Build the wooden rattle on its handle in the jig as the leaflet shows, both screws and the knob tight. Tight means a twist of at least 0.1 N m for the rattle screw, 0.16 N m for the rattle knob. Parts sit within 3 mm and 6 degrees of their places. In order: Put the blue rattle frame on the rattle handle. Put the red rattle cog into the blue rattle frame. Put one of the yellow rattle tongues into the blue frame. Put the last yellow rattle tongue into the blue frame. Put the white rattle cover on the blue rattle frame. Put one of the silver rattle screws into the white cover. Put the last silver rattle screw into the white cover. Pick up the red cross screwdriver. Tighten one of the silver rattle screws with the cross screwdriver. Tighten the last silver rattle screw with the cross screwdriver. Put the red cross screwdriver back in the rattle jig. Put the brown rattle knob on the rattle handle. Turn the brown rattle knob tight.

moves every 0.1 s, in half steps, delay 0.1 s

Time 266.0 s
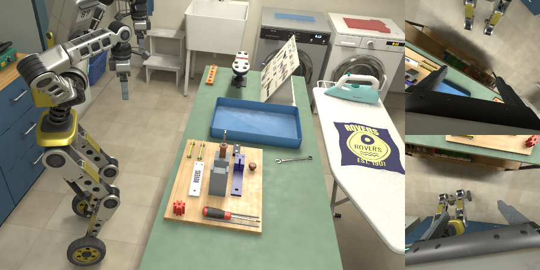C536 R440658528500600500522500402110e386619483 L444648601500600500478500598110e398607655

hold
B500500498
B500500492
B500500483
B500500474
B500500466
L500500498 B500500458
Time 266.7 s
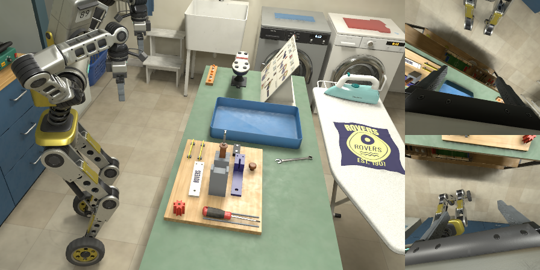C536 R437658524500600500517500402110e381619482 L445648598500600500482500598110e401607654

R498500498 B500500451
B500500445
B500500439
B500500433
B500500428
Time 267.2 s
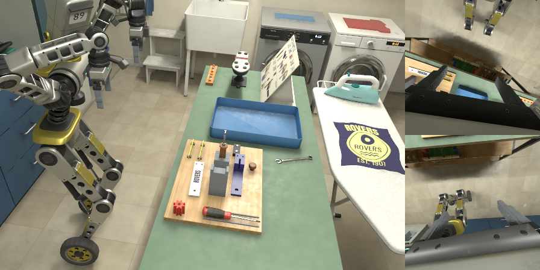C536 R423658510500600500498500400110e360620479 L445648581500600500501500600110e413607644

B500500424
B500500421
B500500419
B500500418
B500500417
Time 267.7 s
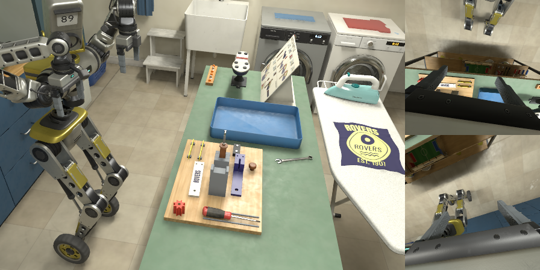C536 R395658494500600500467500406110e323620486 L438648555500600500533500594110e429607623

B500500417
B500500419
B500500421
L500500500 B500500424
B500500428
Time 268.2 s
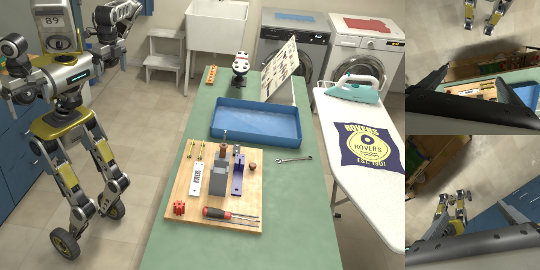C536 R365658488500600500440500420110e294620502 L424648533500600500560500580110e436607600

B500500433
B500500439
B500500445
B500500451
B500500458
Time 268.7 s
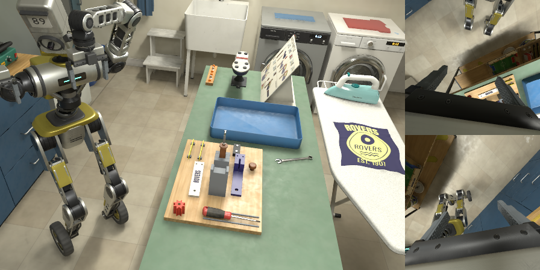C536 R343658489500600500424500435110e278620516 L411648520500600500576500565110e437607586

B500500466
R502500500 B500500475
B500500483
L502500502 B500500491
B503500497
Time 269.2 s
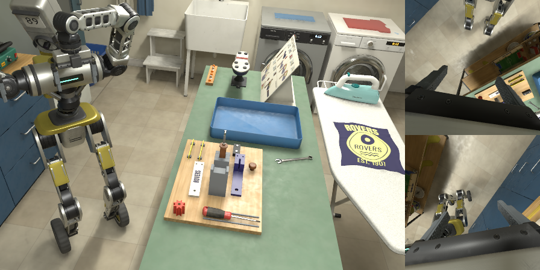C536 R332658492500600500417500444110e271619526 L402648515500600500583500556110e436607577

B511500500
R502500498 L502500498 B522500501
B533500500
B543500500
B551500500
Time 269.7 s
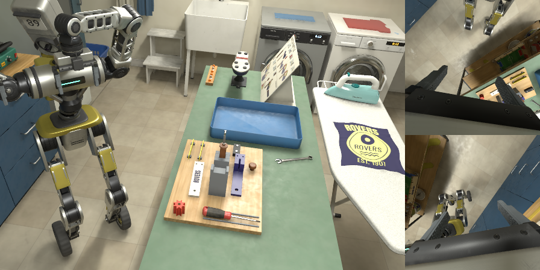C536 R336658485500600500417500444110e275619519 L407648508500600500583500556110e441607570

B558500500
B563500499
B566500499
B567500500
B567500500
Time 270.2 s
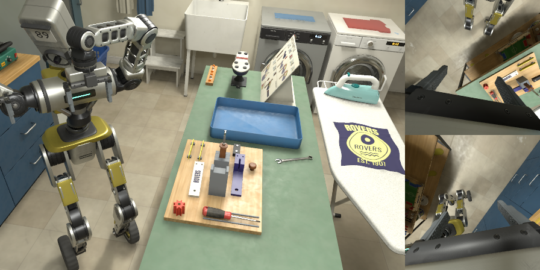C536 R354658459500600500417500445110e293619493 L424648481500600500583500556110e458607544

B565500499
B560500499
B554500500
B546500500
B537500500
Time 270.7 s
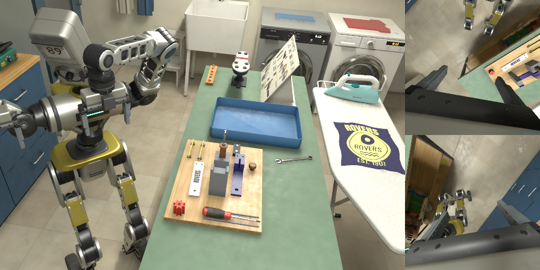C536 R373658430500600500417500445110e311619465 L443648453500600500583500555110e477607515

B527500500
B517500500
B506500501
B500500509
B499500523
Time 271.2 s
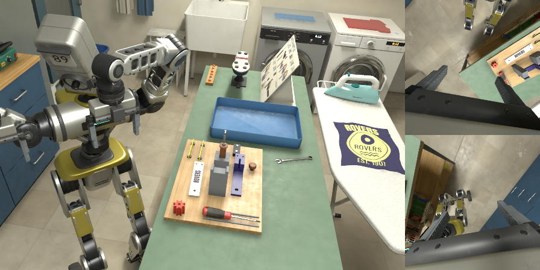C536 R380658419500600500417500445110e319619454 L451648442500600500583500555110e484607504

R502500500 B500500538
L504502498 B501500551
B501500561
R502500500 B500500568
R502500500 B500500571
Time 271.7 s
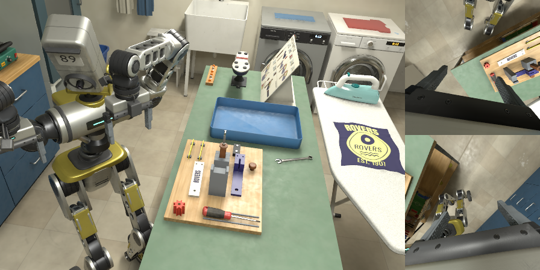C536 R397658416500600500428500431110e333619437 L463648451500600500572500569110e485607521

L502500502 B500500571
B500500568
B500500561
B500500551
L498498498 B500500538
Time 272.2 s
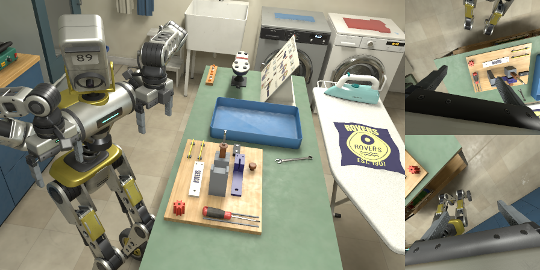C536 R421658417500600500446500416110e351619424 L477648466500600500554500584110e483607536

R498500500 B500500524
L498500498
R496500498
R498500498
hold
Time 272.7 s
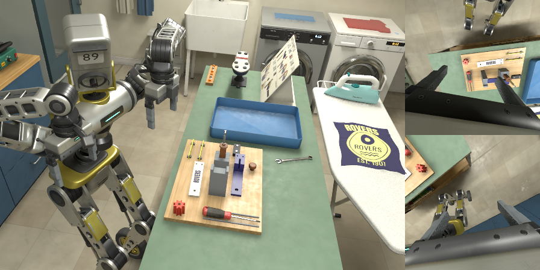C536 R428658418500600500452500412110e358619420 L480648471500600500548500588110e481607542

L500500500
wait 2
R500498500 L500498500
R500490500e500490500 L500490500e500490500
R500476500e500474500 L500476500e500474500
R500460500e500462500 L500460500e500462500
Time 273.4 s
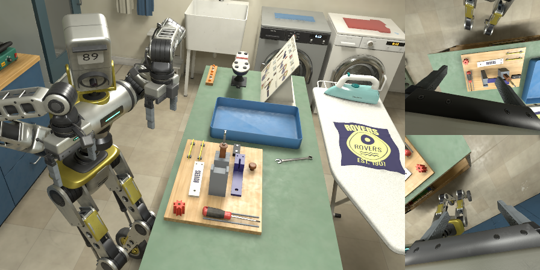C536 R428657418500600500452500412110e358619420 L480647471500600500548500588110e481606542

R500450500e502456502 L500450500e498458498
R500452500e502456502 L500450500e498458498
R500456500e500458500 L500456500e500458500
R500458500e500458500 L500460500e500458500
R500458500e500458500 L500460500e500458500
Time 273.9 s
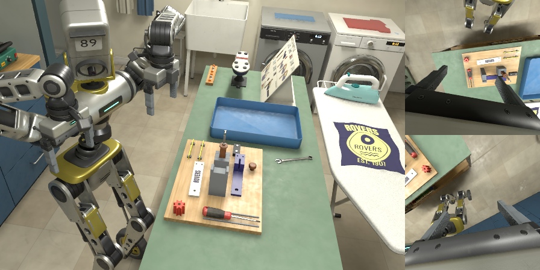C536 R428644418500600500452500412110e358607420 L480635471500600500548500588110e480595541

R500458500e500458500 L500458500e500458500
R500464500e498460498 L500464500e502458502
R500478500e498470496 L500478500e504466502
R500494500
hold
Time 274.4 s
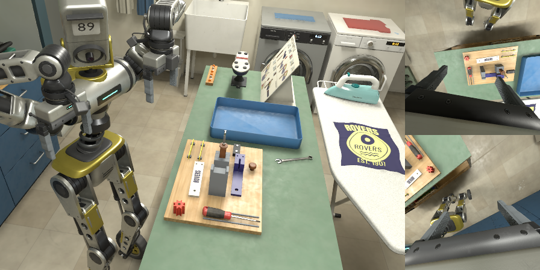C536 R428635418500600500452500412110e358597420 L480625471500600500548500588110e481584542

hold
hold
hold
L506506504500492500500
L514516508500482500500
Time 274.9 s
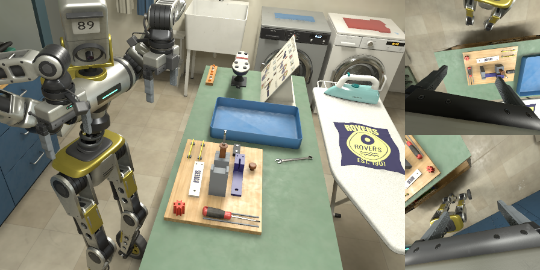C536 R428635418500600500452500412110e358597419 L480626471500600500547500588110e481584542

L528530516500464498500
L540544525500446498497e505496530
L553560533500428498500e507496536
L563572539500416498496e523508538
L569578541500410498500e539520537
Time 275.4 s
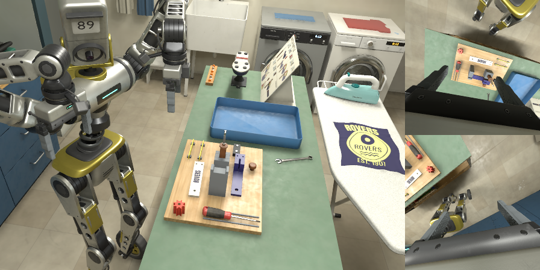C536 R428635418500600500452500412110e358597419 L490637477501600500501500600103e483584548

L573580543500406496497e543526533
L571580543502406496500e542528529
L569580543502406498496e544534527
L569578543502404498500e550544527
L569578543502404498496e558556529
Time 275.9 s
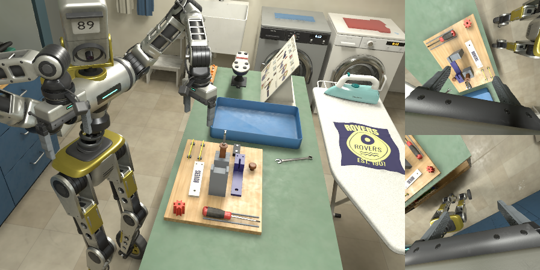C536 R428635418500600500452500412110e358597419 L510659488502600503424500565096e494591556

L569580545502406498500e558564529
L569580543504406498496e554568529
L569580543504404498500e548572527
L569580543504404500496e542572527
L567580543502406500500e536570525
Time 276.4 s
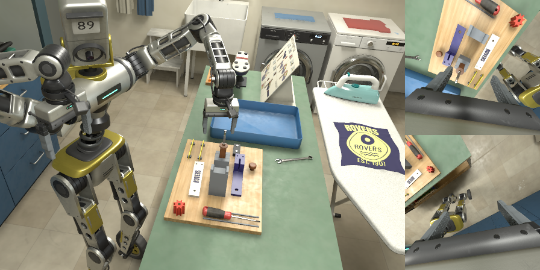C536 R428635418500600500452500412110e358597419 L529681500498600507402500482084e509608563

L567578541502406500500e528564520
L567578541502406500500e524564516
L567578541502406502500
L563572537502414502500e514554508
L553564533502426500500e512552506
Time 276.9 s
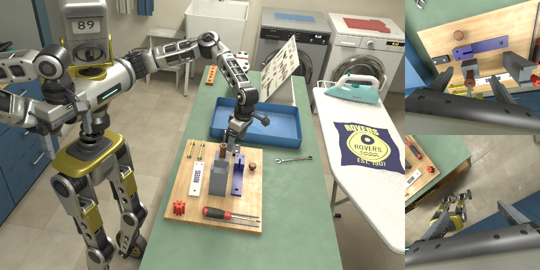C536 R428635418500600500452500412110e358597419 L547702511491599505451500413084e516626568

L538556523500446500500
L522548514500466500500
L510538506500484500500
L500530502
L498518500
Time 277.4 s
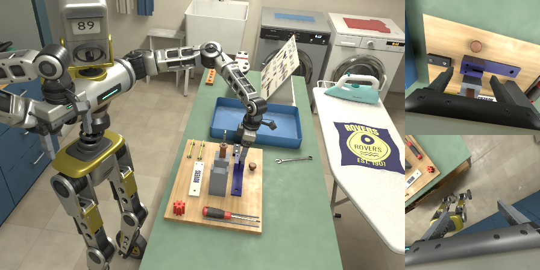C536 R428635418500600500452500412110e358597420 L554716516489599501486500401084e519636569

L498508500
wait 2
L500500500
hold
L500502500
L500508500
L498516500
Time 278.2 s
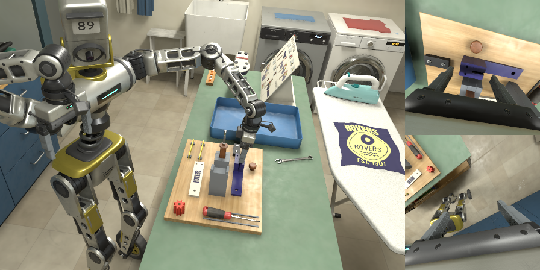C536 R428635418500600500452500412110e358597420 L554718516489599501485500401084e519637569

L496528500
L496540500
L496546502
L496542502
L496532500
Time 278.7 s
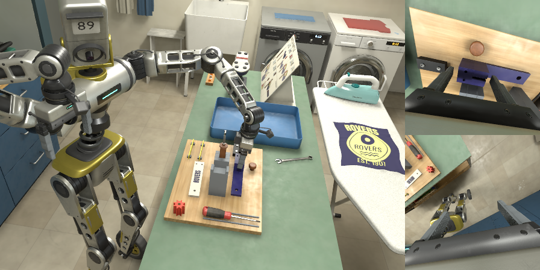C536 R428635418500600500452500412110e358597420 L553726516489599502485500401084e519641567

L498522500
L500512500
L500506500
hold
hold
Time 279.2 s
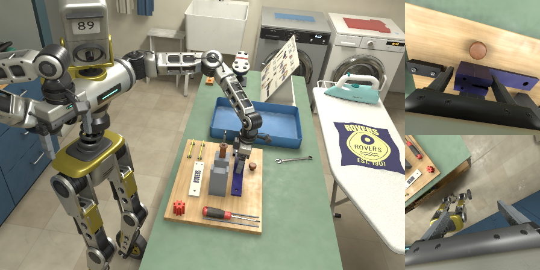C536 R428635418500600500452500412110e358597420 L553731516489599501485500401084e520644567

L500500500500500500460
L500500500500500500460
L500500500500500500460
L500500500500500500490
L500500500500500500490
L500500500500500500490
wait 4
L500490500
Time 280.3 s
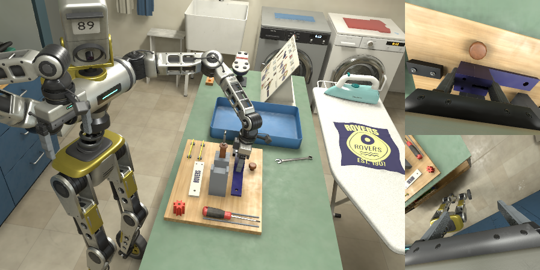C536 R428635418500600500452500412110e358597420 L553731516489599502485500401064e520644567

L502478500
L504456500
L506436500
L510412498
L510396496e492450506
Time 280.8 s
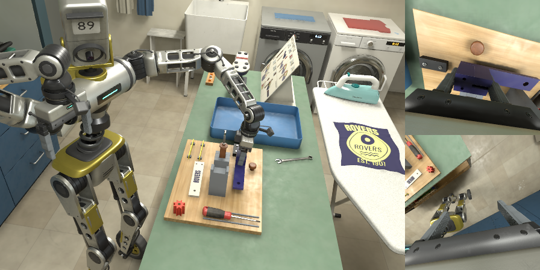C536 R428635418500600500452500412110e358597420 L554721516490599502485500401064e519640568

L510388496500506500500e490446504
L506390494500514500500
L498408486500534500500
L490432480500556500500
L482458474500574500500
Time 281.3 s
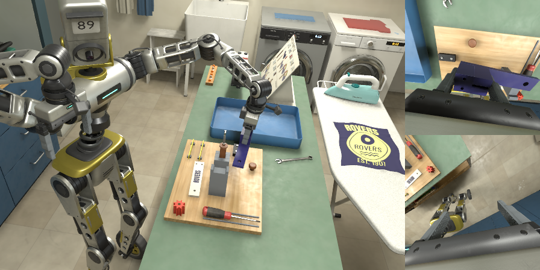C536 R428635418500600500452500412110e358597419 L554692513491599504461500408064e517627568

L477474470500586500500
L473484468500592500500
L473486466500592500500e498490478
L475488468500592500500e498488480
L475486468500592500500
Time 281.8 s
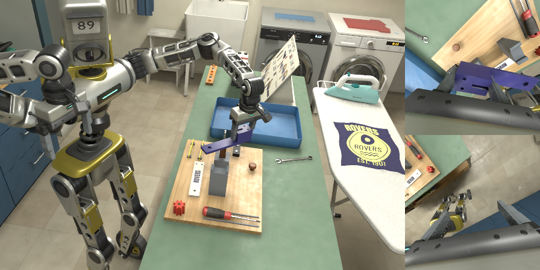C536 R428635418500600500452500412110e358597420 L548687505496599510409500459064e516625564

L475484466500592500500
L475486466500594502500
L475486466500594502500
L475486466500592500500
L475486464500592500500e496492488
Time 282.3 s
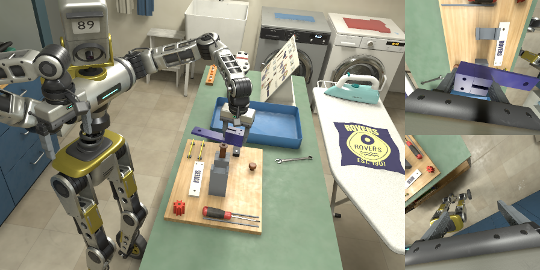C536 R428635418500600500452500412110e358596419 L541683496504599510410500544064e516624560

L475486464500592500500e496492488
L473484464500592500500e498496490
L473484464500592500500e500500490
L475488468500588502500e500500490
L478490472500578502500
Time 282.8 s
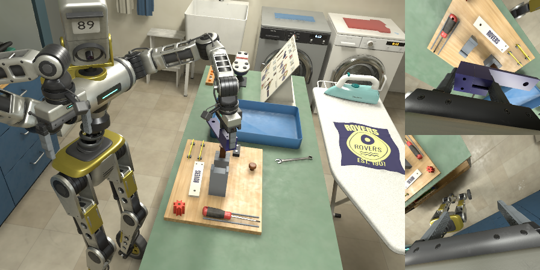C536 R428635418500600500452500412110e358596419 L534680487510599503474500597064e516623556

L482500478500558500500
L488510484500538500500
L494518492500520500500
L498522498
L500518500
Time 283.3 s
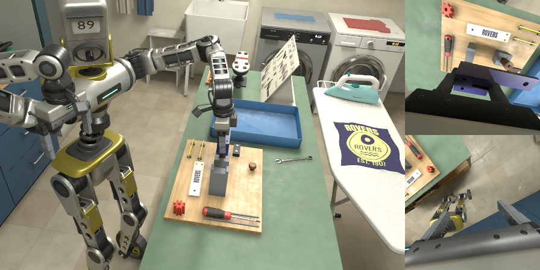C536 R428635418500600500452500412110e358596419 L531682482510599498514500599064e516624555

L500508500500500500500
hold
hold
L500508502
L498520502500502500500
L498536502
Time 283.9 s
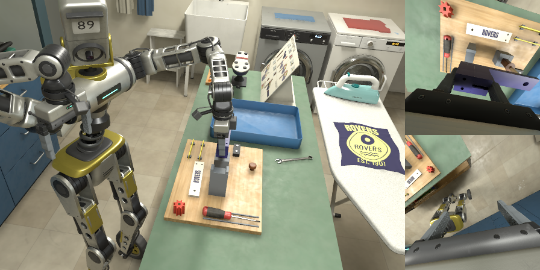C536 R428635418500600500452500412110e358596419 L531684482510599498514500599064e517626555

L500548500
L500554498
L500552498
L500540500
L498528500
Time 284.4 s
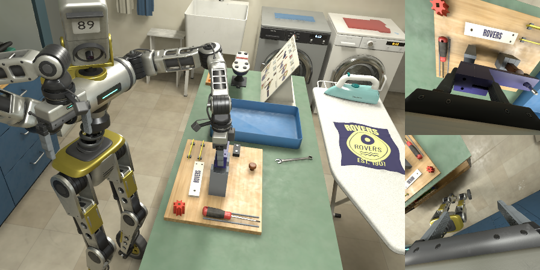C536 R428635418500600500452500412110e358596419 L530696482510599498515500599064e518631554

L500516500500504500500
L500510498
L500508498498498500500
L500506500496492500500
L500504502496498500500
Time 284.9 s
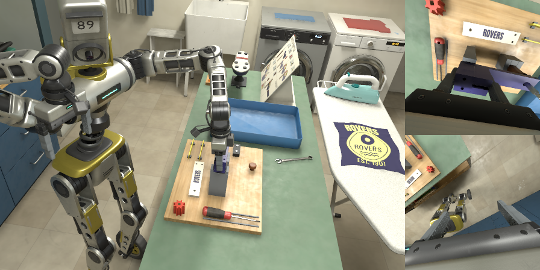C536 R428635418500600500452500412110e358596419 L530701482511599500516498599064e518633553

L500504502496506502500
L502498502498500500500
L500498502498492500500
L500498502500500500500
L502500502500508500500
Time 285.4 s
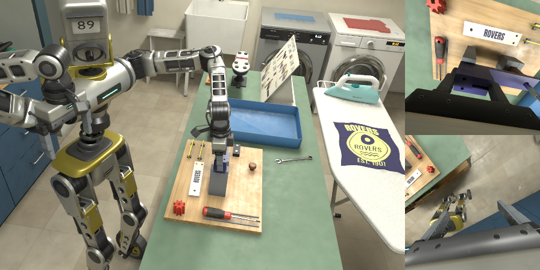C536 R428635418500600500452500412110e358596419 L530701483510599498514500599064e519634554

L502500500500504500500
L500502498500498500500
L500504498e498494494
L500506498
L500504498
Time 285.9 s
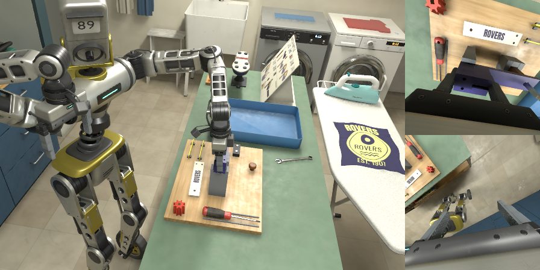C536 R428635418500600500452500412110e358597419 L530702483510599498515500599064e519634554

L500504500
hold
hold
L500504500500500500516
hold
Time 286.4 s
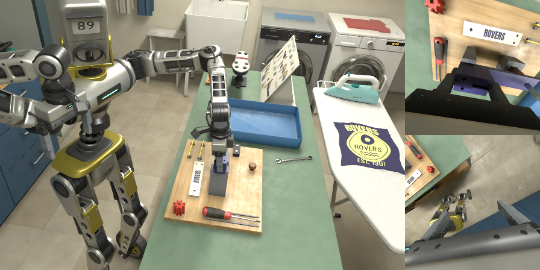C536 R428635418500600500452500412110e358597420 L530702482510599499515500599065e519633554

hold
hold
L498494500
L498484500
L496468500
L494452500
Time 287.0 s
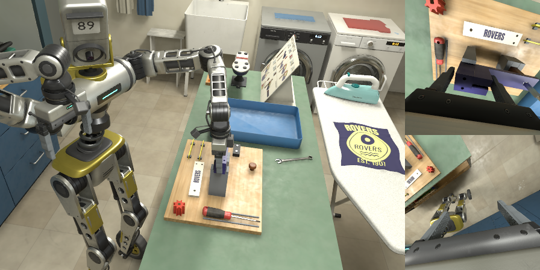C536 R428635418500600500452500412110e358597420 L530701482510599499515500599080e518633554

L486446494
L474456484500498502500
L462478471500494504495
L449504457500492504500
L435522443502490506493
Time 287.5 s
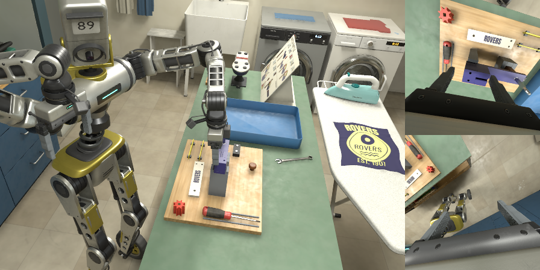C536 R428635418500600500452500412110e358597420 L525691479509600499513500599076e517628552

L421534433502488508500
L415540429500488508495e483516420
L417544429500488506500e477518420
L427554439500490506500e477526428
L445566453498492506500
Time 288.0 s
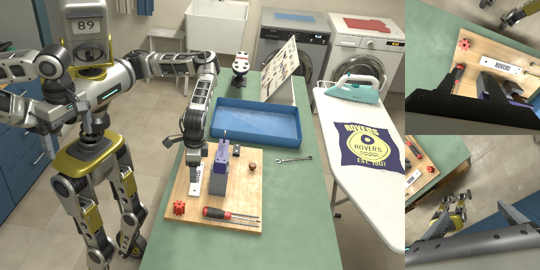C536 R428635418500600500452500412110e358597420 L504700462503600500502499600064e513632532

L465570469498494504500
L482568484
L492556492
L498540498
L498524500
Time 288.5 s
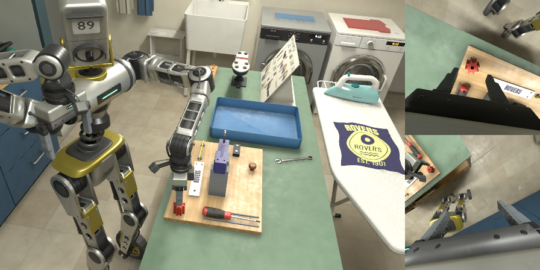C536 R428635418500600500452500412110e358597420 L495717454500600500498500600064e510642522

L500512500
hold
hold
hold
L500510500
L500522500
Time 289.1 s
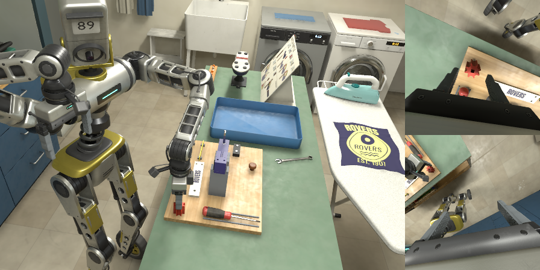C536 R428635418500600500452500412110e358597420 L495720454500600500498500600064e509643522

L500536500
L502544500
L500540500
L498530500
L500518500
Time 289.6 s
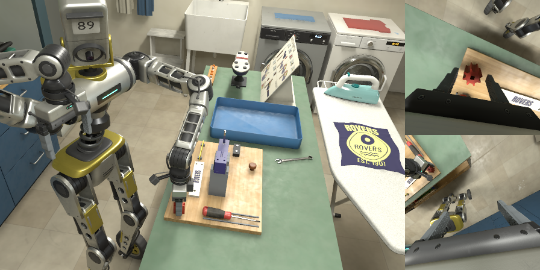C536 R428635418500600500452500412110e358597420 L495729454500600500498500600064e509649520

L502508500
L500502500500498500500
hold
hold
L500500500500500500460
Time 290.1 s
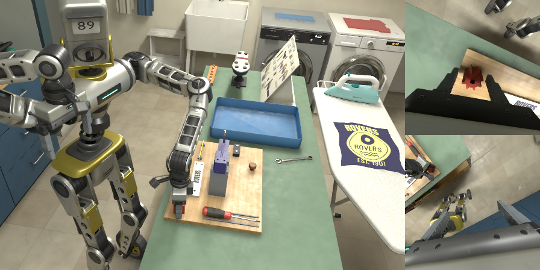C536 R428635418500600500452500412110e358597420 L495732454500600500497500600064e509650520

L500500500500500500460
L500500500500500500460
L500500500500500500490
L500500500500500500490
L500500500500500500490
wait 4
L500490500
L500476500
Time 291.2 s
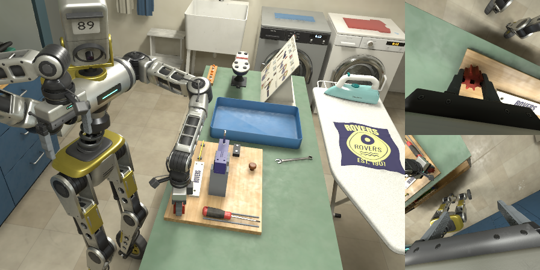C536 R428635418500600500452500412110e358597420 L495732454500600500497500600039e509650520

L502456502
L504438504
L508416512500502500500
L514404524
L525400540500504500500
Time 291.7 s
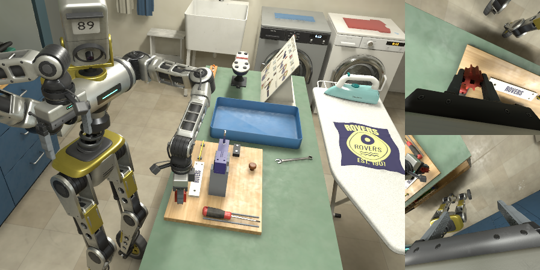C536 R428635418500600500452500412110e358597420 L496715456500600500498500600039e510642523

L535404555e519442566
L545418571502506502500e519450578
L551434583502508502500
L558448591502508500500
L560458595500506500500
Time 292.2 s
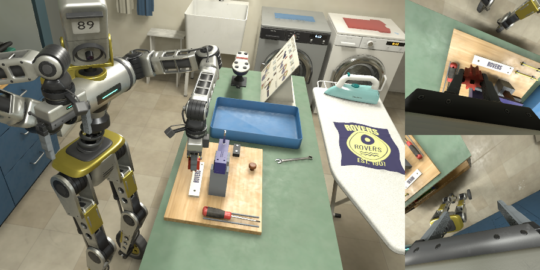C536 R428635418500600500452500412110e358597419 L508693474500600500503500600039e516629543

L562466597500506500500
L562468599502508500500
L562468599502508500500e490494592
L560468595502508500500e485494586
L555470587502506500500
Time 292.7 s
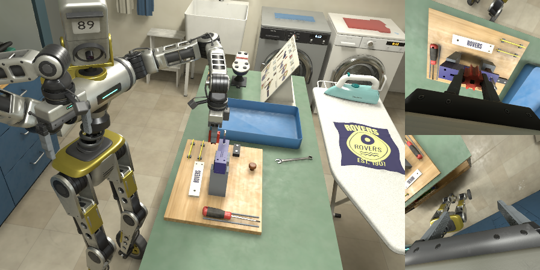C536 R428635418500600500452500412110e358596419 L525684500500600500510500599039e517627570

L547476575500506500500
L535490555
L523504536502502498500
L514516518502502500500
L504522506
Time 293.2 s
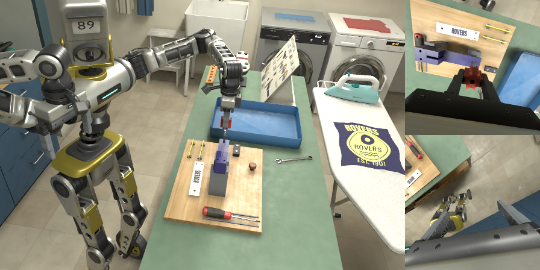C536 R428635418500600500452500412110e358597419 L535681516500600500514500599039e513629584

L500518500500500500500
L500508498
hold
L500500500
hold
L500500500
hold
L500506498
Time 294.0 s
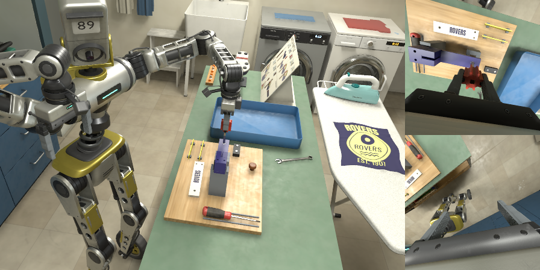C536 R428635418500600500452500412110e358597420 L535684516500600500515500599039e514630585

L498514498500498500500
L498518500
L500522500
L500530500
L500538500
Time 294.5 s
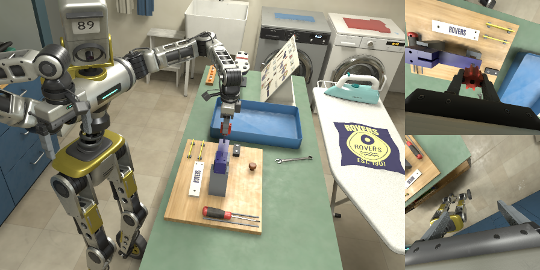C536 R428635418500600500452500412110e358597420 L535688516500600500514500599039e514632585

L500542500
L500542500e502508500
L500536500
L500530500
L500520500
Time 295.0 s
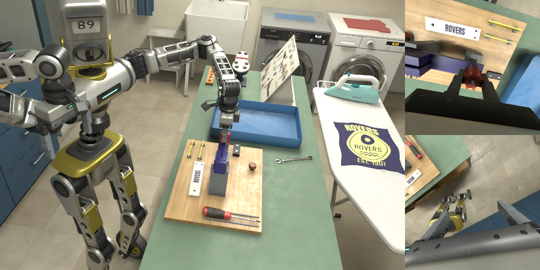C536 R428635418500600500452500412110e358596419 L535699516500600500514500599039e515635585

L500508500
L500502500
hold
hold
L500502500500500500517
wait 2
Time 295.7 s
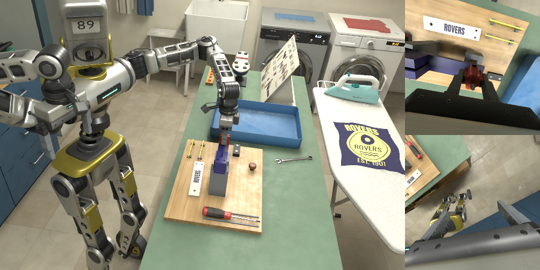C536 R428635418500600500452500412110e358596419 L535700516500600500514500599056e515636584

hold
L500494500
L500486500
L500470500
L500450500
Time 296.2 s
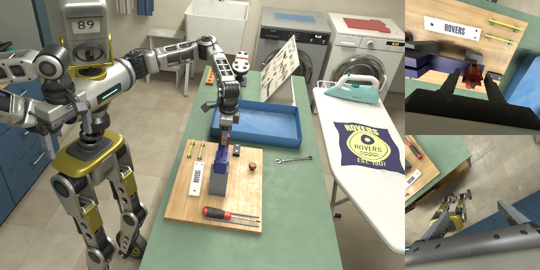C536 R428635418500600500452500412110e358596419 L535698516500600500514500599056e515635585

L498436504500494500500
L492432510500484500500
L486444516500468500496
L478466526500450500500
L469492535500432500488e481494534
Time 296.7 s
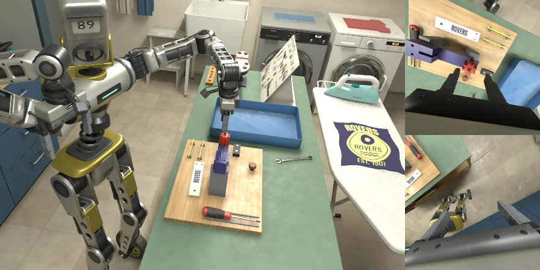C536 R428635418500600500452500412110e358596419 L533683518500600500496500600052e513631587

L463514541500418500500e477500544
L459526545500412500491e475510550
L457532547500408500500e473518552
L457542547500408502495e473524548
L459558545500412502500e473530546
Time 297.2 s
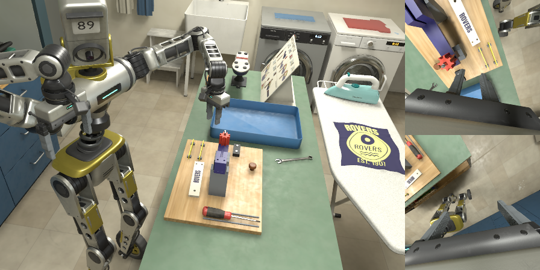C536 R428635418500600500452500412110e358597419 L522688530501600500427501568030e507632599

L465572539500426500500e477534536
L476580528500444500500e484530528
L484584518500462500500e494524512
L488584512500474500500
L492580508500484500500
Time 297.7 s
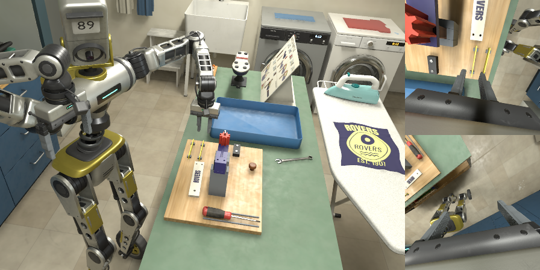C536 R428635418500600500452500412110e358597420 L515709538500600500402500520030e502640608

L496572506500492500500
L500556502
L500540500
L500524500500500500500
L500512500
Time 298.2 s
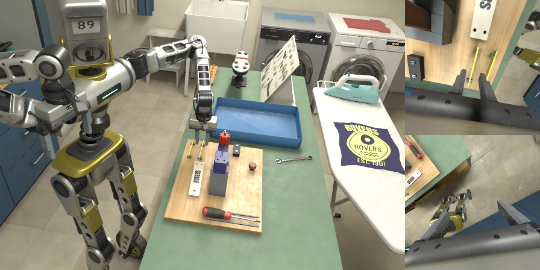C536 R428635418500600500452500412110e358596419 L514725539500600500401500515030e504644606

hold
hold
hold
L500508500
L500516500
L500528500
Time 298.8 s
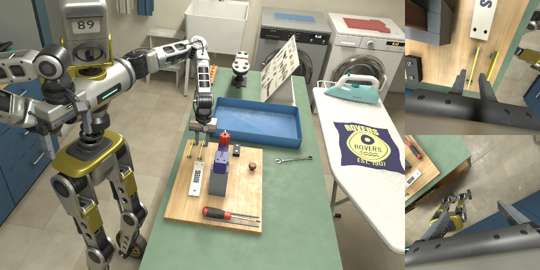C536 R428635418500600500452500412110e358596419 L514727539500600500401500515030e504645606

L500536498
L500532500
L500522500
L500512500
L500506500
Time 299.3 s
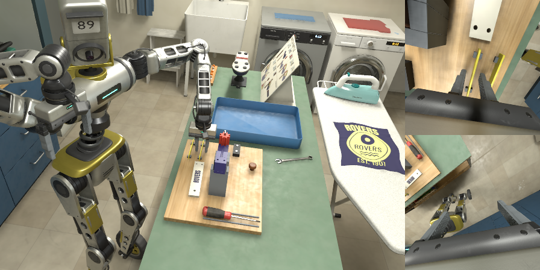C536 R428635418500600500452500412110e358596419 L514734539500600500401500515030e506647604

hold
L500502500
L500500500500500502470
L500500500
hold
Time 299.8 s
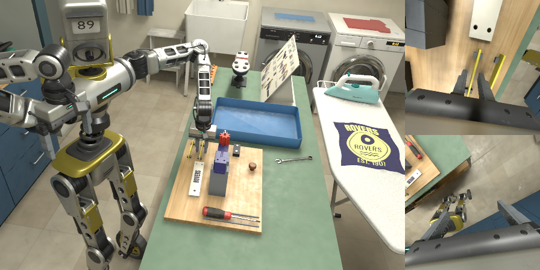C536 R428635418500600500452500412110e358596419 L514734539499600500401499515009e506648603

hold
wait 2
L500490500
Re500500502 L500476500e496488506
L500456498e492480512
L502438496e490480514
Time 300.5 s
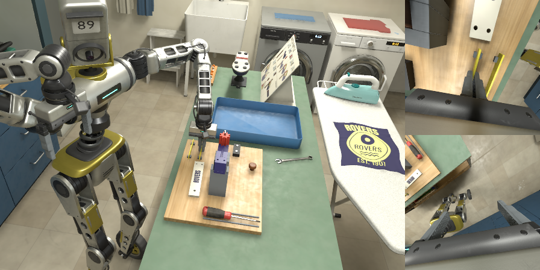C536 R428635418500600500452500412110e358596420 L514732539500600500401499515003e506647604

L506418484e496476504
L512406472500500500500e504470492
L521404452e519460470
L529408434
L533414423
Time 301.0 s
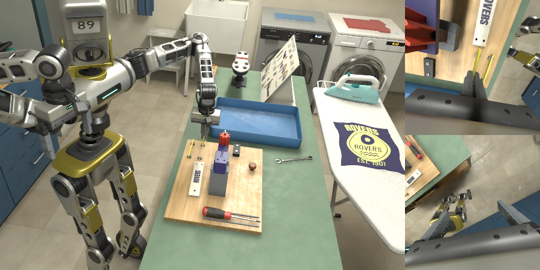C536 R428635418500600500452500412110e358597420 L517710533500600500401500515003e506639603

L535420419
L537422419
L535422419
L533432423
L531448431
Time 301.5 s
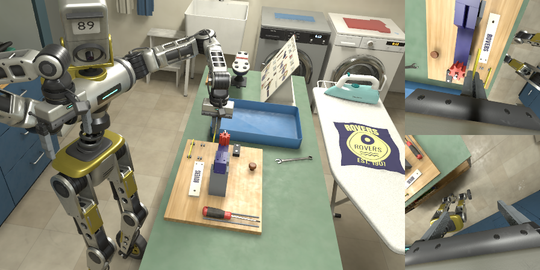C536 R428635418500600500452500412110e358597420 L526688512499600500401499515003e514628582

L525478446
L519506460
L512530474
L506542486
L502540494e504510494
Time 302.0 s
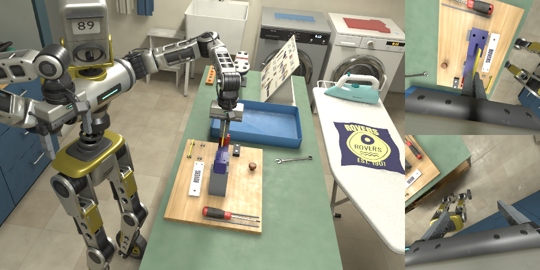C536 R428635418500600500452500412110e358597420 L532684498499600500401499515003e516626568

L500530498
L502518500
L502510500
hold
hold
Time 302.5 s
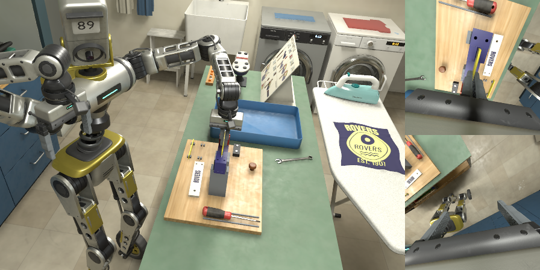C536 R428635418500600500452500412110e358596420 L532691497500600500401500515003e517628567

hold
L502502504506498498500
L504506506512498498500
L498508504
L492508502
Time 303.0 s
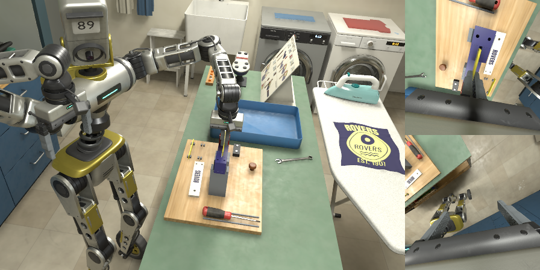C536 R428635418500600500452500412110e358596420 L533692498501600505401500514003e517628566

L498506500
L506504498
L504504494502500500500
L498504494500500498500
L496508496494500500500
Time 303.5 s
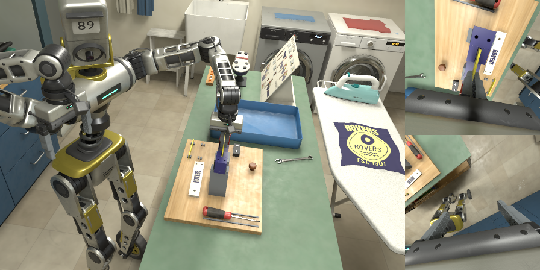C536 R428635418500600500452500412110e358596420 L533693497501600506401500514003e518629564

L500514500488500502500
L500524502490500502500
L500532502
L500536500
L500532498
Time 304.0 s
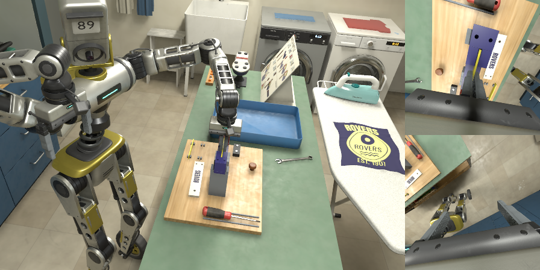C536 R428635418500600500452500412110e358596420 L532699497500600500401500514003e518632567

L500520500
L500510500
hold
L500502500
hold
hold
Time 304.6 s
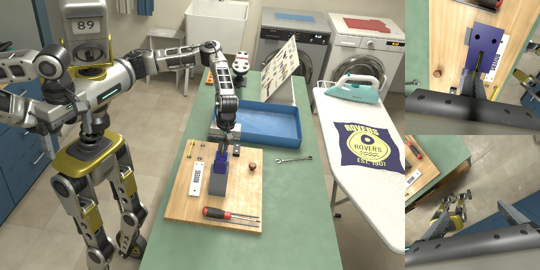C536 R428635418500600500452500412110e358596420 L532703497500600500401500514003e519634567

L500502500498500500517
hold
hold
hold
L500494500
L500484500
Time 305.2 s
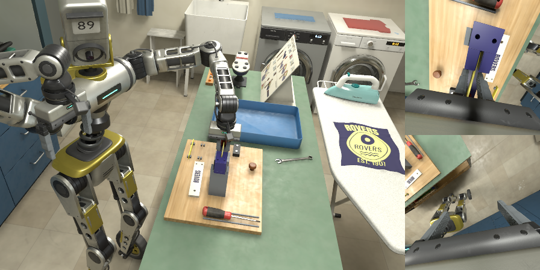C536 R428635418500600500452500412110e358596420 L532703497500600499401500514020e519634567

L500464500
L500444502
L494434510
L486436522e488466524
L473454540502500500503
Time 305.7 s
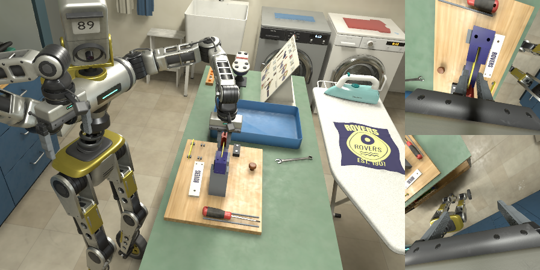C536 R428635418500600500452500412110e358596420 L532692498500600499401500514020e517630569

L459482557
L449510573500500500505
L443528587
L436540595500500502503
L434546597
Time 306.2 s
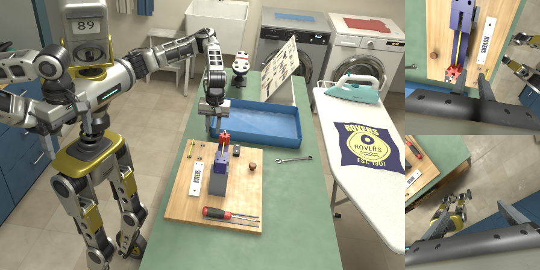C536 R428635418500600500452500412110e358597420 L519690517501600499401501514029e511631592

L438554589e455536585
L447566577502500500500
L457576559
L469582543
L482580528
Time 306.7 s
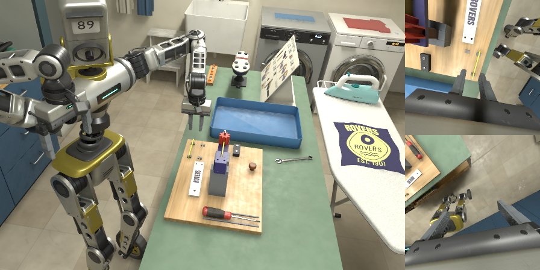C536 R428635418500600500452500412110e358596420 L506705537501600499401501514029e502639608

L490576516
L494564508
L498546504
L500528500
L502514500
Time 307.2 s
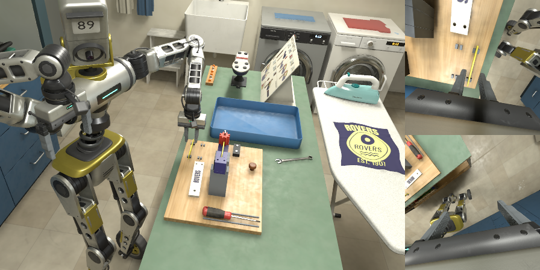C536 R428635418500600500452500412110e358596420 L503724541500600500401500514029e501646610

hold
L500500500
hold
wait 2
L500508498
L500518498500502500500
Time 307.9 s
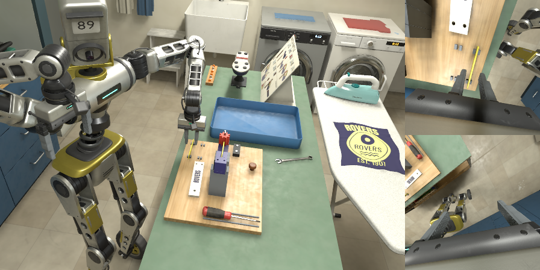C536 R428635418500600500452500412110e358596420 L503726541500600500401500514029e501646609

L502528498
L502536500
L500532500
L498522500
L500512500
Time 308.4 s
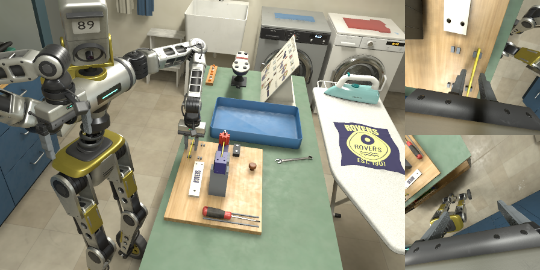C536 R428635418500600500452500412110e358596420 L503733541500600500401500515029e503648607

L502506500
hold
hold
L498500500500500500471
hold
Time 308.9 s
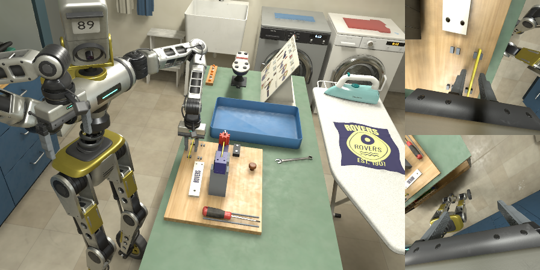C536 R428635418500600500452500412110e358596420 L503734541500600500401500515027e504649606

hold
hold
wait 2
L500490500
L500476500
L502454498
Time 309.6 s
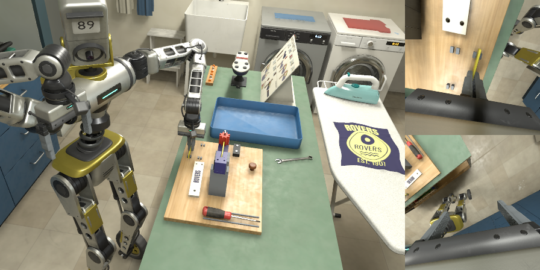C536 R428635418500600500452500412110e358596420 L503733541500600500401500515003e504648607

L506436492
L516422474
L531414457
L543414439
L549418427
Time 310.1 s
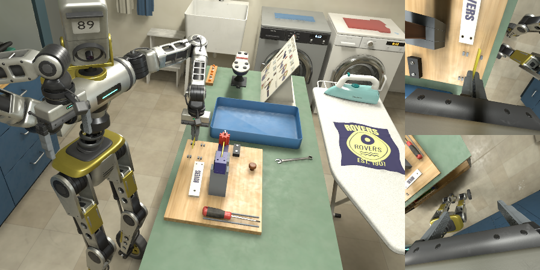C536 R428635418500600500452500412110e358596420 L508714534500600500401500515003e504643606

L551420423
L553418423e533456425
L553418423e527454422
L551420425e521458424
L549428429e515464428
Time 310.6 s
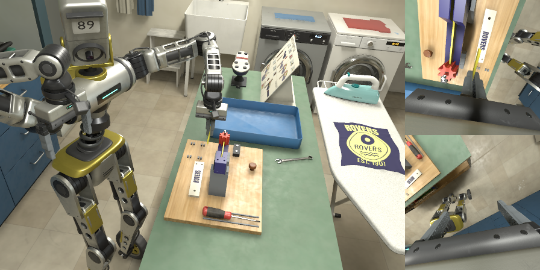C536 R428635418500600500452500412110e358596420 L521691513500600500401500515003e513632587

L545440435
L537468447
L529498458
L518528472
L512542484
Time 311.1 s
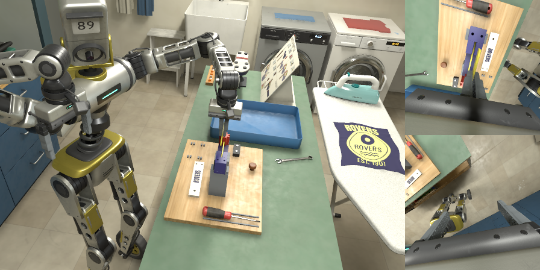C536 R428635418500600500452500412110e358596420 L531682498500600500401500515003e516627570

L506542494
L502532498
L500520502
L500510502
hold
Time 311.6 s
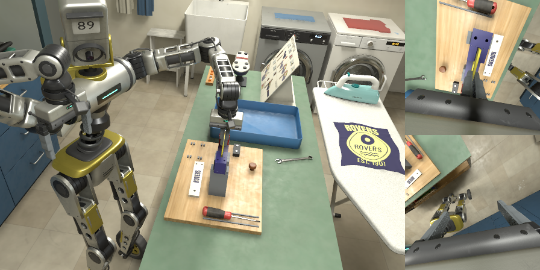C536 R428635418500600500452500412110e358596420 L532691497500600500401500515003e518631568

L500502500
hold
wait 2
L500502502506500500500
L502504504512498500500
L498506502
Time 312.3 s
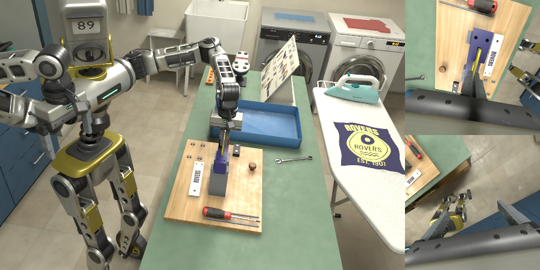C536 R428635418500600500452500412110e358596420 L532691497500600502401500515003e518631567

L494508502504500500500
L498506500
L504504498
L504504496
L498504494498500500500
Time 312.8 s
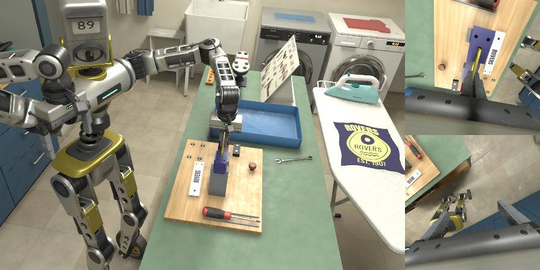C536 R428635418500600500452500412110e358596420 L532693497500600506401499514003e518631565

L498508496492500500500
L500512500488500500500
L500516502490500502500
L500520500
L500518500500500500500
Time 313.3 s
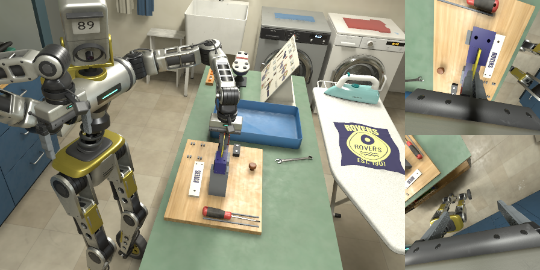C536 R428635418500600500452500412110e358596420 L532695497500600500401500514003e518633568

L500510500
hold
hold
L500500500500500500517
hold
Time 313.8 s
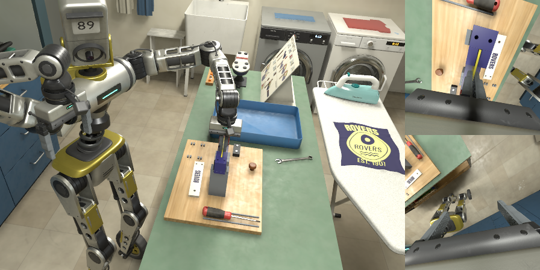C536 R428635418500600500452500412110e358596420 L532698497500600500401500514003e518634567

hold
hold
hold
L500490500
L500476500
L498456500
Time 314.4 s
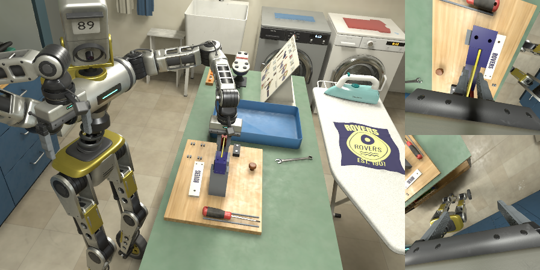C536 R428635418500600500452500412110e358596420 L532697497500600500401500514020e518634567

L496444496502500500503
L486448488510500498500e494464472
L472460476518498498510
L457482461526498496500
L443504449536498497514
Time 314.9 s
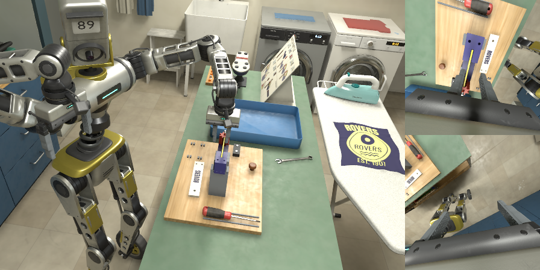C536 R428635418500600500452500412110e358596420 L528684493501600509401500513033e517627562

L433522439544496495500
L429534435544496495500
L437550445538498497500
L453566459528498496500
L472578476518500498500
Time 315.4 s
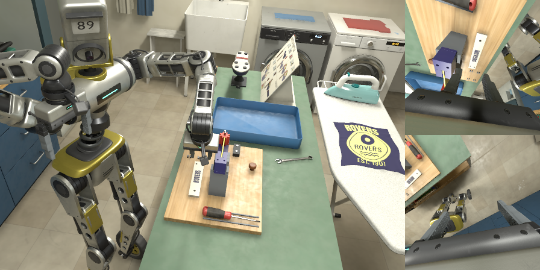C536 R428635418500600500452500412110e358596420 L511693478504590544401499511047e510628528

L484584486510500500500
L492588492
L498590496
L500584500
L500574500
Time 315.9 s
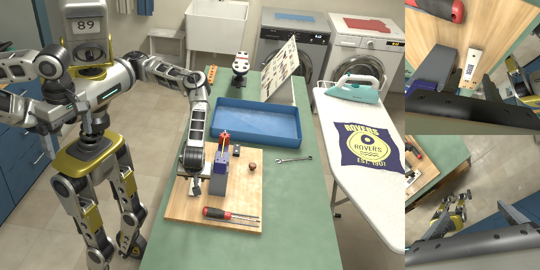C536 R428635418500600500452500412110e358596420 L508716476504586550401499510047e506643516

L500554500
L500536500
L500520500
L500510500
hold
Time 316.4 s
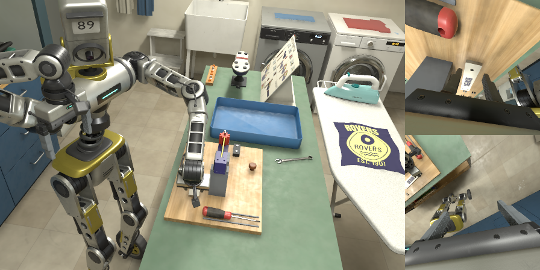C536 R428635418500600500452500412110e358596420 L508728476504587550401499510047e505651514

hold
hold
L502508506500500498500
L504518510
L504526514
L502526514500502500500
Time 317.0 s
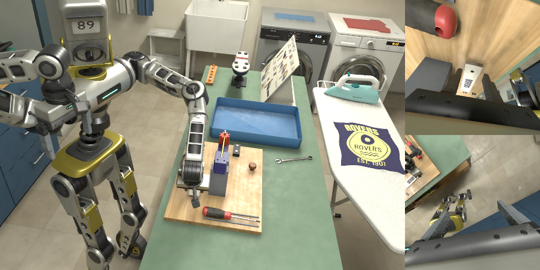C536 R428635418500600500452500412110e358596420 L508730477505586550401500510047e505652515

L502518512
L500508506
L500504502
hold
hold
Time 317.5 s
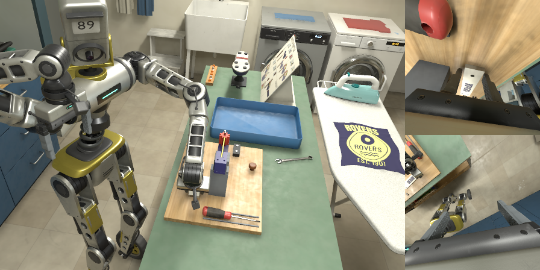C536 R428635418500600500452500412110e358596420 L508734479506586550401500511047e506654516

L500500500498500500460
L500500500500500500460
L500498500500500500460
hold
hold
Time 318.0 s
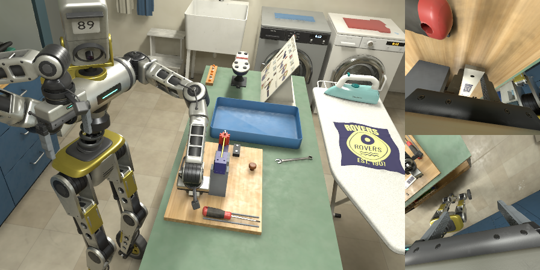C536 R428635418500600500452500412110e358596420 L508734479506587550401500511039e506654516

hold
L500490500
L500476500
L500454500e504462500
L500434500e506450508
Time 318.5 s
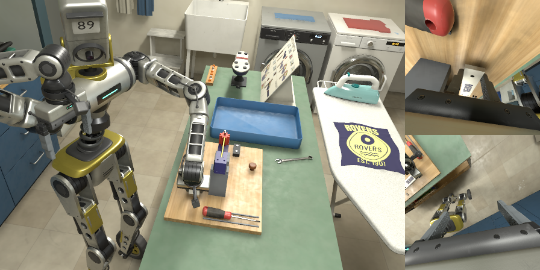C536 R428635418500600500452500412110e358596420 L508731479506587549401500511039e506652517

L500410500500498500500
L502394504502492500500
L504396512502476500500
L508408520500458500500
L511434532500434500500
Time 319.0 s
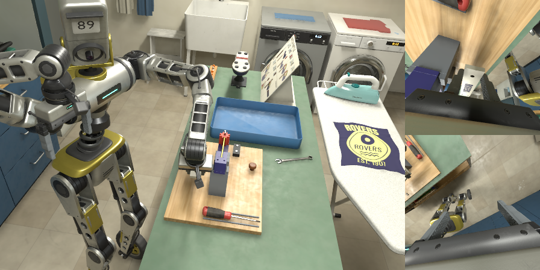C536 R428635418500600500452500412110e358596420 L509708480502587550400501503039e509637521

L515458540502416500500
L517472542502408502500
L519476540500406500500
L519478538500406500500
L521478536500406500500e514484594
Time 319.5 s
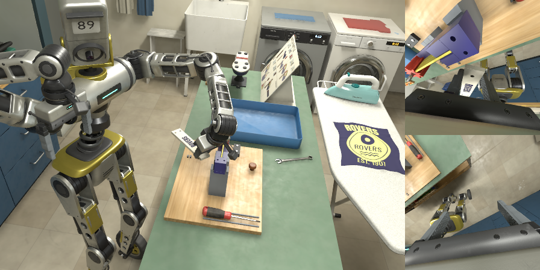C536 R428635418500600500452500412110e358596420 L513696490467587537425501434039e516633538

L523478536500406500500
L525478536502404500500
L527478534502404502500
L529478535500406502500
L531476537500406500500
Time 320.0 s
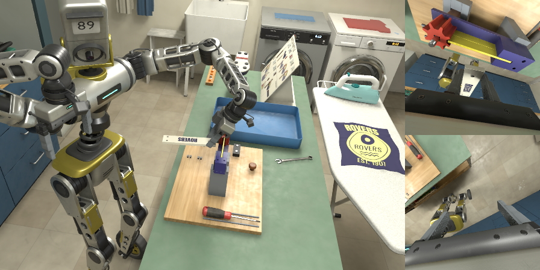C536 R428635418500600500452500412110e358597420 L519690500450587498505501400039e518630566

L533476537500406500500e468486601
L535478537502406500500
L535478537502406502500
L535480537500412502500
L533482535500422500500e461514569
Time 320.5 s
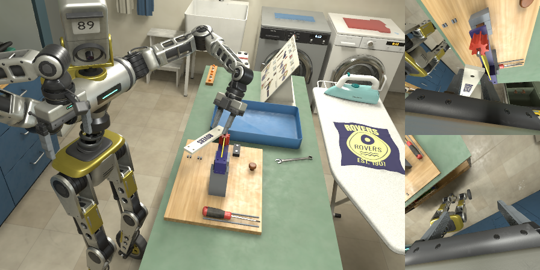C536 R428635418500600500452500412110e358597420 L529684509470587460580501441039e509627593

L526494526500442500500
L518506518500460500500
L508518510500478500500
L502522504
L500518500
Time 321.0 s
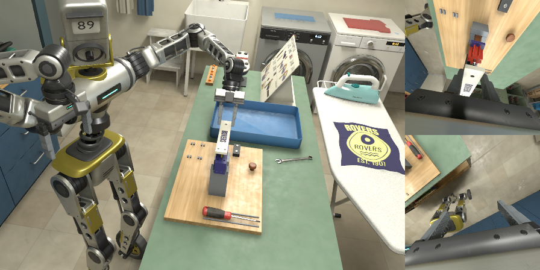C536 R428635418500600500452500412110e358596420 L535683516493587451599500485039e502631605

L500510500
L500502500500500500500
L500500500
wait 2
L500506500500498500500
L498512500502498500500
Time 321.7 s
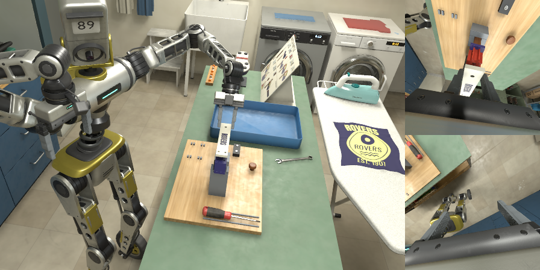C536 R428635418500600500452500412110e358596420 L535686516493587451599500486039e503631605

L498518500
L500520500
L500522500
L500520500
L500512500
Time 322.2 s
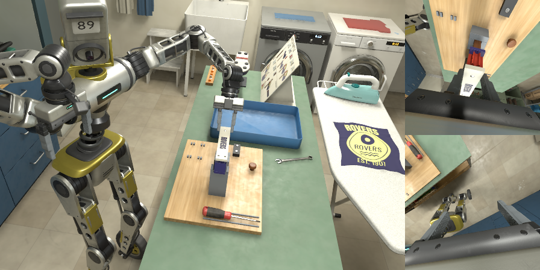C536 R428635418500600500452500412110e358596420 L535690516493587451599501487039e503632605

L500506500
hold
L500502500
hold
hold
L500502500502500500517
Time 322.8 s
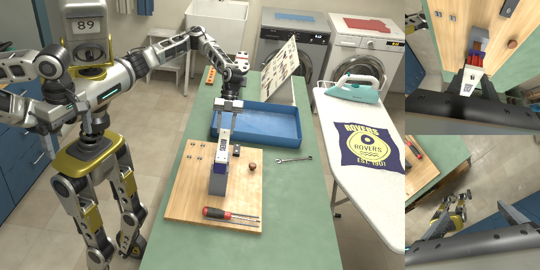C536 R428635418500600500452500412110e358596420 L534692515493587451599500487039e503633605

hold
hold
hold
L502494502
L502486506
L502474514
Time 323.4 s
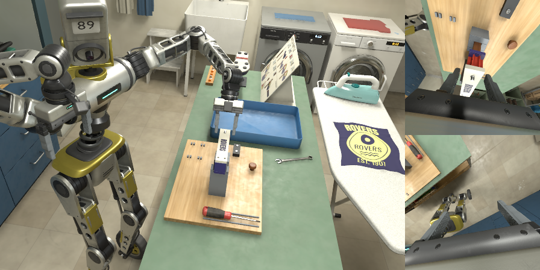C536 R428635418500600500452500412110e358596420 L535692516493587452599501487056e503633604

L502462524500502500500
L506466526502510500500
L508488522506522500500
L512510522514540496492
L516530526520560492500
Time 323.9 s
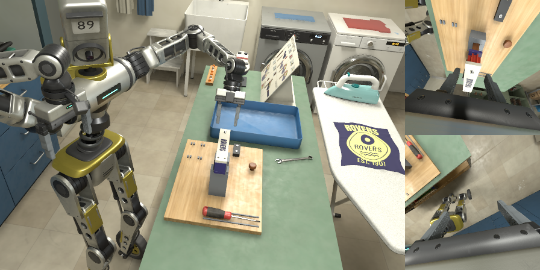C536 R428635418500600500452500412110e358596420 L536685521489588454598501479056e502633606

L521540530522574488491
L527546534522582484500e531490449
L531546537520588480490e527492452
L533546537518590476500e521500464
L535548535512588472495e512506480
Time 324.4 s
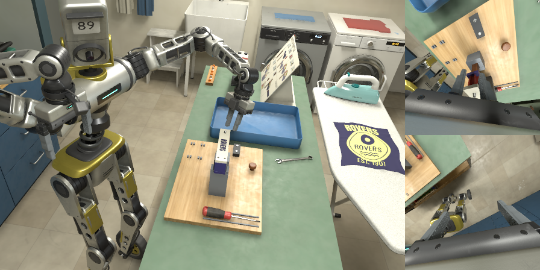C536 R428635418500600500452500412110e358597420 L542696529479596484562500422029e509631594

L537550533508588472500
L532558527506576474500
L524570516502558480500
L516574510500538488500e504540506
L510570506498518494500e506536500
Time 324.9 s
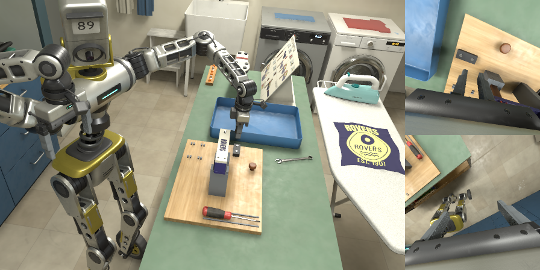C536 R428635418500600500452500412110e358597420 L551711537497600501495500400024e511635592

L504556504498506496500e506526496
L500540500500502498500
L500524500
L500512500
L500506500
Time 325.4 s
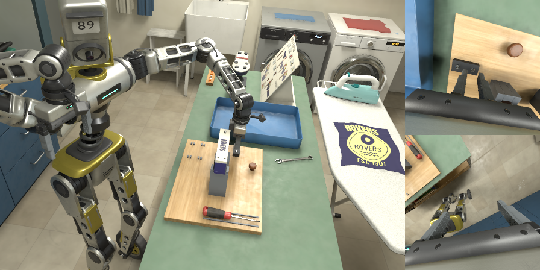C536 R428635418500600500452500412110e358596420 L552725538500600500486500401024e513641591

hold
hold
hold
L500508500
L500518498498500502500
L500526498
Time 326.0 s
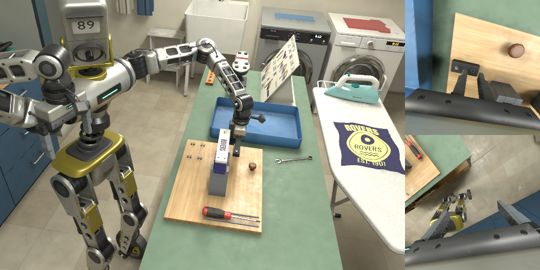C536 R428635418500600500452500412110e358596420 L552726538500600500486500401024e513642591

L498524498
L498516500
L500508500
hold
hold
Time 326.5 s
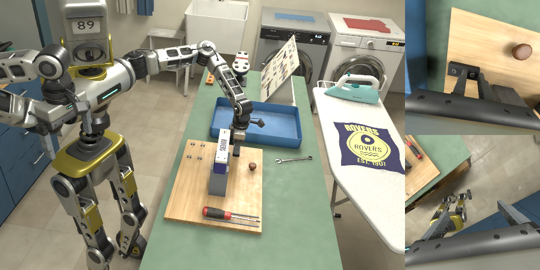C536 R428635418500600500452500412110e358596420 L552731537499600499486499401024e514644590

L500500500500500500476
hold
hold
hold
hold
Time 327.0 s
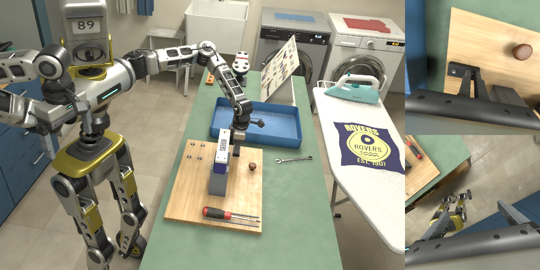C536 R428635418500600500452500412110e358596420 L552731537499600499486499401009e514644590

hold
L500490502
L500476502
L500454500
L500432498
L500410498
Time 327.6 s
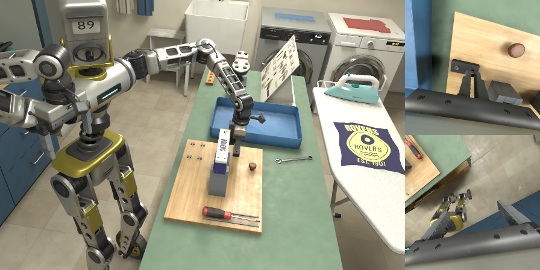C536 R428635418500600500452500412110e358596420 L552724537499600499486499401009e513642591

L500392500e488462514
L498384496e488454508
L496388486
L489406466
L481426442
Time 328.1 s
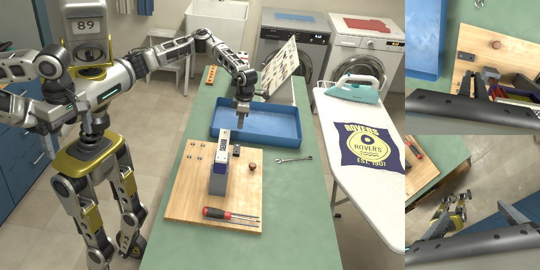C536 R428635418500600500452500412110e358596420 L551695535500600499486499401009e510632594

L473452416
L468470395
L466482387
L464486383e518476410
L462488383
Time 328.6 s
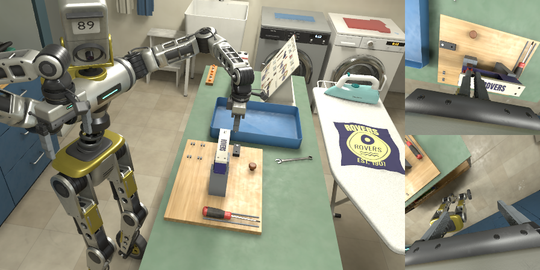C536 R428635418500600500452500412110e358596420 L543684510499600500486500401009e514625579

L464486385
L468488393
L472490408
L477500432
L485508454
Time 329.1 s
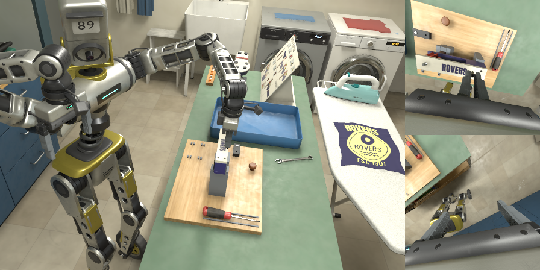C536 R428635418500600500452500412110e358596420 L534681482499600500486500401009e515621554

L492518476
L498524490
L500520498
L502510500
hold
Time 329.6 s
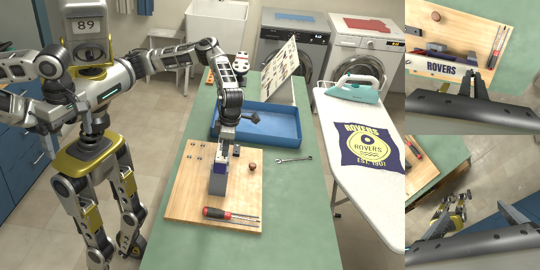C536 R428635418500600500452500412110e358596420 L532686477499600499486499401009e515624547

L500500502
hold
hold
hold
L502502502502500498500
L502504502
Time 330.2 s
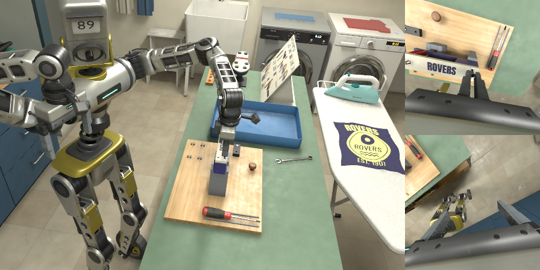C536 R428635418500600500452500412110e358596420 L532686478499600500486499401009e515624548

L500508502
L500512502500502500500
L500510500
L500508500
L500508500
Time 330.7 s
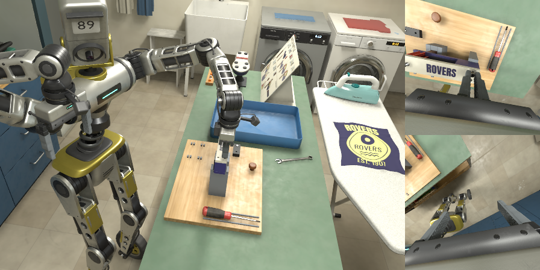C536 R428635418500600500452500412110e358596420 L532688478500600500485500401009e516625548

L500508500
L500508500
L500508500
hold
L500506500
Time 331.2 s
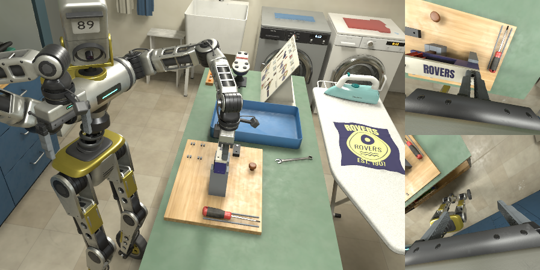C536 R428635418500600500452500412110e358596420 L532690478500600500485500401009e516625547

hold
hold
L500500500
hold
hold
hold
L500500500500500500511
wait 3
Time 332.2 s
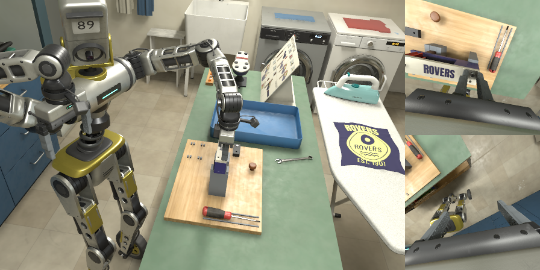C536 R428635418500600500452500412110e358596420 L532690478500600500485500401020e516625548

L500498500
L500490500
L500476500
L500454502
L504444508
L508452524
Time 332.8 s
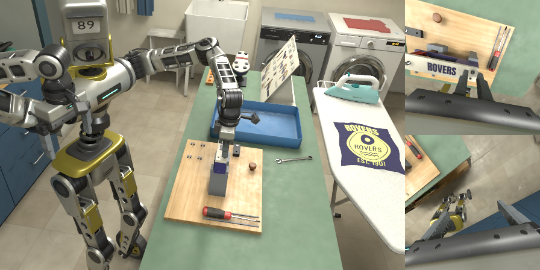C536 R428635418500600500452500412110e358596420 L532685478500600500485500401020e515623548

L513472544
L521494568
L526514588
L530524603
L532526611500500500503
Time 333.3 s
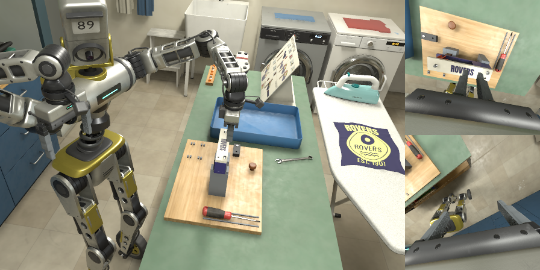C536 R428635418500600500452500412110e358596420 L537679492500600500485500401020e515621561

L532528615e486516596
L532530615
L532532613
L532540609
L528554600
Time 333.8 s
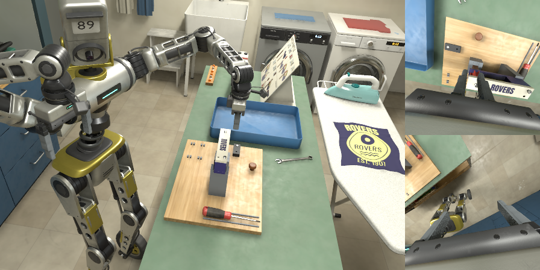C536 R428635418500600500452500412110e358596420 L546687523500600500485500401023e512627587

L525566586
L521572566
L515576550
L509580536e498522510
L508580524e502516500
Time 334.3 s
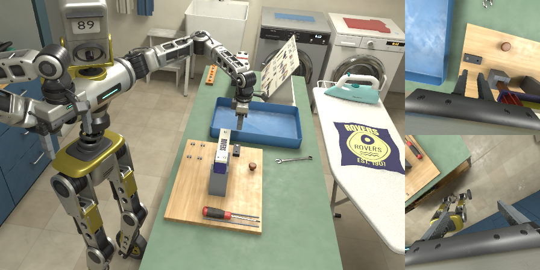C536 R428635418500600500452500412110e358596420 L552705544500600500485500401023e508637599

L504576514e508520492
L502564506
L502546502
L500530500
L500516500
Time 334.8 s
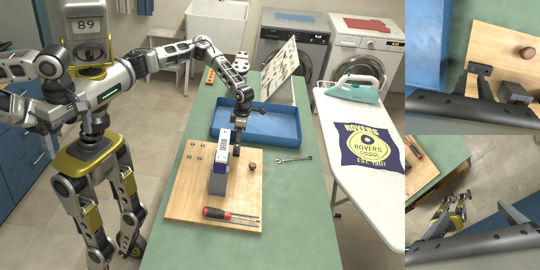C536 R428635418500600500452500412110e358596420 L554723548500600500485500401023e509642598

L500506500
hold
hold
L500500500
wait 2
L500510500
L500520500500498500500
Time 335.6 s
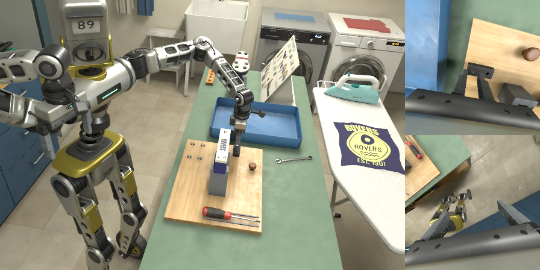C536 R428635418500600500452500412110e358596420 L554725547500600500485500401023e509642598

L500526500
L500524498
L498518498
L500508500
hold
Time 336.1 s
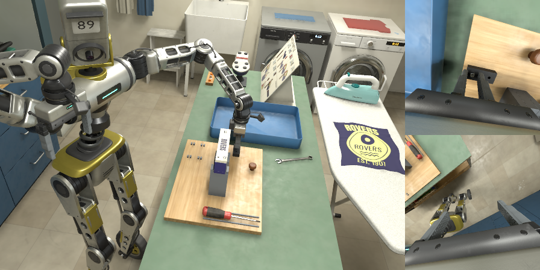C536 R428635418500600500452500412110e358596420 L553731547500600500486500401023e510644596

hold
L500500500500500500477
hold
hold
hold
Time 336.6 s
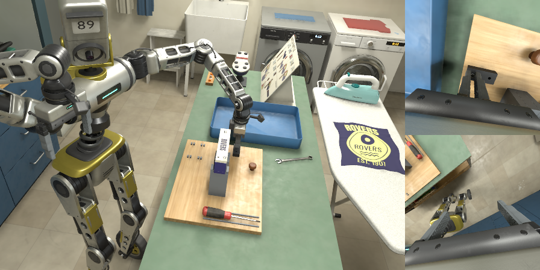C536 R428635418500600500452500412110e358596420 L553731547500600500486500401010e510644596

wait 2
L500490500
L500476500
L500454500
L500432500
L500406500
L500388498e488464512
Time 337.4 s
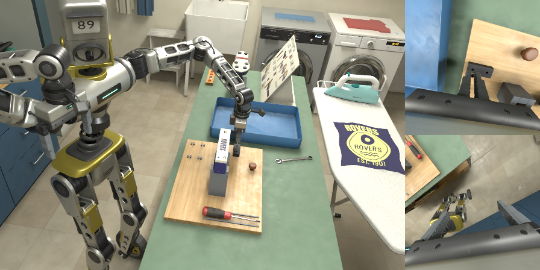C536 R428635418500600500452500412110e358596420 L554722547501600500486500401010e509642599

L498384494
L492388486
L485404464
L477424440
L469448413
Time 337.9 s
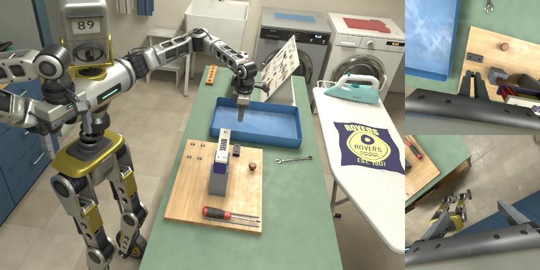C536 R428635418500600500452500412110e358596420 L551690542501600500486500401010e507631598

L462466395e525464436
L458478387e527464422
L458480385
L458480383
L456480385
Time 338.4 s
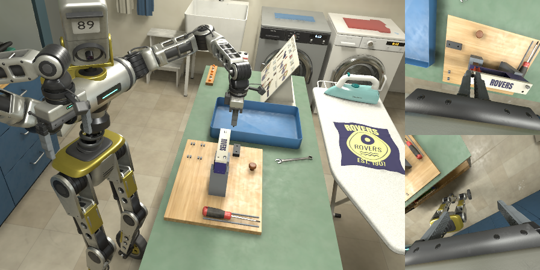C536 R428635418500600500452500412110e358596420 L541682517500600501486501401010e513624582

L456480385
L458482389
L464488403e497484414
L471500422e495490428
L481518448
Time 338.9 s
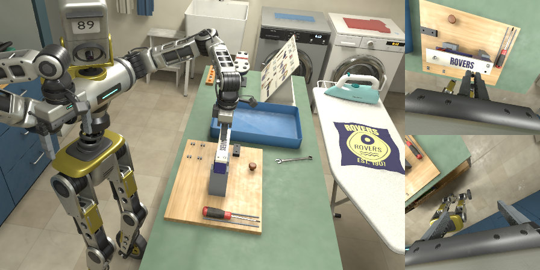C536 R428635418500600500452500412110e358596420 L530678487500600501486501401010e515619557

L489534468
L496538486500498500500
L498532494
L500520500
L500510502
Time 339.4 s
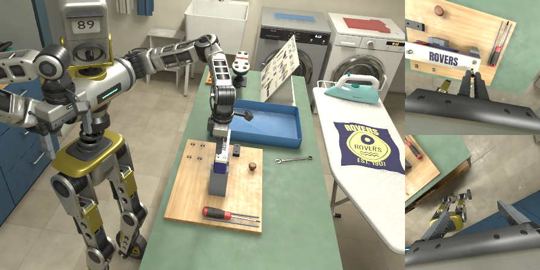C536 R428635418500600500452500412110e358596420 L527685479500600501487501401010e515622549

hold
hold
hold
L502502502498502500500
L502504502
L502506502
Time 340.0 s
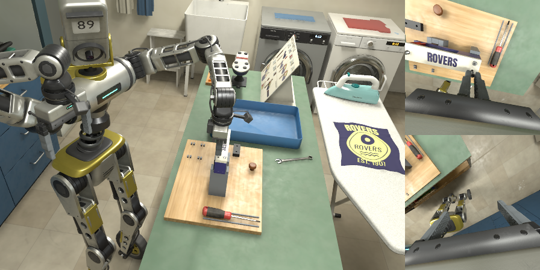C536 R428635418500600500452500412110e358596420 L527686479500600500486500401010e515622550

L500508500
L500510500
L500510500
L500508500
L498508500
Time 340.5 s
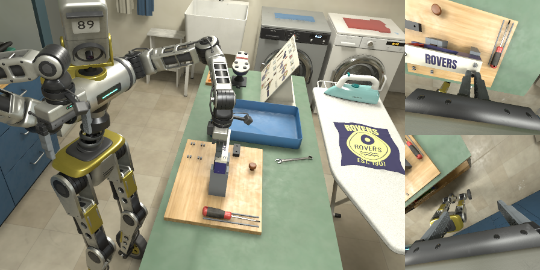C536 R428635418500600500452500412110e358596420 L527689479500600500486500401010e516624550

L498508500
L500506500
L500504500
L500504500
hold
L500504500500500502500
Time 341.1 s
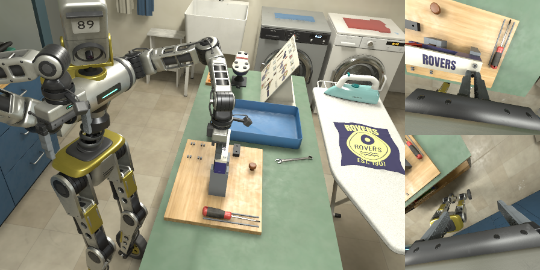C536 R428635418500600500452500412110e358596420 L527690479501600500486500401010e516624550

hold
hold
R500500498
R498504492500500498500
R496512482
R495524470500502496500
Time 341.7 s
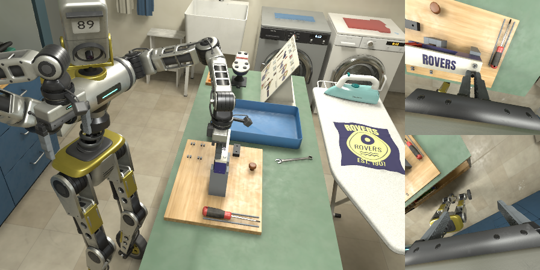C536 R428635417501600500452500412110e358597419 L527690479500600500486500401010e516624550

R493534460500502492500
R493544452500500490500
R495556450498498492500e483574456
R503566450498494492500e491584450
R513574456498492490500e497588452
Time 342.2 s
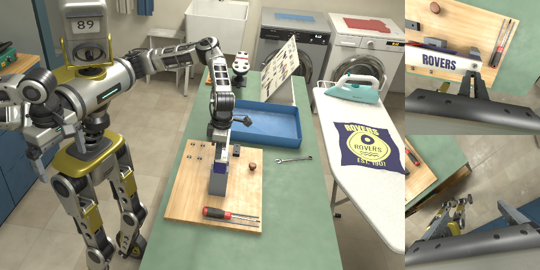C536 R426645406507600500452503412110e353610411 L527690479500600500486500401010e516624550

R525578464498490490500e507592452
R534578477496486490500e517596454
R544576487494482490500e525590460
R552570499494480490500e537584465
R558560509492480490500
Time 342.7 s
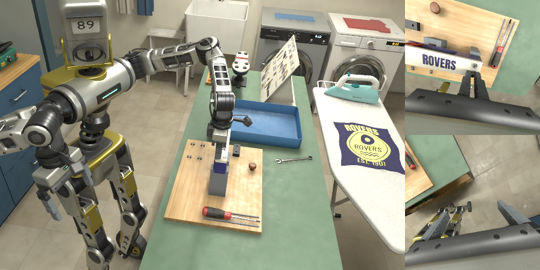C536 R433666398517599499463505407110e356635398 L527690479500600500486500401010e516624550

R558548515492480488500e544570473
R556538519492480490500e540548483
R548528519494484492500
R538520517494488492500
R524512512496492494500
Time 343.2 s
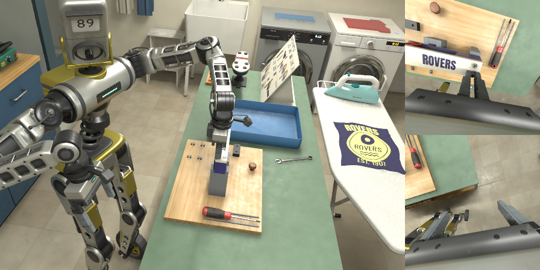C536 R448678402526596496481501402110e368652392 L527690479500600500486500401010e516624550

R512504506
R504502502500498500500
R500500500
hold
hold
L500500500
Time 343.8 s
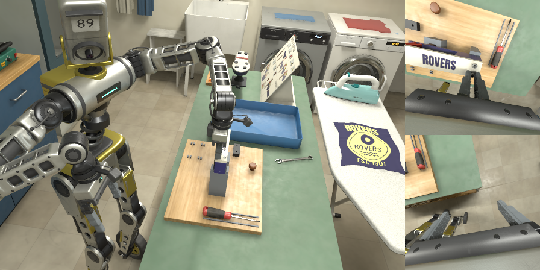C536 R451680403529596496485500401110e370656391 L527690479500600500486500401010e516624550

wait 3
R508504504 L500500500500500500510
R518506512
R536512523 L502494500
R551518533500500500489e572538493 L502484500
R569524547e590528496 L500466500500498500500
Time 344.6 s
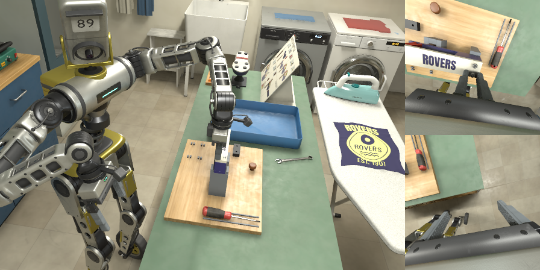C536 R455681406529596496485500401110e377661391 L527690479500600500486500401020e516624550

R583528555500500500489e598514498 L498454504500494500505
R591530562e604506504 L498456514500480500500
R593532564500500500489e608512514 L494464526500462500516
R595532564 L489464542500440500500
R595532564500500498489 L487460552500424500514
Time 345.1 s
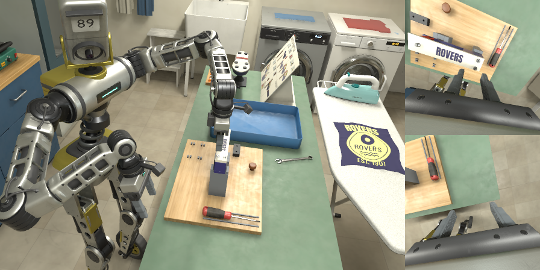C536 R477689420528596496485500401077e404665391 L526680482500600500501500400041e514618553

R595532564 L485460556500420500500
R595534564500500498489 L485462552500424500500
R595534564 L489468542500438502500
R595534564 L493474530500454502500
R595538562 L496478516502474500500
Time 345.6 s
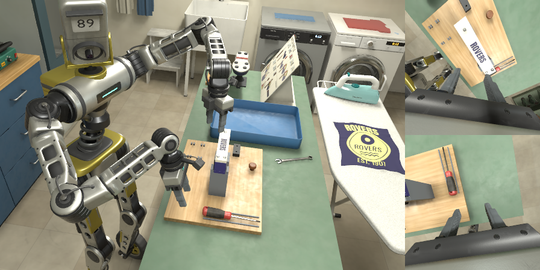C536 R503698437528596495485499401055e431670403 L523670495501600499563499422055e511611567

R591544556 L498482508502488500500
R577554541 L498488502
R562564529e533522553 L500494500
R546566517e519526540 L500496498
R532562507e510522528
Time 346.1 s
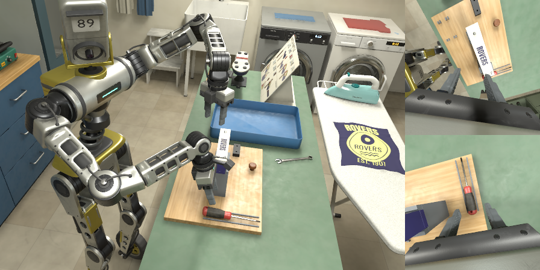C536 R525711450528596495485499401055e447672419 L522665498500600500573500431055e510609569

R518550498
R510534498
R504518498
R502508500
hold
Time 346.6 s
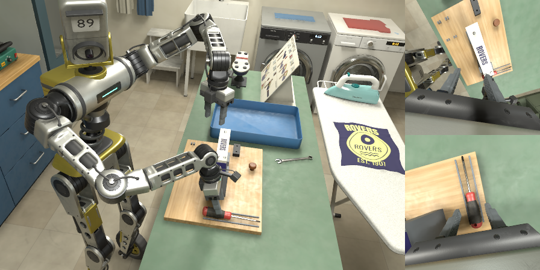C536 R530722451529596495485500401055e449676423 L522665498500600500573500431055e510609569

R500502500
hold
hold
R502508500
R506520500
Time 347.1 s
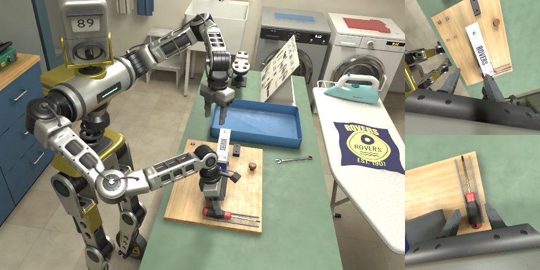C536 R530722451529596495485500401055e449676424 L522665498500600500573500431055e510609569

R510534500500502502500
R512540500
R510538498
R508528498
R504516498
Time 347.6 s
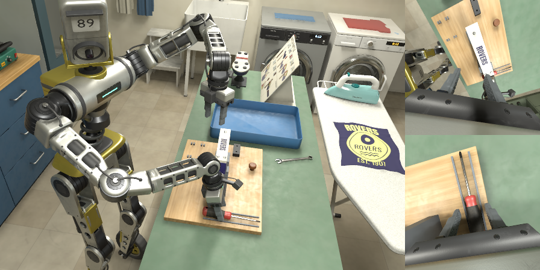C536 R533730451528596495484500401055e450678427 L522665498500600500573500431055e510609569

R502508500
hold
hold
R500500500500500500460
R500500500500500500460
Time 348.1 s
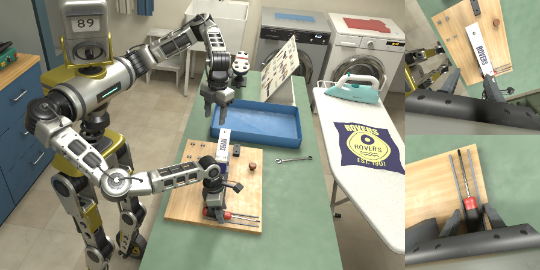C536 R533733450528596495484500401055e450678428 L522665498500600500573500431055e510609569

R500500500500500500460
R500500500500500500490
R500500500500500500490
R500500500500500500490
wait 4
R500490500
R500476500
R500454500502502500500
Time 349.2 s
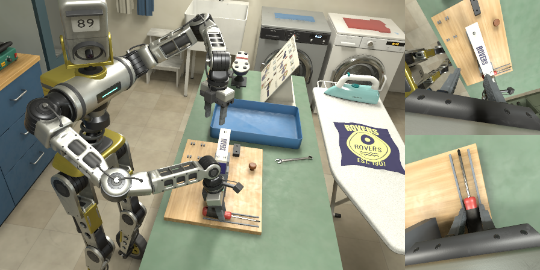C536 R533732450528596495484500401030e450678428 L522665498500600500573500431055e510609569

R498438502506504500500
R492424502516516506500e502480488
R484424506530530511500
R476438512546546517500
R470456513560558521500
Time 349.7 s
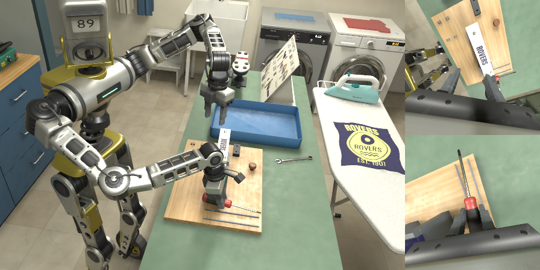C536 R532716451525597504472511405030e451674425 L522665498500600500573500431055e510609569

R468470513566564523500
R470472513566566523500
R472472516566566523500e460548487 L498500492
R474470516568566523500 L496498480
R474470512568566523500 L491494460
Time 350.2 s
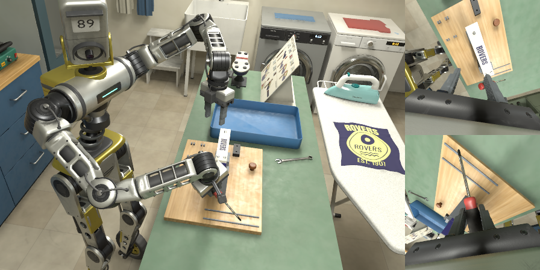C536 R524706455521586547423544455030e444681420 L522665497500600500573500431055e510609568

R476470510566564523500 L487492442e495486444
R478468508566564523500 L483490422
R480468506566566523500 L482488408
R480466504566564523500e428564523 L482488402
R480464502562558521500e435558531 L482488404
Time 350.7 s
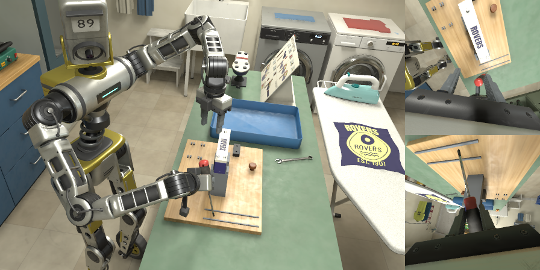C536 R517697458549550572413525542030e422701421 L518662477500600500573500431055e507607546

R486458502544542517500 L483488418
R492452500526526510500 L485490434
R498458500514512504500 L491494454
R500470500 L495498470
R502480502 L498498484
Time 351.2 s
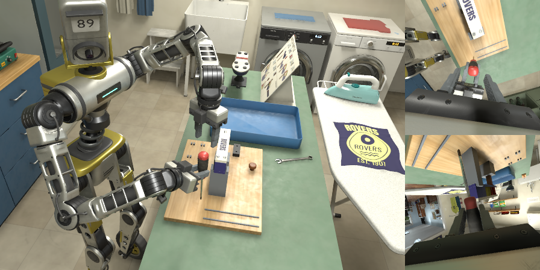C536 R514686458565534568427500569030e417705423 L514660459500600500573500431055e502608529

R500490502500500500500 L500498492
hold
hold
hold
L500510500498500500500
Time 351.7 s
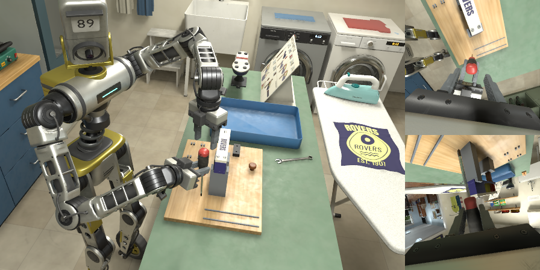C536 R514684458565534568427500569030e418704423 L514660457500600500573500431055e502609528

L498522498
L498540498498498500500
L500554498
L500560500
L500558500
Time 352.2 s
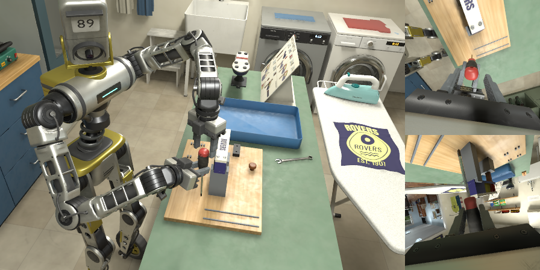C536 R514684458565534569427500569030e418704423 L514671457500600498573499432055e505612529

L500546500
L500534500
L500518500
L500508502
hold
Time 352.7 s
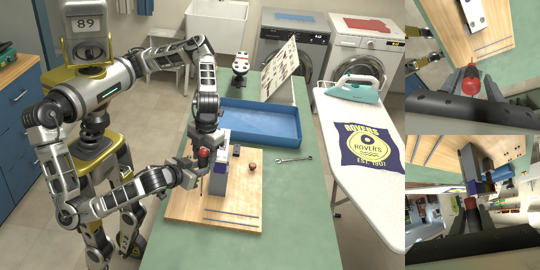C536 R514684458565534569427500569030e418704423 L513679457500600498573499432055e506615529

L500502500500500500460
L500500498500500500460
L500500500500500500460
R498498502500500500500 L502500498500500500490
L502500500500500500490
L502500498500500498490
hold
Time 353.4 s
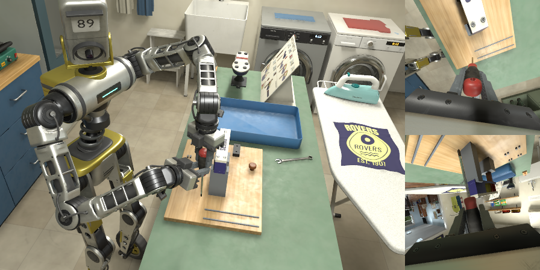C536 R514684458565534568428500569030e418704423 L513679457500600499573499432033e506616529

hold
L502500500
hold
hold
R500500502500498500525
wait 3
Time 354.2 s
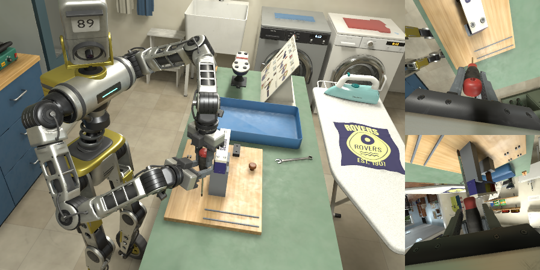C536 R514684458565534568427500569055e418704423 L514679457501600499573499432033e506616529

R496498496
R490496490
R480490478 L500492500
R467482465 L498482500
R459478457 L500464500
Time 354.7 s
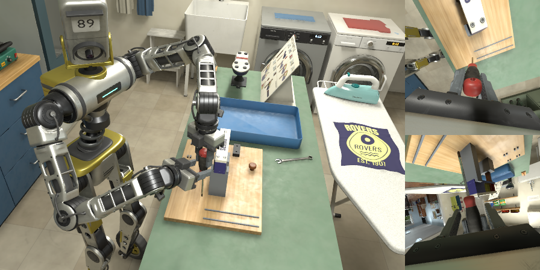C536 R512683455565534568427500569055e416704422 L514679457501600499573499432033e506615529

R459478455 L500442500
R465482461e476494484 L508426510500494500500
R474486472e484498492 L522420524500484500500
R484492484 L539422545500474502500
R494496492 L555428563500464502500
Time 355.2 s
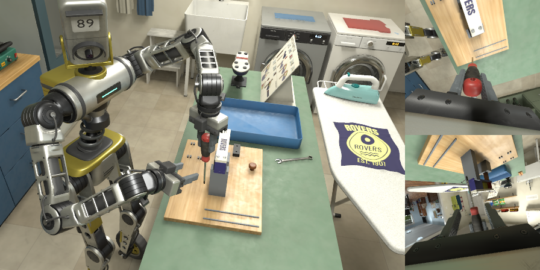C536 R502678445565534569427500569055e410702416 L516663459501600499577499436033e504609531

R498498498 L561436569500458500500
L555446565502460500500
L543462551502470500500
L531480535502478500500
L520500522500486500500
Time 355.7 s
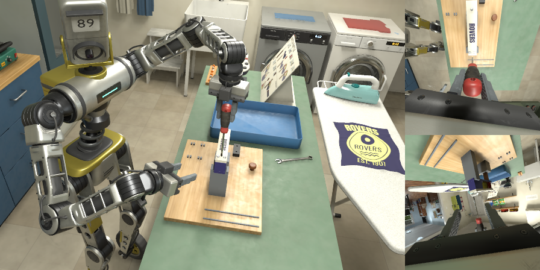C536 R501677444564534569427500569055e409702416 L530647475500600499593500464033e505604542

L508516510
R500500500 L502520502
L500514500
L500506500
hold
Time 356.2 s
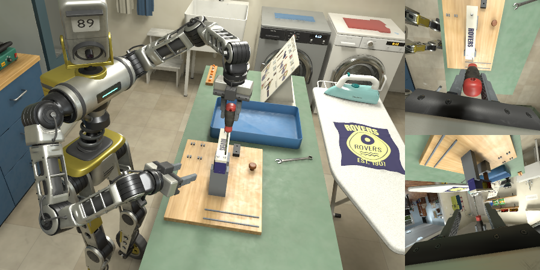C536 R501677444564534569427500569055e409702416 L532650478500600499595500470033e506605545

hold
hold
L500504500502504500500
L500510500502508500500
L500512500502508500500
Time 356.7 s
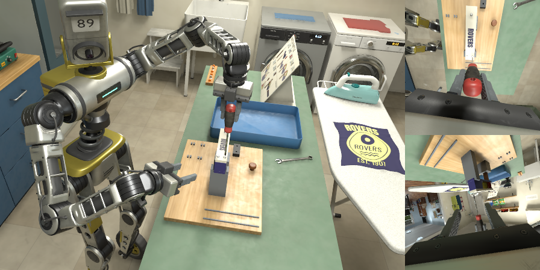C536 R501677444564534569427500569055e409702416 L532651478500600500595500468033e506605545

L500510500500514500500
L502508500500548500500
L502506500500584500500
L502508500500606500500e508512502
L502508500500618500500e508512504
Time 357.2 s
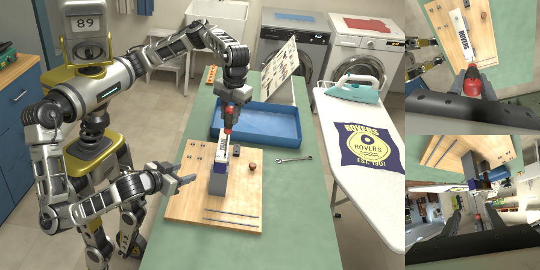C536 R501677444565534569427500569055e409702416 L532652478500600500572500430033e507607545

L502508500500622498500
L502506500500622498500
L502506500500620500500
L502508500500620500500
L502508500498622500500
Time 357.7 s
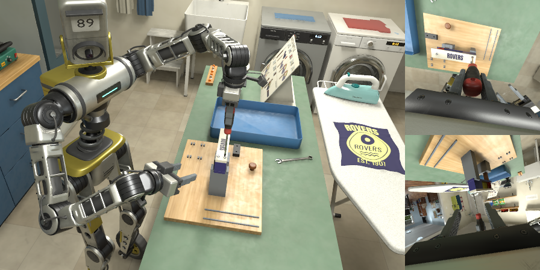C536 R501677444564534569427500569055e409702416 L532652478500600500469500405033e510611545

L502508500498622500500
L502508498500622500500
L502506498500622500500
L502506498498622500500e504510502
L502508498498622500500
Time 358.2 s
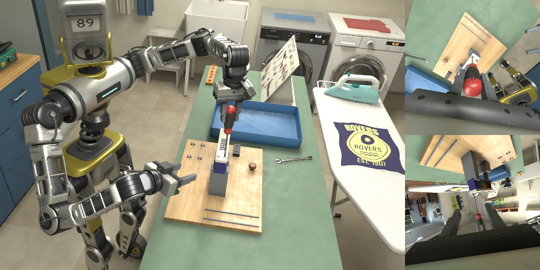C536 R501677444565534569427500569055e409702416 L532652478500600501401500486033e512615545

L502508498498622500500
L502508498498622500500
L502508498498622500500
L500508498500622500500
L500508496500622500500
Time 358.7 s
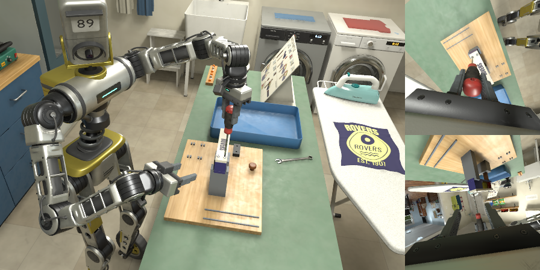C536 R501677444564534569427500569055e409702416 L533652478500600500444500583033e513618545

L500508496500622502500e498496502
L502508498500620502500e498492502
L500506498500612502500e500502502
L500500498500564500500
L500494498500506500500
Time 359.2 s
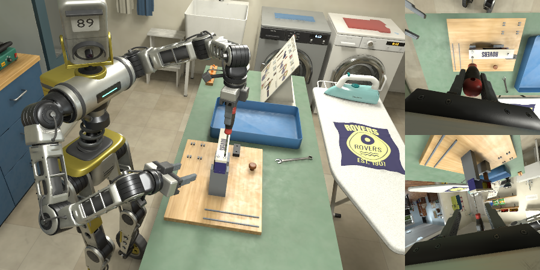C536 R501677444564534569427500569055e409702416 L533652478500600500544500590033e513618544

L500492500500446500500
L500494500500402500500
L500498500500384500500
L498500500498382500500
L498500500498380500500
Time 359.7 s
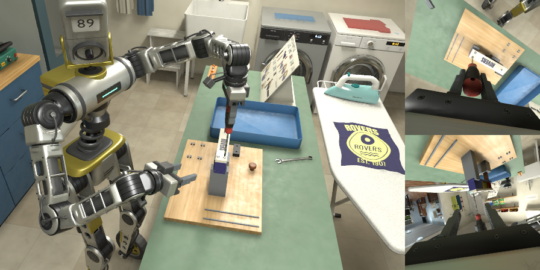C536 R501677444564534569427500569055e409702416 L533651478500600500475500597033e512616544

L500498502500380500500e492484504
L500498500500380500500
L500500498500380500500
L500500500500380500500
L500500500500380500500
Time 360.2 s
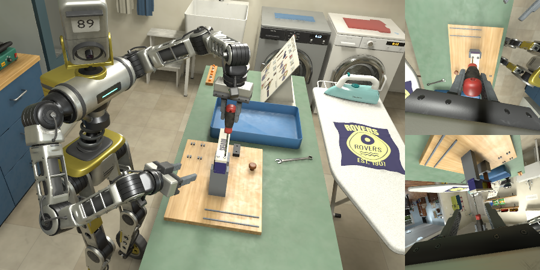C536 R501677444564534569427500569055e409702416 L533651478500600500400500510033e510613545

L500498500500380500500e492482502
L500498500500380500500
L500500500500380500500
L498500500500380500500
L500500500500378500500
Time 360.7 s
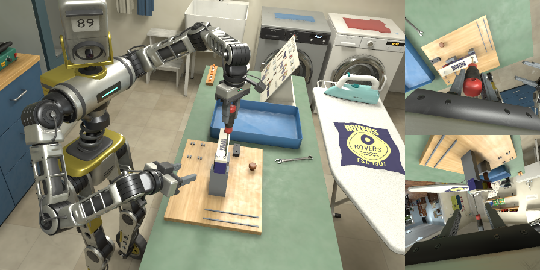C536 R501677444564534569427500569055e409702416 L533651478500600500438500421033e509609545

L500498500500378500500e486480498
L500500500500380500500
L500500500500380500500
L500500500500380500500
L500498500500384500500
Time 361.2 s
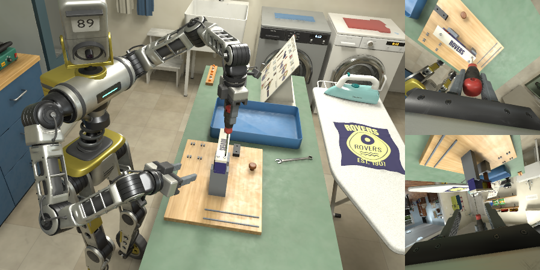C536 R501677444564534569427500569055e409702416 L533651478500600500544500410033e506605545

L500498500500398500500
L500500500500418500500
L500500500500442500500
L500500500500464500500
L500498500500482500500
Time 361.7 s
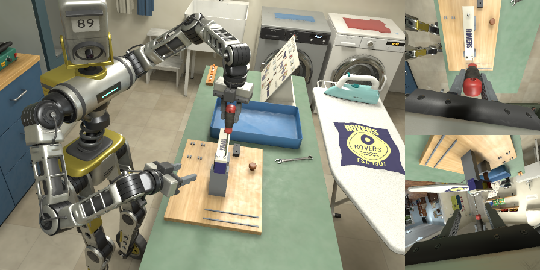C536 R501677444564534569427500569055e409702416 L533651478500600500594500466033e504602544

hold
hold
hold
L500504500500506500500
L500506500500510502500
L500508500500510502500
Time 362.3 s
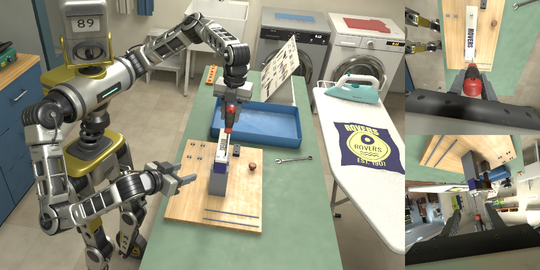C536 R501677444564534569427500569055e409702416 L533651478500600500595500469033e503602544

L500510500500514500500
L500508500500548498500
L500508500500584500500
L502508500500606500500
L502508500500616500500
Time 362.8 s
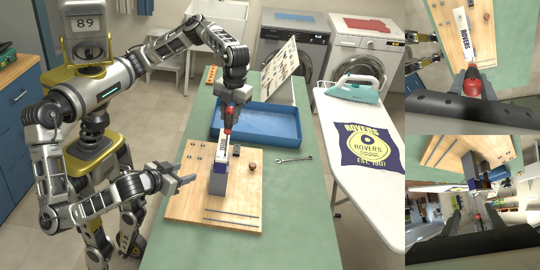C536 R501677444565534569427500569055e409702416 L532652478500600500578500437033e505604544

L502508500500622500500
L502508500500622500500
L502508502500622500500
L502508502500622500500
L502508500500622500500e508514502
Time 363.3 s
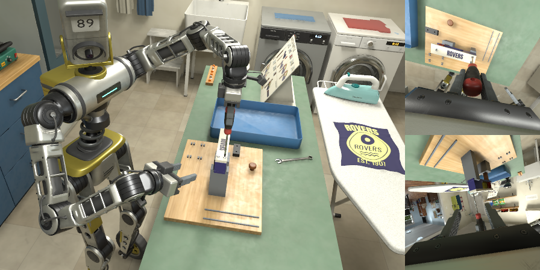C536 R501677444565534569427500569055e409702416 L532652478500600500469500405033e509610545

L502508500500622500500e506512502
L502508500500622498500
L502508500500620500500
L504508500500620500500
L502508500500622500500
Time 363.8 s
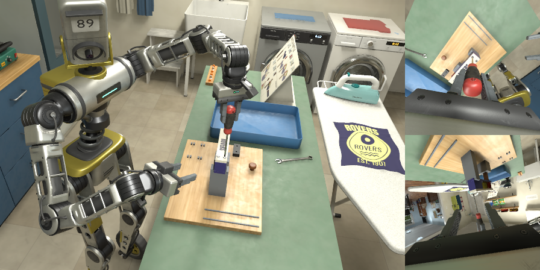C536 R501677444564534569427500569055e409702416 L532652478500600500403500475033e510612545

L502508500500622500500
L502508498500622500500
L502508498500622500500e504508502
L502508498500622500500
L502508498500622500500
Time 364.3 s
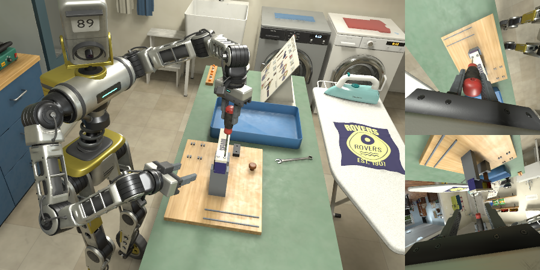C536 R501677444564534569427500569055e409702416 L533652478500600500435500576033e512616545

L502508498500622500500
L502508498500622500500
L502506498500612500500
L502502500500564500500e500500500
L500496500500506500500e494484502
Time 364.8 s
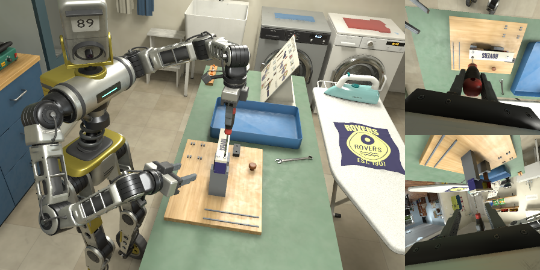C536 R501677444565534569427500569055e409702416 L533652478500600500538500593033e513619544

L500494500500446500500e490476504
L500492500500402500500
L500496500500384500500
L500500500500382500500
L500500500500380500500
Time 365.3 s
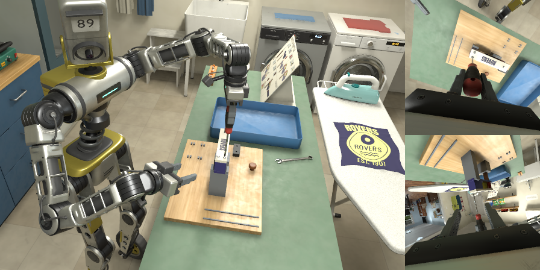C536 R501677444564534569427500569055e409702416 L533651478500600500486500599033e511614545

L498498500500380500500e492482502
L500498500500380500500
L500500500500380500500
L500500500500380500500
L498500500500380500500
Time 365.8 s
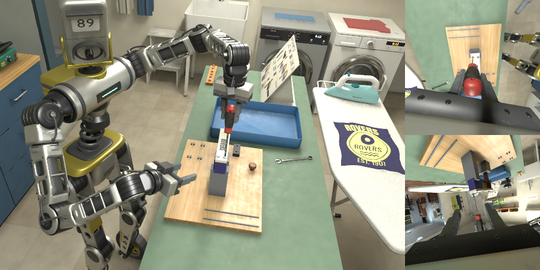C536 R501677444564534569427500569055e409702416 L533651478500600500405500532033e510611545

L498498500500380500500e488482500
L500498500500380500500
L500500500500378500500
L500500500500378500500
L500500500500380500500
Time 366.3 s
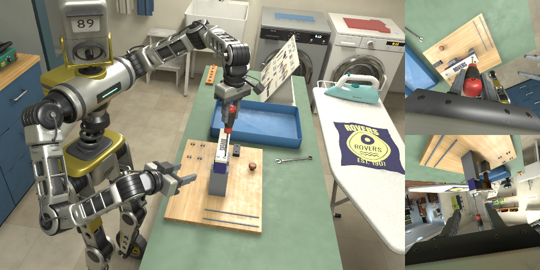C536 R501677444564534569427500569055e409702416 L533651478500600500430500428033e507607545

L500500498500380500500
L500500500502380500500
L500498500500380500500
L500498500500380500500
L500500500500384500500
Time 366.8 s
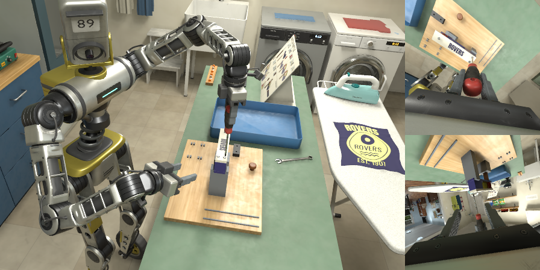C536 R501677444564534569427500569055e409702416 L533651478500600500534500406033e505603544

L500500498500398500500
L500500500500418500500
L500498500500442500500
L500500500500464500500
L500500500500482500500
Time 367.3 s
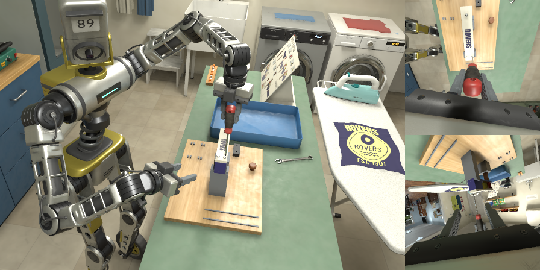C536 R501677444564534569427500569055e409702416 L533651478500600500593500463033e502600543

hold
hold
L500500500500504500500
L500502500500508500500e498496498
L500506500500510500500
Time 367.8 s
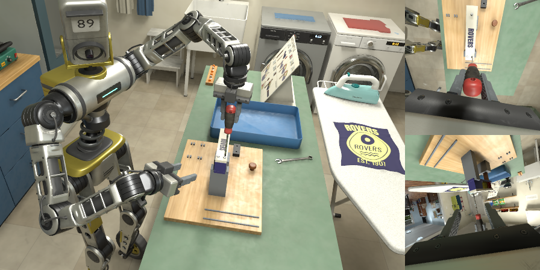C536 R501677444564534569427500569055e409702416 L533651478500600500595500469033e502600543

L500510500500516500500
L502508500500548500500
L502506500500584500500
L502506500500608500500
L502506500500616500500
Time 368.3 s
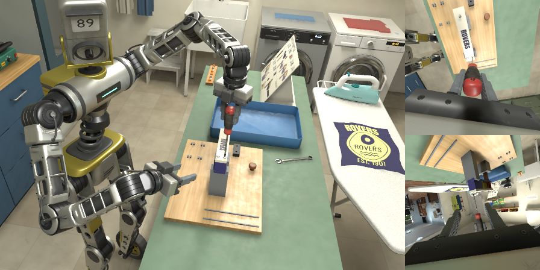C536 R501677444565534569427500569055e409702416 L532652478500600500578500437033e503601544

L502506500500620500500
L502506500500622500500
L502506502500622498500e510514506
L502506502498620500500
L502506500500620500500
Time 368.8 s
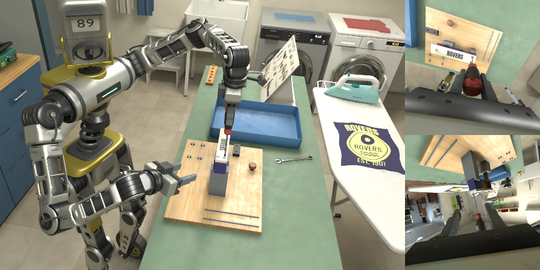C536 R501677444565534569427500569055e409702416 L532652478500600501479501402033e507606545

L502506500500622498500
L502506500500622500500
L504506500498622500500e510514504
L504506500498622500500
L502506500498622500500
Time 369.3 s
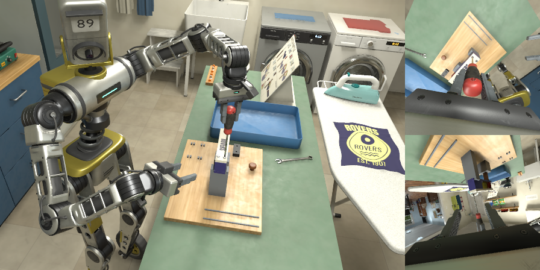C536 R501677444564534569427500569055e409702416 L532652478500600501403500475033e509610545

L502506498500622500500
L502506498500622500500
L502506500498622500500
L502506500498620500500e506510504
L502506498500620500500
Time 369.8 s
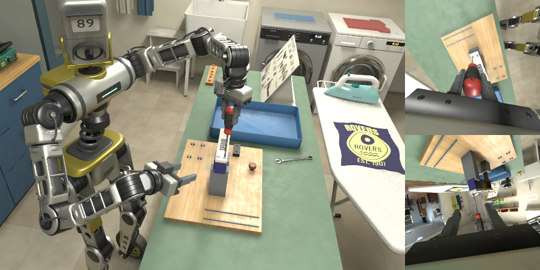C536 R501677444565534569427500569055e409702416 L533652478500600500436500576033e512615545

L502506498500622500500
L502506498500622500500
L502504500500612500500
L500500500500564500500
L500494500500506500500
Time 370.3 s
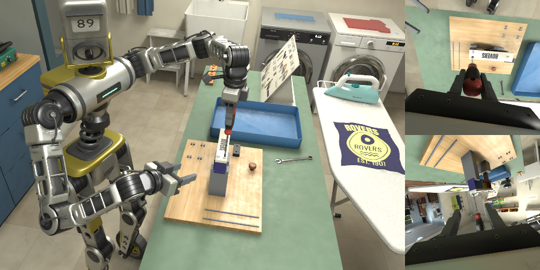C536 R501677444564534569427500569055e409702416 L533652478500600500538500593033e513617544

L500492500500446500500
L500492500500402500500e492482502
L500496500500384500500
L500498500500382500500
L500500500500380500500
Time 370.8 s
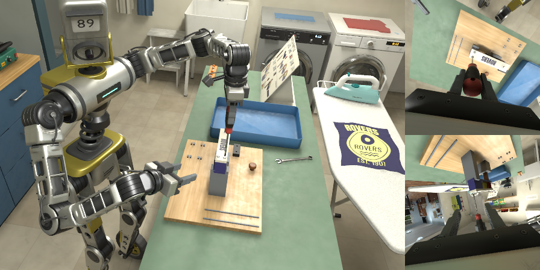C536 R501677444564534569427500569055e409702416 L533651478500600500486500599033e512615545

L500500500500380500500
L498500500500380500500
L498500500500380500500e492482504
L500500500500380500500
L500498500500380498500
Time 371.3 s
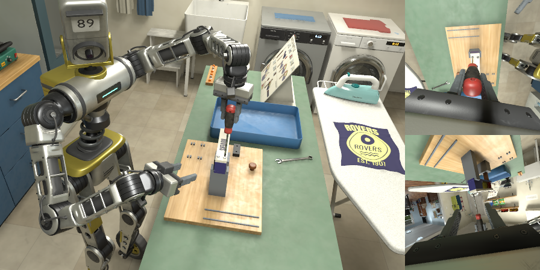C536 R501677444564534569427500569055e409702416 L533651478500600500405500532033e510612545

L500500500500380500500
L500498500500380500500
L500498500500378500500
L500500500500378500500e486480498
L500500500500380500500
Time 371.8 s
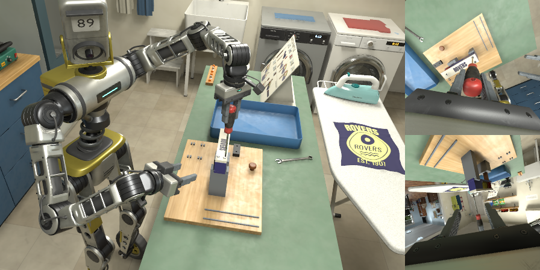C536 R501677444564534569427500569055e409702416 L533651478500600500430500429033e508608545

L500498500500380500500
L500500500500380500500
L500500500500380500500
L500500498500380500500
L500500500500384500500e484480492
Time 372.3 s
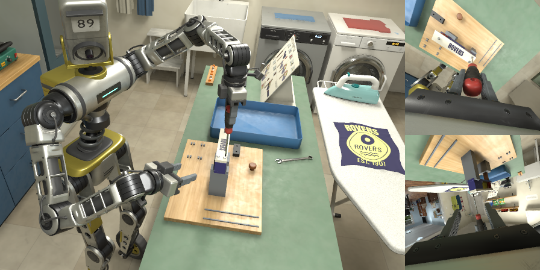C536 R501677444564534569427500569055e409702416 L533651478500600500534500406033e505604544

L500498500500398500500
L500498500500418500500
L500500500500442500500
L500500500500464500500
L498500500500482500500
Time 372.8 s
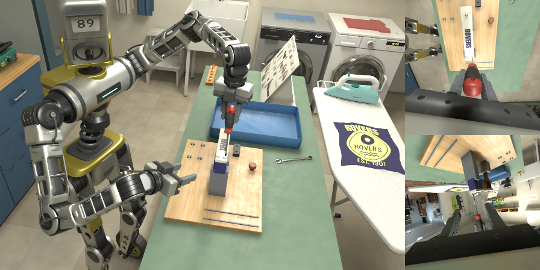C536 R501677444564534569427500569055e409702416 L533651478500600500594500466033e502600543

hold
hold
hold
L502502500500504502500
L502504500500510502500
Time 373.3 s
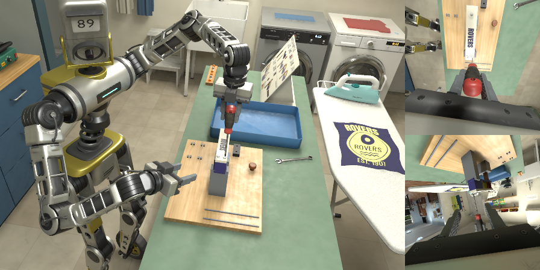C536 R501677444564534569427500569055e409702416 L533651478500600500595500469033e502600543

L502508500500510500500
L500510500500514500500
L500508500500548500500
L500506500500584498500
L500506500500608500500
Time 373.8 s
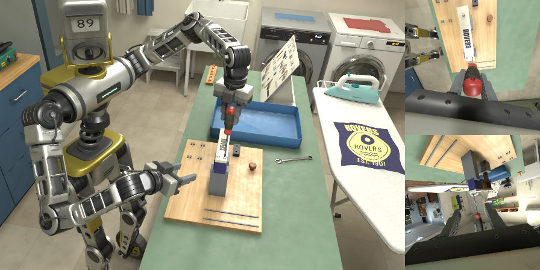C536 R501677444565534569427500569055e409702416 L533652478499600500583501445033e503601543

L502506500500618500500
L502506502500620500500
L502506502500620500500e512514506
L502506502500622498500
L502506500500622498500
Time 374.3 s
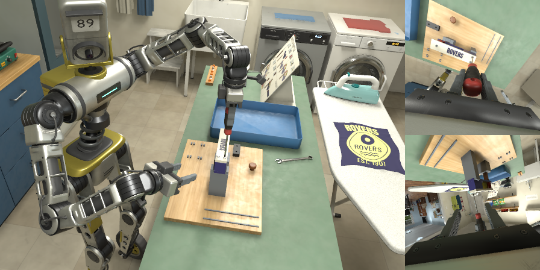C536 R501677444564534569427500569055e409702416 L532652478499600500491500400033e506606544

L504506500500622500500
L504506500500622500500
L504506500500620498500e506512506
L502506500498620498500
L504506500498622498500
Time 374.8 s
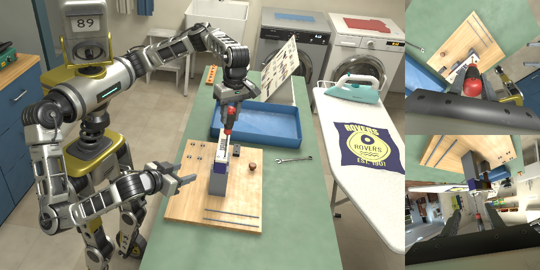C536 R501677444565534569427500569055e409702416 L532652478500600501406500465033e509610545

L504506500500622498500
L504506500500622498500
L502506500498622500500
L504506498498622500500e506512502
L502506498500622498500
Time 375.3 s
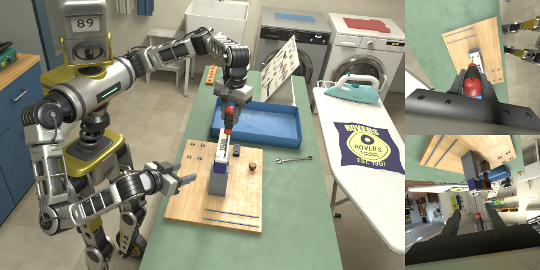C536 R501677444564534569427500569055e409702416 L533653479500600500427500569033e511614545

L502506498500620498500
L502506498500620500500
L504506498500622500500
L502506498498614500500
L502500500498564500500
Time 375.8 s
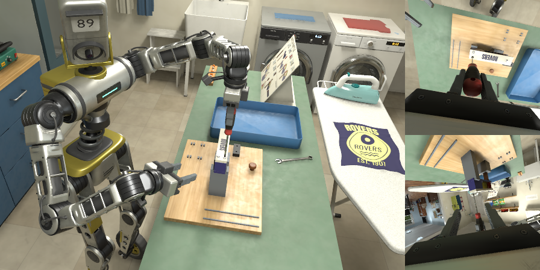C536 R501677444564534569427500569055e409702416 L533653478500600500529500596033e513617545

L500494500500506500500
L500492500500446500500e494486500
L500492500500402498500e494484502
L500496500500384498500e494484502
L500500500500380500500
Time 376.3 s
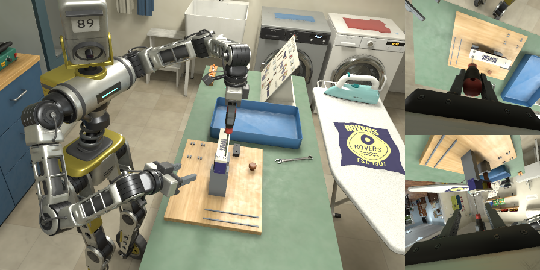C536 R501677444564534569427500569055e409702416 L533651478500600500498500600033e512616545

L498500500498380500500
L500500500500380500500
L500498500500380500500
L500500500500380500500e492482500
L498500500500380500500
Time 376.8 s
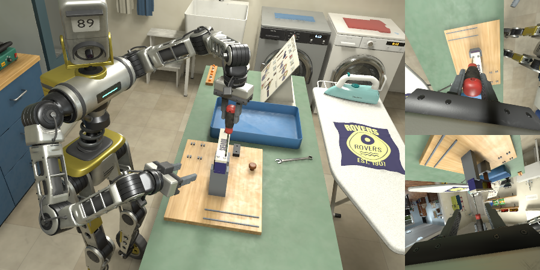C536 R501677444564534569427500569055e409702416 L533651478501600500409501542033e511613545

L498498500500380500500
L500500500500380500500
L500500500500380500500
L500498500500380500500e488482498
L500498500500380500500
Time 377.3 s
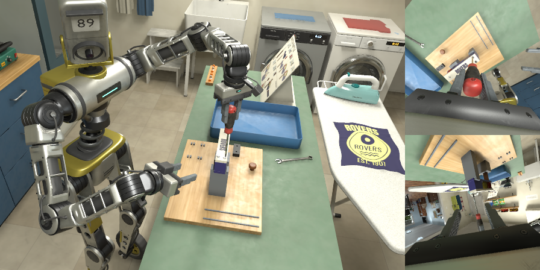C536 R501677444564534569427500569055e409702416 L533652478500600501422500437033e509609545

L500498498500378500500
L500500498500380500500
L500500500500380498500
L500500500500380500500e486480498
L500500500500380500500
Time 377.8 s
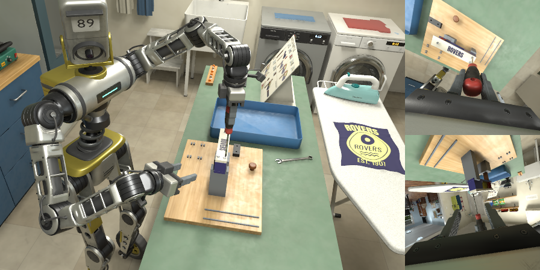C536 R501677444564534569427500569055e409702416 L533652478500600500523500403033e506605544

L500500500500382500500
L500500500500398500500
L500498500500418500500
L500498500500442500500
L500500500500464500500
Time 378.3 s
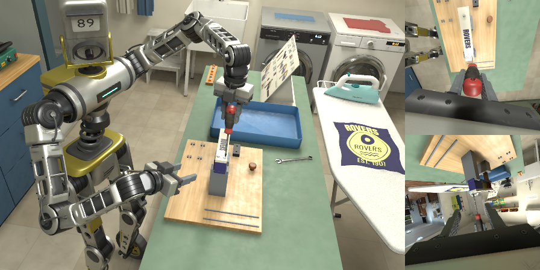C536 R501677444564534569427500569055e409702416 L533651478500600500593500463033e502600543

L500500500500482500500
hold
hold
L500502500500506500500
L498506500500510500500
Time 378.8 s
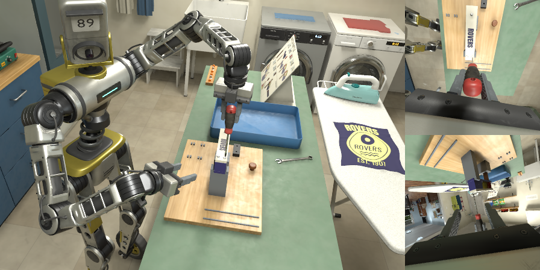C536 R501677444564534569427500569055e409702416 L533651478500600500595500470033e502600543

L498510500500510500500
L500510500500514500500
L502508500500546500500
L502506500500584500500
L502506500500608500500e510514504
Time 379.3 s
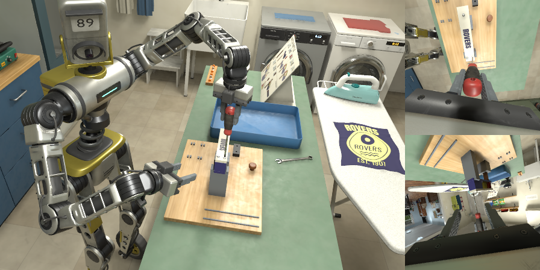C536 R501677444565534569427500569055e409702416 L532653478500600500584500445033e503601544

L502506500500618500500
L500506500500620500500
L502506500500620500500
L502506502500622500500
L502506502498622500500
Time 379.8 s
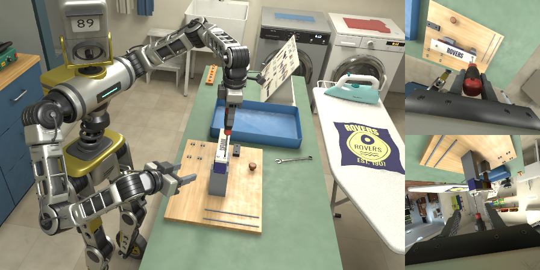C536 R501677444564534569427500569055e409702416 L532653478500600501480501402033e507607545

L502506502498622500500e510514506
L502506500500622500500
L502506500500622498500
L502506500500622500500
L504506500500622500500
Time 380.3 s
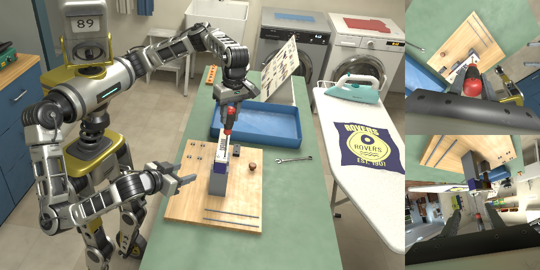C536 R501677444564534569427500569055e409702416 L532653478500600501406500465033e509610545

L504506500500622500500
L502506500498620500500e508512506
L502506500498620500500
L502506500500622500500
L502506498500622500500
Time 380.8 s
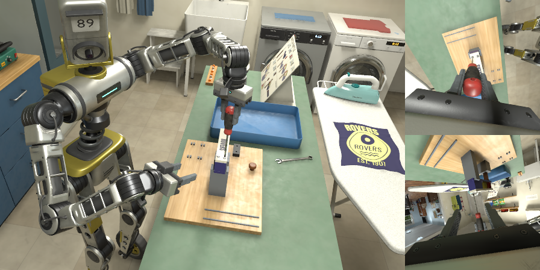C536 R501677444564534569427500569055e409702416 L533653478500600500427500568033e511613545

L502506498500622500500
L502506500500622500500
L502506500500622500500e504510502
L502506498500612500500
L502500498500564500500
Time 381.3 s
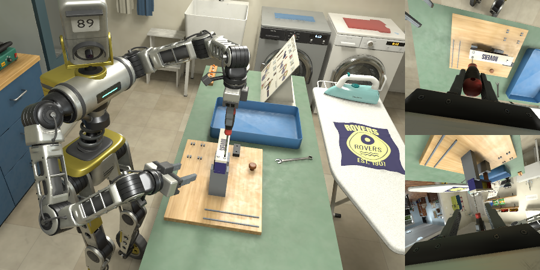C536 R501677444564534569427500569055e409702416 L533653478500600500529500596033e513617545

L502494500500506500500
L500492500500446500500
L500494500500402498500
L500498500500384500500
L500498502498382500500e496484504
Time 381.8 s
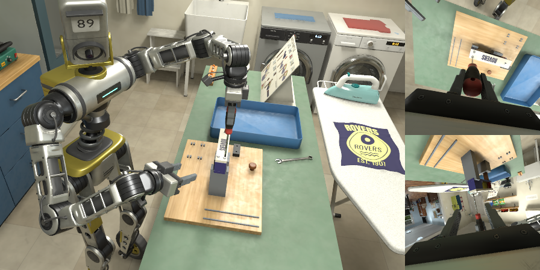C536 R501677444564534569427500569055e409702416 L533652478500600500486500599033e512616545

L500498502500380500500
L498500500500380500500
L498500498500380500500
L500498500500380500500
L500500500500380500500e490482502
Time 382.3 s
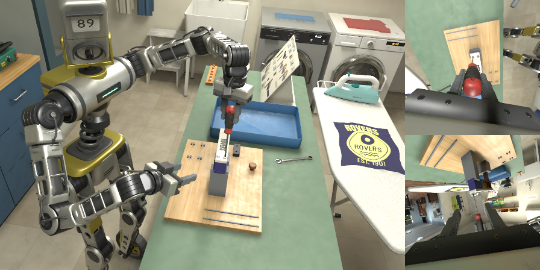C536 R501677444564534569427500569055e409702416 L533652478500600500409500542033e511613545

L498500500500380500500
L498498500500380500500
L500500500500380500500
L500500500500380500500
L500500500500380500500e488482498
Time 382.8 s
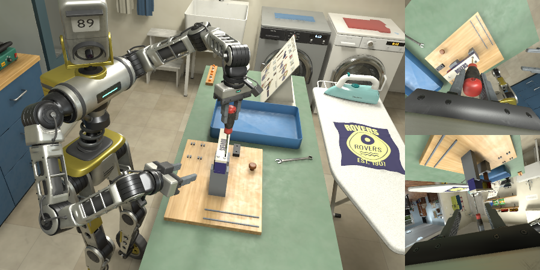C536 R501677444564534569427500569055e409702416 L533652478500600500422500437033e509609545

L500498500500378500500
L500498498500378500500
L500500498500380500500
L500500500500380500500
L500498500500380500500
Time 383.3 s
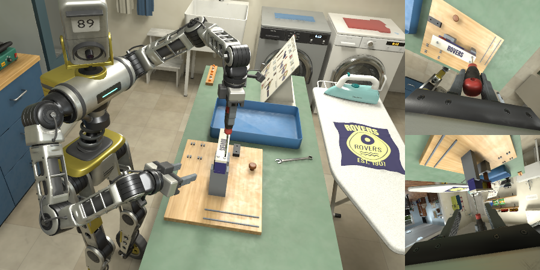C536 R501677444564534569427500569055e409702416 L533652478500600500534500406033e505604544

L500500500502384500500e482478492
L500500500500398500500
L500498500500418500500
L502498500500442500500
L502500500500464500500
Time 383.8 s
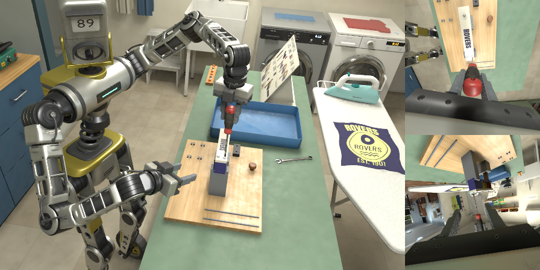C536 R501677444564534569427500569055e409702416 L533652478500600500591500459033e502600543

L500500500500482500500
L498500500
hold
hold
L500502500500506500500
L500504500500508500500
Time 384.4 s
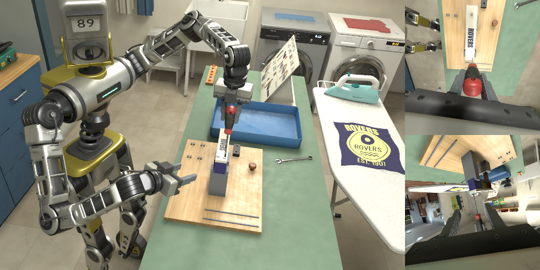C536 R501677444564534569427500569055e409702416 L533652478500600500595500470033e502600543

L500508500500510500500
L500510500500516500500
L502508500500548500500
L502506500500582500500
L502506500500602500500
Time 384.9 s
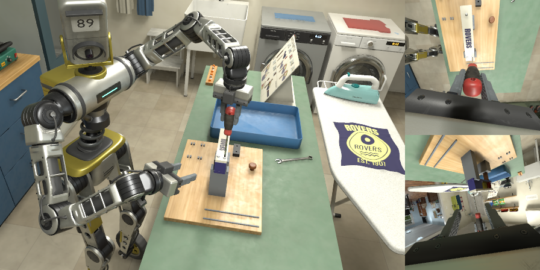C536 R501677444565534569427500569055e409702416 L532653478500600500588500452033e503601543

L502506500500610500500
L502506502498612500500
L502506502498612500500
L502506500500612498500e510512504
L502506500500610498500
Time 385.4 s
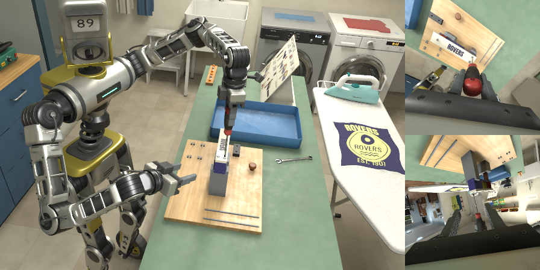C536 R501677444564534569427500569055e409702416 L532653478499600500508500400033e507606545

L502506500500592498500
L502506500500570500500
L502506500500562500500
L502506500500560500500
L502506500498560500500
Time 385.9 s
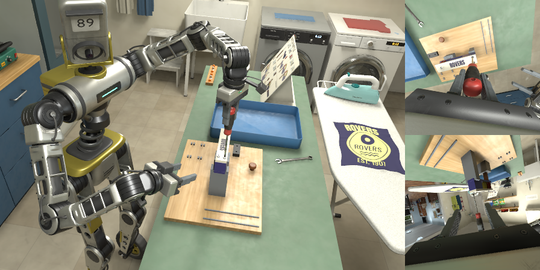C536 R501677444564534569427500569055e409702416 L532653478500600501436500423033e509609545

L502506500498558500500
L502506500500546498500
L500506498500532498500
L502506498500526500500
L502506500500524500500
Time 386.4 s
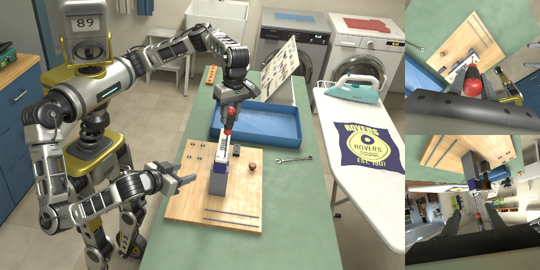C536 R501677444564534569427500569055e409702416 L532653478500600500411500455033e510610545

L502500500500500500500
hold
hold
L500500500
hold
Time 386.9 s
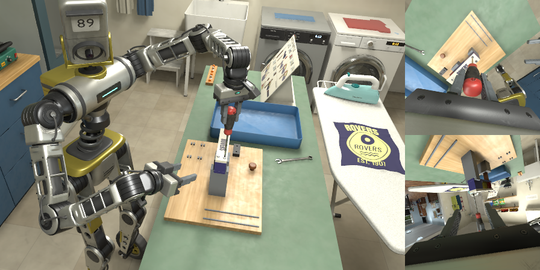C536 R501677444564534569427500569055e409702416 L533653478499600501409500459033e510611545

hold
L500502500500516500500
L500506500498540498500
L502508500498540498500
L502508498
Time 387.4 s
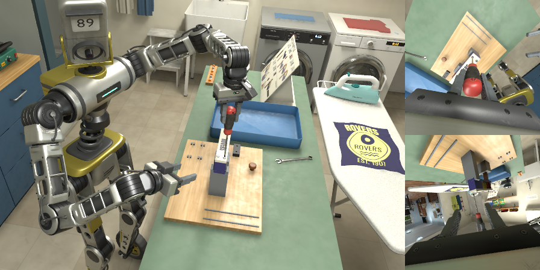C536 R501677444565534569427500569055e409702416 L532653479500600500403500476033e510611546

hold
L502508498500506498500
L502508498
L502500498
L502488498
L500482498500494498500
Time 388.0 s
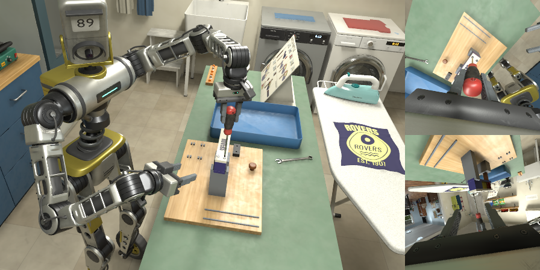C536 R501677444564534569427500569055e409702416 L533653478499600500403499477033e510612545

L498482498498478498500
L496490500498448498500
L494498502500418500500
L492500500500398500500
L490500500500390500500e488480502
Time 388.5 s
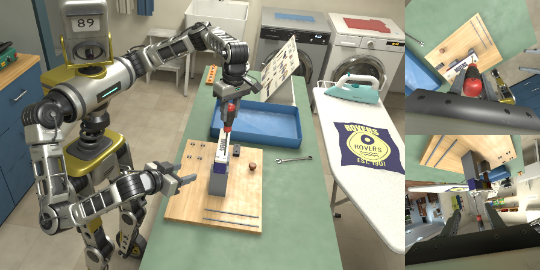C536 R501677444564534569427500569055e409702416 L532650478500600500423500436033e509609546

L490500502500386500500e486476502
L492498502500384500500e486478500
L492500500500384502500e488480500
L490500500500384502500
L490500500500386500500
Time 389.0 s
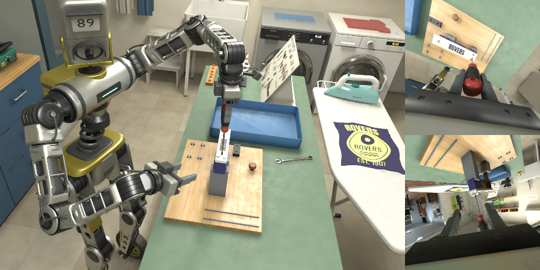C536 R501677444564534569427500569055e409702416 L529650478500600500518500402033e506604546

L492498502502390500500
L492500502500404500500
L494500500500422500500
L496500500500444500500
L498498500500464500500
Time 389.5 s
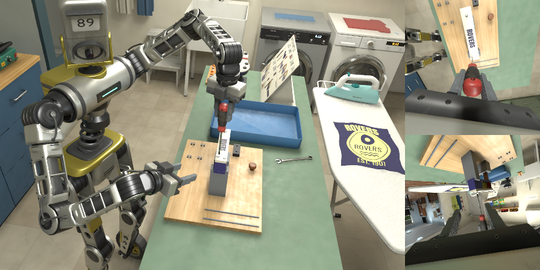C536 R501677444564534569427500569055e409702416 L527650479500600500587500451033e503599546

L498498500500480500500
L500500500500490500500
L500500500500496500500
hold
hold
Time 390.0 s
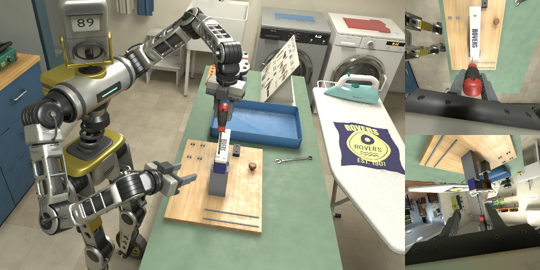C536 R501677444564534569427500569055e409702416 L527650479500600500593500463033e502598546

L500504500500504500500
L500510500500508500500
L500514500500510500500
L500512502500516500500
L500508502500548500500
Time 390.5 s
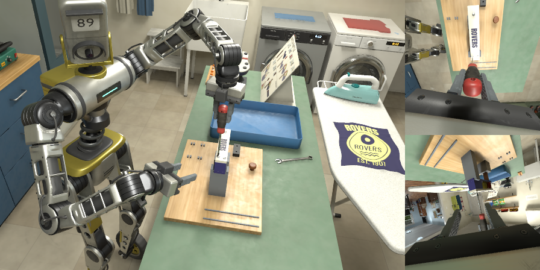C536 R501677444564534569427500569055e409702416 L527652479500600500591500458033e502599546

L500506500500584500500
L500506500500606500500e512516502
L502506500500616500500
L500506500500622500500
L502506500500622500500
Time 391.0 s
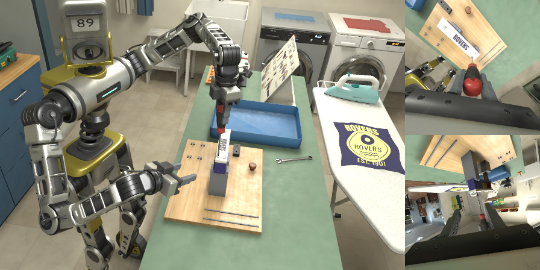C536 R501677444564534569427500569055e409702416 L526652479500600500528500404033e505602547

L502506502500622500500
L502506502500622500500
L502506500500622500500e510516504
L502506500500620500500
L502506500500620500500
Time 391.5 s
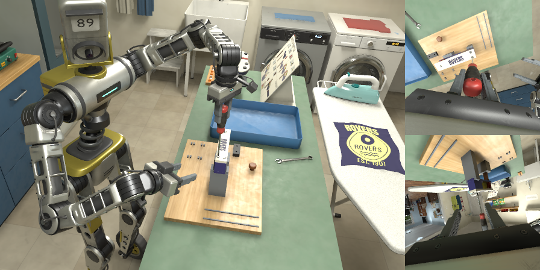C536 R501677444564534569427500569055e409702416 L526652479500600500426500433033e509608548

L502506500500622500500
L502506500500622500500
L502506500498622500500
L502506500498622500500e508516502
L502506500500622500500
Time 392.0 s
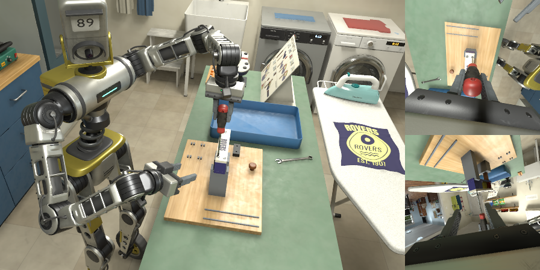C536 R501677444564534569427500569055e409702416 L527652479500600500407500537033e511613548

L502506498500622500500
L502506500500622500500
L502506500500620500500
L502506500500620500500e506512498
L502506498500622500500
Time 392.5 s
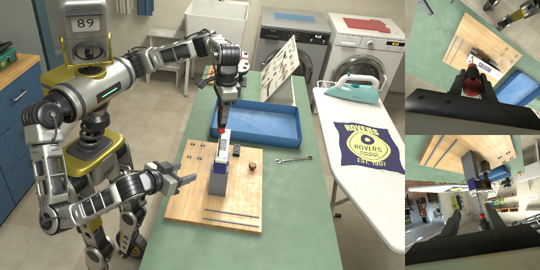C536 R501677444564534569427500569055e409702416 L527652479500600500492500600033e513617547

L502506498500614500500e498494502
L500500498500564500500
L500494500500506500500
L500492500500446500500
L500494500500402500500
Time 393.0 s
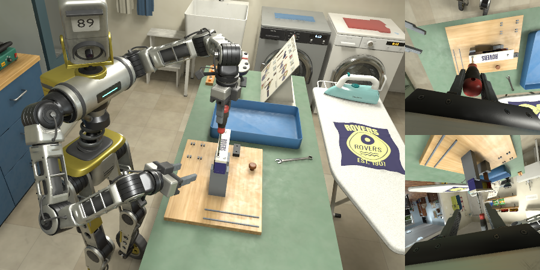C536 R501677444564534569427500569055e409702416 L527652479500600500544500590033e513616547

L500496500500384500500
L500498500500380500500e492482502
L498500500500380500500
L498500500500380500500
L500498500500380500500e490482502
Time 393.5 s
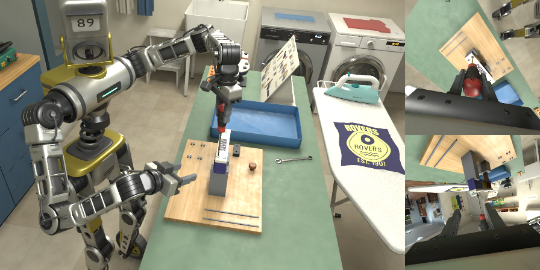C536 R501677444564534569427500569055e409702416 L527651479500600500442500582033e511612548

L500498500500380500500
L500500500498380500500
L500500500500380500500
L500500500500380500500e486478500
L498500500500380500500
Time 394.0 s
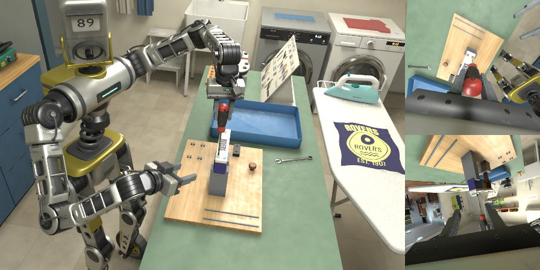C536 R501677444564534569427500569055e409702416 L527651479500600500401500484033e509608548

L498498500500380500500
L500498500500380500500
L500500498500380500500
L500500498500380500500
L500498500500378500500
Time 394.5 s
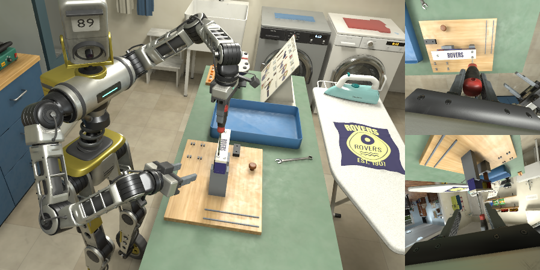C536 R501677444564534569427500569055e409702416 L527651479500600500471500404033e505603547

L500500500500378500500
L500500500500380500500
L500500500500384500500
L500498500500398500500
L500500500500418500500e484482492
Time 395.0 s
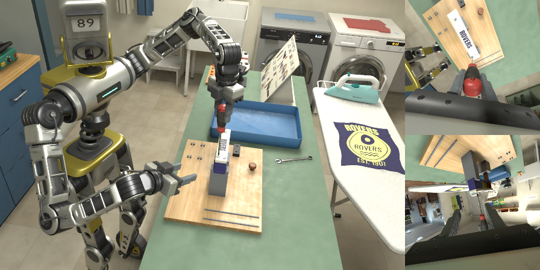C536 R501677444564534569427500569055e409702416 L527651479500600500572500431033e502598546

L502500500500444500500
L500500500500464500500
L500498500500482500500
hold
L500500500
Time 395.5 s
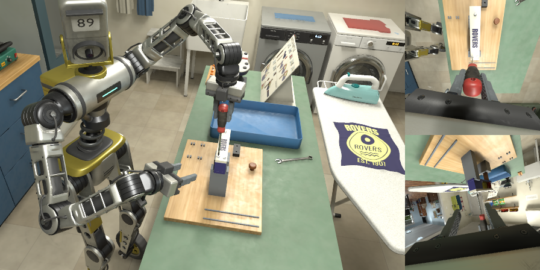C536 R501677444564534569427500569055e409702416 L527651479500600500593500463033e499595545

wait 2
L500502500500504500500
L500506500500508500500
L500508500500510502500
L502510500500516500500
L502508500500546500500
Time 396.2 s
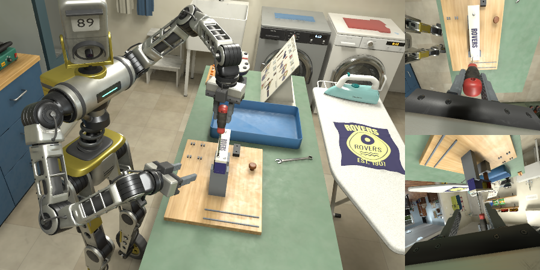C536 R501677444564534569427500569055e409702416 L527652479499600500591500459033e500596545

L500508500500582500500
L502508500500608500500
L502508500500618500500
L502508500500620500500
L502508502500622500500e514518506
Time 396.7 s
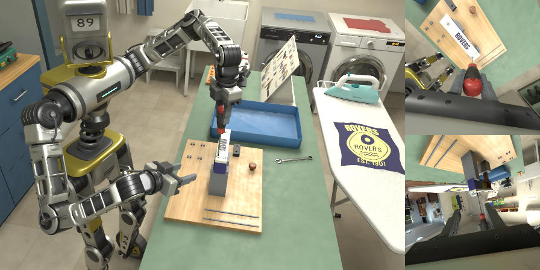C536 R501677444565534569427500569055e409702416 L527652479500600500538501408033e503600546

L502508502500622500500
L502508502500622498500
L502508500500622498500
L504508500500620500500
L504508500500620500500
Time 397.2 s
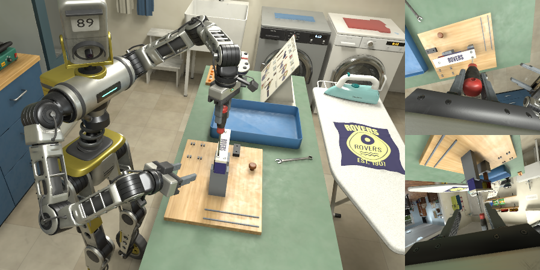C536 R501677444564534569427500569055e409702416 L526652479500600500433500425033e507606548

L504508500500622500500e510516506
L502508500498622500500
L502508500498622500500
L504508500500622500500
L504508498500622500500
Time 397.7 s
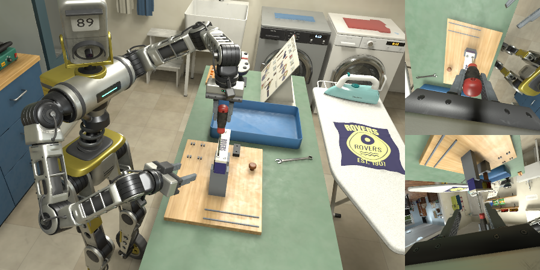C536 R501677444565534569427500569055e409702416 L527652479500600500404500527033e510610548

L502508500500622500500
L502508500500622500500e506514502
L502508500500620500500e506512500
L502508498500620500500e506516498
L502508498500622500500e506516498
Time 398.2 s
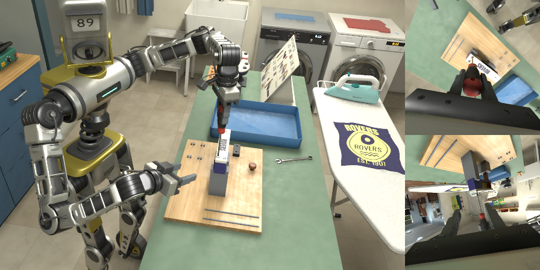C536 R501677444564534569427500569055e409702416 L527652479500600500482500598033e512614548

L502506498500612500500
L502502498500564500500
L502496500500506500500
L502494500500446500500
L500494500500404500500
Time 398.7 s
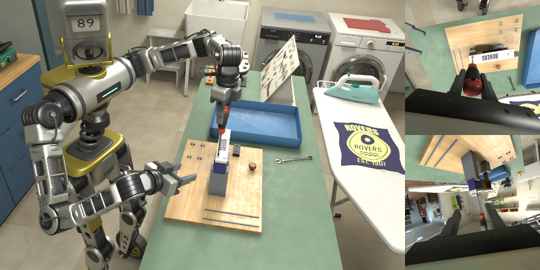C536 R501677444564534569427500569055e409702416 L527652479500600500548500587033e513617547

L498496500500384500500
L498498500500380500500
L500500500500380500500e492480504
L500500502500380500500
L498498500500380500500
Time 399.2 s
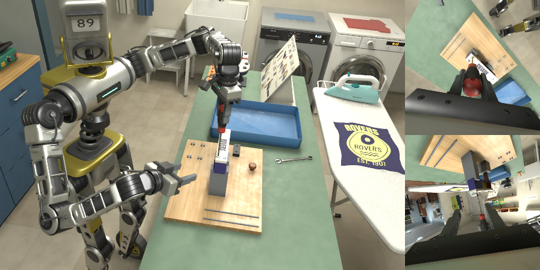C536 R501677444564534569427500569055e409702416 L527651479500600500451500587033e511613547

L500498500500380500500
L500498500500380500500
L500500500500380500500e488480502
L498500500500380500500
L498500500500380500500
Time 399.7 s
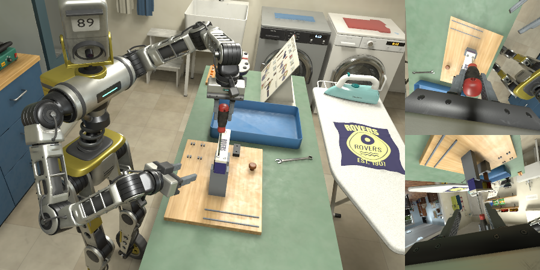C536 R501677444564534569427500569055e409702416 L527651479500600500400500495033e509609548

L500500500500380500500
L500498498500380500500e484478496
L500498498500380500500
L500498498500380500500
L500500500500378500500
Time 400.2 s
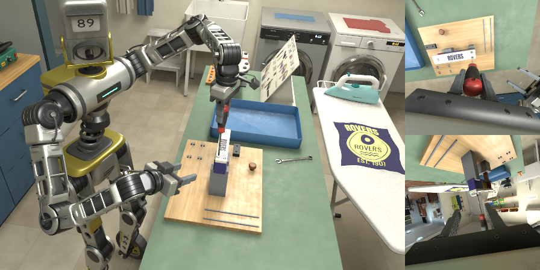C536 R501677444564534569427500569055e409702416 L527651479500600500461500408033e506603547

L500500500502378500500
L500500500502380500500e480476492
L500500500500384500500
L500500500500398500500
L500500500500418500500
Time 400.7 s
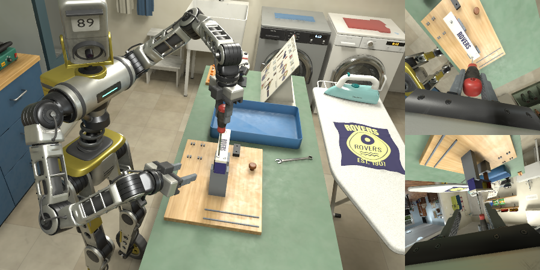C536 R501677444564534569427500569055e409702416 L527651479500600500565500424033e501598546

L502498500500444500500
L500500500500464500500
L500500500500482500500
hold
hold
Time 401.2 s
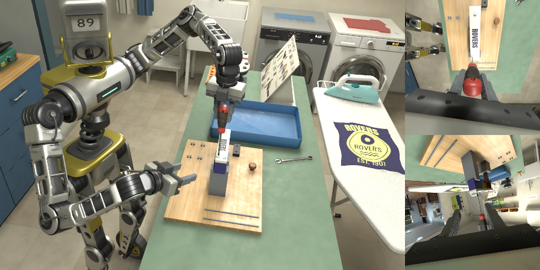C536 R501677444564534569427500569055e409702416 L527651479500600500593500463033e499596545

L500500500500504500500
L500502500498508498500
L500506500498510498500
L500508500500516500500
L502510500500548500500
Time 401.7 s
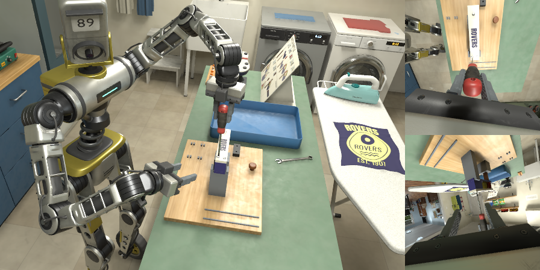C536 R501677444564534569427500569055e409702416 L527652479500600500591500459033e500596546

L502506500500584500500
L502506500500606500500
L502506500500616500500e516520506
L502506500498620500500
L502506500498622500500
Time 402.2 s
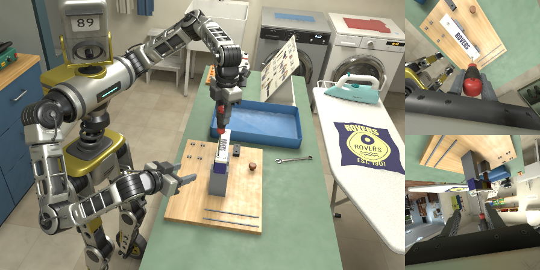C536 R501677444564534569427500569055e409702416 L527652479499600500538500408033e503600546

L500506500498622498500
L500506500498622498500
L502506500500622500500e512518504
L502506500500622500500
L502506500500620500500
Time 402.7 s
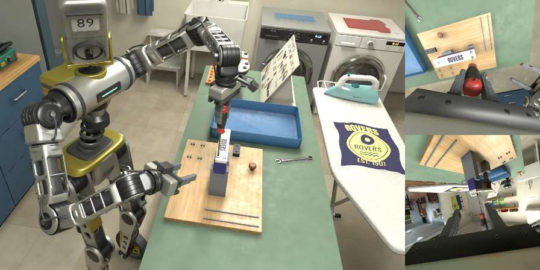C536 R501677444564534569427500569055e409702416 L527652479500600500426500433033e508607548

L502506500500620500500
L502506500500622500500
L502506500500622500500e510518502
L502506500500622500500
L502506500500622500500
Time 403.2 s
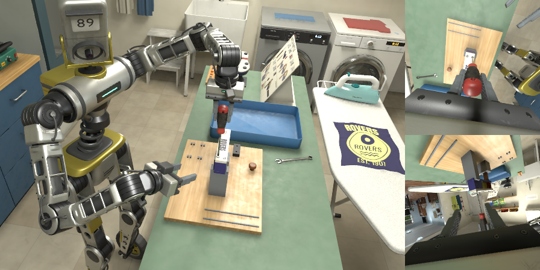C536 R501677444564534569427500569055e409702416 L527652479500600501404500527033e510611548

L502506500500622502500e508516500
L502506500500622502500
L502506500500622500500
L502506500500620500500
L502506500500620500500
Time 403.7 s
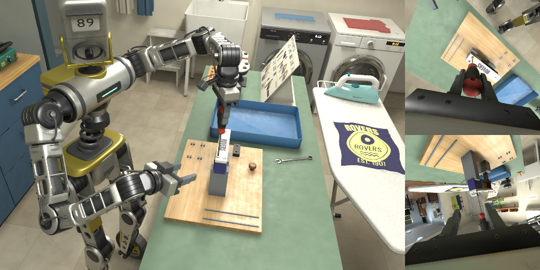C536 R501677444565534569427500569055e409702416 L527652479500600500482500598033e512615547

L502504500500612500500e504510498
L502500500500566500500
L500494500500506500500
L500492500502444500500
L500492500502402500500
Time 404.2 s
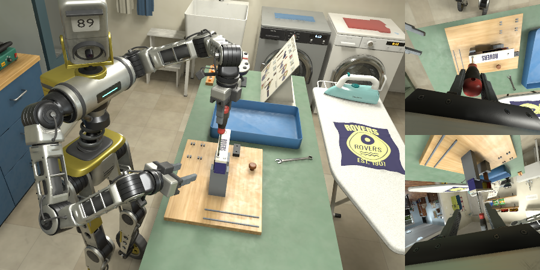C536 R501677444564534569427500569055e409702416 L527652479500600500549500587033e513617547

L498496500500384500500
L498498500500382498500e492482506
L500500502500380500500
L500500500500380500500
L500500500500380500500
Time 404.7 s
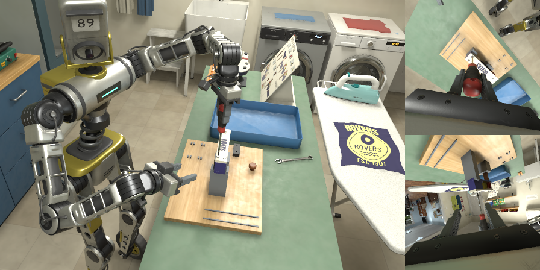C536 R501677444564534569427500569055e409702416 L527651479500600500452500587033e511613547

L498498498500380500500e490480502
L498498500500380500500
L500500500500380500500
L500500500500380500500
L500500500500380500500
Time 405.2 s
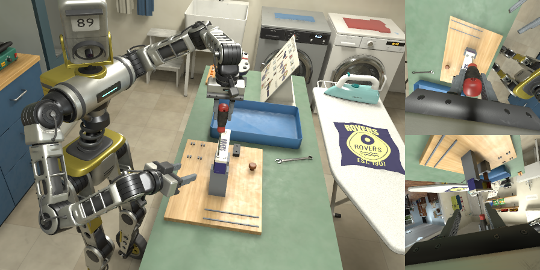C536 R501677444564534569427500569055e409702416 L527651479499600500400499495033e509609548

L500500500500380498500e486478500
L500500500500380500500
L500498498500380500500
L500498498500380500500
L500500500500380500500e482476496
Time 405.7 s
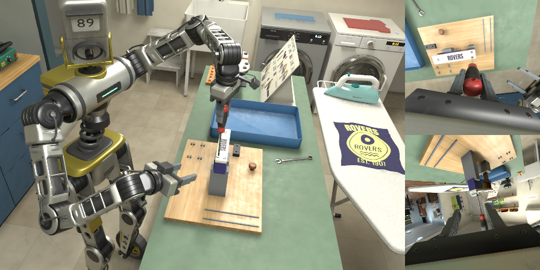C536 R501677444564534569427500569055e409702416 L527651479500600500461500408033e506604548

L500500500500378500500
L500498500500378500500
L500498500500384500500
L500500500500400500500
L500500500500418500500
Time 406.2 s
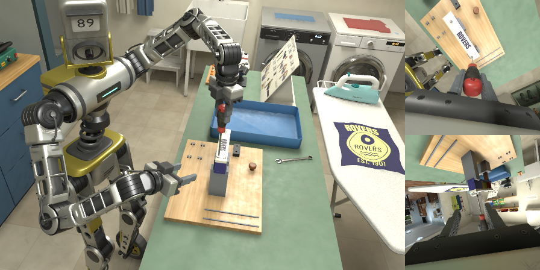C536 R501677444564534569427500569055e409702416 L527651479500600500565500424033e502598546

L500500500500442500500
L500500500500464500500
L500500500500482500500
hold
hold
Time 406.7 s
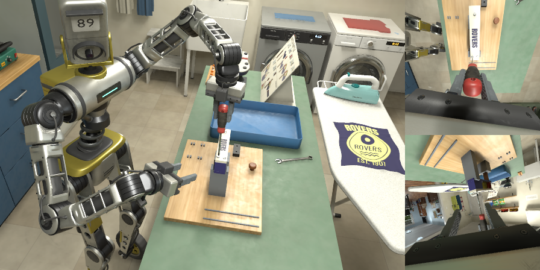C536 R501677444564534569427500569055e409702416 L527651479500600500593500463033e499596546

L500500500500506502500
L500504500500510502500
L502508500500510500500
L500510500500514500500
L500508500500546500500e506506500
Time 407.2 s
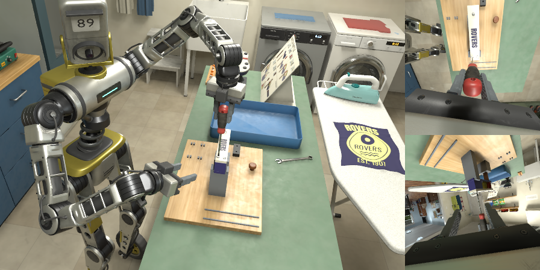C536 R501677444564534569427500569055e409702416 L527652479500600500591500458033e500597546

L500506500500584500500e510510504
L500506500500608500500
L500506500500618500500
L502506500500620500500
L502506500500620500500
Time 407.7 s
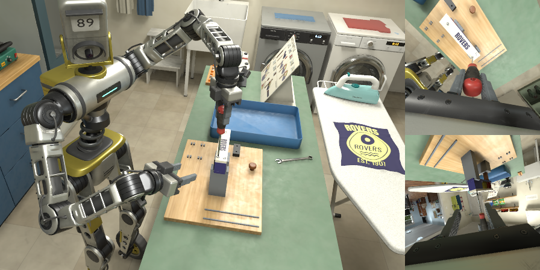C536 R501677444565534569427500569055e409702416 L527652479500600500538500407033e503600547

L502506502500622500500
L502506502500622500500e512518506
L502506502500622500500
L502506500500622498500
L502506500500622498500
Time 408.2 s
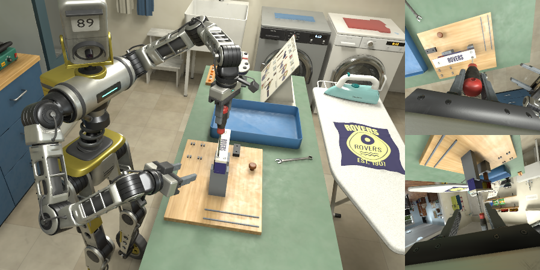C536 R501677444565534569427500569055e409702416 L527652479500600500433500425033e507606547

L504506500500620500500
L504506500500620500500e510516504
L504506500498622500500
L502506500498622498500
L502506500498622498500
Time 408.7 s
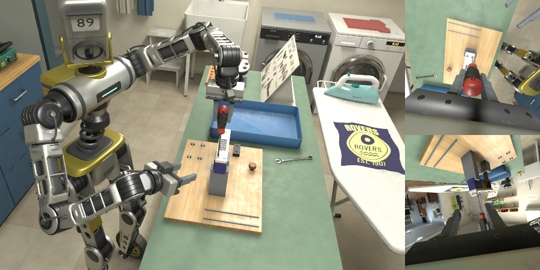C536 R501677444565534569427500569055e409702416 L527653479500600500404500527033e510610548

L504506498500622500500
L504506498500622500500e506514498
L502506498500620498500
L502506498498620498500
L502506498500622500500
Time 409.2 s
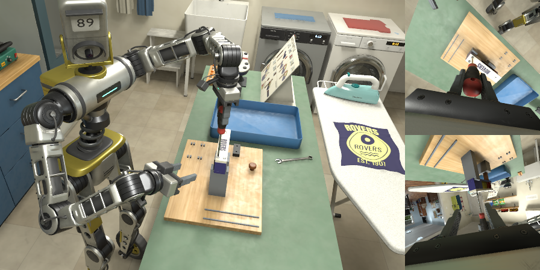C536 R501677444564534569427500569055e409702416 L527653479500600500482500598033e512615547

L502504498500612500500
L502498500500564500500
L502494500500506500500
L500492500500446500500e494486500
L498492500500404498500e492480504
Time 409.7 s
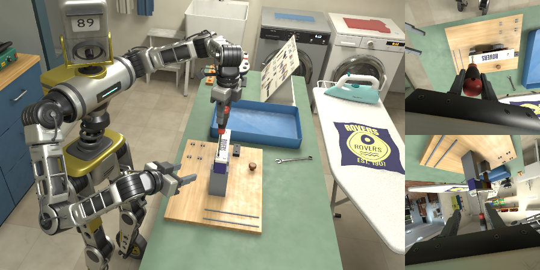C536 R501677444564534569427500569055e409702416 L527652479499600500549500587033e513617547

L498496500500384498500e492482504
L500498500500380500500
L500500500498380500500
L500500500500380500500
L500500502500380500500e492482502
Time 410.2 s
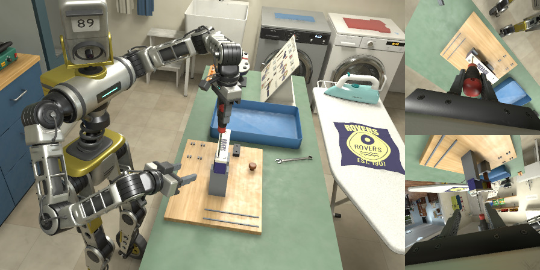C536 R501677444564534569427500569055e409702416 L527651479500600500452500587033e511613547

L498500500500380500500
L498498500500380500500
L500500500500380500500
L500500500500380500500e488480500
L500500500500380500500
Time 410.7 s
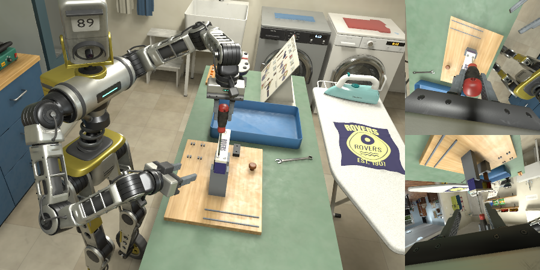C536 R501677444564534569427500569055e409702416 L527651479500600500400500495033e509609548

L500498500500380500500
L500498498500380500500
L498500498500380500500e484478496
L498500500500380500500
L500498500500380500500
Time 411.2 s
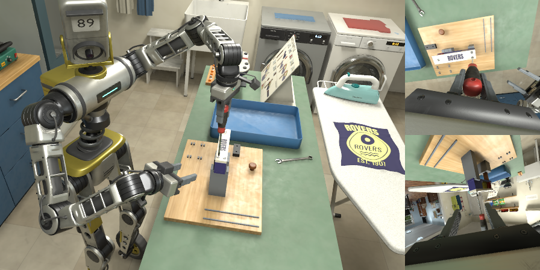C536 R501677444564534569427500569055e409702416 L527651479500600500460500408033e506604547

L502498500500380500500
L502500500500380500500
L500500500500382500500e480476492
L500500500502398500500
L500498500500418500500
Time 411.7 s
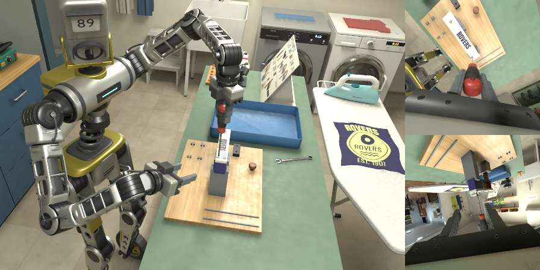C536 R501677444564534569427500569055e409702416 L527651479500600500565500424033e502599546

L500500500500442500500
L500500500500464500500
L500500500500482500500
hold
hold
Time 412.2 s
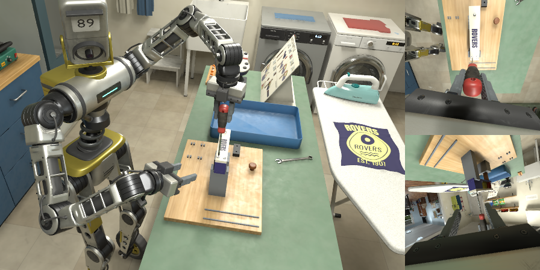C536 R501677444564534569427500569055e409702416 L527651479500600500593500463033e499596545

hold
L500502500500504500500
L498504498500510500500
L498508498500510500500
L500510500500516500500
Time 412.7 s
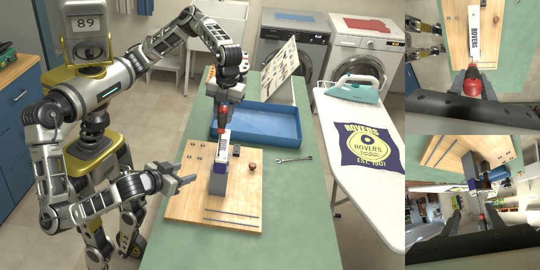C536 R501677444564534569427500569055e409702416 L527652478500600500591500459033e499596545

L500508500500548498500
L500506500500584498500
L502506500500606500500
L504506500500616500500
L502506500500620500500
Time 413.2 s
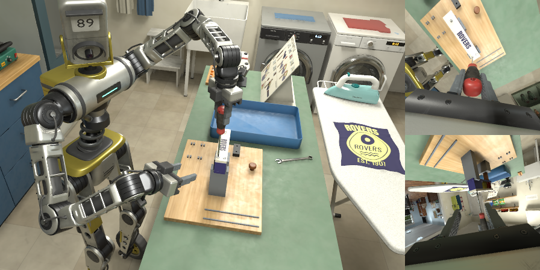C536 R501677444565534569427500569055e409702416 L526653478500600500548500412033e502599546

L502506500498622500500e516518508
L502506500498622500500
L502506500498622500500
L502506500498622500500
L502506500498622500500
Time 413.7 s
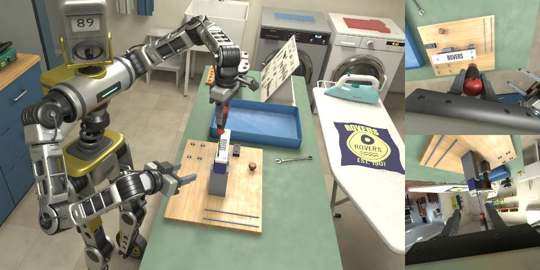C536 R501677444565534569427500569055e409702416 L526653479500600500442500419033e507605548

L502506500498620500500
L502506498500620500500e510518502
L502506498500622500500
L502506498498622500500
L502506500498622500500
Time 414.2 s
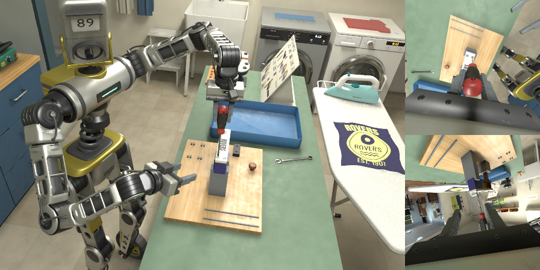C536 R501677444565534569427500569055e409702416 L527653479500600501401500516033e510610548

L502506500498622500500e508514504
L502506498498622500500
L502506498500622500500
L502506498500622500500
L502506498500622500500
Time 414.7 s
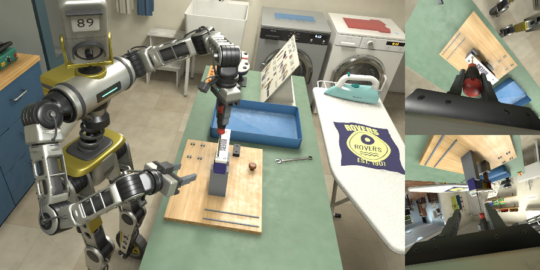C536 R501677444564534569427500569055e409702416 L527653479500600500471500596033e512614548

L502506500500620500500
L502504500500612500500e504510500
L502500500500564500500
L502494500500506500500
L500492500500446500500
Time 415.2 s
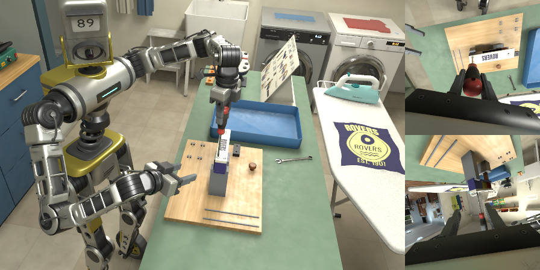C536 R501677444564534569427500569055e409702416 L527653479500600500551500586033e513617547

L500492500500402500500
L500496500500384500500
L500498500500380500500e492482502
L498500500500380500500
L498500500500380500500
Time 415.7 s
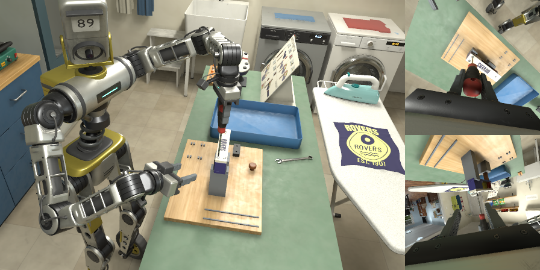C536 R501677444564534569427500569055e409702416 L527652479500600500462500592033e512614547

L500500500500380500500
L500500500498380500500e492482502
L500500500500380500500
L500498500500380500500
L500498500500380500500
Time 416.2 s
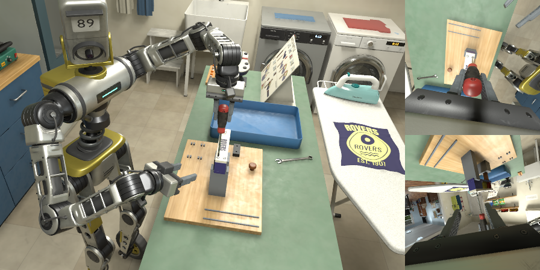C536 R501677444564534569427500569055e409702416 L527652479500600500400500506033e510610548

L500500500500380500500e488478500
L498500500500380500500
L498500498500380500500
L500500498500380500500
L502498500500380500500
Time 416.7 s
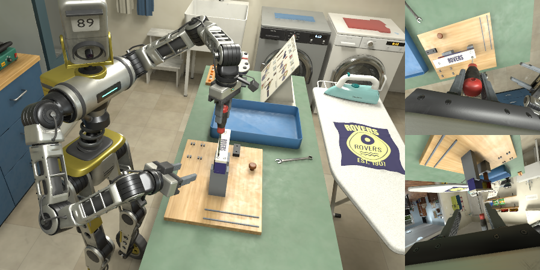C536 R501677444564534569427500569055e409702416 L527652478500600500460500408033e506604547

L500498500500380500500e482476496
L500500500500380500500
L500500500500380500500
L500500500500382500500
L500498500500398500500
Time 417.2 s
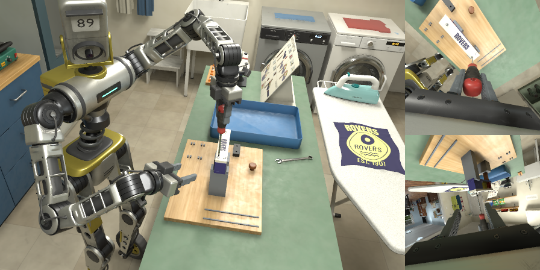C536 R501677444564534569427500569055e409702416 L527652479500600500556500417033e503600547

L500498500500418500500
L500500500500442500500
L500500500500464500500
L500500500500482500500
hold
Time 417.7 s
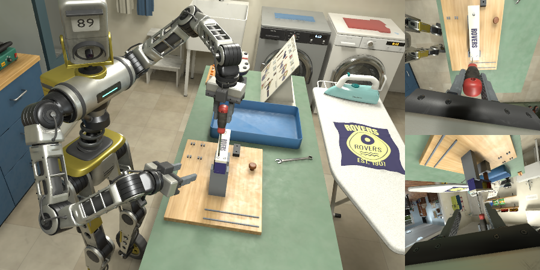C536 R501677444564534569427500569055e409702416 L527652479500600500592500462033e500597546

hold
L500502500500506502500
L500504500500510502500
L500508500500510500500
L498510500500514500500
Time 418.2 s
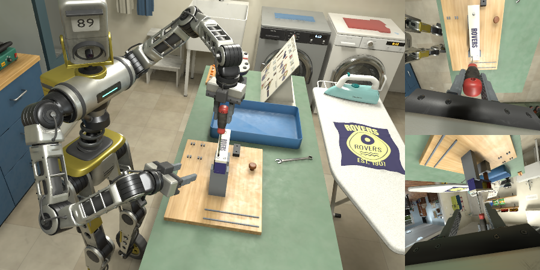C536 R501677444564534569427500569055e409702416 L527652479500600500591500459033e500597545

L500508500500546500500e504504502
L500506500500584500500
L500506500500604500500
L500506500500610500500
L502506502500612500500
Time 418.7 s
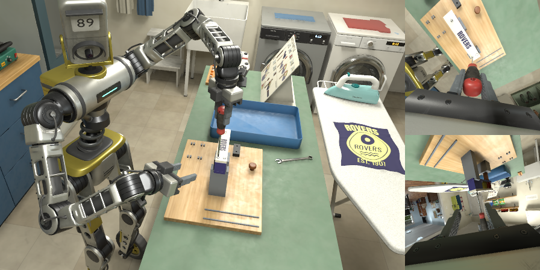C536 R501677444565534569427500569055e409702416 L527653479500600500549500413033e502599546

L502506502500612500500
L502506502500612500500
L502506500500608500500
L502506500500590500500e508512504
L502506500500572498500
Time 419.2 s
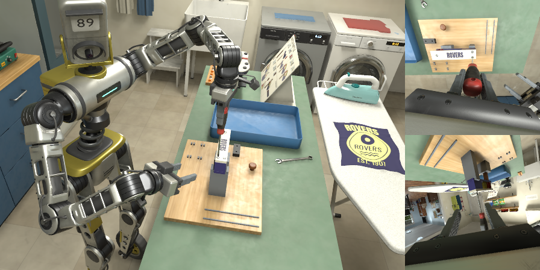C536 R501677444564534569427500569055e409702416 L527653479500600500454500411033e507605548

L502506500500562498500
L502506500500560500500
L502506500500562500500
L502506500500560498500
L502506500500546498500
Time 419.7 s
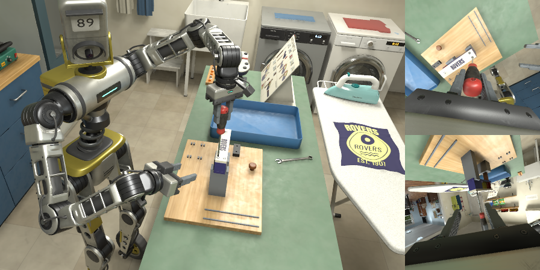C536 R501677444564534569427500569055e409702416 L527653479500600500414500449033e508607548

L500500500500498500500
hold
hold
L500500500
hold
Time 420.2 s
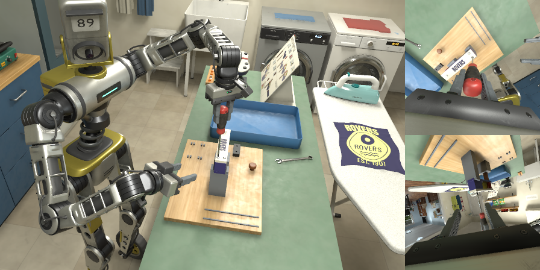C536 R501677444564534569427500569055e409702416 L527653479500600501412500452033e509608548

hold
L502502500500518500500
L502506500500542500500
L502506500498538500500
L502508500498520500500
hold
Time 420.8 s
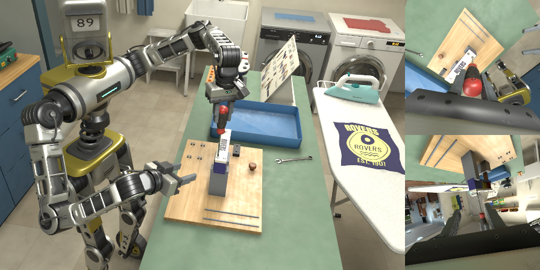C536 R501677444565534569427500569055e409702416 L527653479500600500405500469033e509609548

L502508498
hold
L502502498500506498500
L502498498
L502490498
L500480498
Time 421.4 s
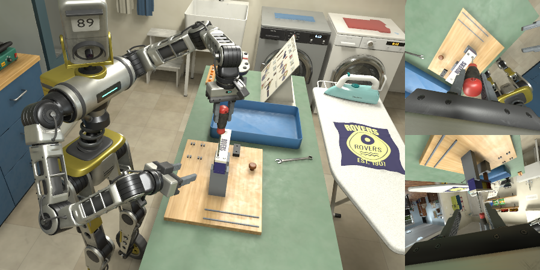C536 R501677444564534569427500569055e409702416 L527653479499600501404499471033e509609548

L498474496498496498500
L494476490498484498500
L490490482498462500500
L486514478500438500500
L484526472500422500500e490492480
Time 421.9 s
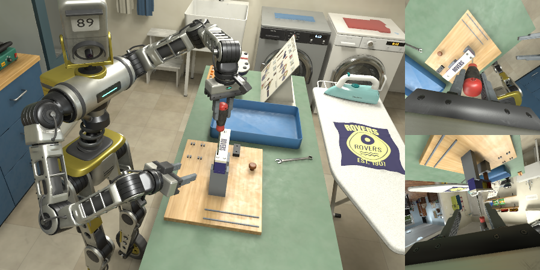C536 R501677444565534569427500569055e409702416 L525649476500600500412500453033e508607546

L481530468500414500500e488490476
L479530466500408500500e488494474
L481532466500406500500e488496472
L481532466498406502500e486496472
L481530466498406500500
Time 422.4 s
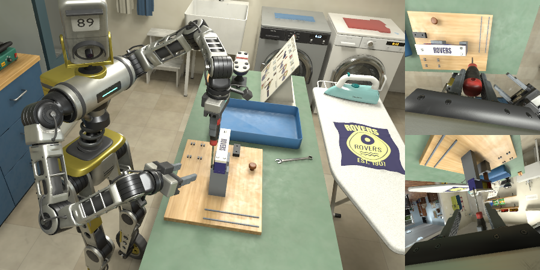C536 R501677444564534569427500569055e409702416 L520659467499600499484499401033e504605538

R504502506 L481530466500406500500
R510506512 L481530466500406500500
R522512524 L483536470500412500500
R533518535 L484540472498420500500
R541522543 L486546480498442500500
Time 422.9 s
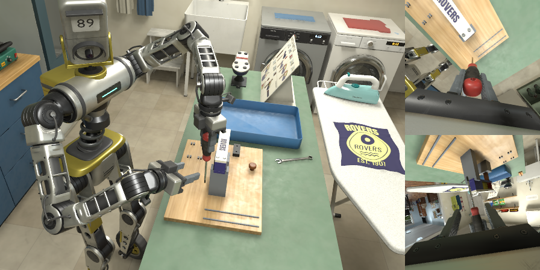C536 R504679448564534569427500568055e410703417 L515667459500600499556499417033e501605530

R541522545 L492552490500468500500
R533518537 L498548496500486500500
R524512526 L500534498
R514508514 L500520500
R506504508500500500460 L500510502500500500500
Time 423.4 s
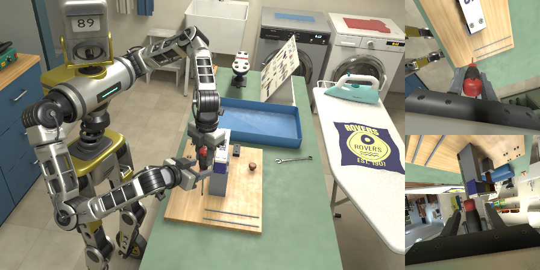C536 R514684457564534569427500568055e417704422 L514678457501600499573499432033e501608527

R502500502500500500460 L500504500
R500500500500500500460
R498498502500500500490
R498498502500500500490
R498498504500498500490
hold
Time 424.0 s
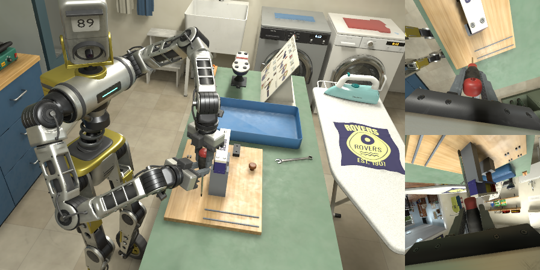C536 R514684457565534568427500569030e418704423 L513679457500600499573499432033e501608527

hold
hold
hold
L500500500500500500500
hold
hold
hold
L500500498500500500522
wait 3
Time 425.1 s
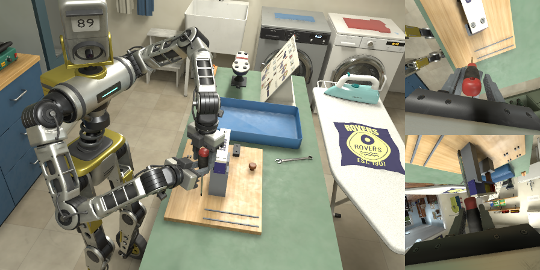C536 R514684458564534569427500568030e418704423 L513679457500600499573499432055e501609527

R500500498 L500498500
L502488500
L502476500
L502454500
R500502500 L500440500
R500510500 L502440502
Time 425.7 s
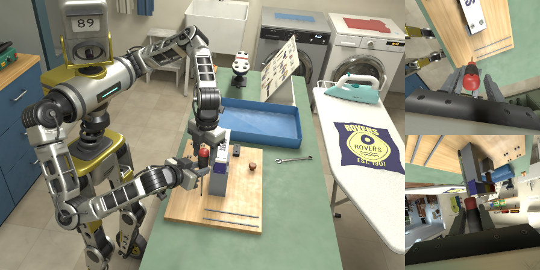C536 R514684458564534569427500568030e418704423 L514674457500600499573499432055e500607527

R500520500 L506456508
R502536500492494496500 L520484522
R506550502482484494500 L533508537
R512550502466466487500 L551530555500498500500
R516542500448448483500 L563542569500496500500
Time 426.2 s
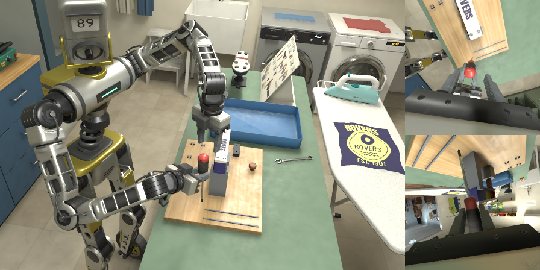C536 R514692458561537570423506564030e417704423 L518666461500600499573499432055e501604531

R520536496438438479500 L571548577500496500500
R520532494434436477500 L573550581500498500497
R520532492434436477500e572438499 L575552583500498500500e535536565
R522530490434436477500 L575552585500496500500e533540563
R524530490434434477500 L575552585502496500500e531550561
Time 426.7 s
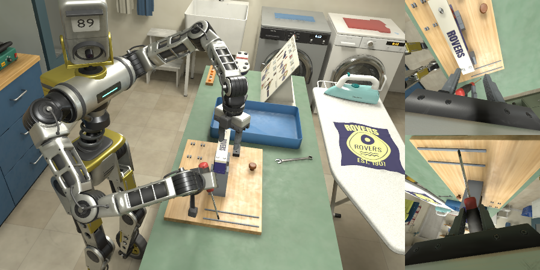C536 R520702457532568567409541502030e434690419 L536678481500600499575499434052e510610548

R526530488434434475500 L575552583502496500500e525550556
R528530486434434475500 L575554581
R528528484434434477500 L571558579500496498500
R530528485434436477500 L563568571e515554534
R532534485436438477500 L551576559500498500500e514558524
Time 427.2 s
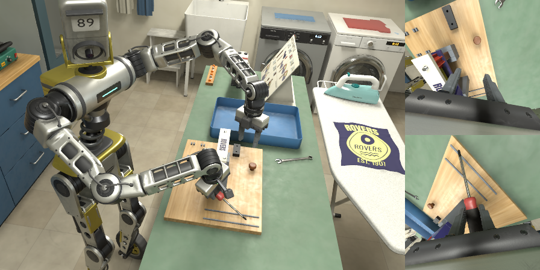C536 R527710453518594530441534427030e448675422 L557693503500600499577500437052e516623562

R528550488446446479500 L537582543e512552508
R520566490460458485500 L528582528e510548498
R510572494476476492500 L516580516502498498500
R506566498488490496500 L508572508
R502550500 L502554502500500500500
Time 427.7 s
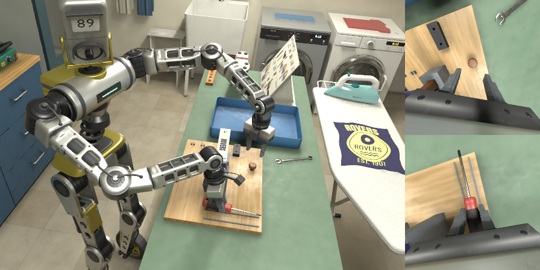C536 R533725450527596496482501402030e451675426 L567715514500600500578500438052e519637564

R500536500 L502536500
R500518500 L500518500
R500508500500500500525 L500508500
hold
L500502500
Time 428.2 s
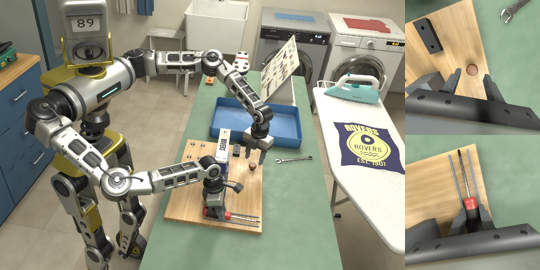C536 R533733450528596495483499401039e451678428 L567724515500600500578500438052e520642562

R500502502
hold
R496490500
R492478502
R490456502
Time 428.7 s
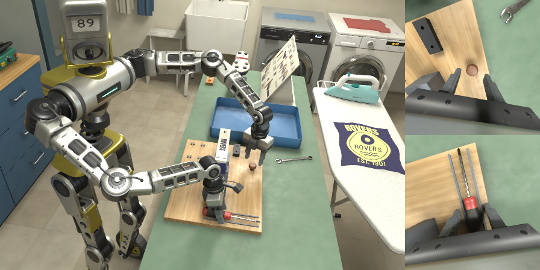C536 R533733450527596495483499401055e450678428 L567724515500600500578500438052e520642562

R488436502
R490414500e500474482
R494404500
R498408500
R500424500
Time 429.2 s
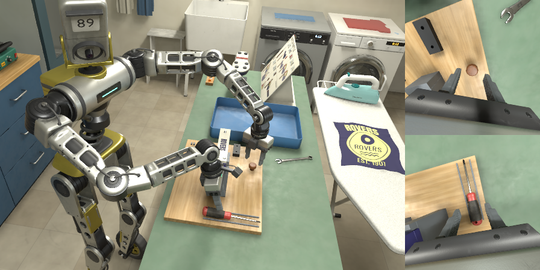C536 R531714451528596495483499401055e451672423 L567724515500600500578500438052e520642562

R500448500
R500468502
R500486502
hold
hold
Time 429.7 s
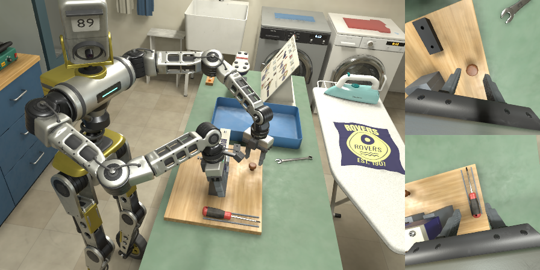C536 R530701451527596495483499401055e453665422 L567724515500600500578500438052e520642562

L500506500
L500516500
L500528500
L500534500
L500530500
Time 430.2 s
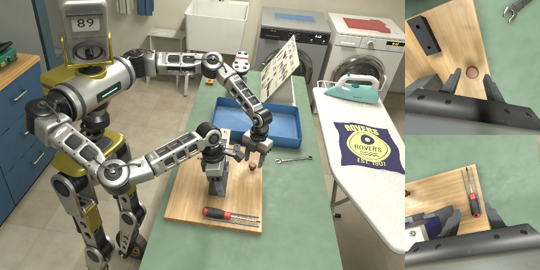C536 R531701451527596495483499401055e453665422 L567728515500600500578500438052e520644561

L498522500
L500512500
L500506500
hold
hold
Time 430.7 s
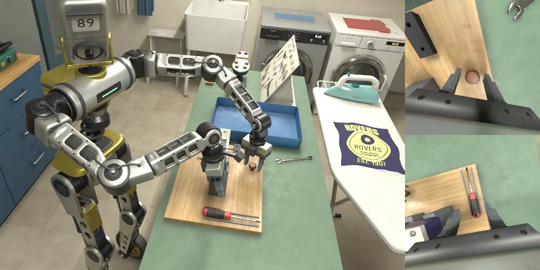C536 R531701451527596495483499401055e453665422 L567732515500600500578500438052e520647560

L500500500500500500460
L500500500500500500460
L500500500500500500469
hold
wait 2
L500490500
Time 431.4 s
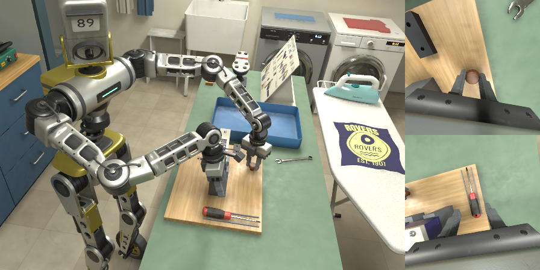C536 R531701451527596495483499401055e453666422 L567732515500600500578500438030e520647560

L500478500
L500456500
L500438500
L500414500
L498398500
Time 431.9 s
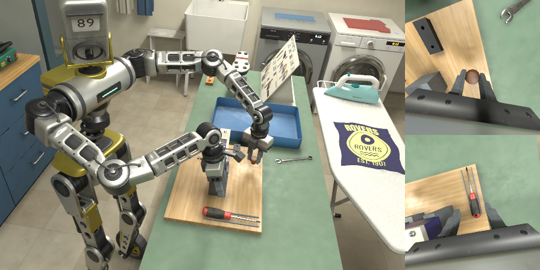C536 R531701451527596495483499401055e453665422 L567721515500600500578500438029e520642563

L490388500500496500500
L478388502500488500500
L456398501500478500500e481436532
L436410503500470502500
L416428503500462502500
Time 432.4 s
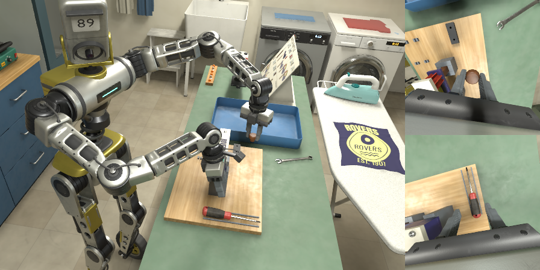C536 R531701451527596495483499401055e453666422 L560693515501600499585499447029e517626570

L406444504502456502500
L412460505502458502500
L426472503500464502500
L446490501500474502500
L466504499500484502500
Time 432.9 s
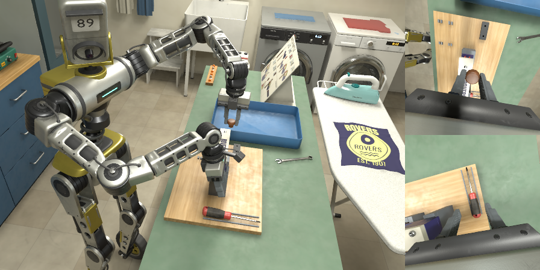C536 R530701451527596495483499401055e453666422 L538680516501600500598499480029e510616581

L484516500500492500500
L494520500
L498516500
L500510500
hold
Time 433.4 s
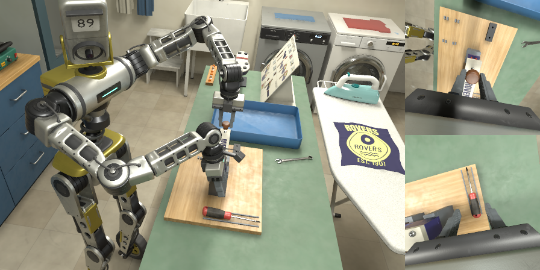C536 R531701451527596495483499401055e453666422 L535684516501600500599499485029e510616583

hold
hold
L500492500
L500484500504500500500
L502486500518500498500e501476462
L502496502536500497500
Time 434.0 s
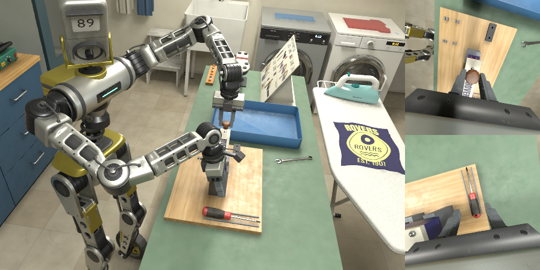C536 R531701451527596495483499401055e453666422 L535682516501600503599500485029e510614580

R500500498 L500500502552500493500
L500502504560500493500
L500502502548500493500
L500502502532500495500
L500502502516500498500
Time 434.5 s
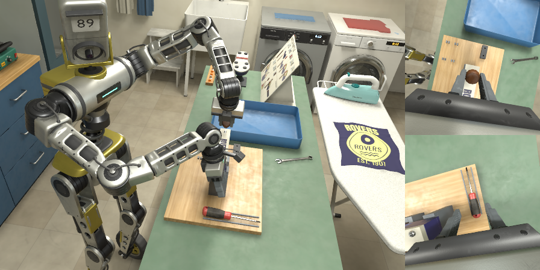C536 R530701451527596495483499401055e453666422 L535682517506590542599500485029e511610559

L500504502
L502504500
hold
hold
hold
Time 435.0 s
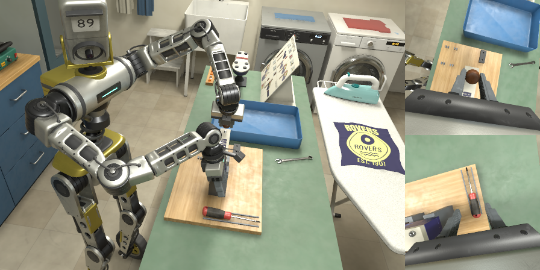C536 R531701451527596495483499401055e453666422 L535683517507587549599501485029e511610555

L500504500500500498500
L500508502
L500512500
L500512500
L500508500
hold
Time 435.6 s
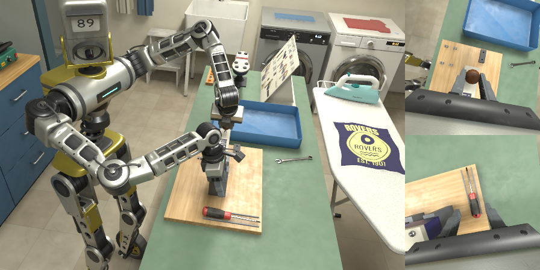C536 R531701451527596495483499401055e453666422 L535685517507587549599500485029e511611554

L500504500
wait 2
L498496500
L498488500494502502500
L500488500478502504500
L500496500462500505500
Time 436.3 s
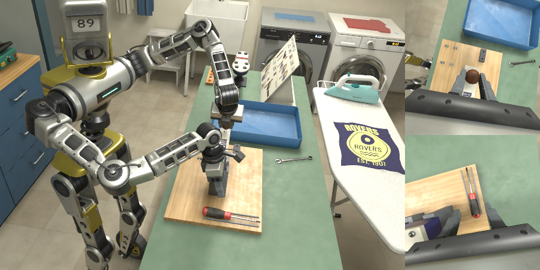C536 R531701451527596495483500401055e453666422 L535684517507589546599500485029e511610555

L500502500448500507500
L498502498442500509500
L498502498452500507500
L500502498468500503500
L500504498486500502500
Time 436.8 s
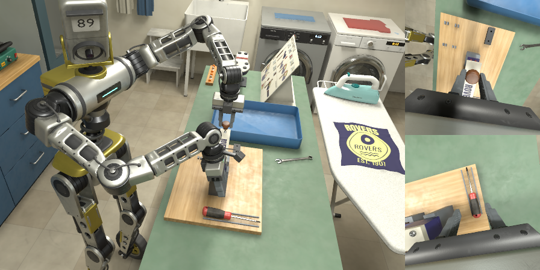C536 R531701451527596495483499401055e453666422 L535684517501600503599500485029e510615580

L500504498496500502500
hold
hold
hold
L500504500
L500510500500498500500
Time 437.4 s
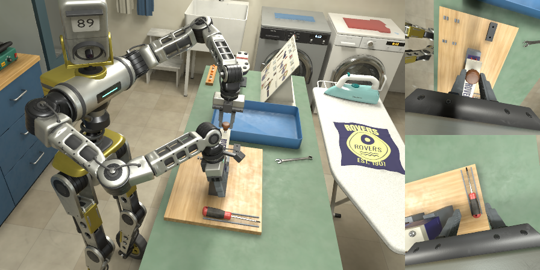C536 R530701451527596495483499401055e453666422 L535685516500600499599500485029e510616583

L498512500
L498510500
L500506500
L500504500
hold
hold
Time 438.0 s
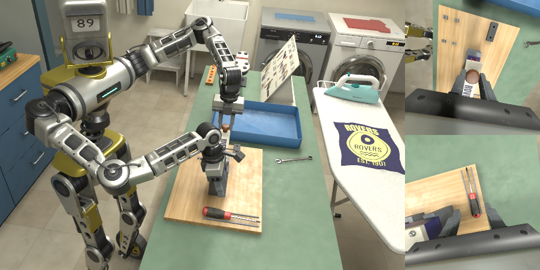C536 R530701451528596495483499401055e453666422 L535687516500600499599500486030e510617583

L500502500500530500500e500498498
L500500500502560500500
L500500500502586498500
L500500500500602500500
L500500502500610500500
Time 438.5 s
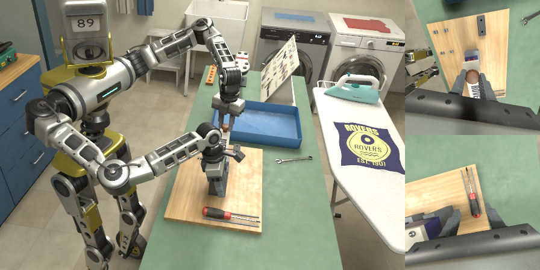C536 R531701451527596495483499401055e453666422 L535687516500600500581500441029e511618583

L500500502500610500500e502510504
L500500500500610500500
L500500500500610500500
L500500500500610500500
L498500500500610500500e502508502
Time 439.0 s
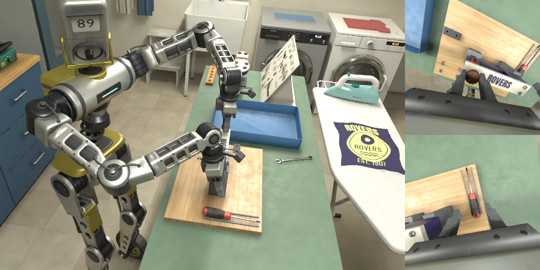C536 R531701451527596495483499401055e453666422 L535687516500600500492500400029e512622584

L498500500500612500500
L500500500500612500500
L500500500500610502500
L500500502500610502500e502506502
L498500502500610502500
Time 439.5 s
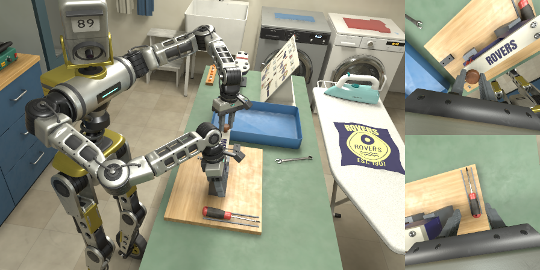C536 R531701451527596495483499401055e453666422 L535687516500600500411500455029e512625585

L498500500500610502500
L498500500500610502500
L498500500500610502500e502506500
L498500502500612502500
L498500502500612502500
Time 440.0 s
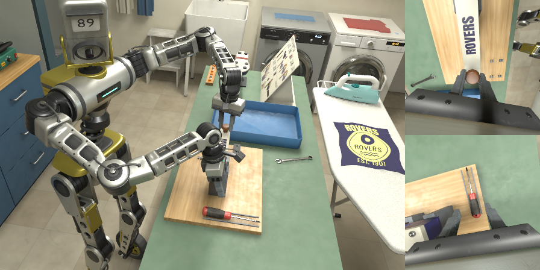C536 R531701451527596495483499401055e453665422 L535687516500600500415500553029e513627585

L498500502502610502500
L498500502502610500500e502504496
L500500502502610500500
L500500502502610500500
L500500502502610500500e502504496
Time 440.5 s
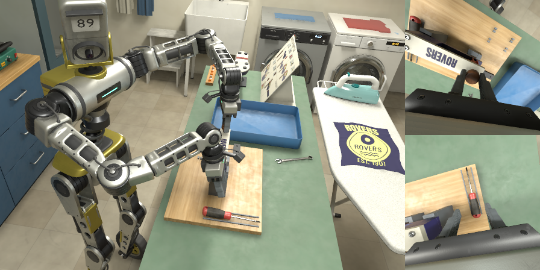C536 R530701451527596495483499401055e453666422 L535687516500600499501501600029e513629586

L500500502502608500500
L500500500502592500500
L500500500502568500513
L500500500502538500500
hold
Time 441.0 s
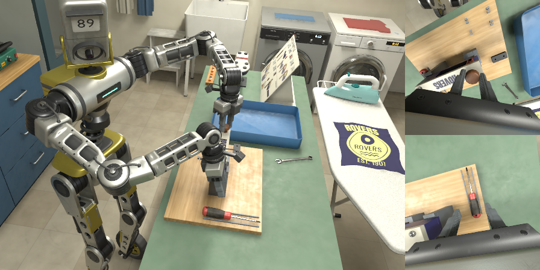C536 R531701451527596495483499401055e453666422 L535687516500600500573500568043e514631585

L500500500
L500500500500496500500
L500500500500476500500
L500500500500448500500e498490500
L500500500500418500500
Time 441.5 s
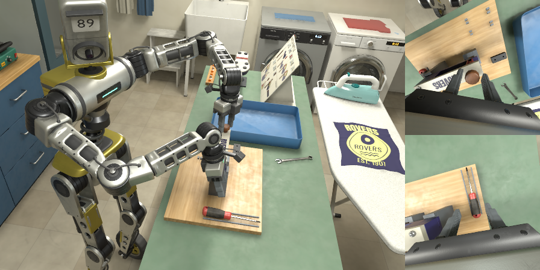C536 R531701451527596495483499401055e453666422 L535687516500600501566500575042e514631585

L500500500500394498500
L500500500500384500500
L500500500500382500500e498490500
L500500500500380500500
L498500498500380500500
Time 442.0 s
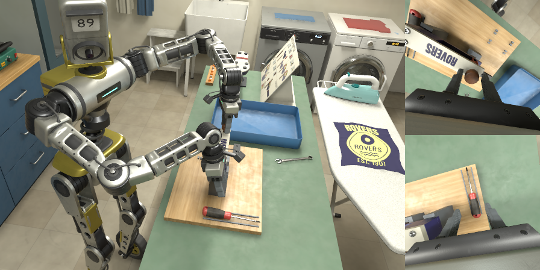C536 R531701451527596495483499401055e453665422 L535687516500600501472499596042e514629585

L500500500500382500500e496488502
L500500500500382500500
L500500500500382500500
L500500500500382500500
L500500500500380500500e496488500
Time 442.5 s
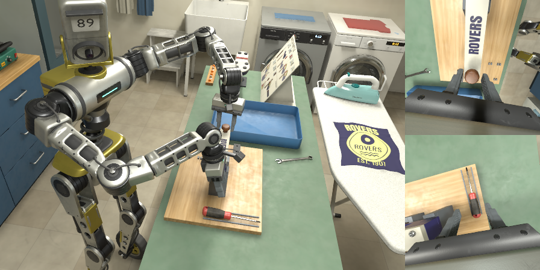C536 R530701451527596495483499401055e453666422 L535687516499600500402499519042e513627585

L500500500500380500500
L500498500500382500500
L500500500500382500500e496486500
L500500500500380500500
L500500500500380500500
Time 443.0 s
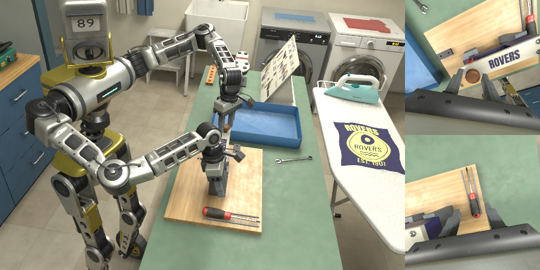C536 R531701451528596495483499401055e453665422 L535687516500600500448499414042e512623585

L500500500500382500500
L500500500500382500500e496486496
L500500500500382500500
L500500498500382500500
L500500500500380500500
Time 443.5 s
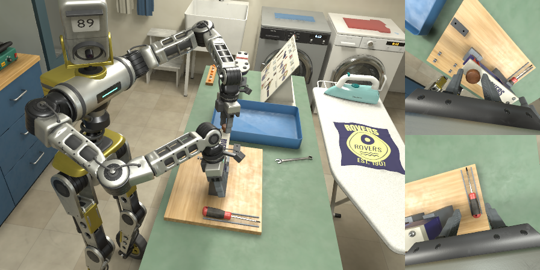C536 R530701451527596495483499401055e453666422 L535687516500600499543499410042e511621584

L502500500500384500500e496482492
L500500500500406500500
L500500500500430500500
L500500500500450502500
L500500500500466502500
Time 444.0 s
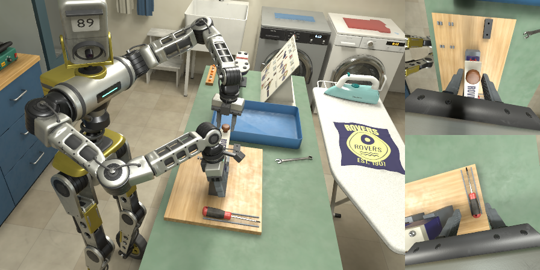C536 R530701451527596495483499401055e453665422 L535687516501600500597499474042e510617583

L500500500500482500500
hold
hold
L500500500500506500460
L500500500500516500460
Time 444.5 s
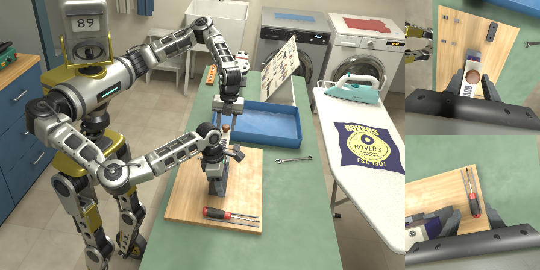C536 R530701451527596495483499401055e453665422 L535687516500600500599500485042e510617583

L500500500500538500460
L500500500500562500500
L500500500500588500500e502506502
L500500500500608500500
L500500500500618500500
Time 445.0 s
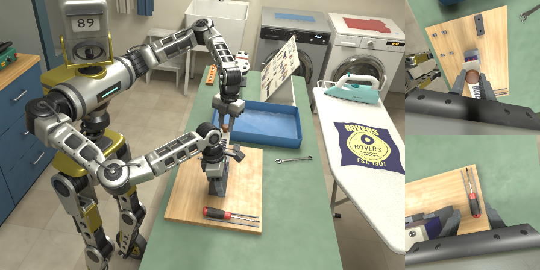C536 R531701451527596495483499401055e453665422 L535687516500600500569500427030e511619583

L500500500500620500500
L498500500500620500500
L498500500500618500500e502510504
L498500502500620500500
L500500502500620500500
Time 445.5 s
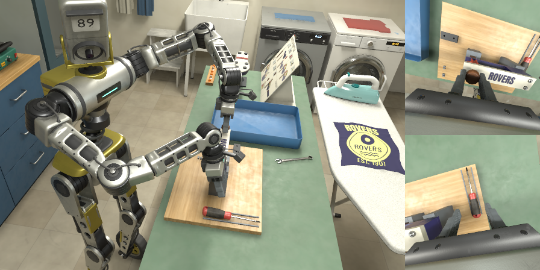C536 R531701451527596495483499401055e453665422 L535687516500600500477500403030e512622584

L500500500500620500500e502508502
L500500500500618500500
L500500500500618500500
L500500502500620500500
L500500502500620502500e502506500
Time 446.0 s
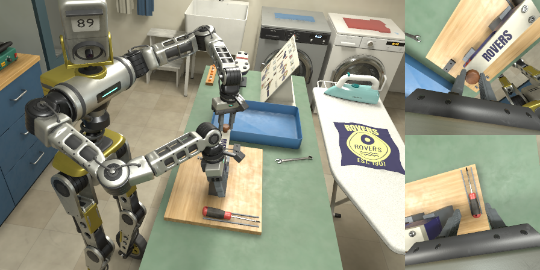C536 R531701451527596495483499401055e453665422 L535687516500600499403500477030e513625585

L498500500502620500500
L498500500502620500500
L498500500502620500500
L500500502502620502500e502506498
L500500502502620502500
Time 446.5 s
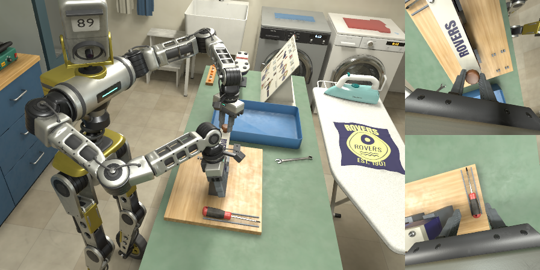C536 R531701451527596495483499401055e453665422 L535687516500600500436500577030e513628585

L500500502502618502500
L498500502502618500500e502504498
L500500502502620500500
L500500502502616500500
L500500502502596500500
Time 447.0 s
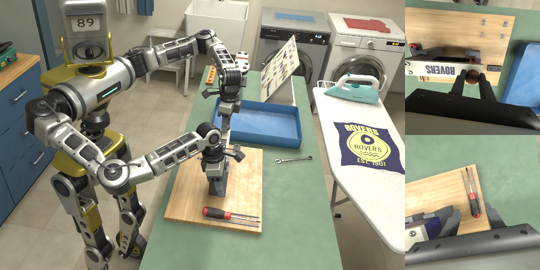C536 R530701451527596495483499401055e453665422 L535687516500600500549500587030e514630586

L500500502502570500513
L500500500502538500500
L500500500
hold
L500500500500496500500
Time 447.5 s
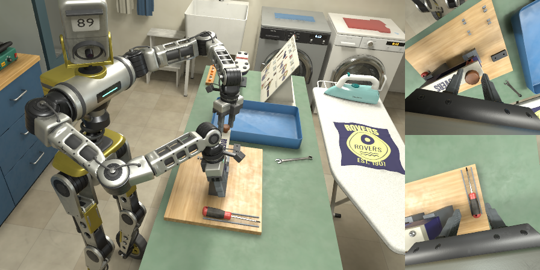C536 R531701451527596495483499401055e453665422 L535687516500600501575500566043e514631585

L500500500500476500500e498492500
L500500500500450500500
L500500500500418500500
L500500500500394500500
L500498500500382500500e498488498
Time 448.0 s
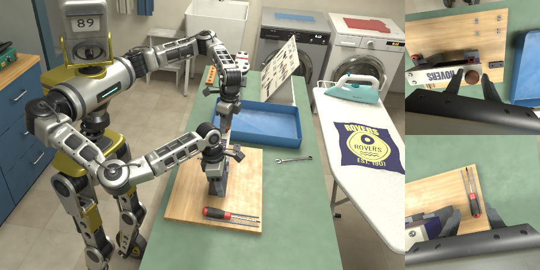C536 R530701451527596495483499401055e453666422 L535687516500600501538500593043e514630585

L500498500500380500500
L500500498500382500500
L500502500500382500500
L500500500500382500500e496488502
L500500500500380500500
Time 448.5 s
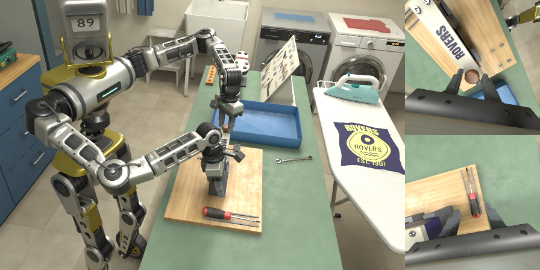C536 R531701451527596495483499401055e453665422 L535687516499600500434499575043e514629585

L500500498500380500500
L500500500500382500500
L500500500500382500500e496486500
L498500500500380500500
L500500500500380500500
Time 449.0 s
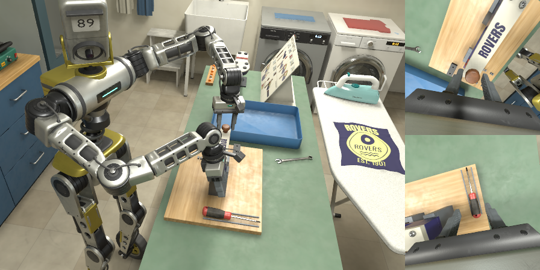C536 R531701451527596495483499401055e453666422 L535687516500600500403499475043e513626585

L500500500500382500500
L502500500500382500500e496484496
L500500500500382500500
L500498500500380500500
L500500500500380500500
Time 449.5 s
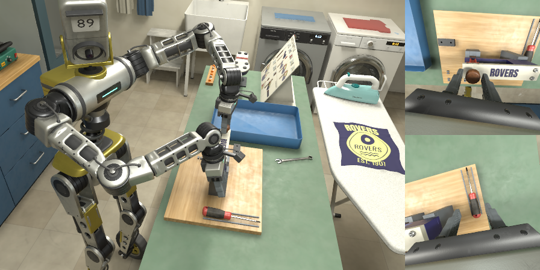C536 R530701451527596495483499401055e453666422 L535687516500600499478499402043e512623584

L500500500500382500500e496484494
L500500500500382500500
L500500500500380500500
L500500500500384500500
L500500500500406500500
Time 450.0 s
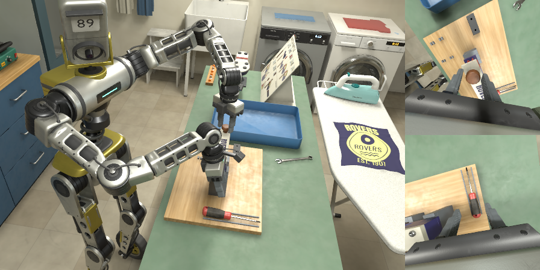C536 R530701451527596495483499401055e453666422 L535687516501600500577499437043e511619584

L500500500500430500500e496486496
L500500500500450502500
L500500500500466500500
L500500500500482500500
hold
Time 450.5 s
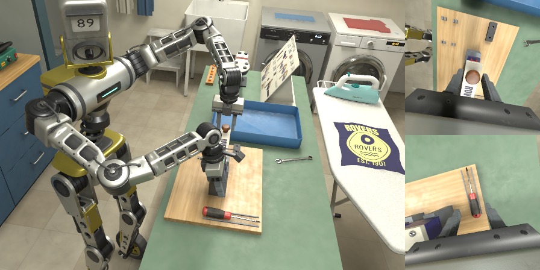C536 R531701451527596495483499401055e453665422 L535687516501600500599499484043e510617583

hold
hold
L500500500500506500460
L500500500500516500460
L500500500500538500466
L500500500500562500500
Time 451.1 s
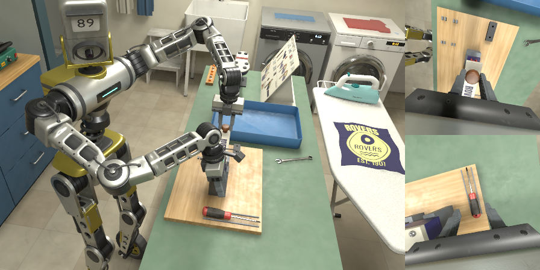C536 R531701451527596495483499401055e453666422 L535687516500600500598500480030e510617583

L500502500500588500500
L500502500500608500500
L500500500500618500500e502510504
L500500500500620500500
L498500500500620500500
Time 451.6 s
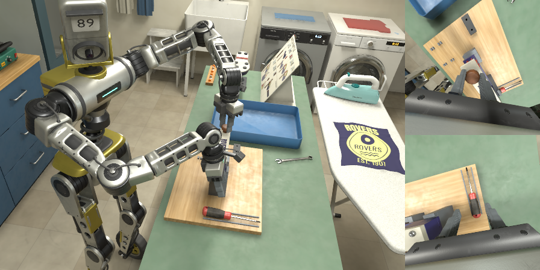C536 R531701451527596495483499401055e453666422 L535687516501600500551500414030e511620584

L498500500500618500500
L498502500500618500500e502508502
L500502500500620502500
L500502502500620502500
L500502502500620500500
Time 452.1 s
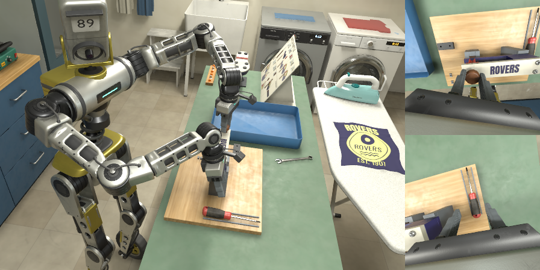C536 R530701451527596495483499401055e453666422 L535687516500600500446500416030e512623584

L498502502500620500500e502508502
L498502502500620500500
L500502500500620502500
L500502502502618502500
L500502502502618502500e502504498
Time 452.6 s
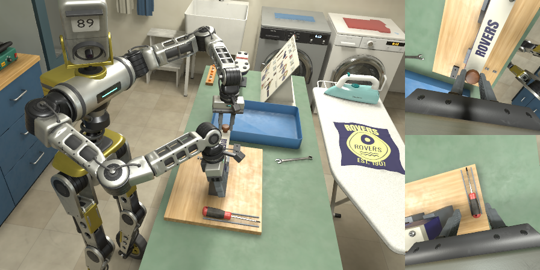C536 R530701451527596495483499401055e453666422 L535687516500600500402500522030e513627585

L498502502500620500500
L498502502502620500500
L500502502502620502500
L500500500502620502500e502504496
L500500502502620500500
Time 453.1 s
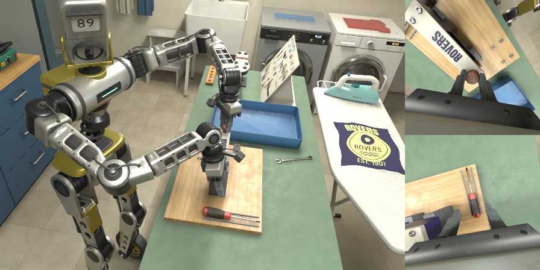C536 R530701451527596495483499401055e453666422 L535687516500600499465501594030e513629586

L500500502502620500500
L500500502502614500500
L500500500502594500500e502500496
L500500500502570500513
L500500500502538500500
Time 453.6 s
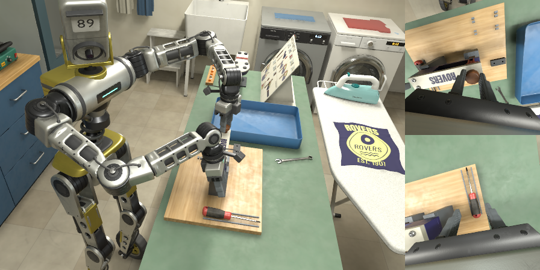C536 R531701451527596495483499401055e453665422 L535687516500600500562500578030e514631586

L500500500500514500500
hold
L500500500500496500500
L500500500500474500500
L500500500500448500500
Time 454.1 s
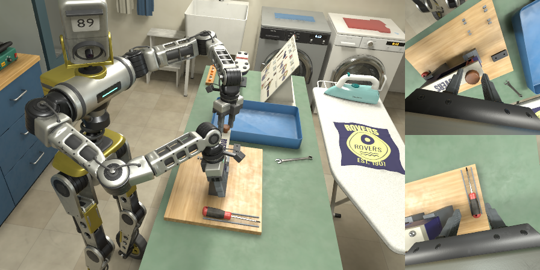C536 R530701451527596495483499401055e453665422 L535688516500600500574500567043e514631585

L500500500500418500500
L500500500500394500500e498490498
L500500500500384500500
L500500500500382500500
L500500500500380500500e498490498
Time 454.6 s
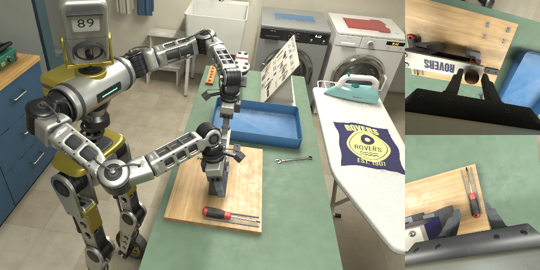C536 R530701451527596495483499401055e453666422 L535688516500600500506500600043e514629585

L500500500500380500500
L500500500500382500500
L500500500500382500500
L500500500500380500500e498488498
L500500498500380500500
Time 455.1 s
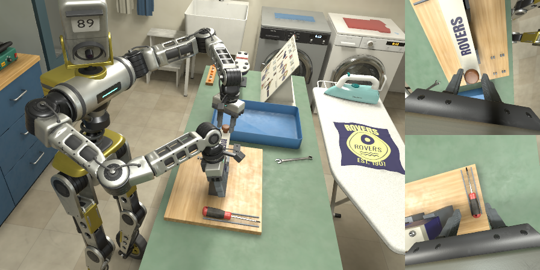C536 R530701451527596495483499401055e453666422 L535688517500600500413500550043e513628585

L500500498500382500500
L500500500500382500500e496488500
L500500500500382500500
L500500500500382500500
L500500500500380500500
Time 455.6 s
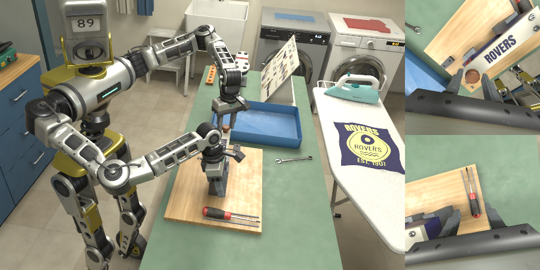C536 R530701451527596495483499401055e453666422 L535688516500600500416500445043e512625585

L500500500500380500500e496486498
L500500500500382500500
L500498500500382500500
L500500500500380500500e496484496
L500500500500380500500
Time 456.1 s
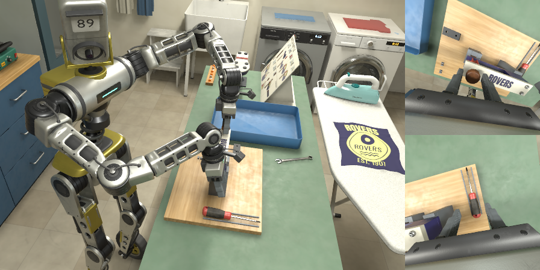C536 R530701451527596495483499401055e453666422 L535688516500600500511500401043e512622584

L500500500500382500500
L500500500500386500500
L500500500500406500500
L500500500500428500500e496486496
L500500500500450500500
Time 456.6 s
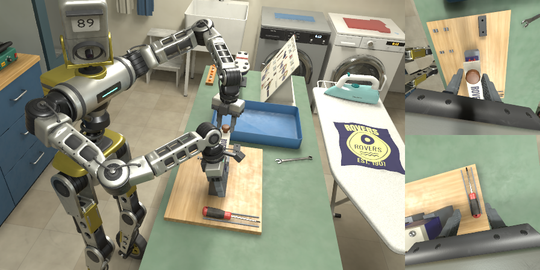C536 R531701451527596495483499401055e453666422 L535688516501600500591499458043e511619583

L500500500500466500500
L500500500500482500500
hold
L500500500
hold
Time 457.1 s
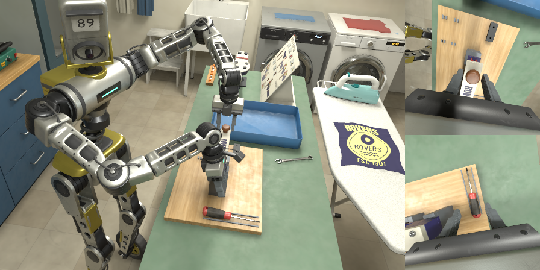C536 R530701451527596495483499401055e453665422 L535688516501600500599499486043e510617583

L500500500500502500460
L500500500500506500460
L500500500500514500469
L500500500500536500500
L500500500500562500500
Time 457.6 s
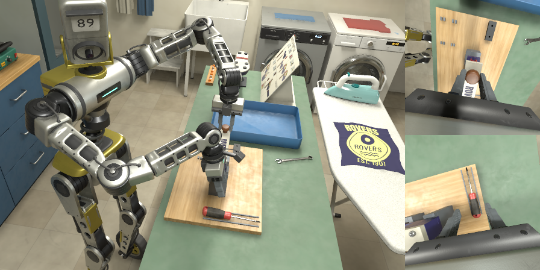C536 R531701451527596495483499401055e453665422 L535688516501600500597499477030e511617583

L500500500500590500500
L500500500500608500500
L500500500500616500500e502510504
L500500500500620500500
L498500500500620500500
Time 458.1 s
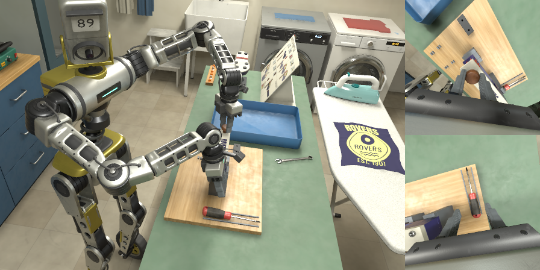C536 R531701451527596495483499401055e453666422 L535688516501600500542499409030e511621584

L498500500500620500500
L498500500500620500500e502508502
L500500502502620500500
L500500502502618500500
L500500502500618502500
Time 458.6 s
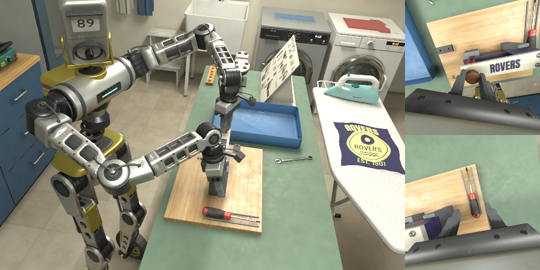C536 R530701451527596495483499401055e453666422 L535688516500600500437500422030e512624585

L500500502500620500500e502506500
L500500500500620500500
L498500500502620500500
L498500500500620500500
L500500500500620500500e502506500
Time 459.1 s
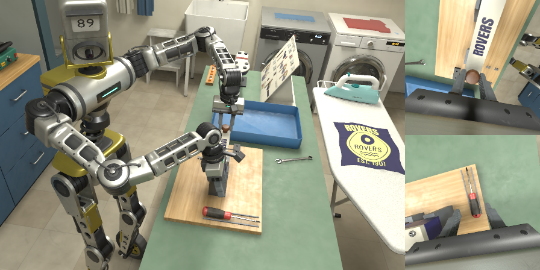C536 R531701451527596495483499401055e453666422 L535688516500600500405500532030e513628585

L500500502500620500500
L500500502500618500500
L500500500502618500500
L500500500502620500500e502504496
L500500500502620500500
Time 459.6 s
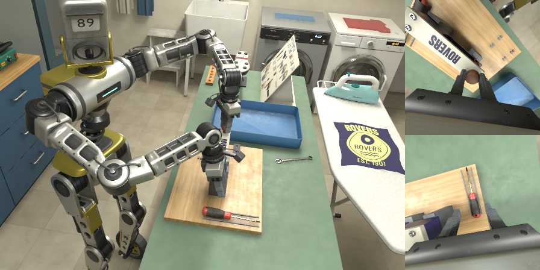C536 R531701451527596495483499401055e453665422 L535688516500600500475500597030e514629585

L500500502502620500500
L500500502502616500500e502506498
L500500502502596500500
L500500502502570500513
L500500502502538500500
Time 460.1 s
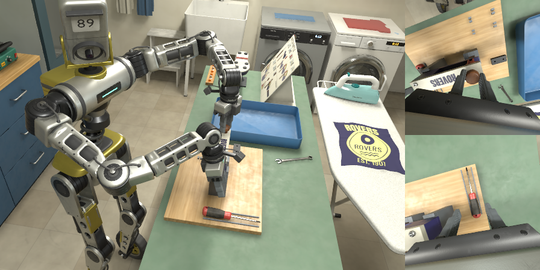C536 R530701451527596495483499401055e453666422 L535688516500600500567500574030e514631586

hold
hold
L500500498500496500500
L500500500500476500500
L500500500500448500500e498490500
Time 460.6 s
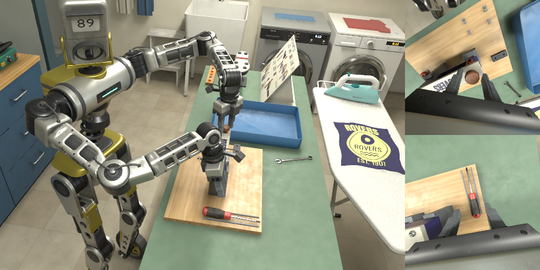C536 R531701451527596495483499401055e453666422 L535688516500600500573499568043e514631585

L500500500500418500500
L500500500500394500500
L500500500500384500500
L500500500500382500500e498490500
L500500500498380500500
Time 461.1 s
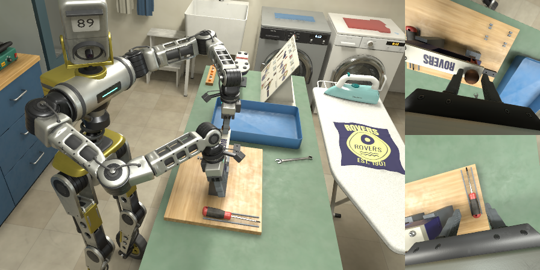C536 R531701451527596495483499401055e453666422 L535688517500600501495499600043e514630585

L500500498498380500500
L498500500500382500500e498490498
L500500500500382500500
L500500500500380500500
L500500500500380500500e498490498
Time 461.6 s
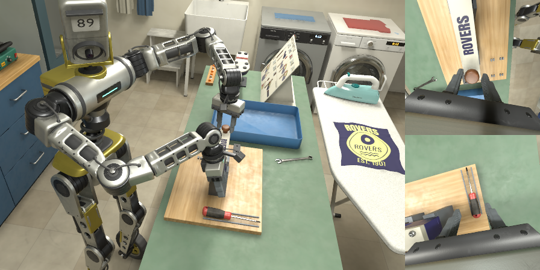C536 R530701451527596495483499401055e453665422 L535688516500600500408500540043e513627585

L500500500500382500500
L500500500500382500500
L500500500500380500500e496486498
L500500500500380500500
L500498500500382500500
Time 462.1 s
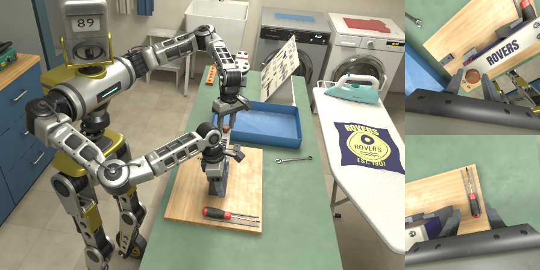C536 R531701451527596495483499401055e453666422 L535688516500600500423500436043e513625585

L500500498500382500500
L500500500500382500500e498488494
L500500500500380500500
L500500500500380500500
L500500500500382500500e496486496
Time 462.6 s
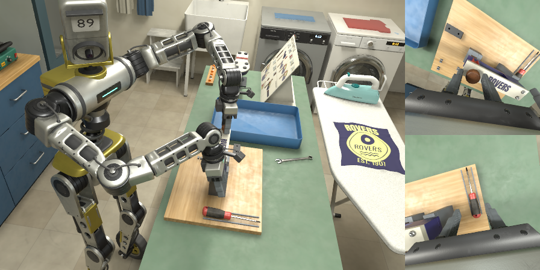C536 R530701451527596495483499401055e453666422 L535688516500600500523500403043e512622584

L500500500500382500500
L500500500500384500500
L500500500500406500500
L500500500500430500500e496486496
L500500500500450500500
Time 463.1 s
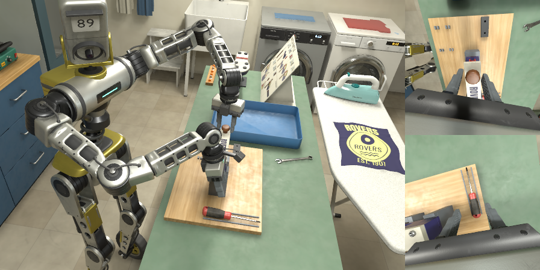C536 R531701451527596495483499401055e453666422 L535688516500600500593500464043e511619583

L500498500500466500500
L500500500500482500500
hold
hold
L500500500500506500460
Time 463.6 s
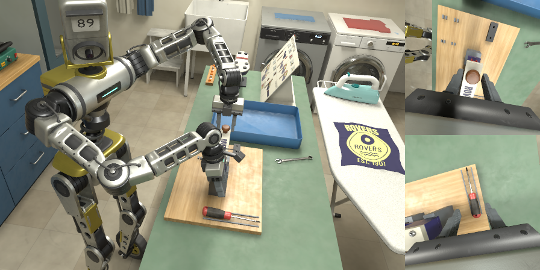C536 R531701451527596495483499401055e453666422 L535688516500600500599500486043e511617583

L500500500500516500460
L500500500500538500460
L500500500500562500500
L500500500500586500500
L500500500500602500500
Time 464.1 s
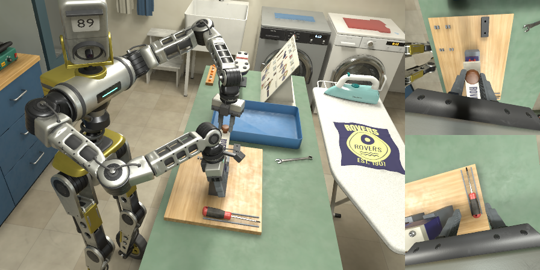C536 R531701451527596495483499401055e453666422 L535688516500600500588500452030e511619583

L500500500500608500500e502508504
L500500500500610500500
L498500500500612500500
L498500502500612500500
L498500500500612500500
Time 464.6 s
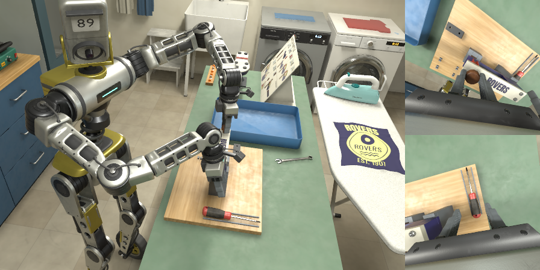C536 R531701451527596495483499401055e453665422 L535688516501600500506500400030e512622584

L498500500500610500500e502506500
L500500500500610500500
L500500502500612502500
L500500502500612502500
L498500500500610500500e502506500
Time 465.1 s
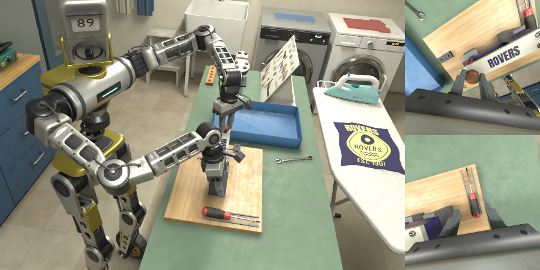C536 R531701451527596495483499401055e453665422 L535688516500600499417500444030e513625585

L498500500502610500500
L498500500502612500500
L500500500500612502500
L500500502500608502500e500504502
L500500502500588502500
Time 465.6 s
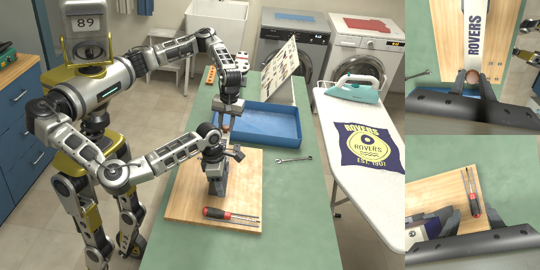C536 R531701451527596495483499401055e453665422 L535688516500600500409500541030e513628585

L498500500500568500500
L498500502500560500500
L500500502502558502500
L500500502502558502500
L500500502500556500500
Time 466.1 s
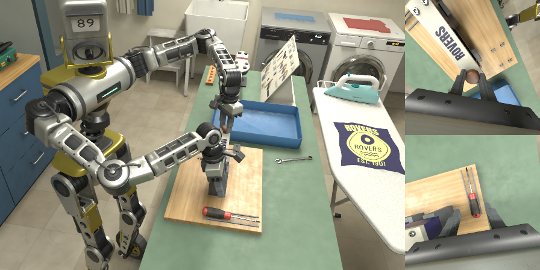C536 R530701451527596495483499401055e453666422 L535688516500600500449500586030e513629585

L498500502500546500500
L496500502500532500500
L496500502502524500500
L498502502502522500500
L498502502502522502500e500494496
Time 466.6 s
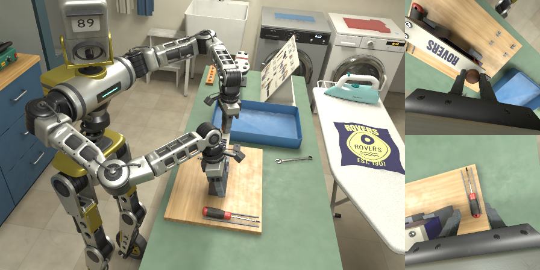C536 R531701451527596495483499401055e453666422 L535688516500600500477500597030e514630585

L498502502500520502500
L498500502500514500500
hold
hold
L498500502500498500500
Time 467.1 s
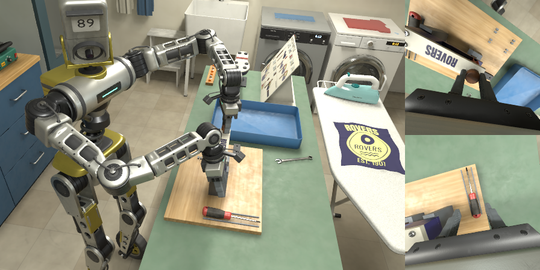C536 R531701451527596495483499401055e453666422 L535688516500600500487500599030e514629585

L498500502500490500500
hold
hold
L498500502502498502500
hold
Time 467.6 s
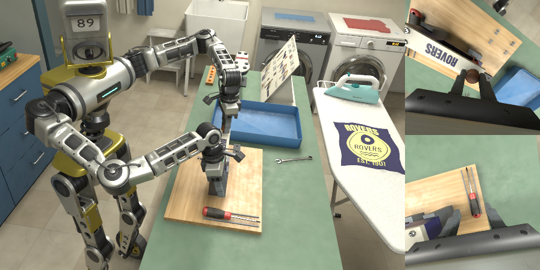C536 R531701451527596495483499401055e453666422 L535688516500600500482500598030e513629585

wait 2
L500502500502498500500
hold
L500500502500498502525
hold
L500500500
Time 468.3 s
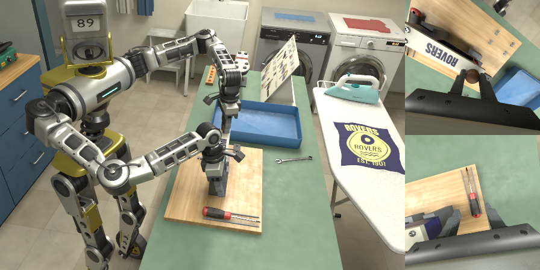C536 R530701451527596495483499401055e453666422 L535688516500600500481500598045e514629585

hold
hold
L500492500
L500482500
L500464500
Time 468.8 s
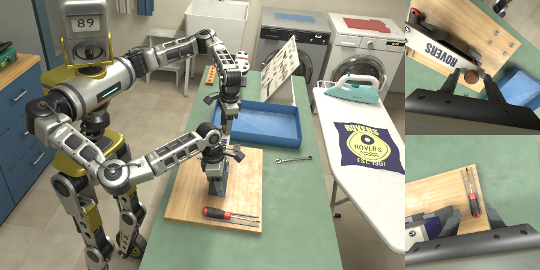C536 R531701451527596495483499401055e453666422 L535688516499600500481500598055e514629585

L500448500
L500434500
L500426500
L500430500
L500442500e494472490
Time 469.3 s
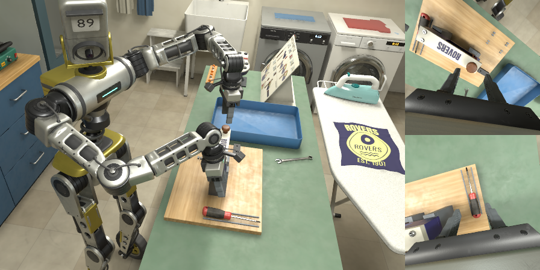C536 R531701451527596495483499401055e453666422 L535673517499600500481500598055e512624585

L500460500
L500476500
L500490500
hold
hold
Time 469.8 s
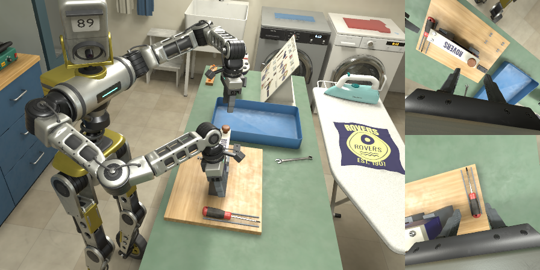C536 R530701451527596495483499401055e453666422 L535663516499600500481500598055e511620584

hold
hold
hold
hold
hold
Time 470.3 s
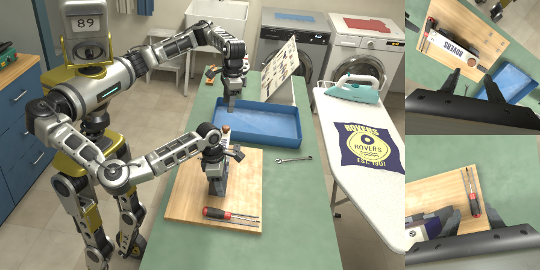C536 R531701451527596495483499401055e453666422 L535663516499600500481500598055e511620584

hold
hold
hold
hold
hold
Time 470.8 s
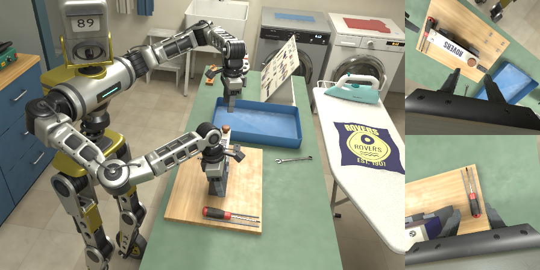C536 R530701451527596495483499401055e453666422 L535663516499600500481500598055e511620584

done
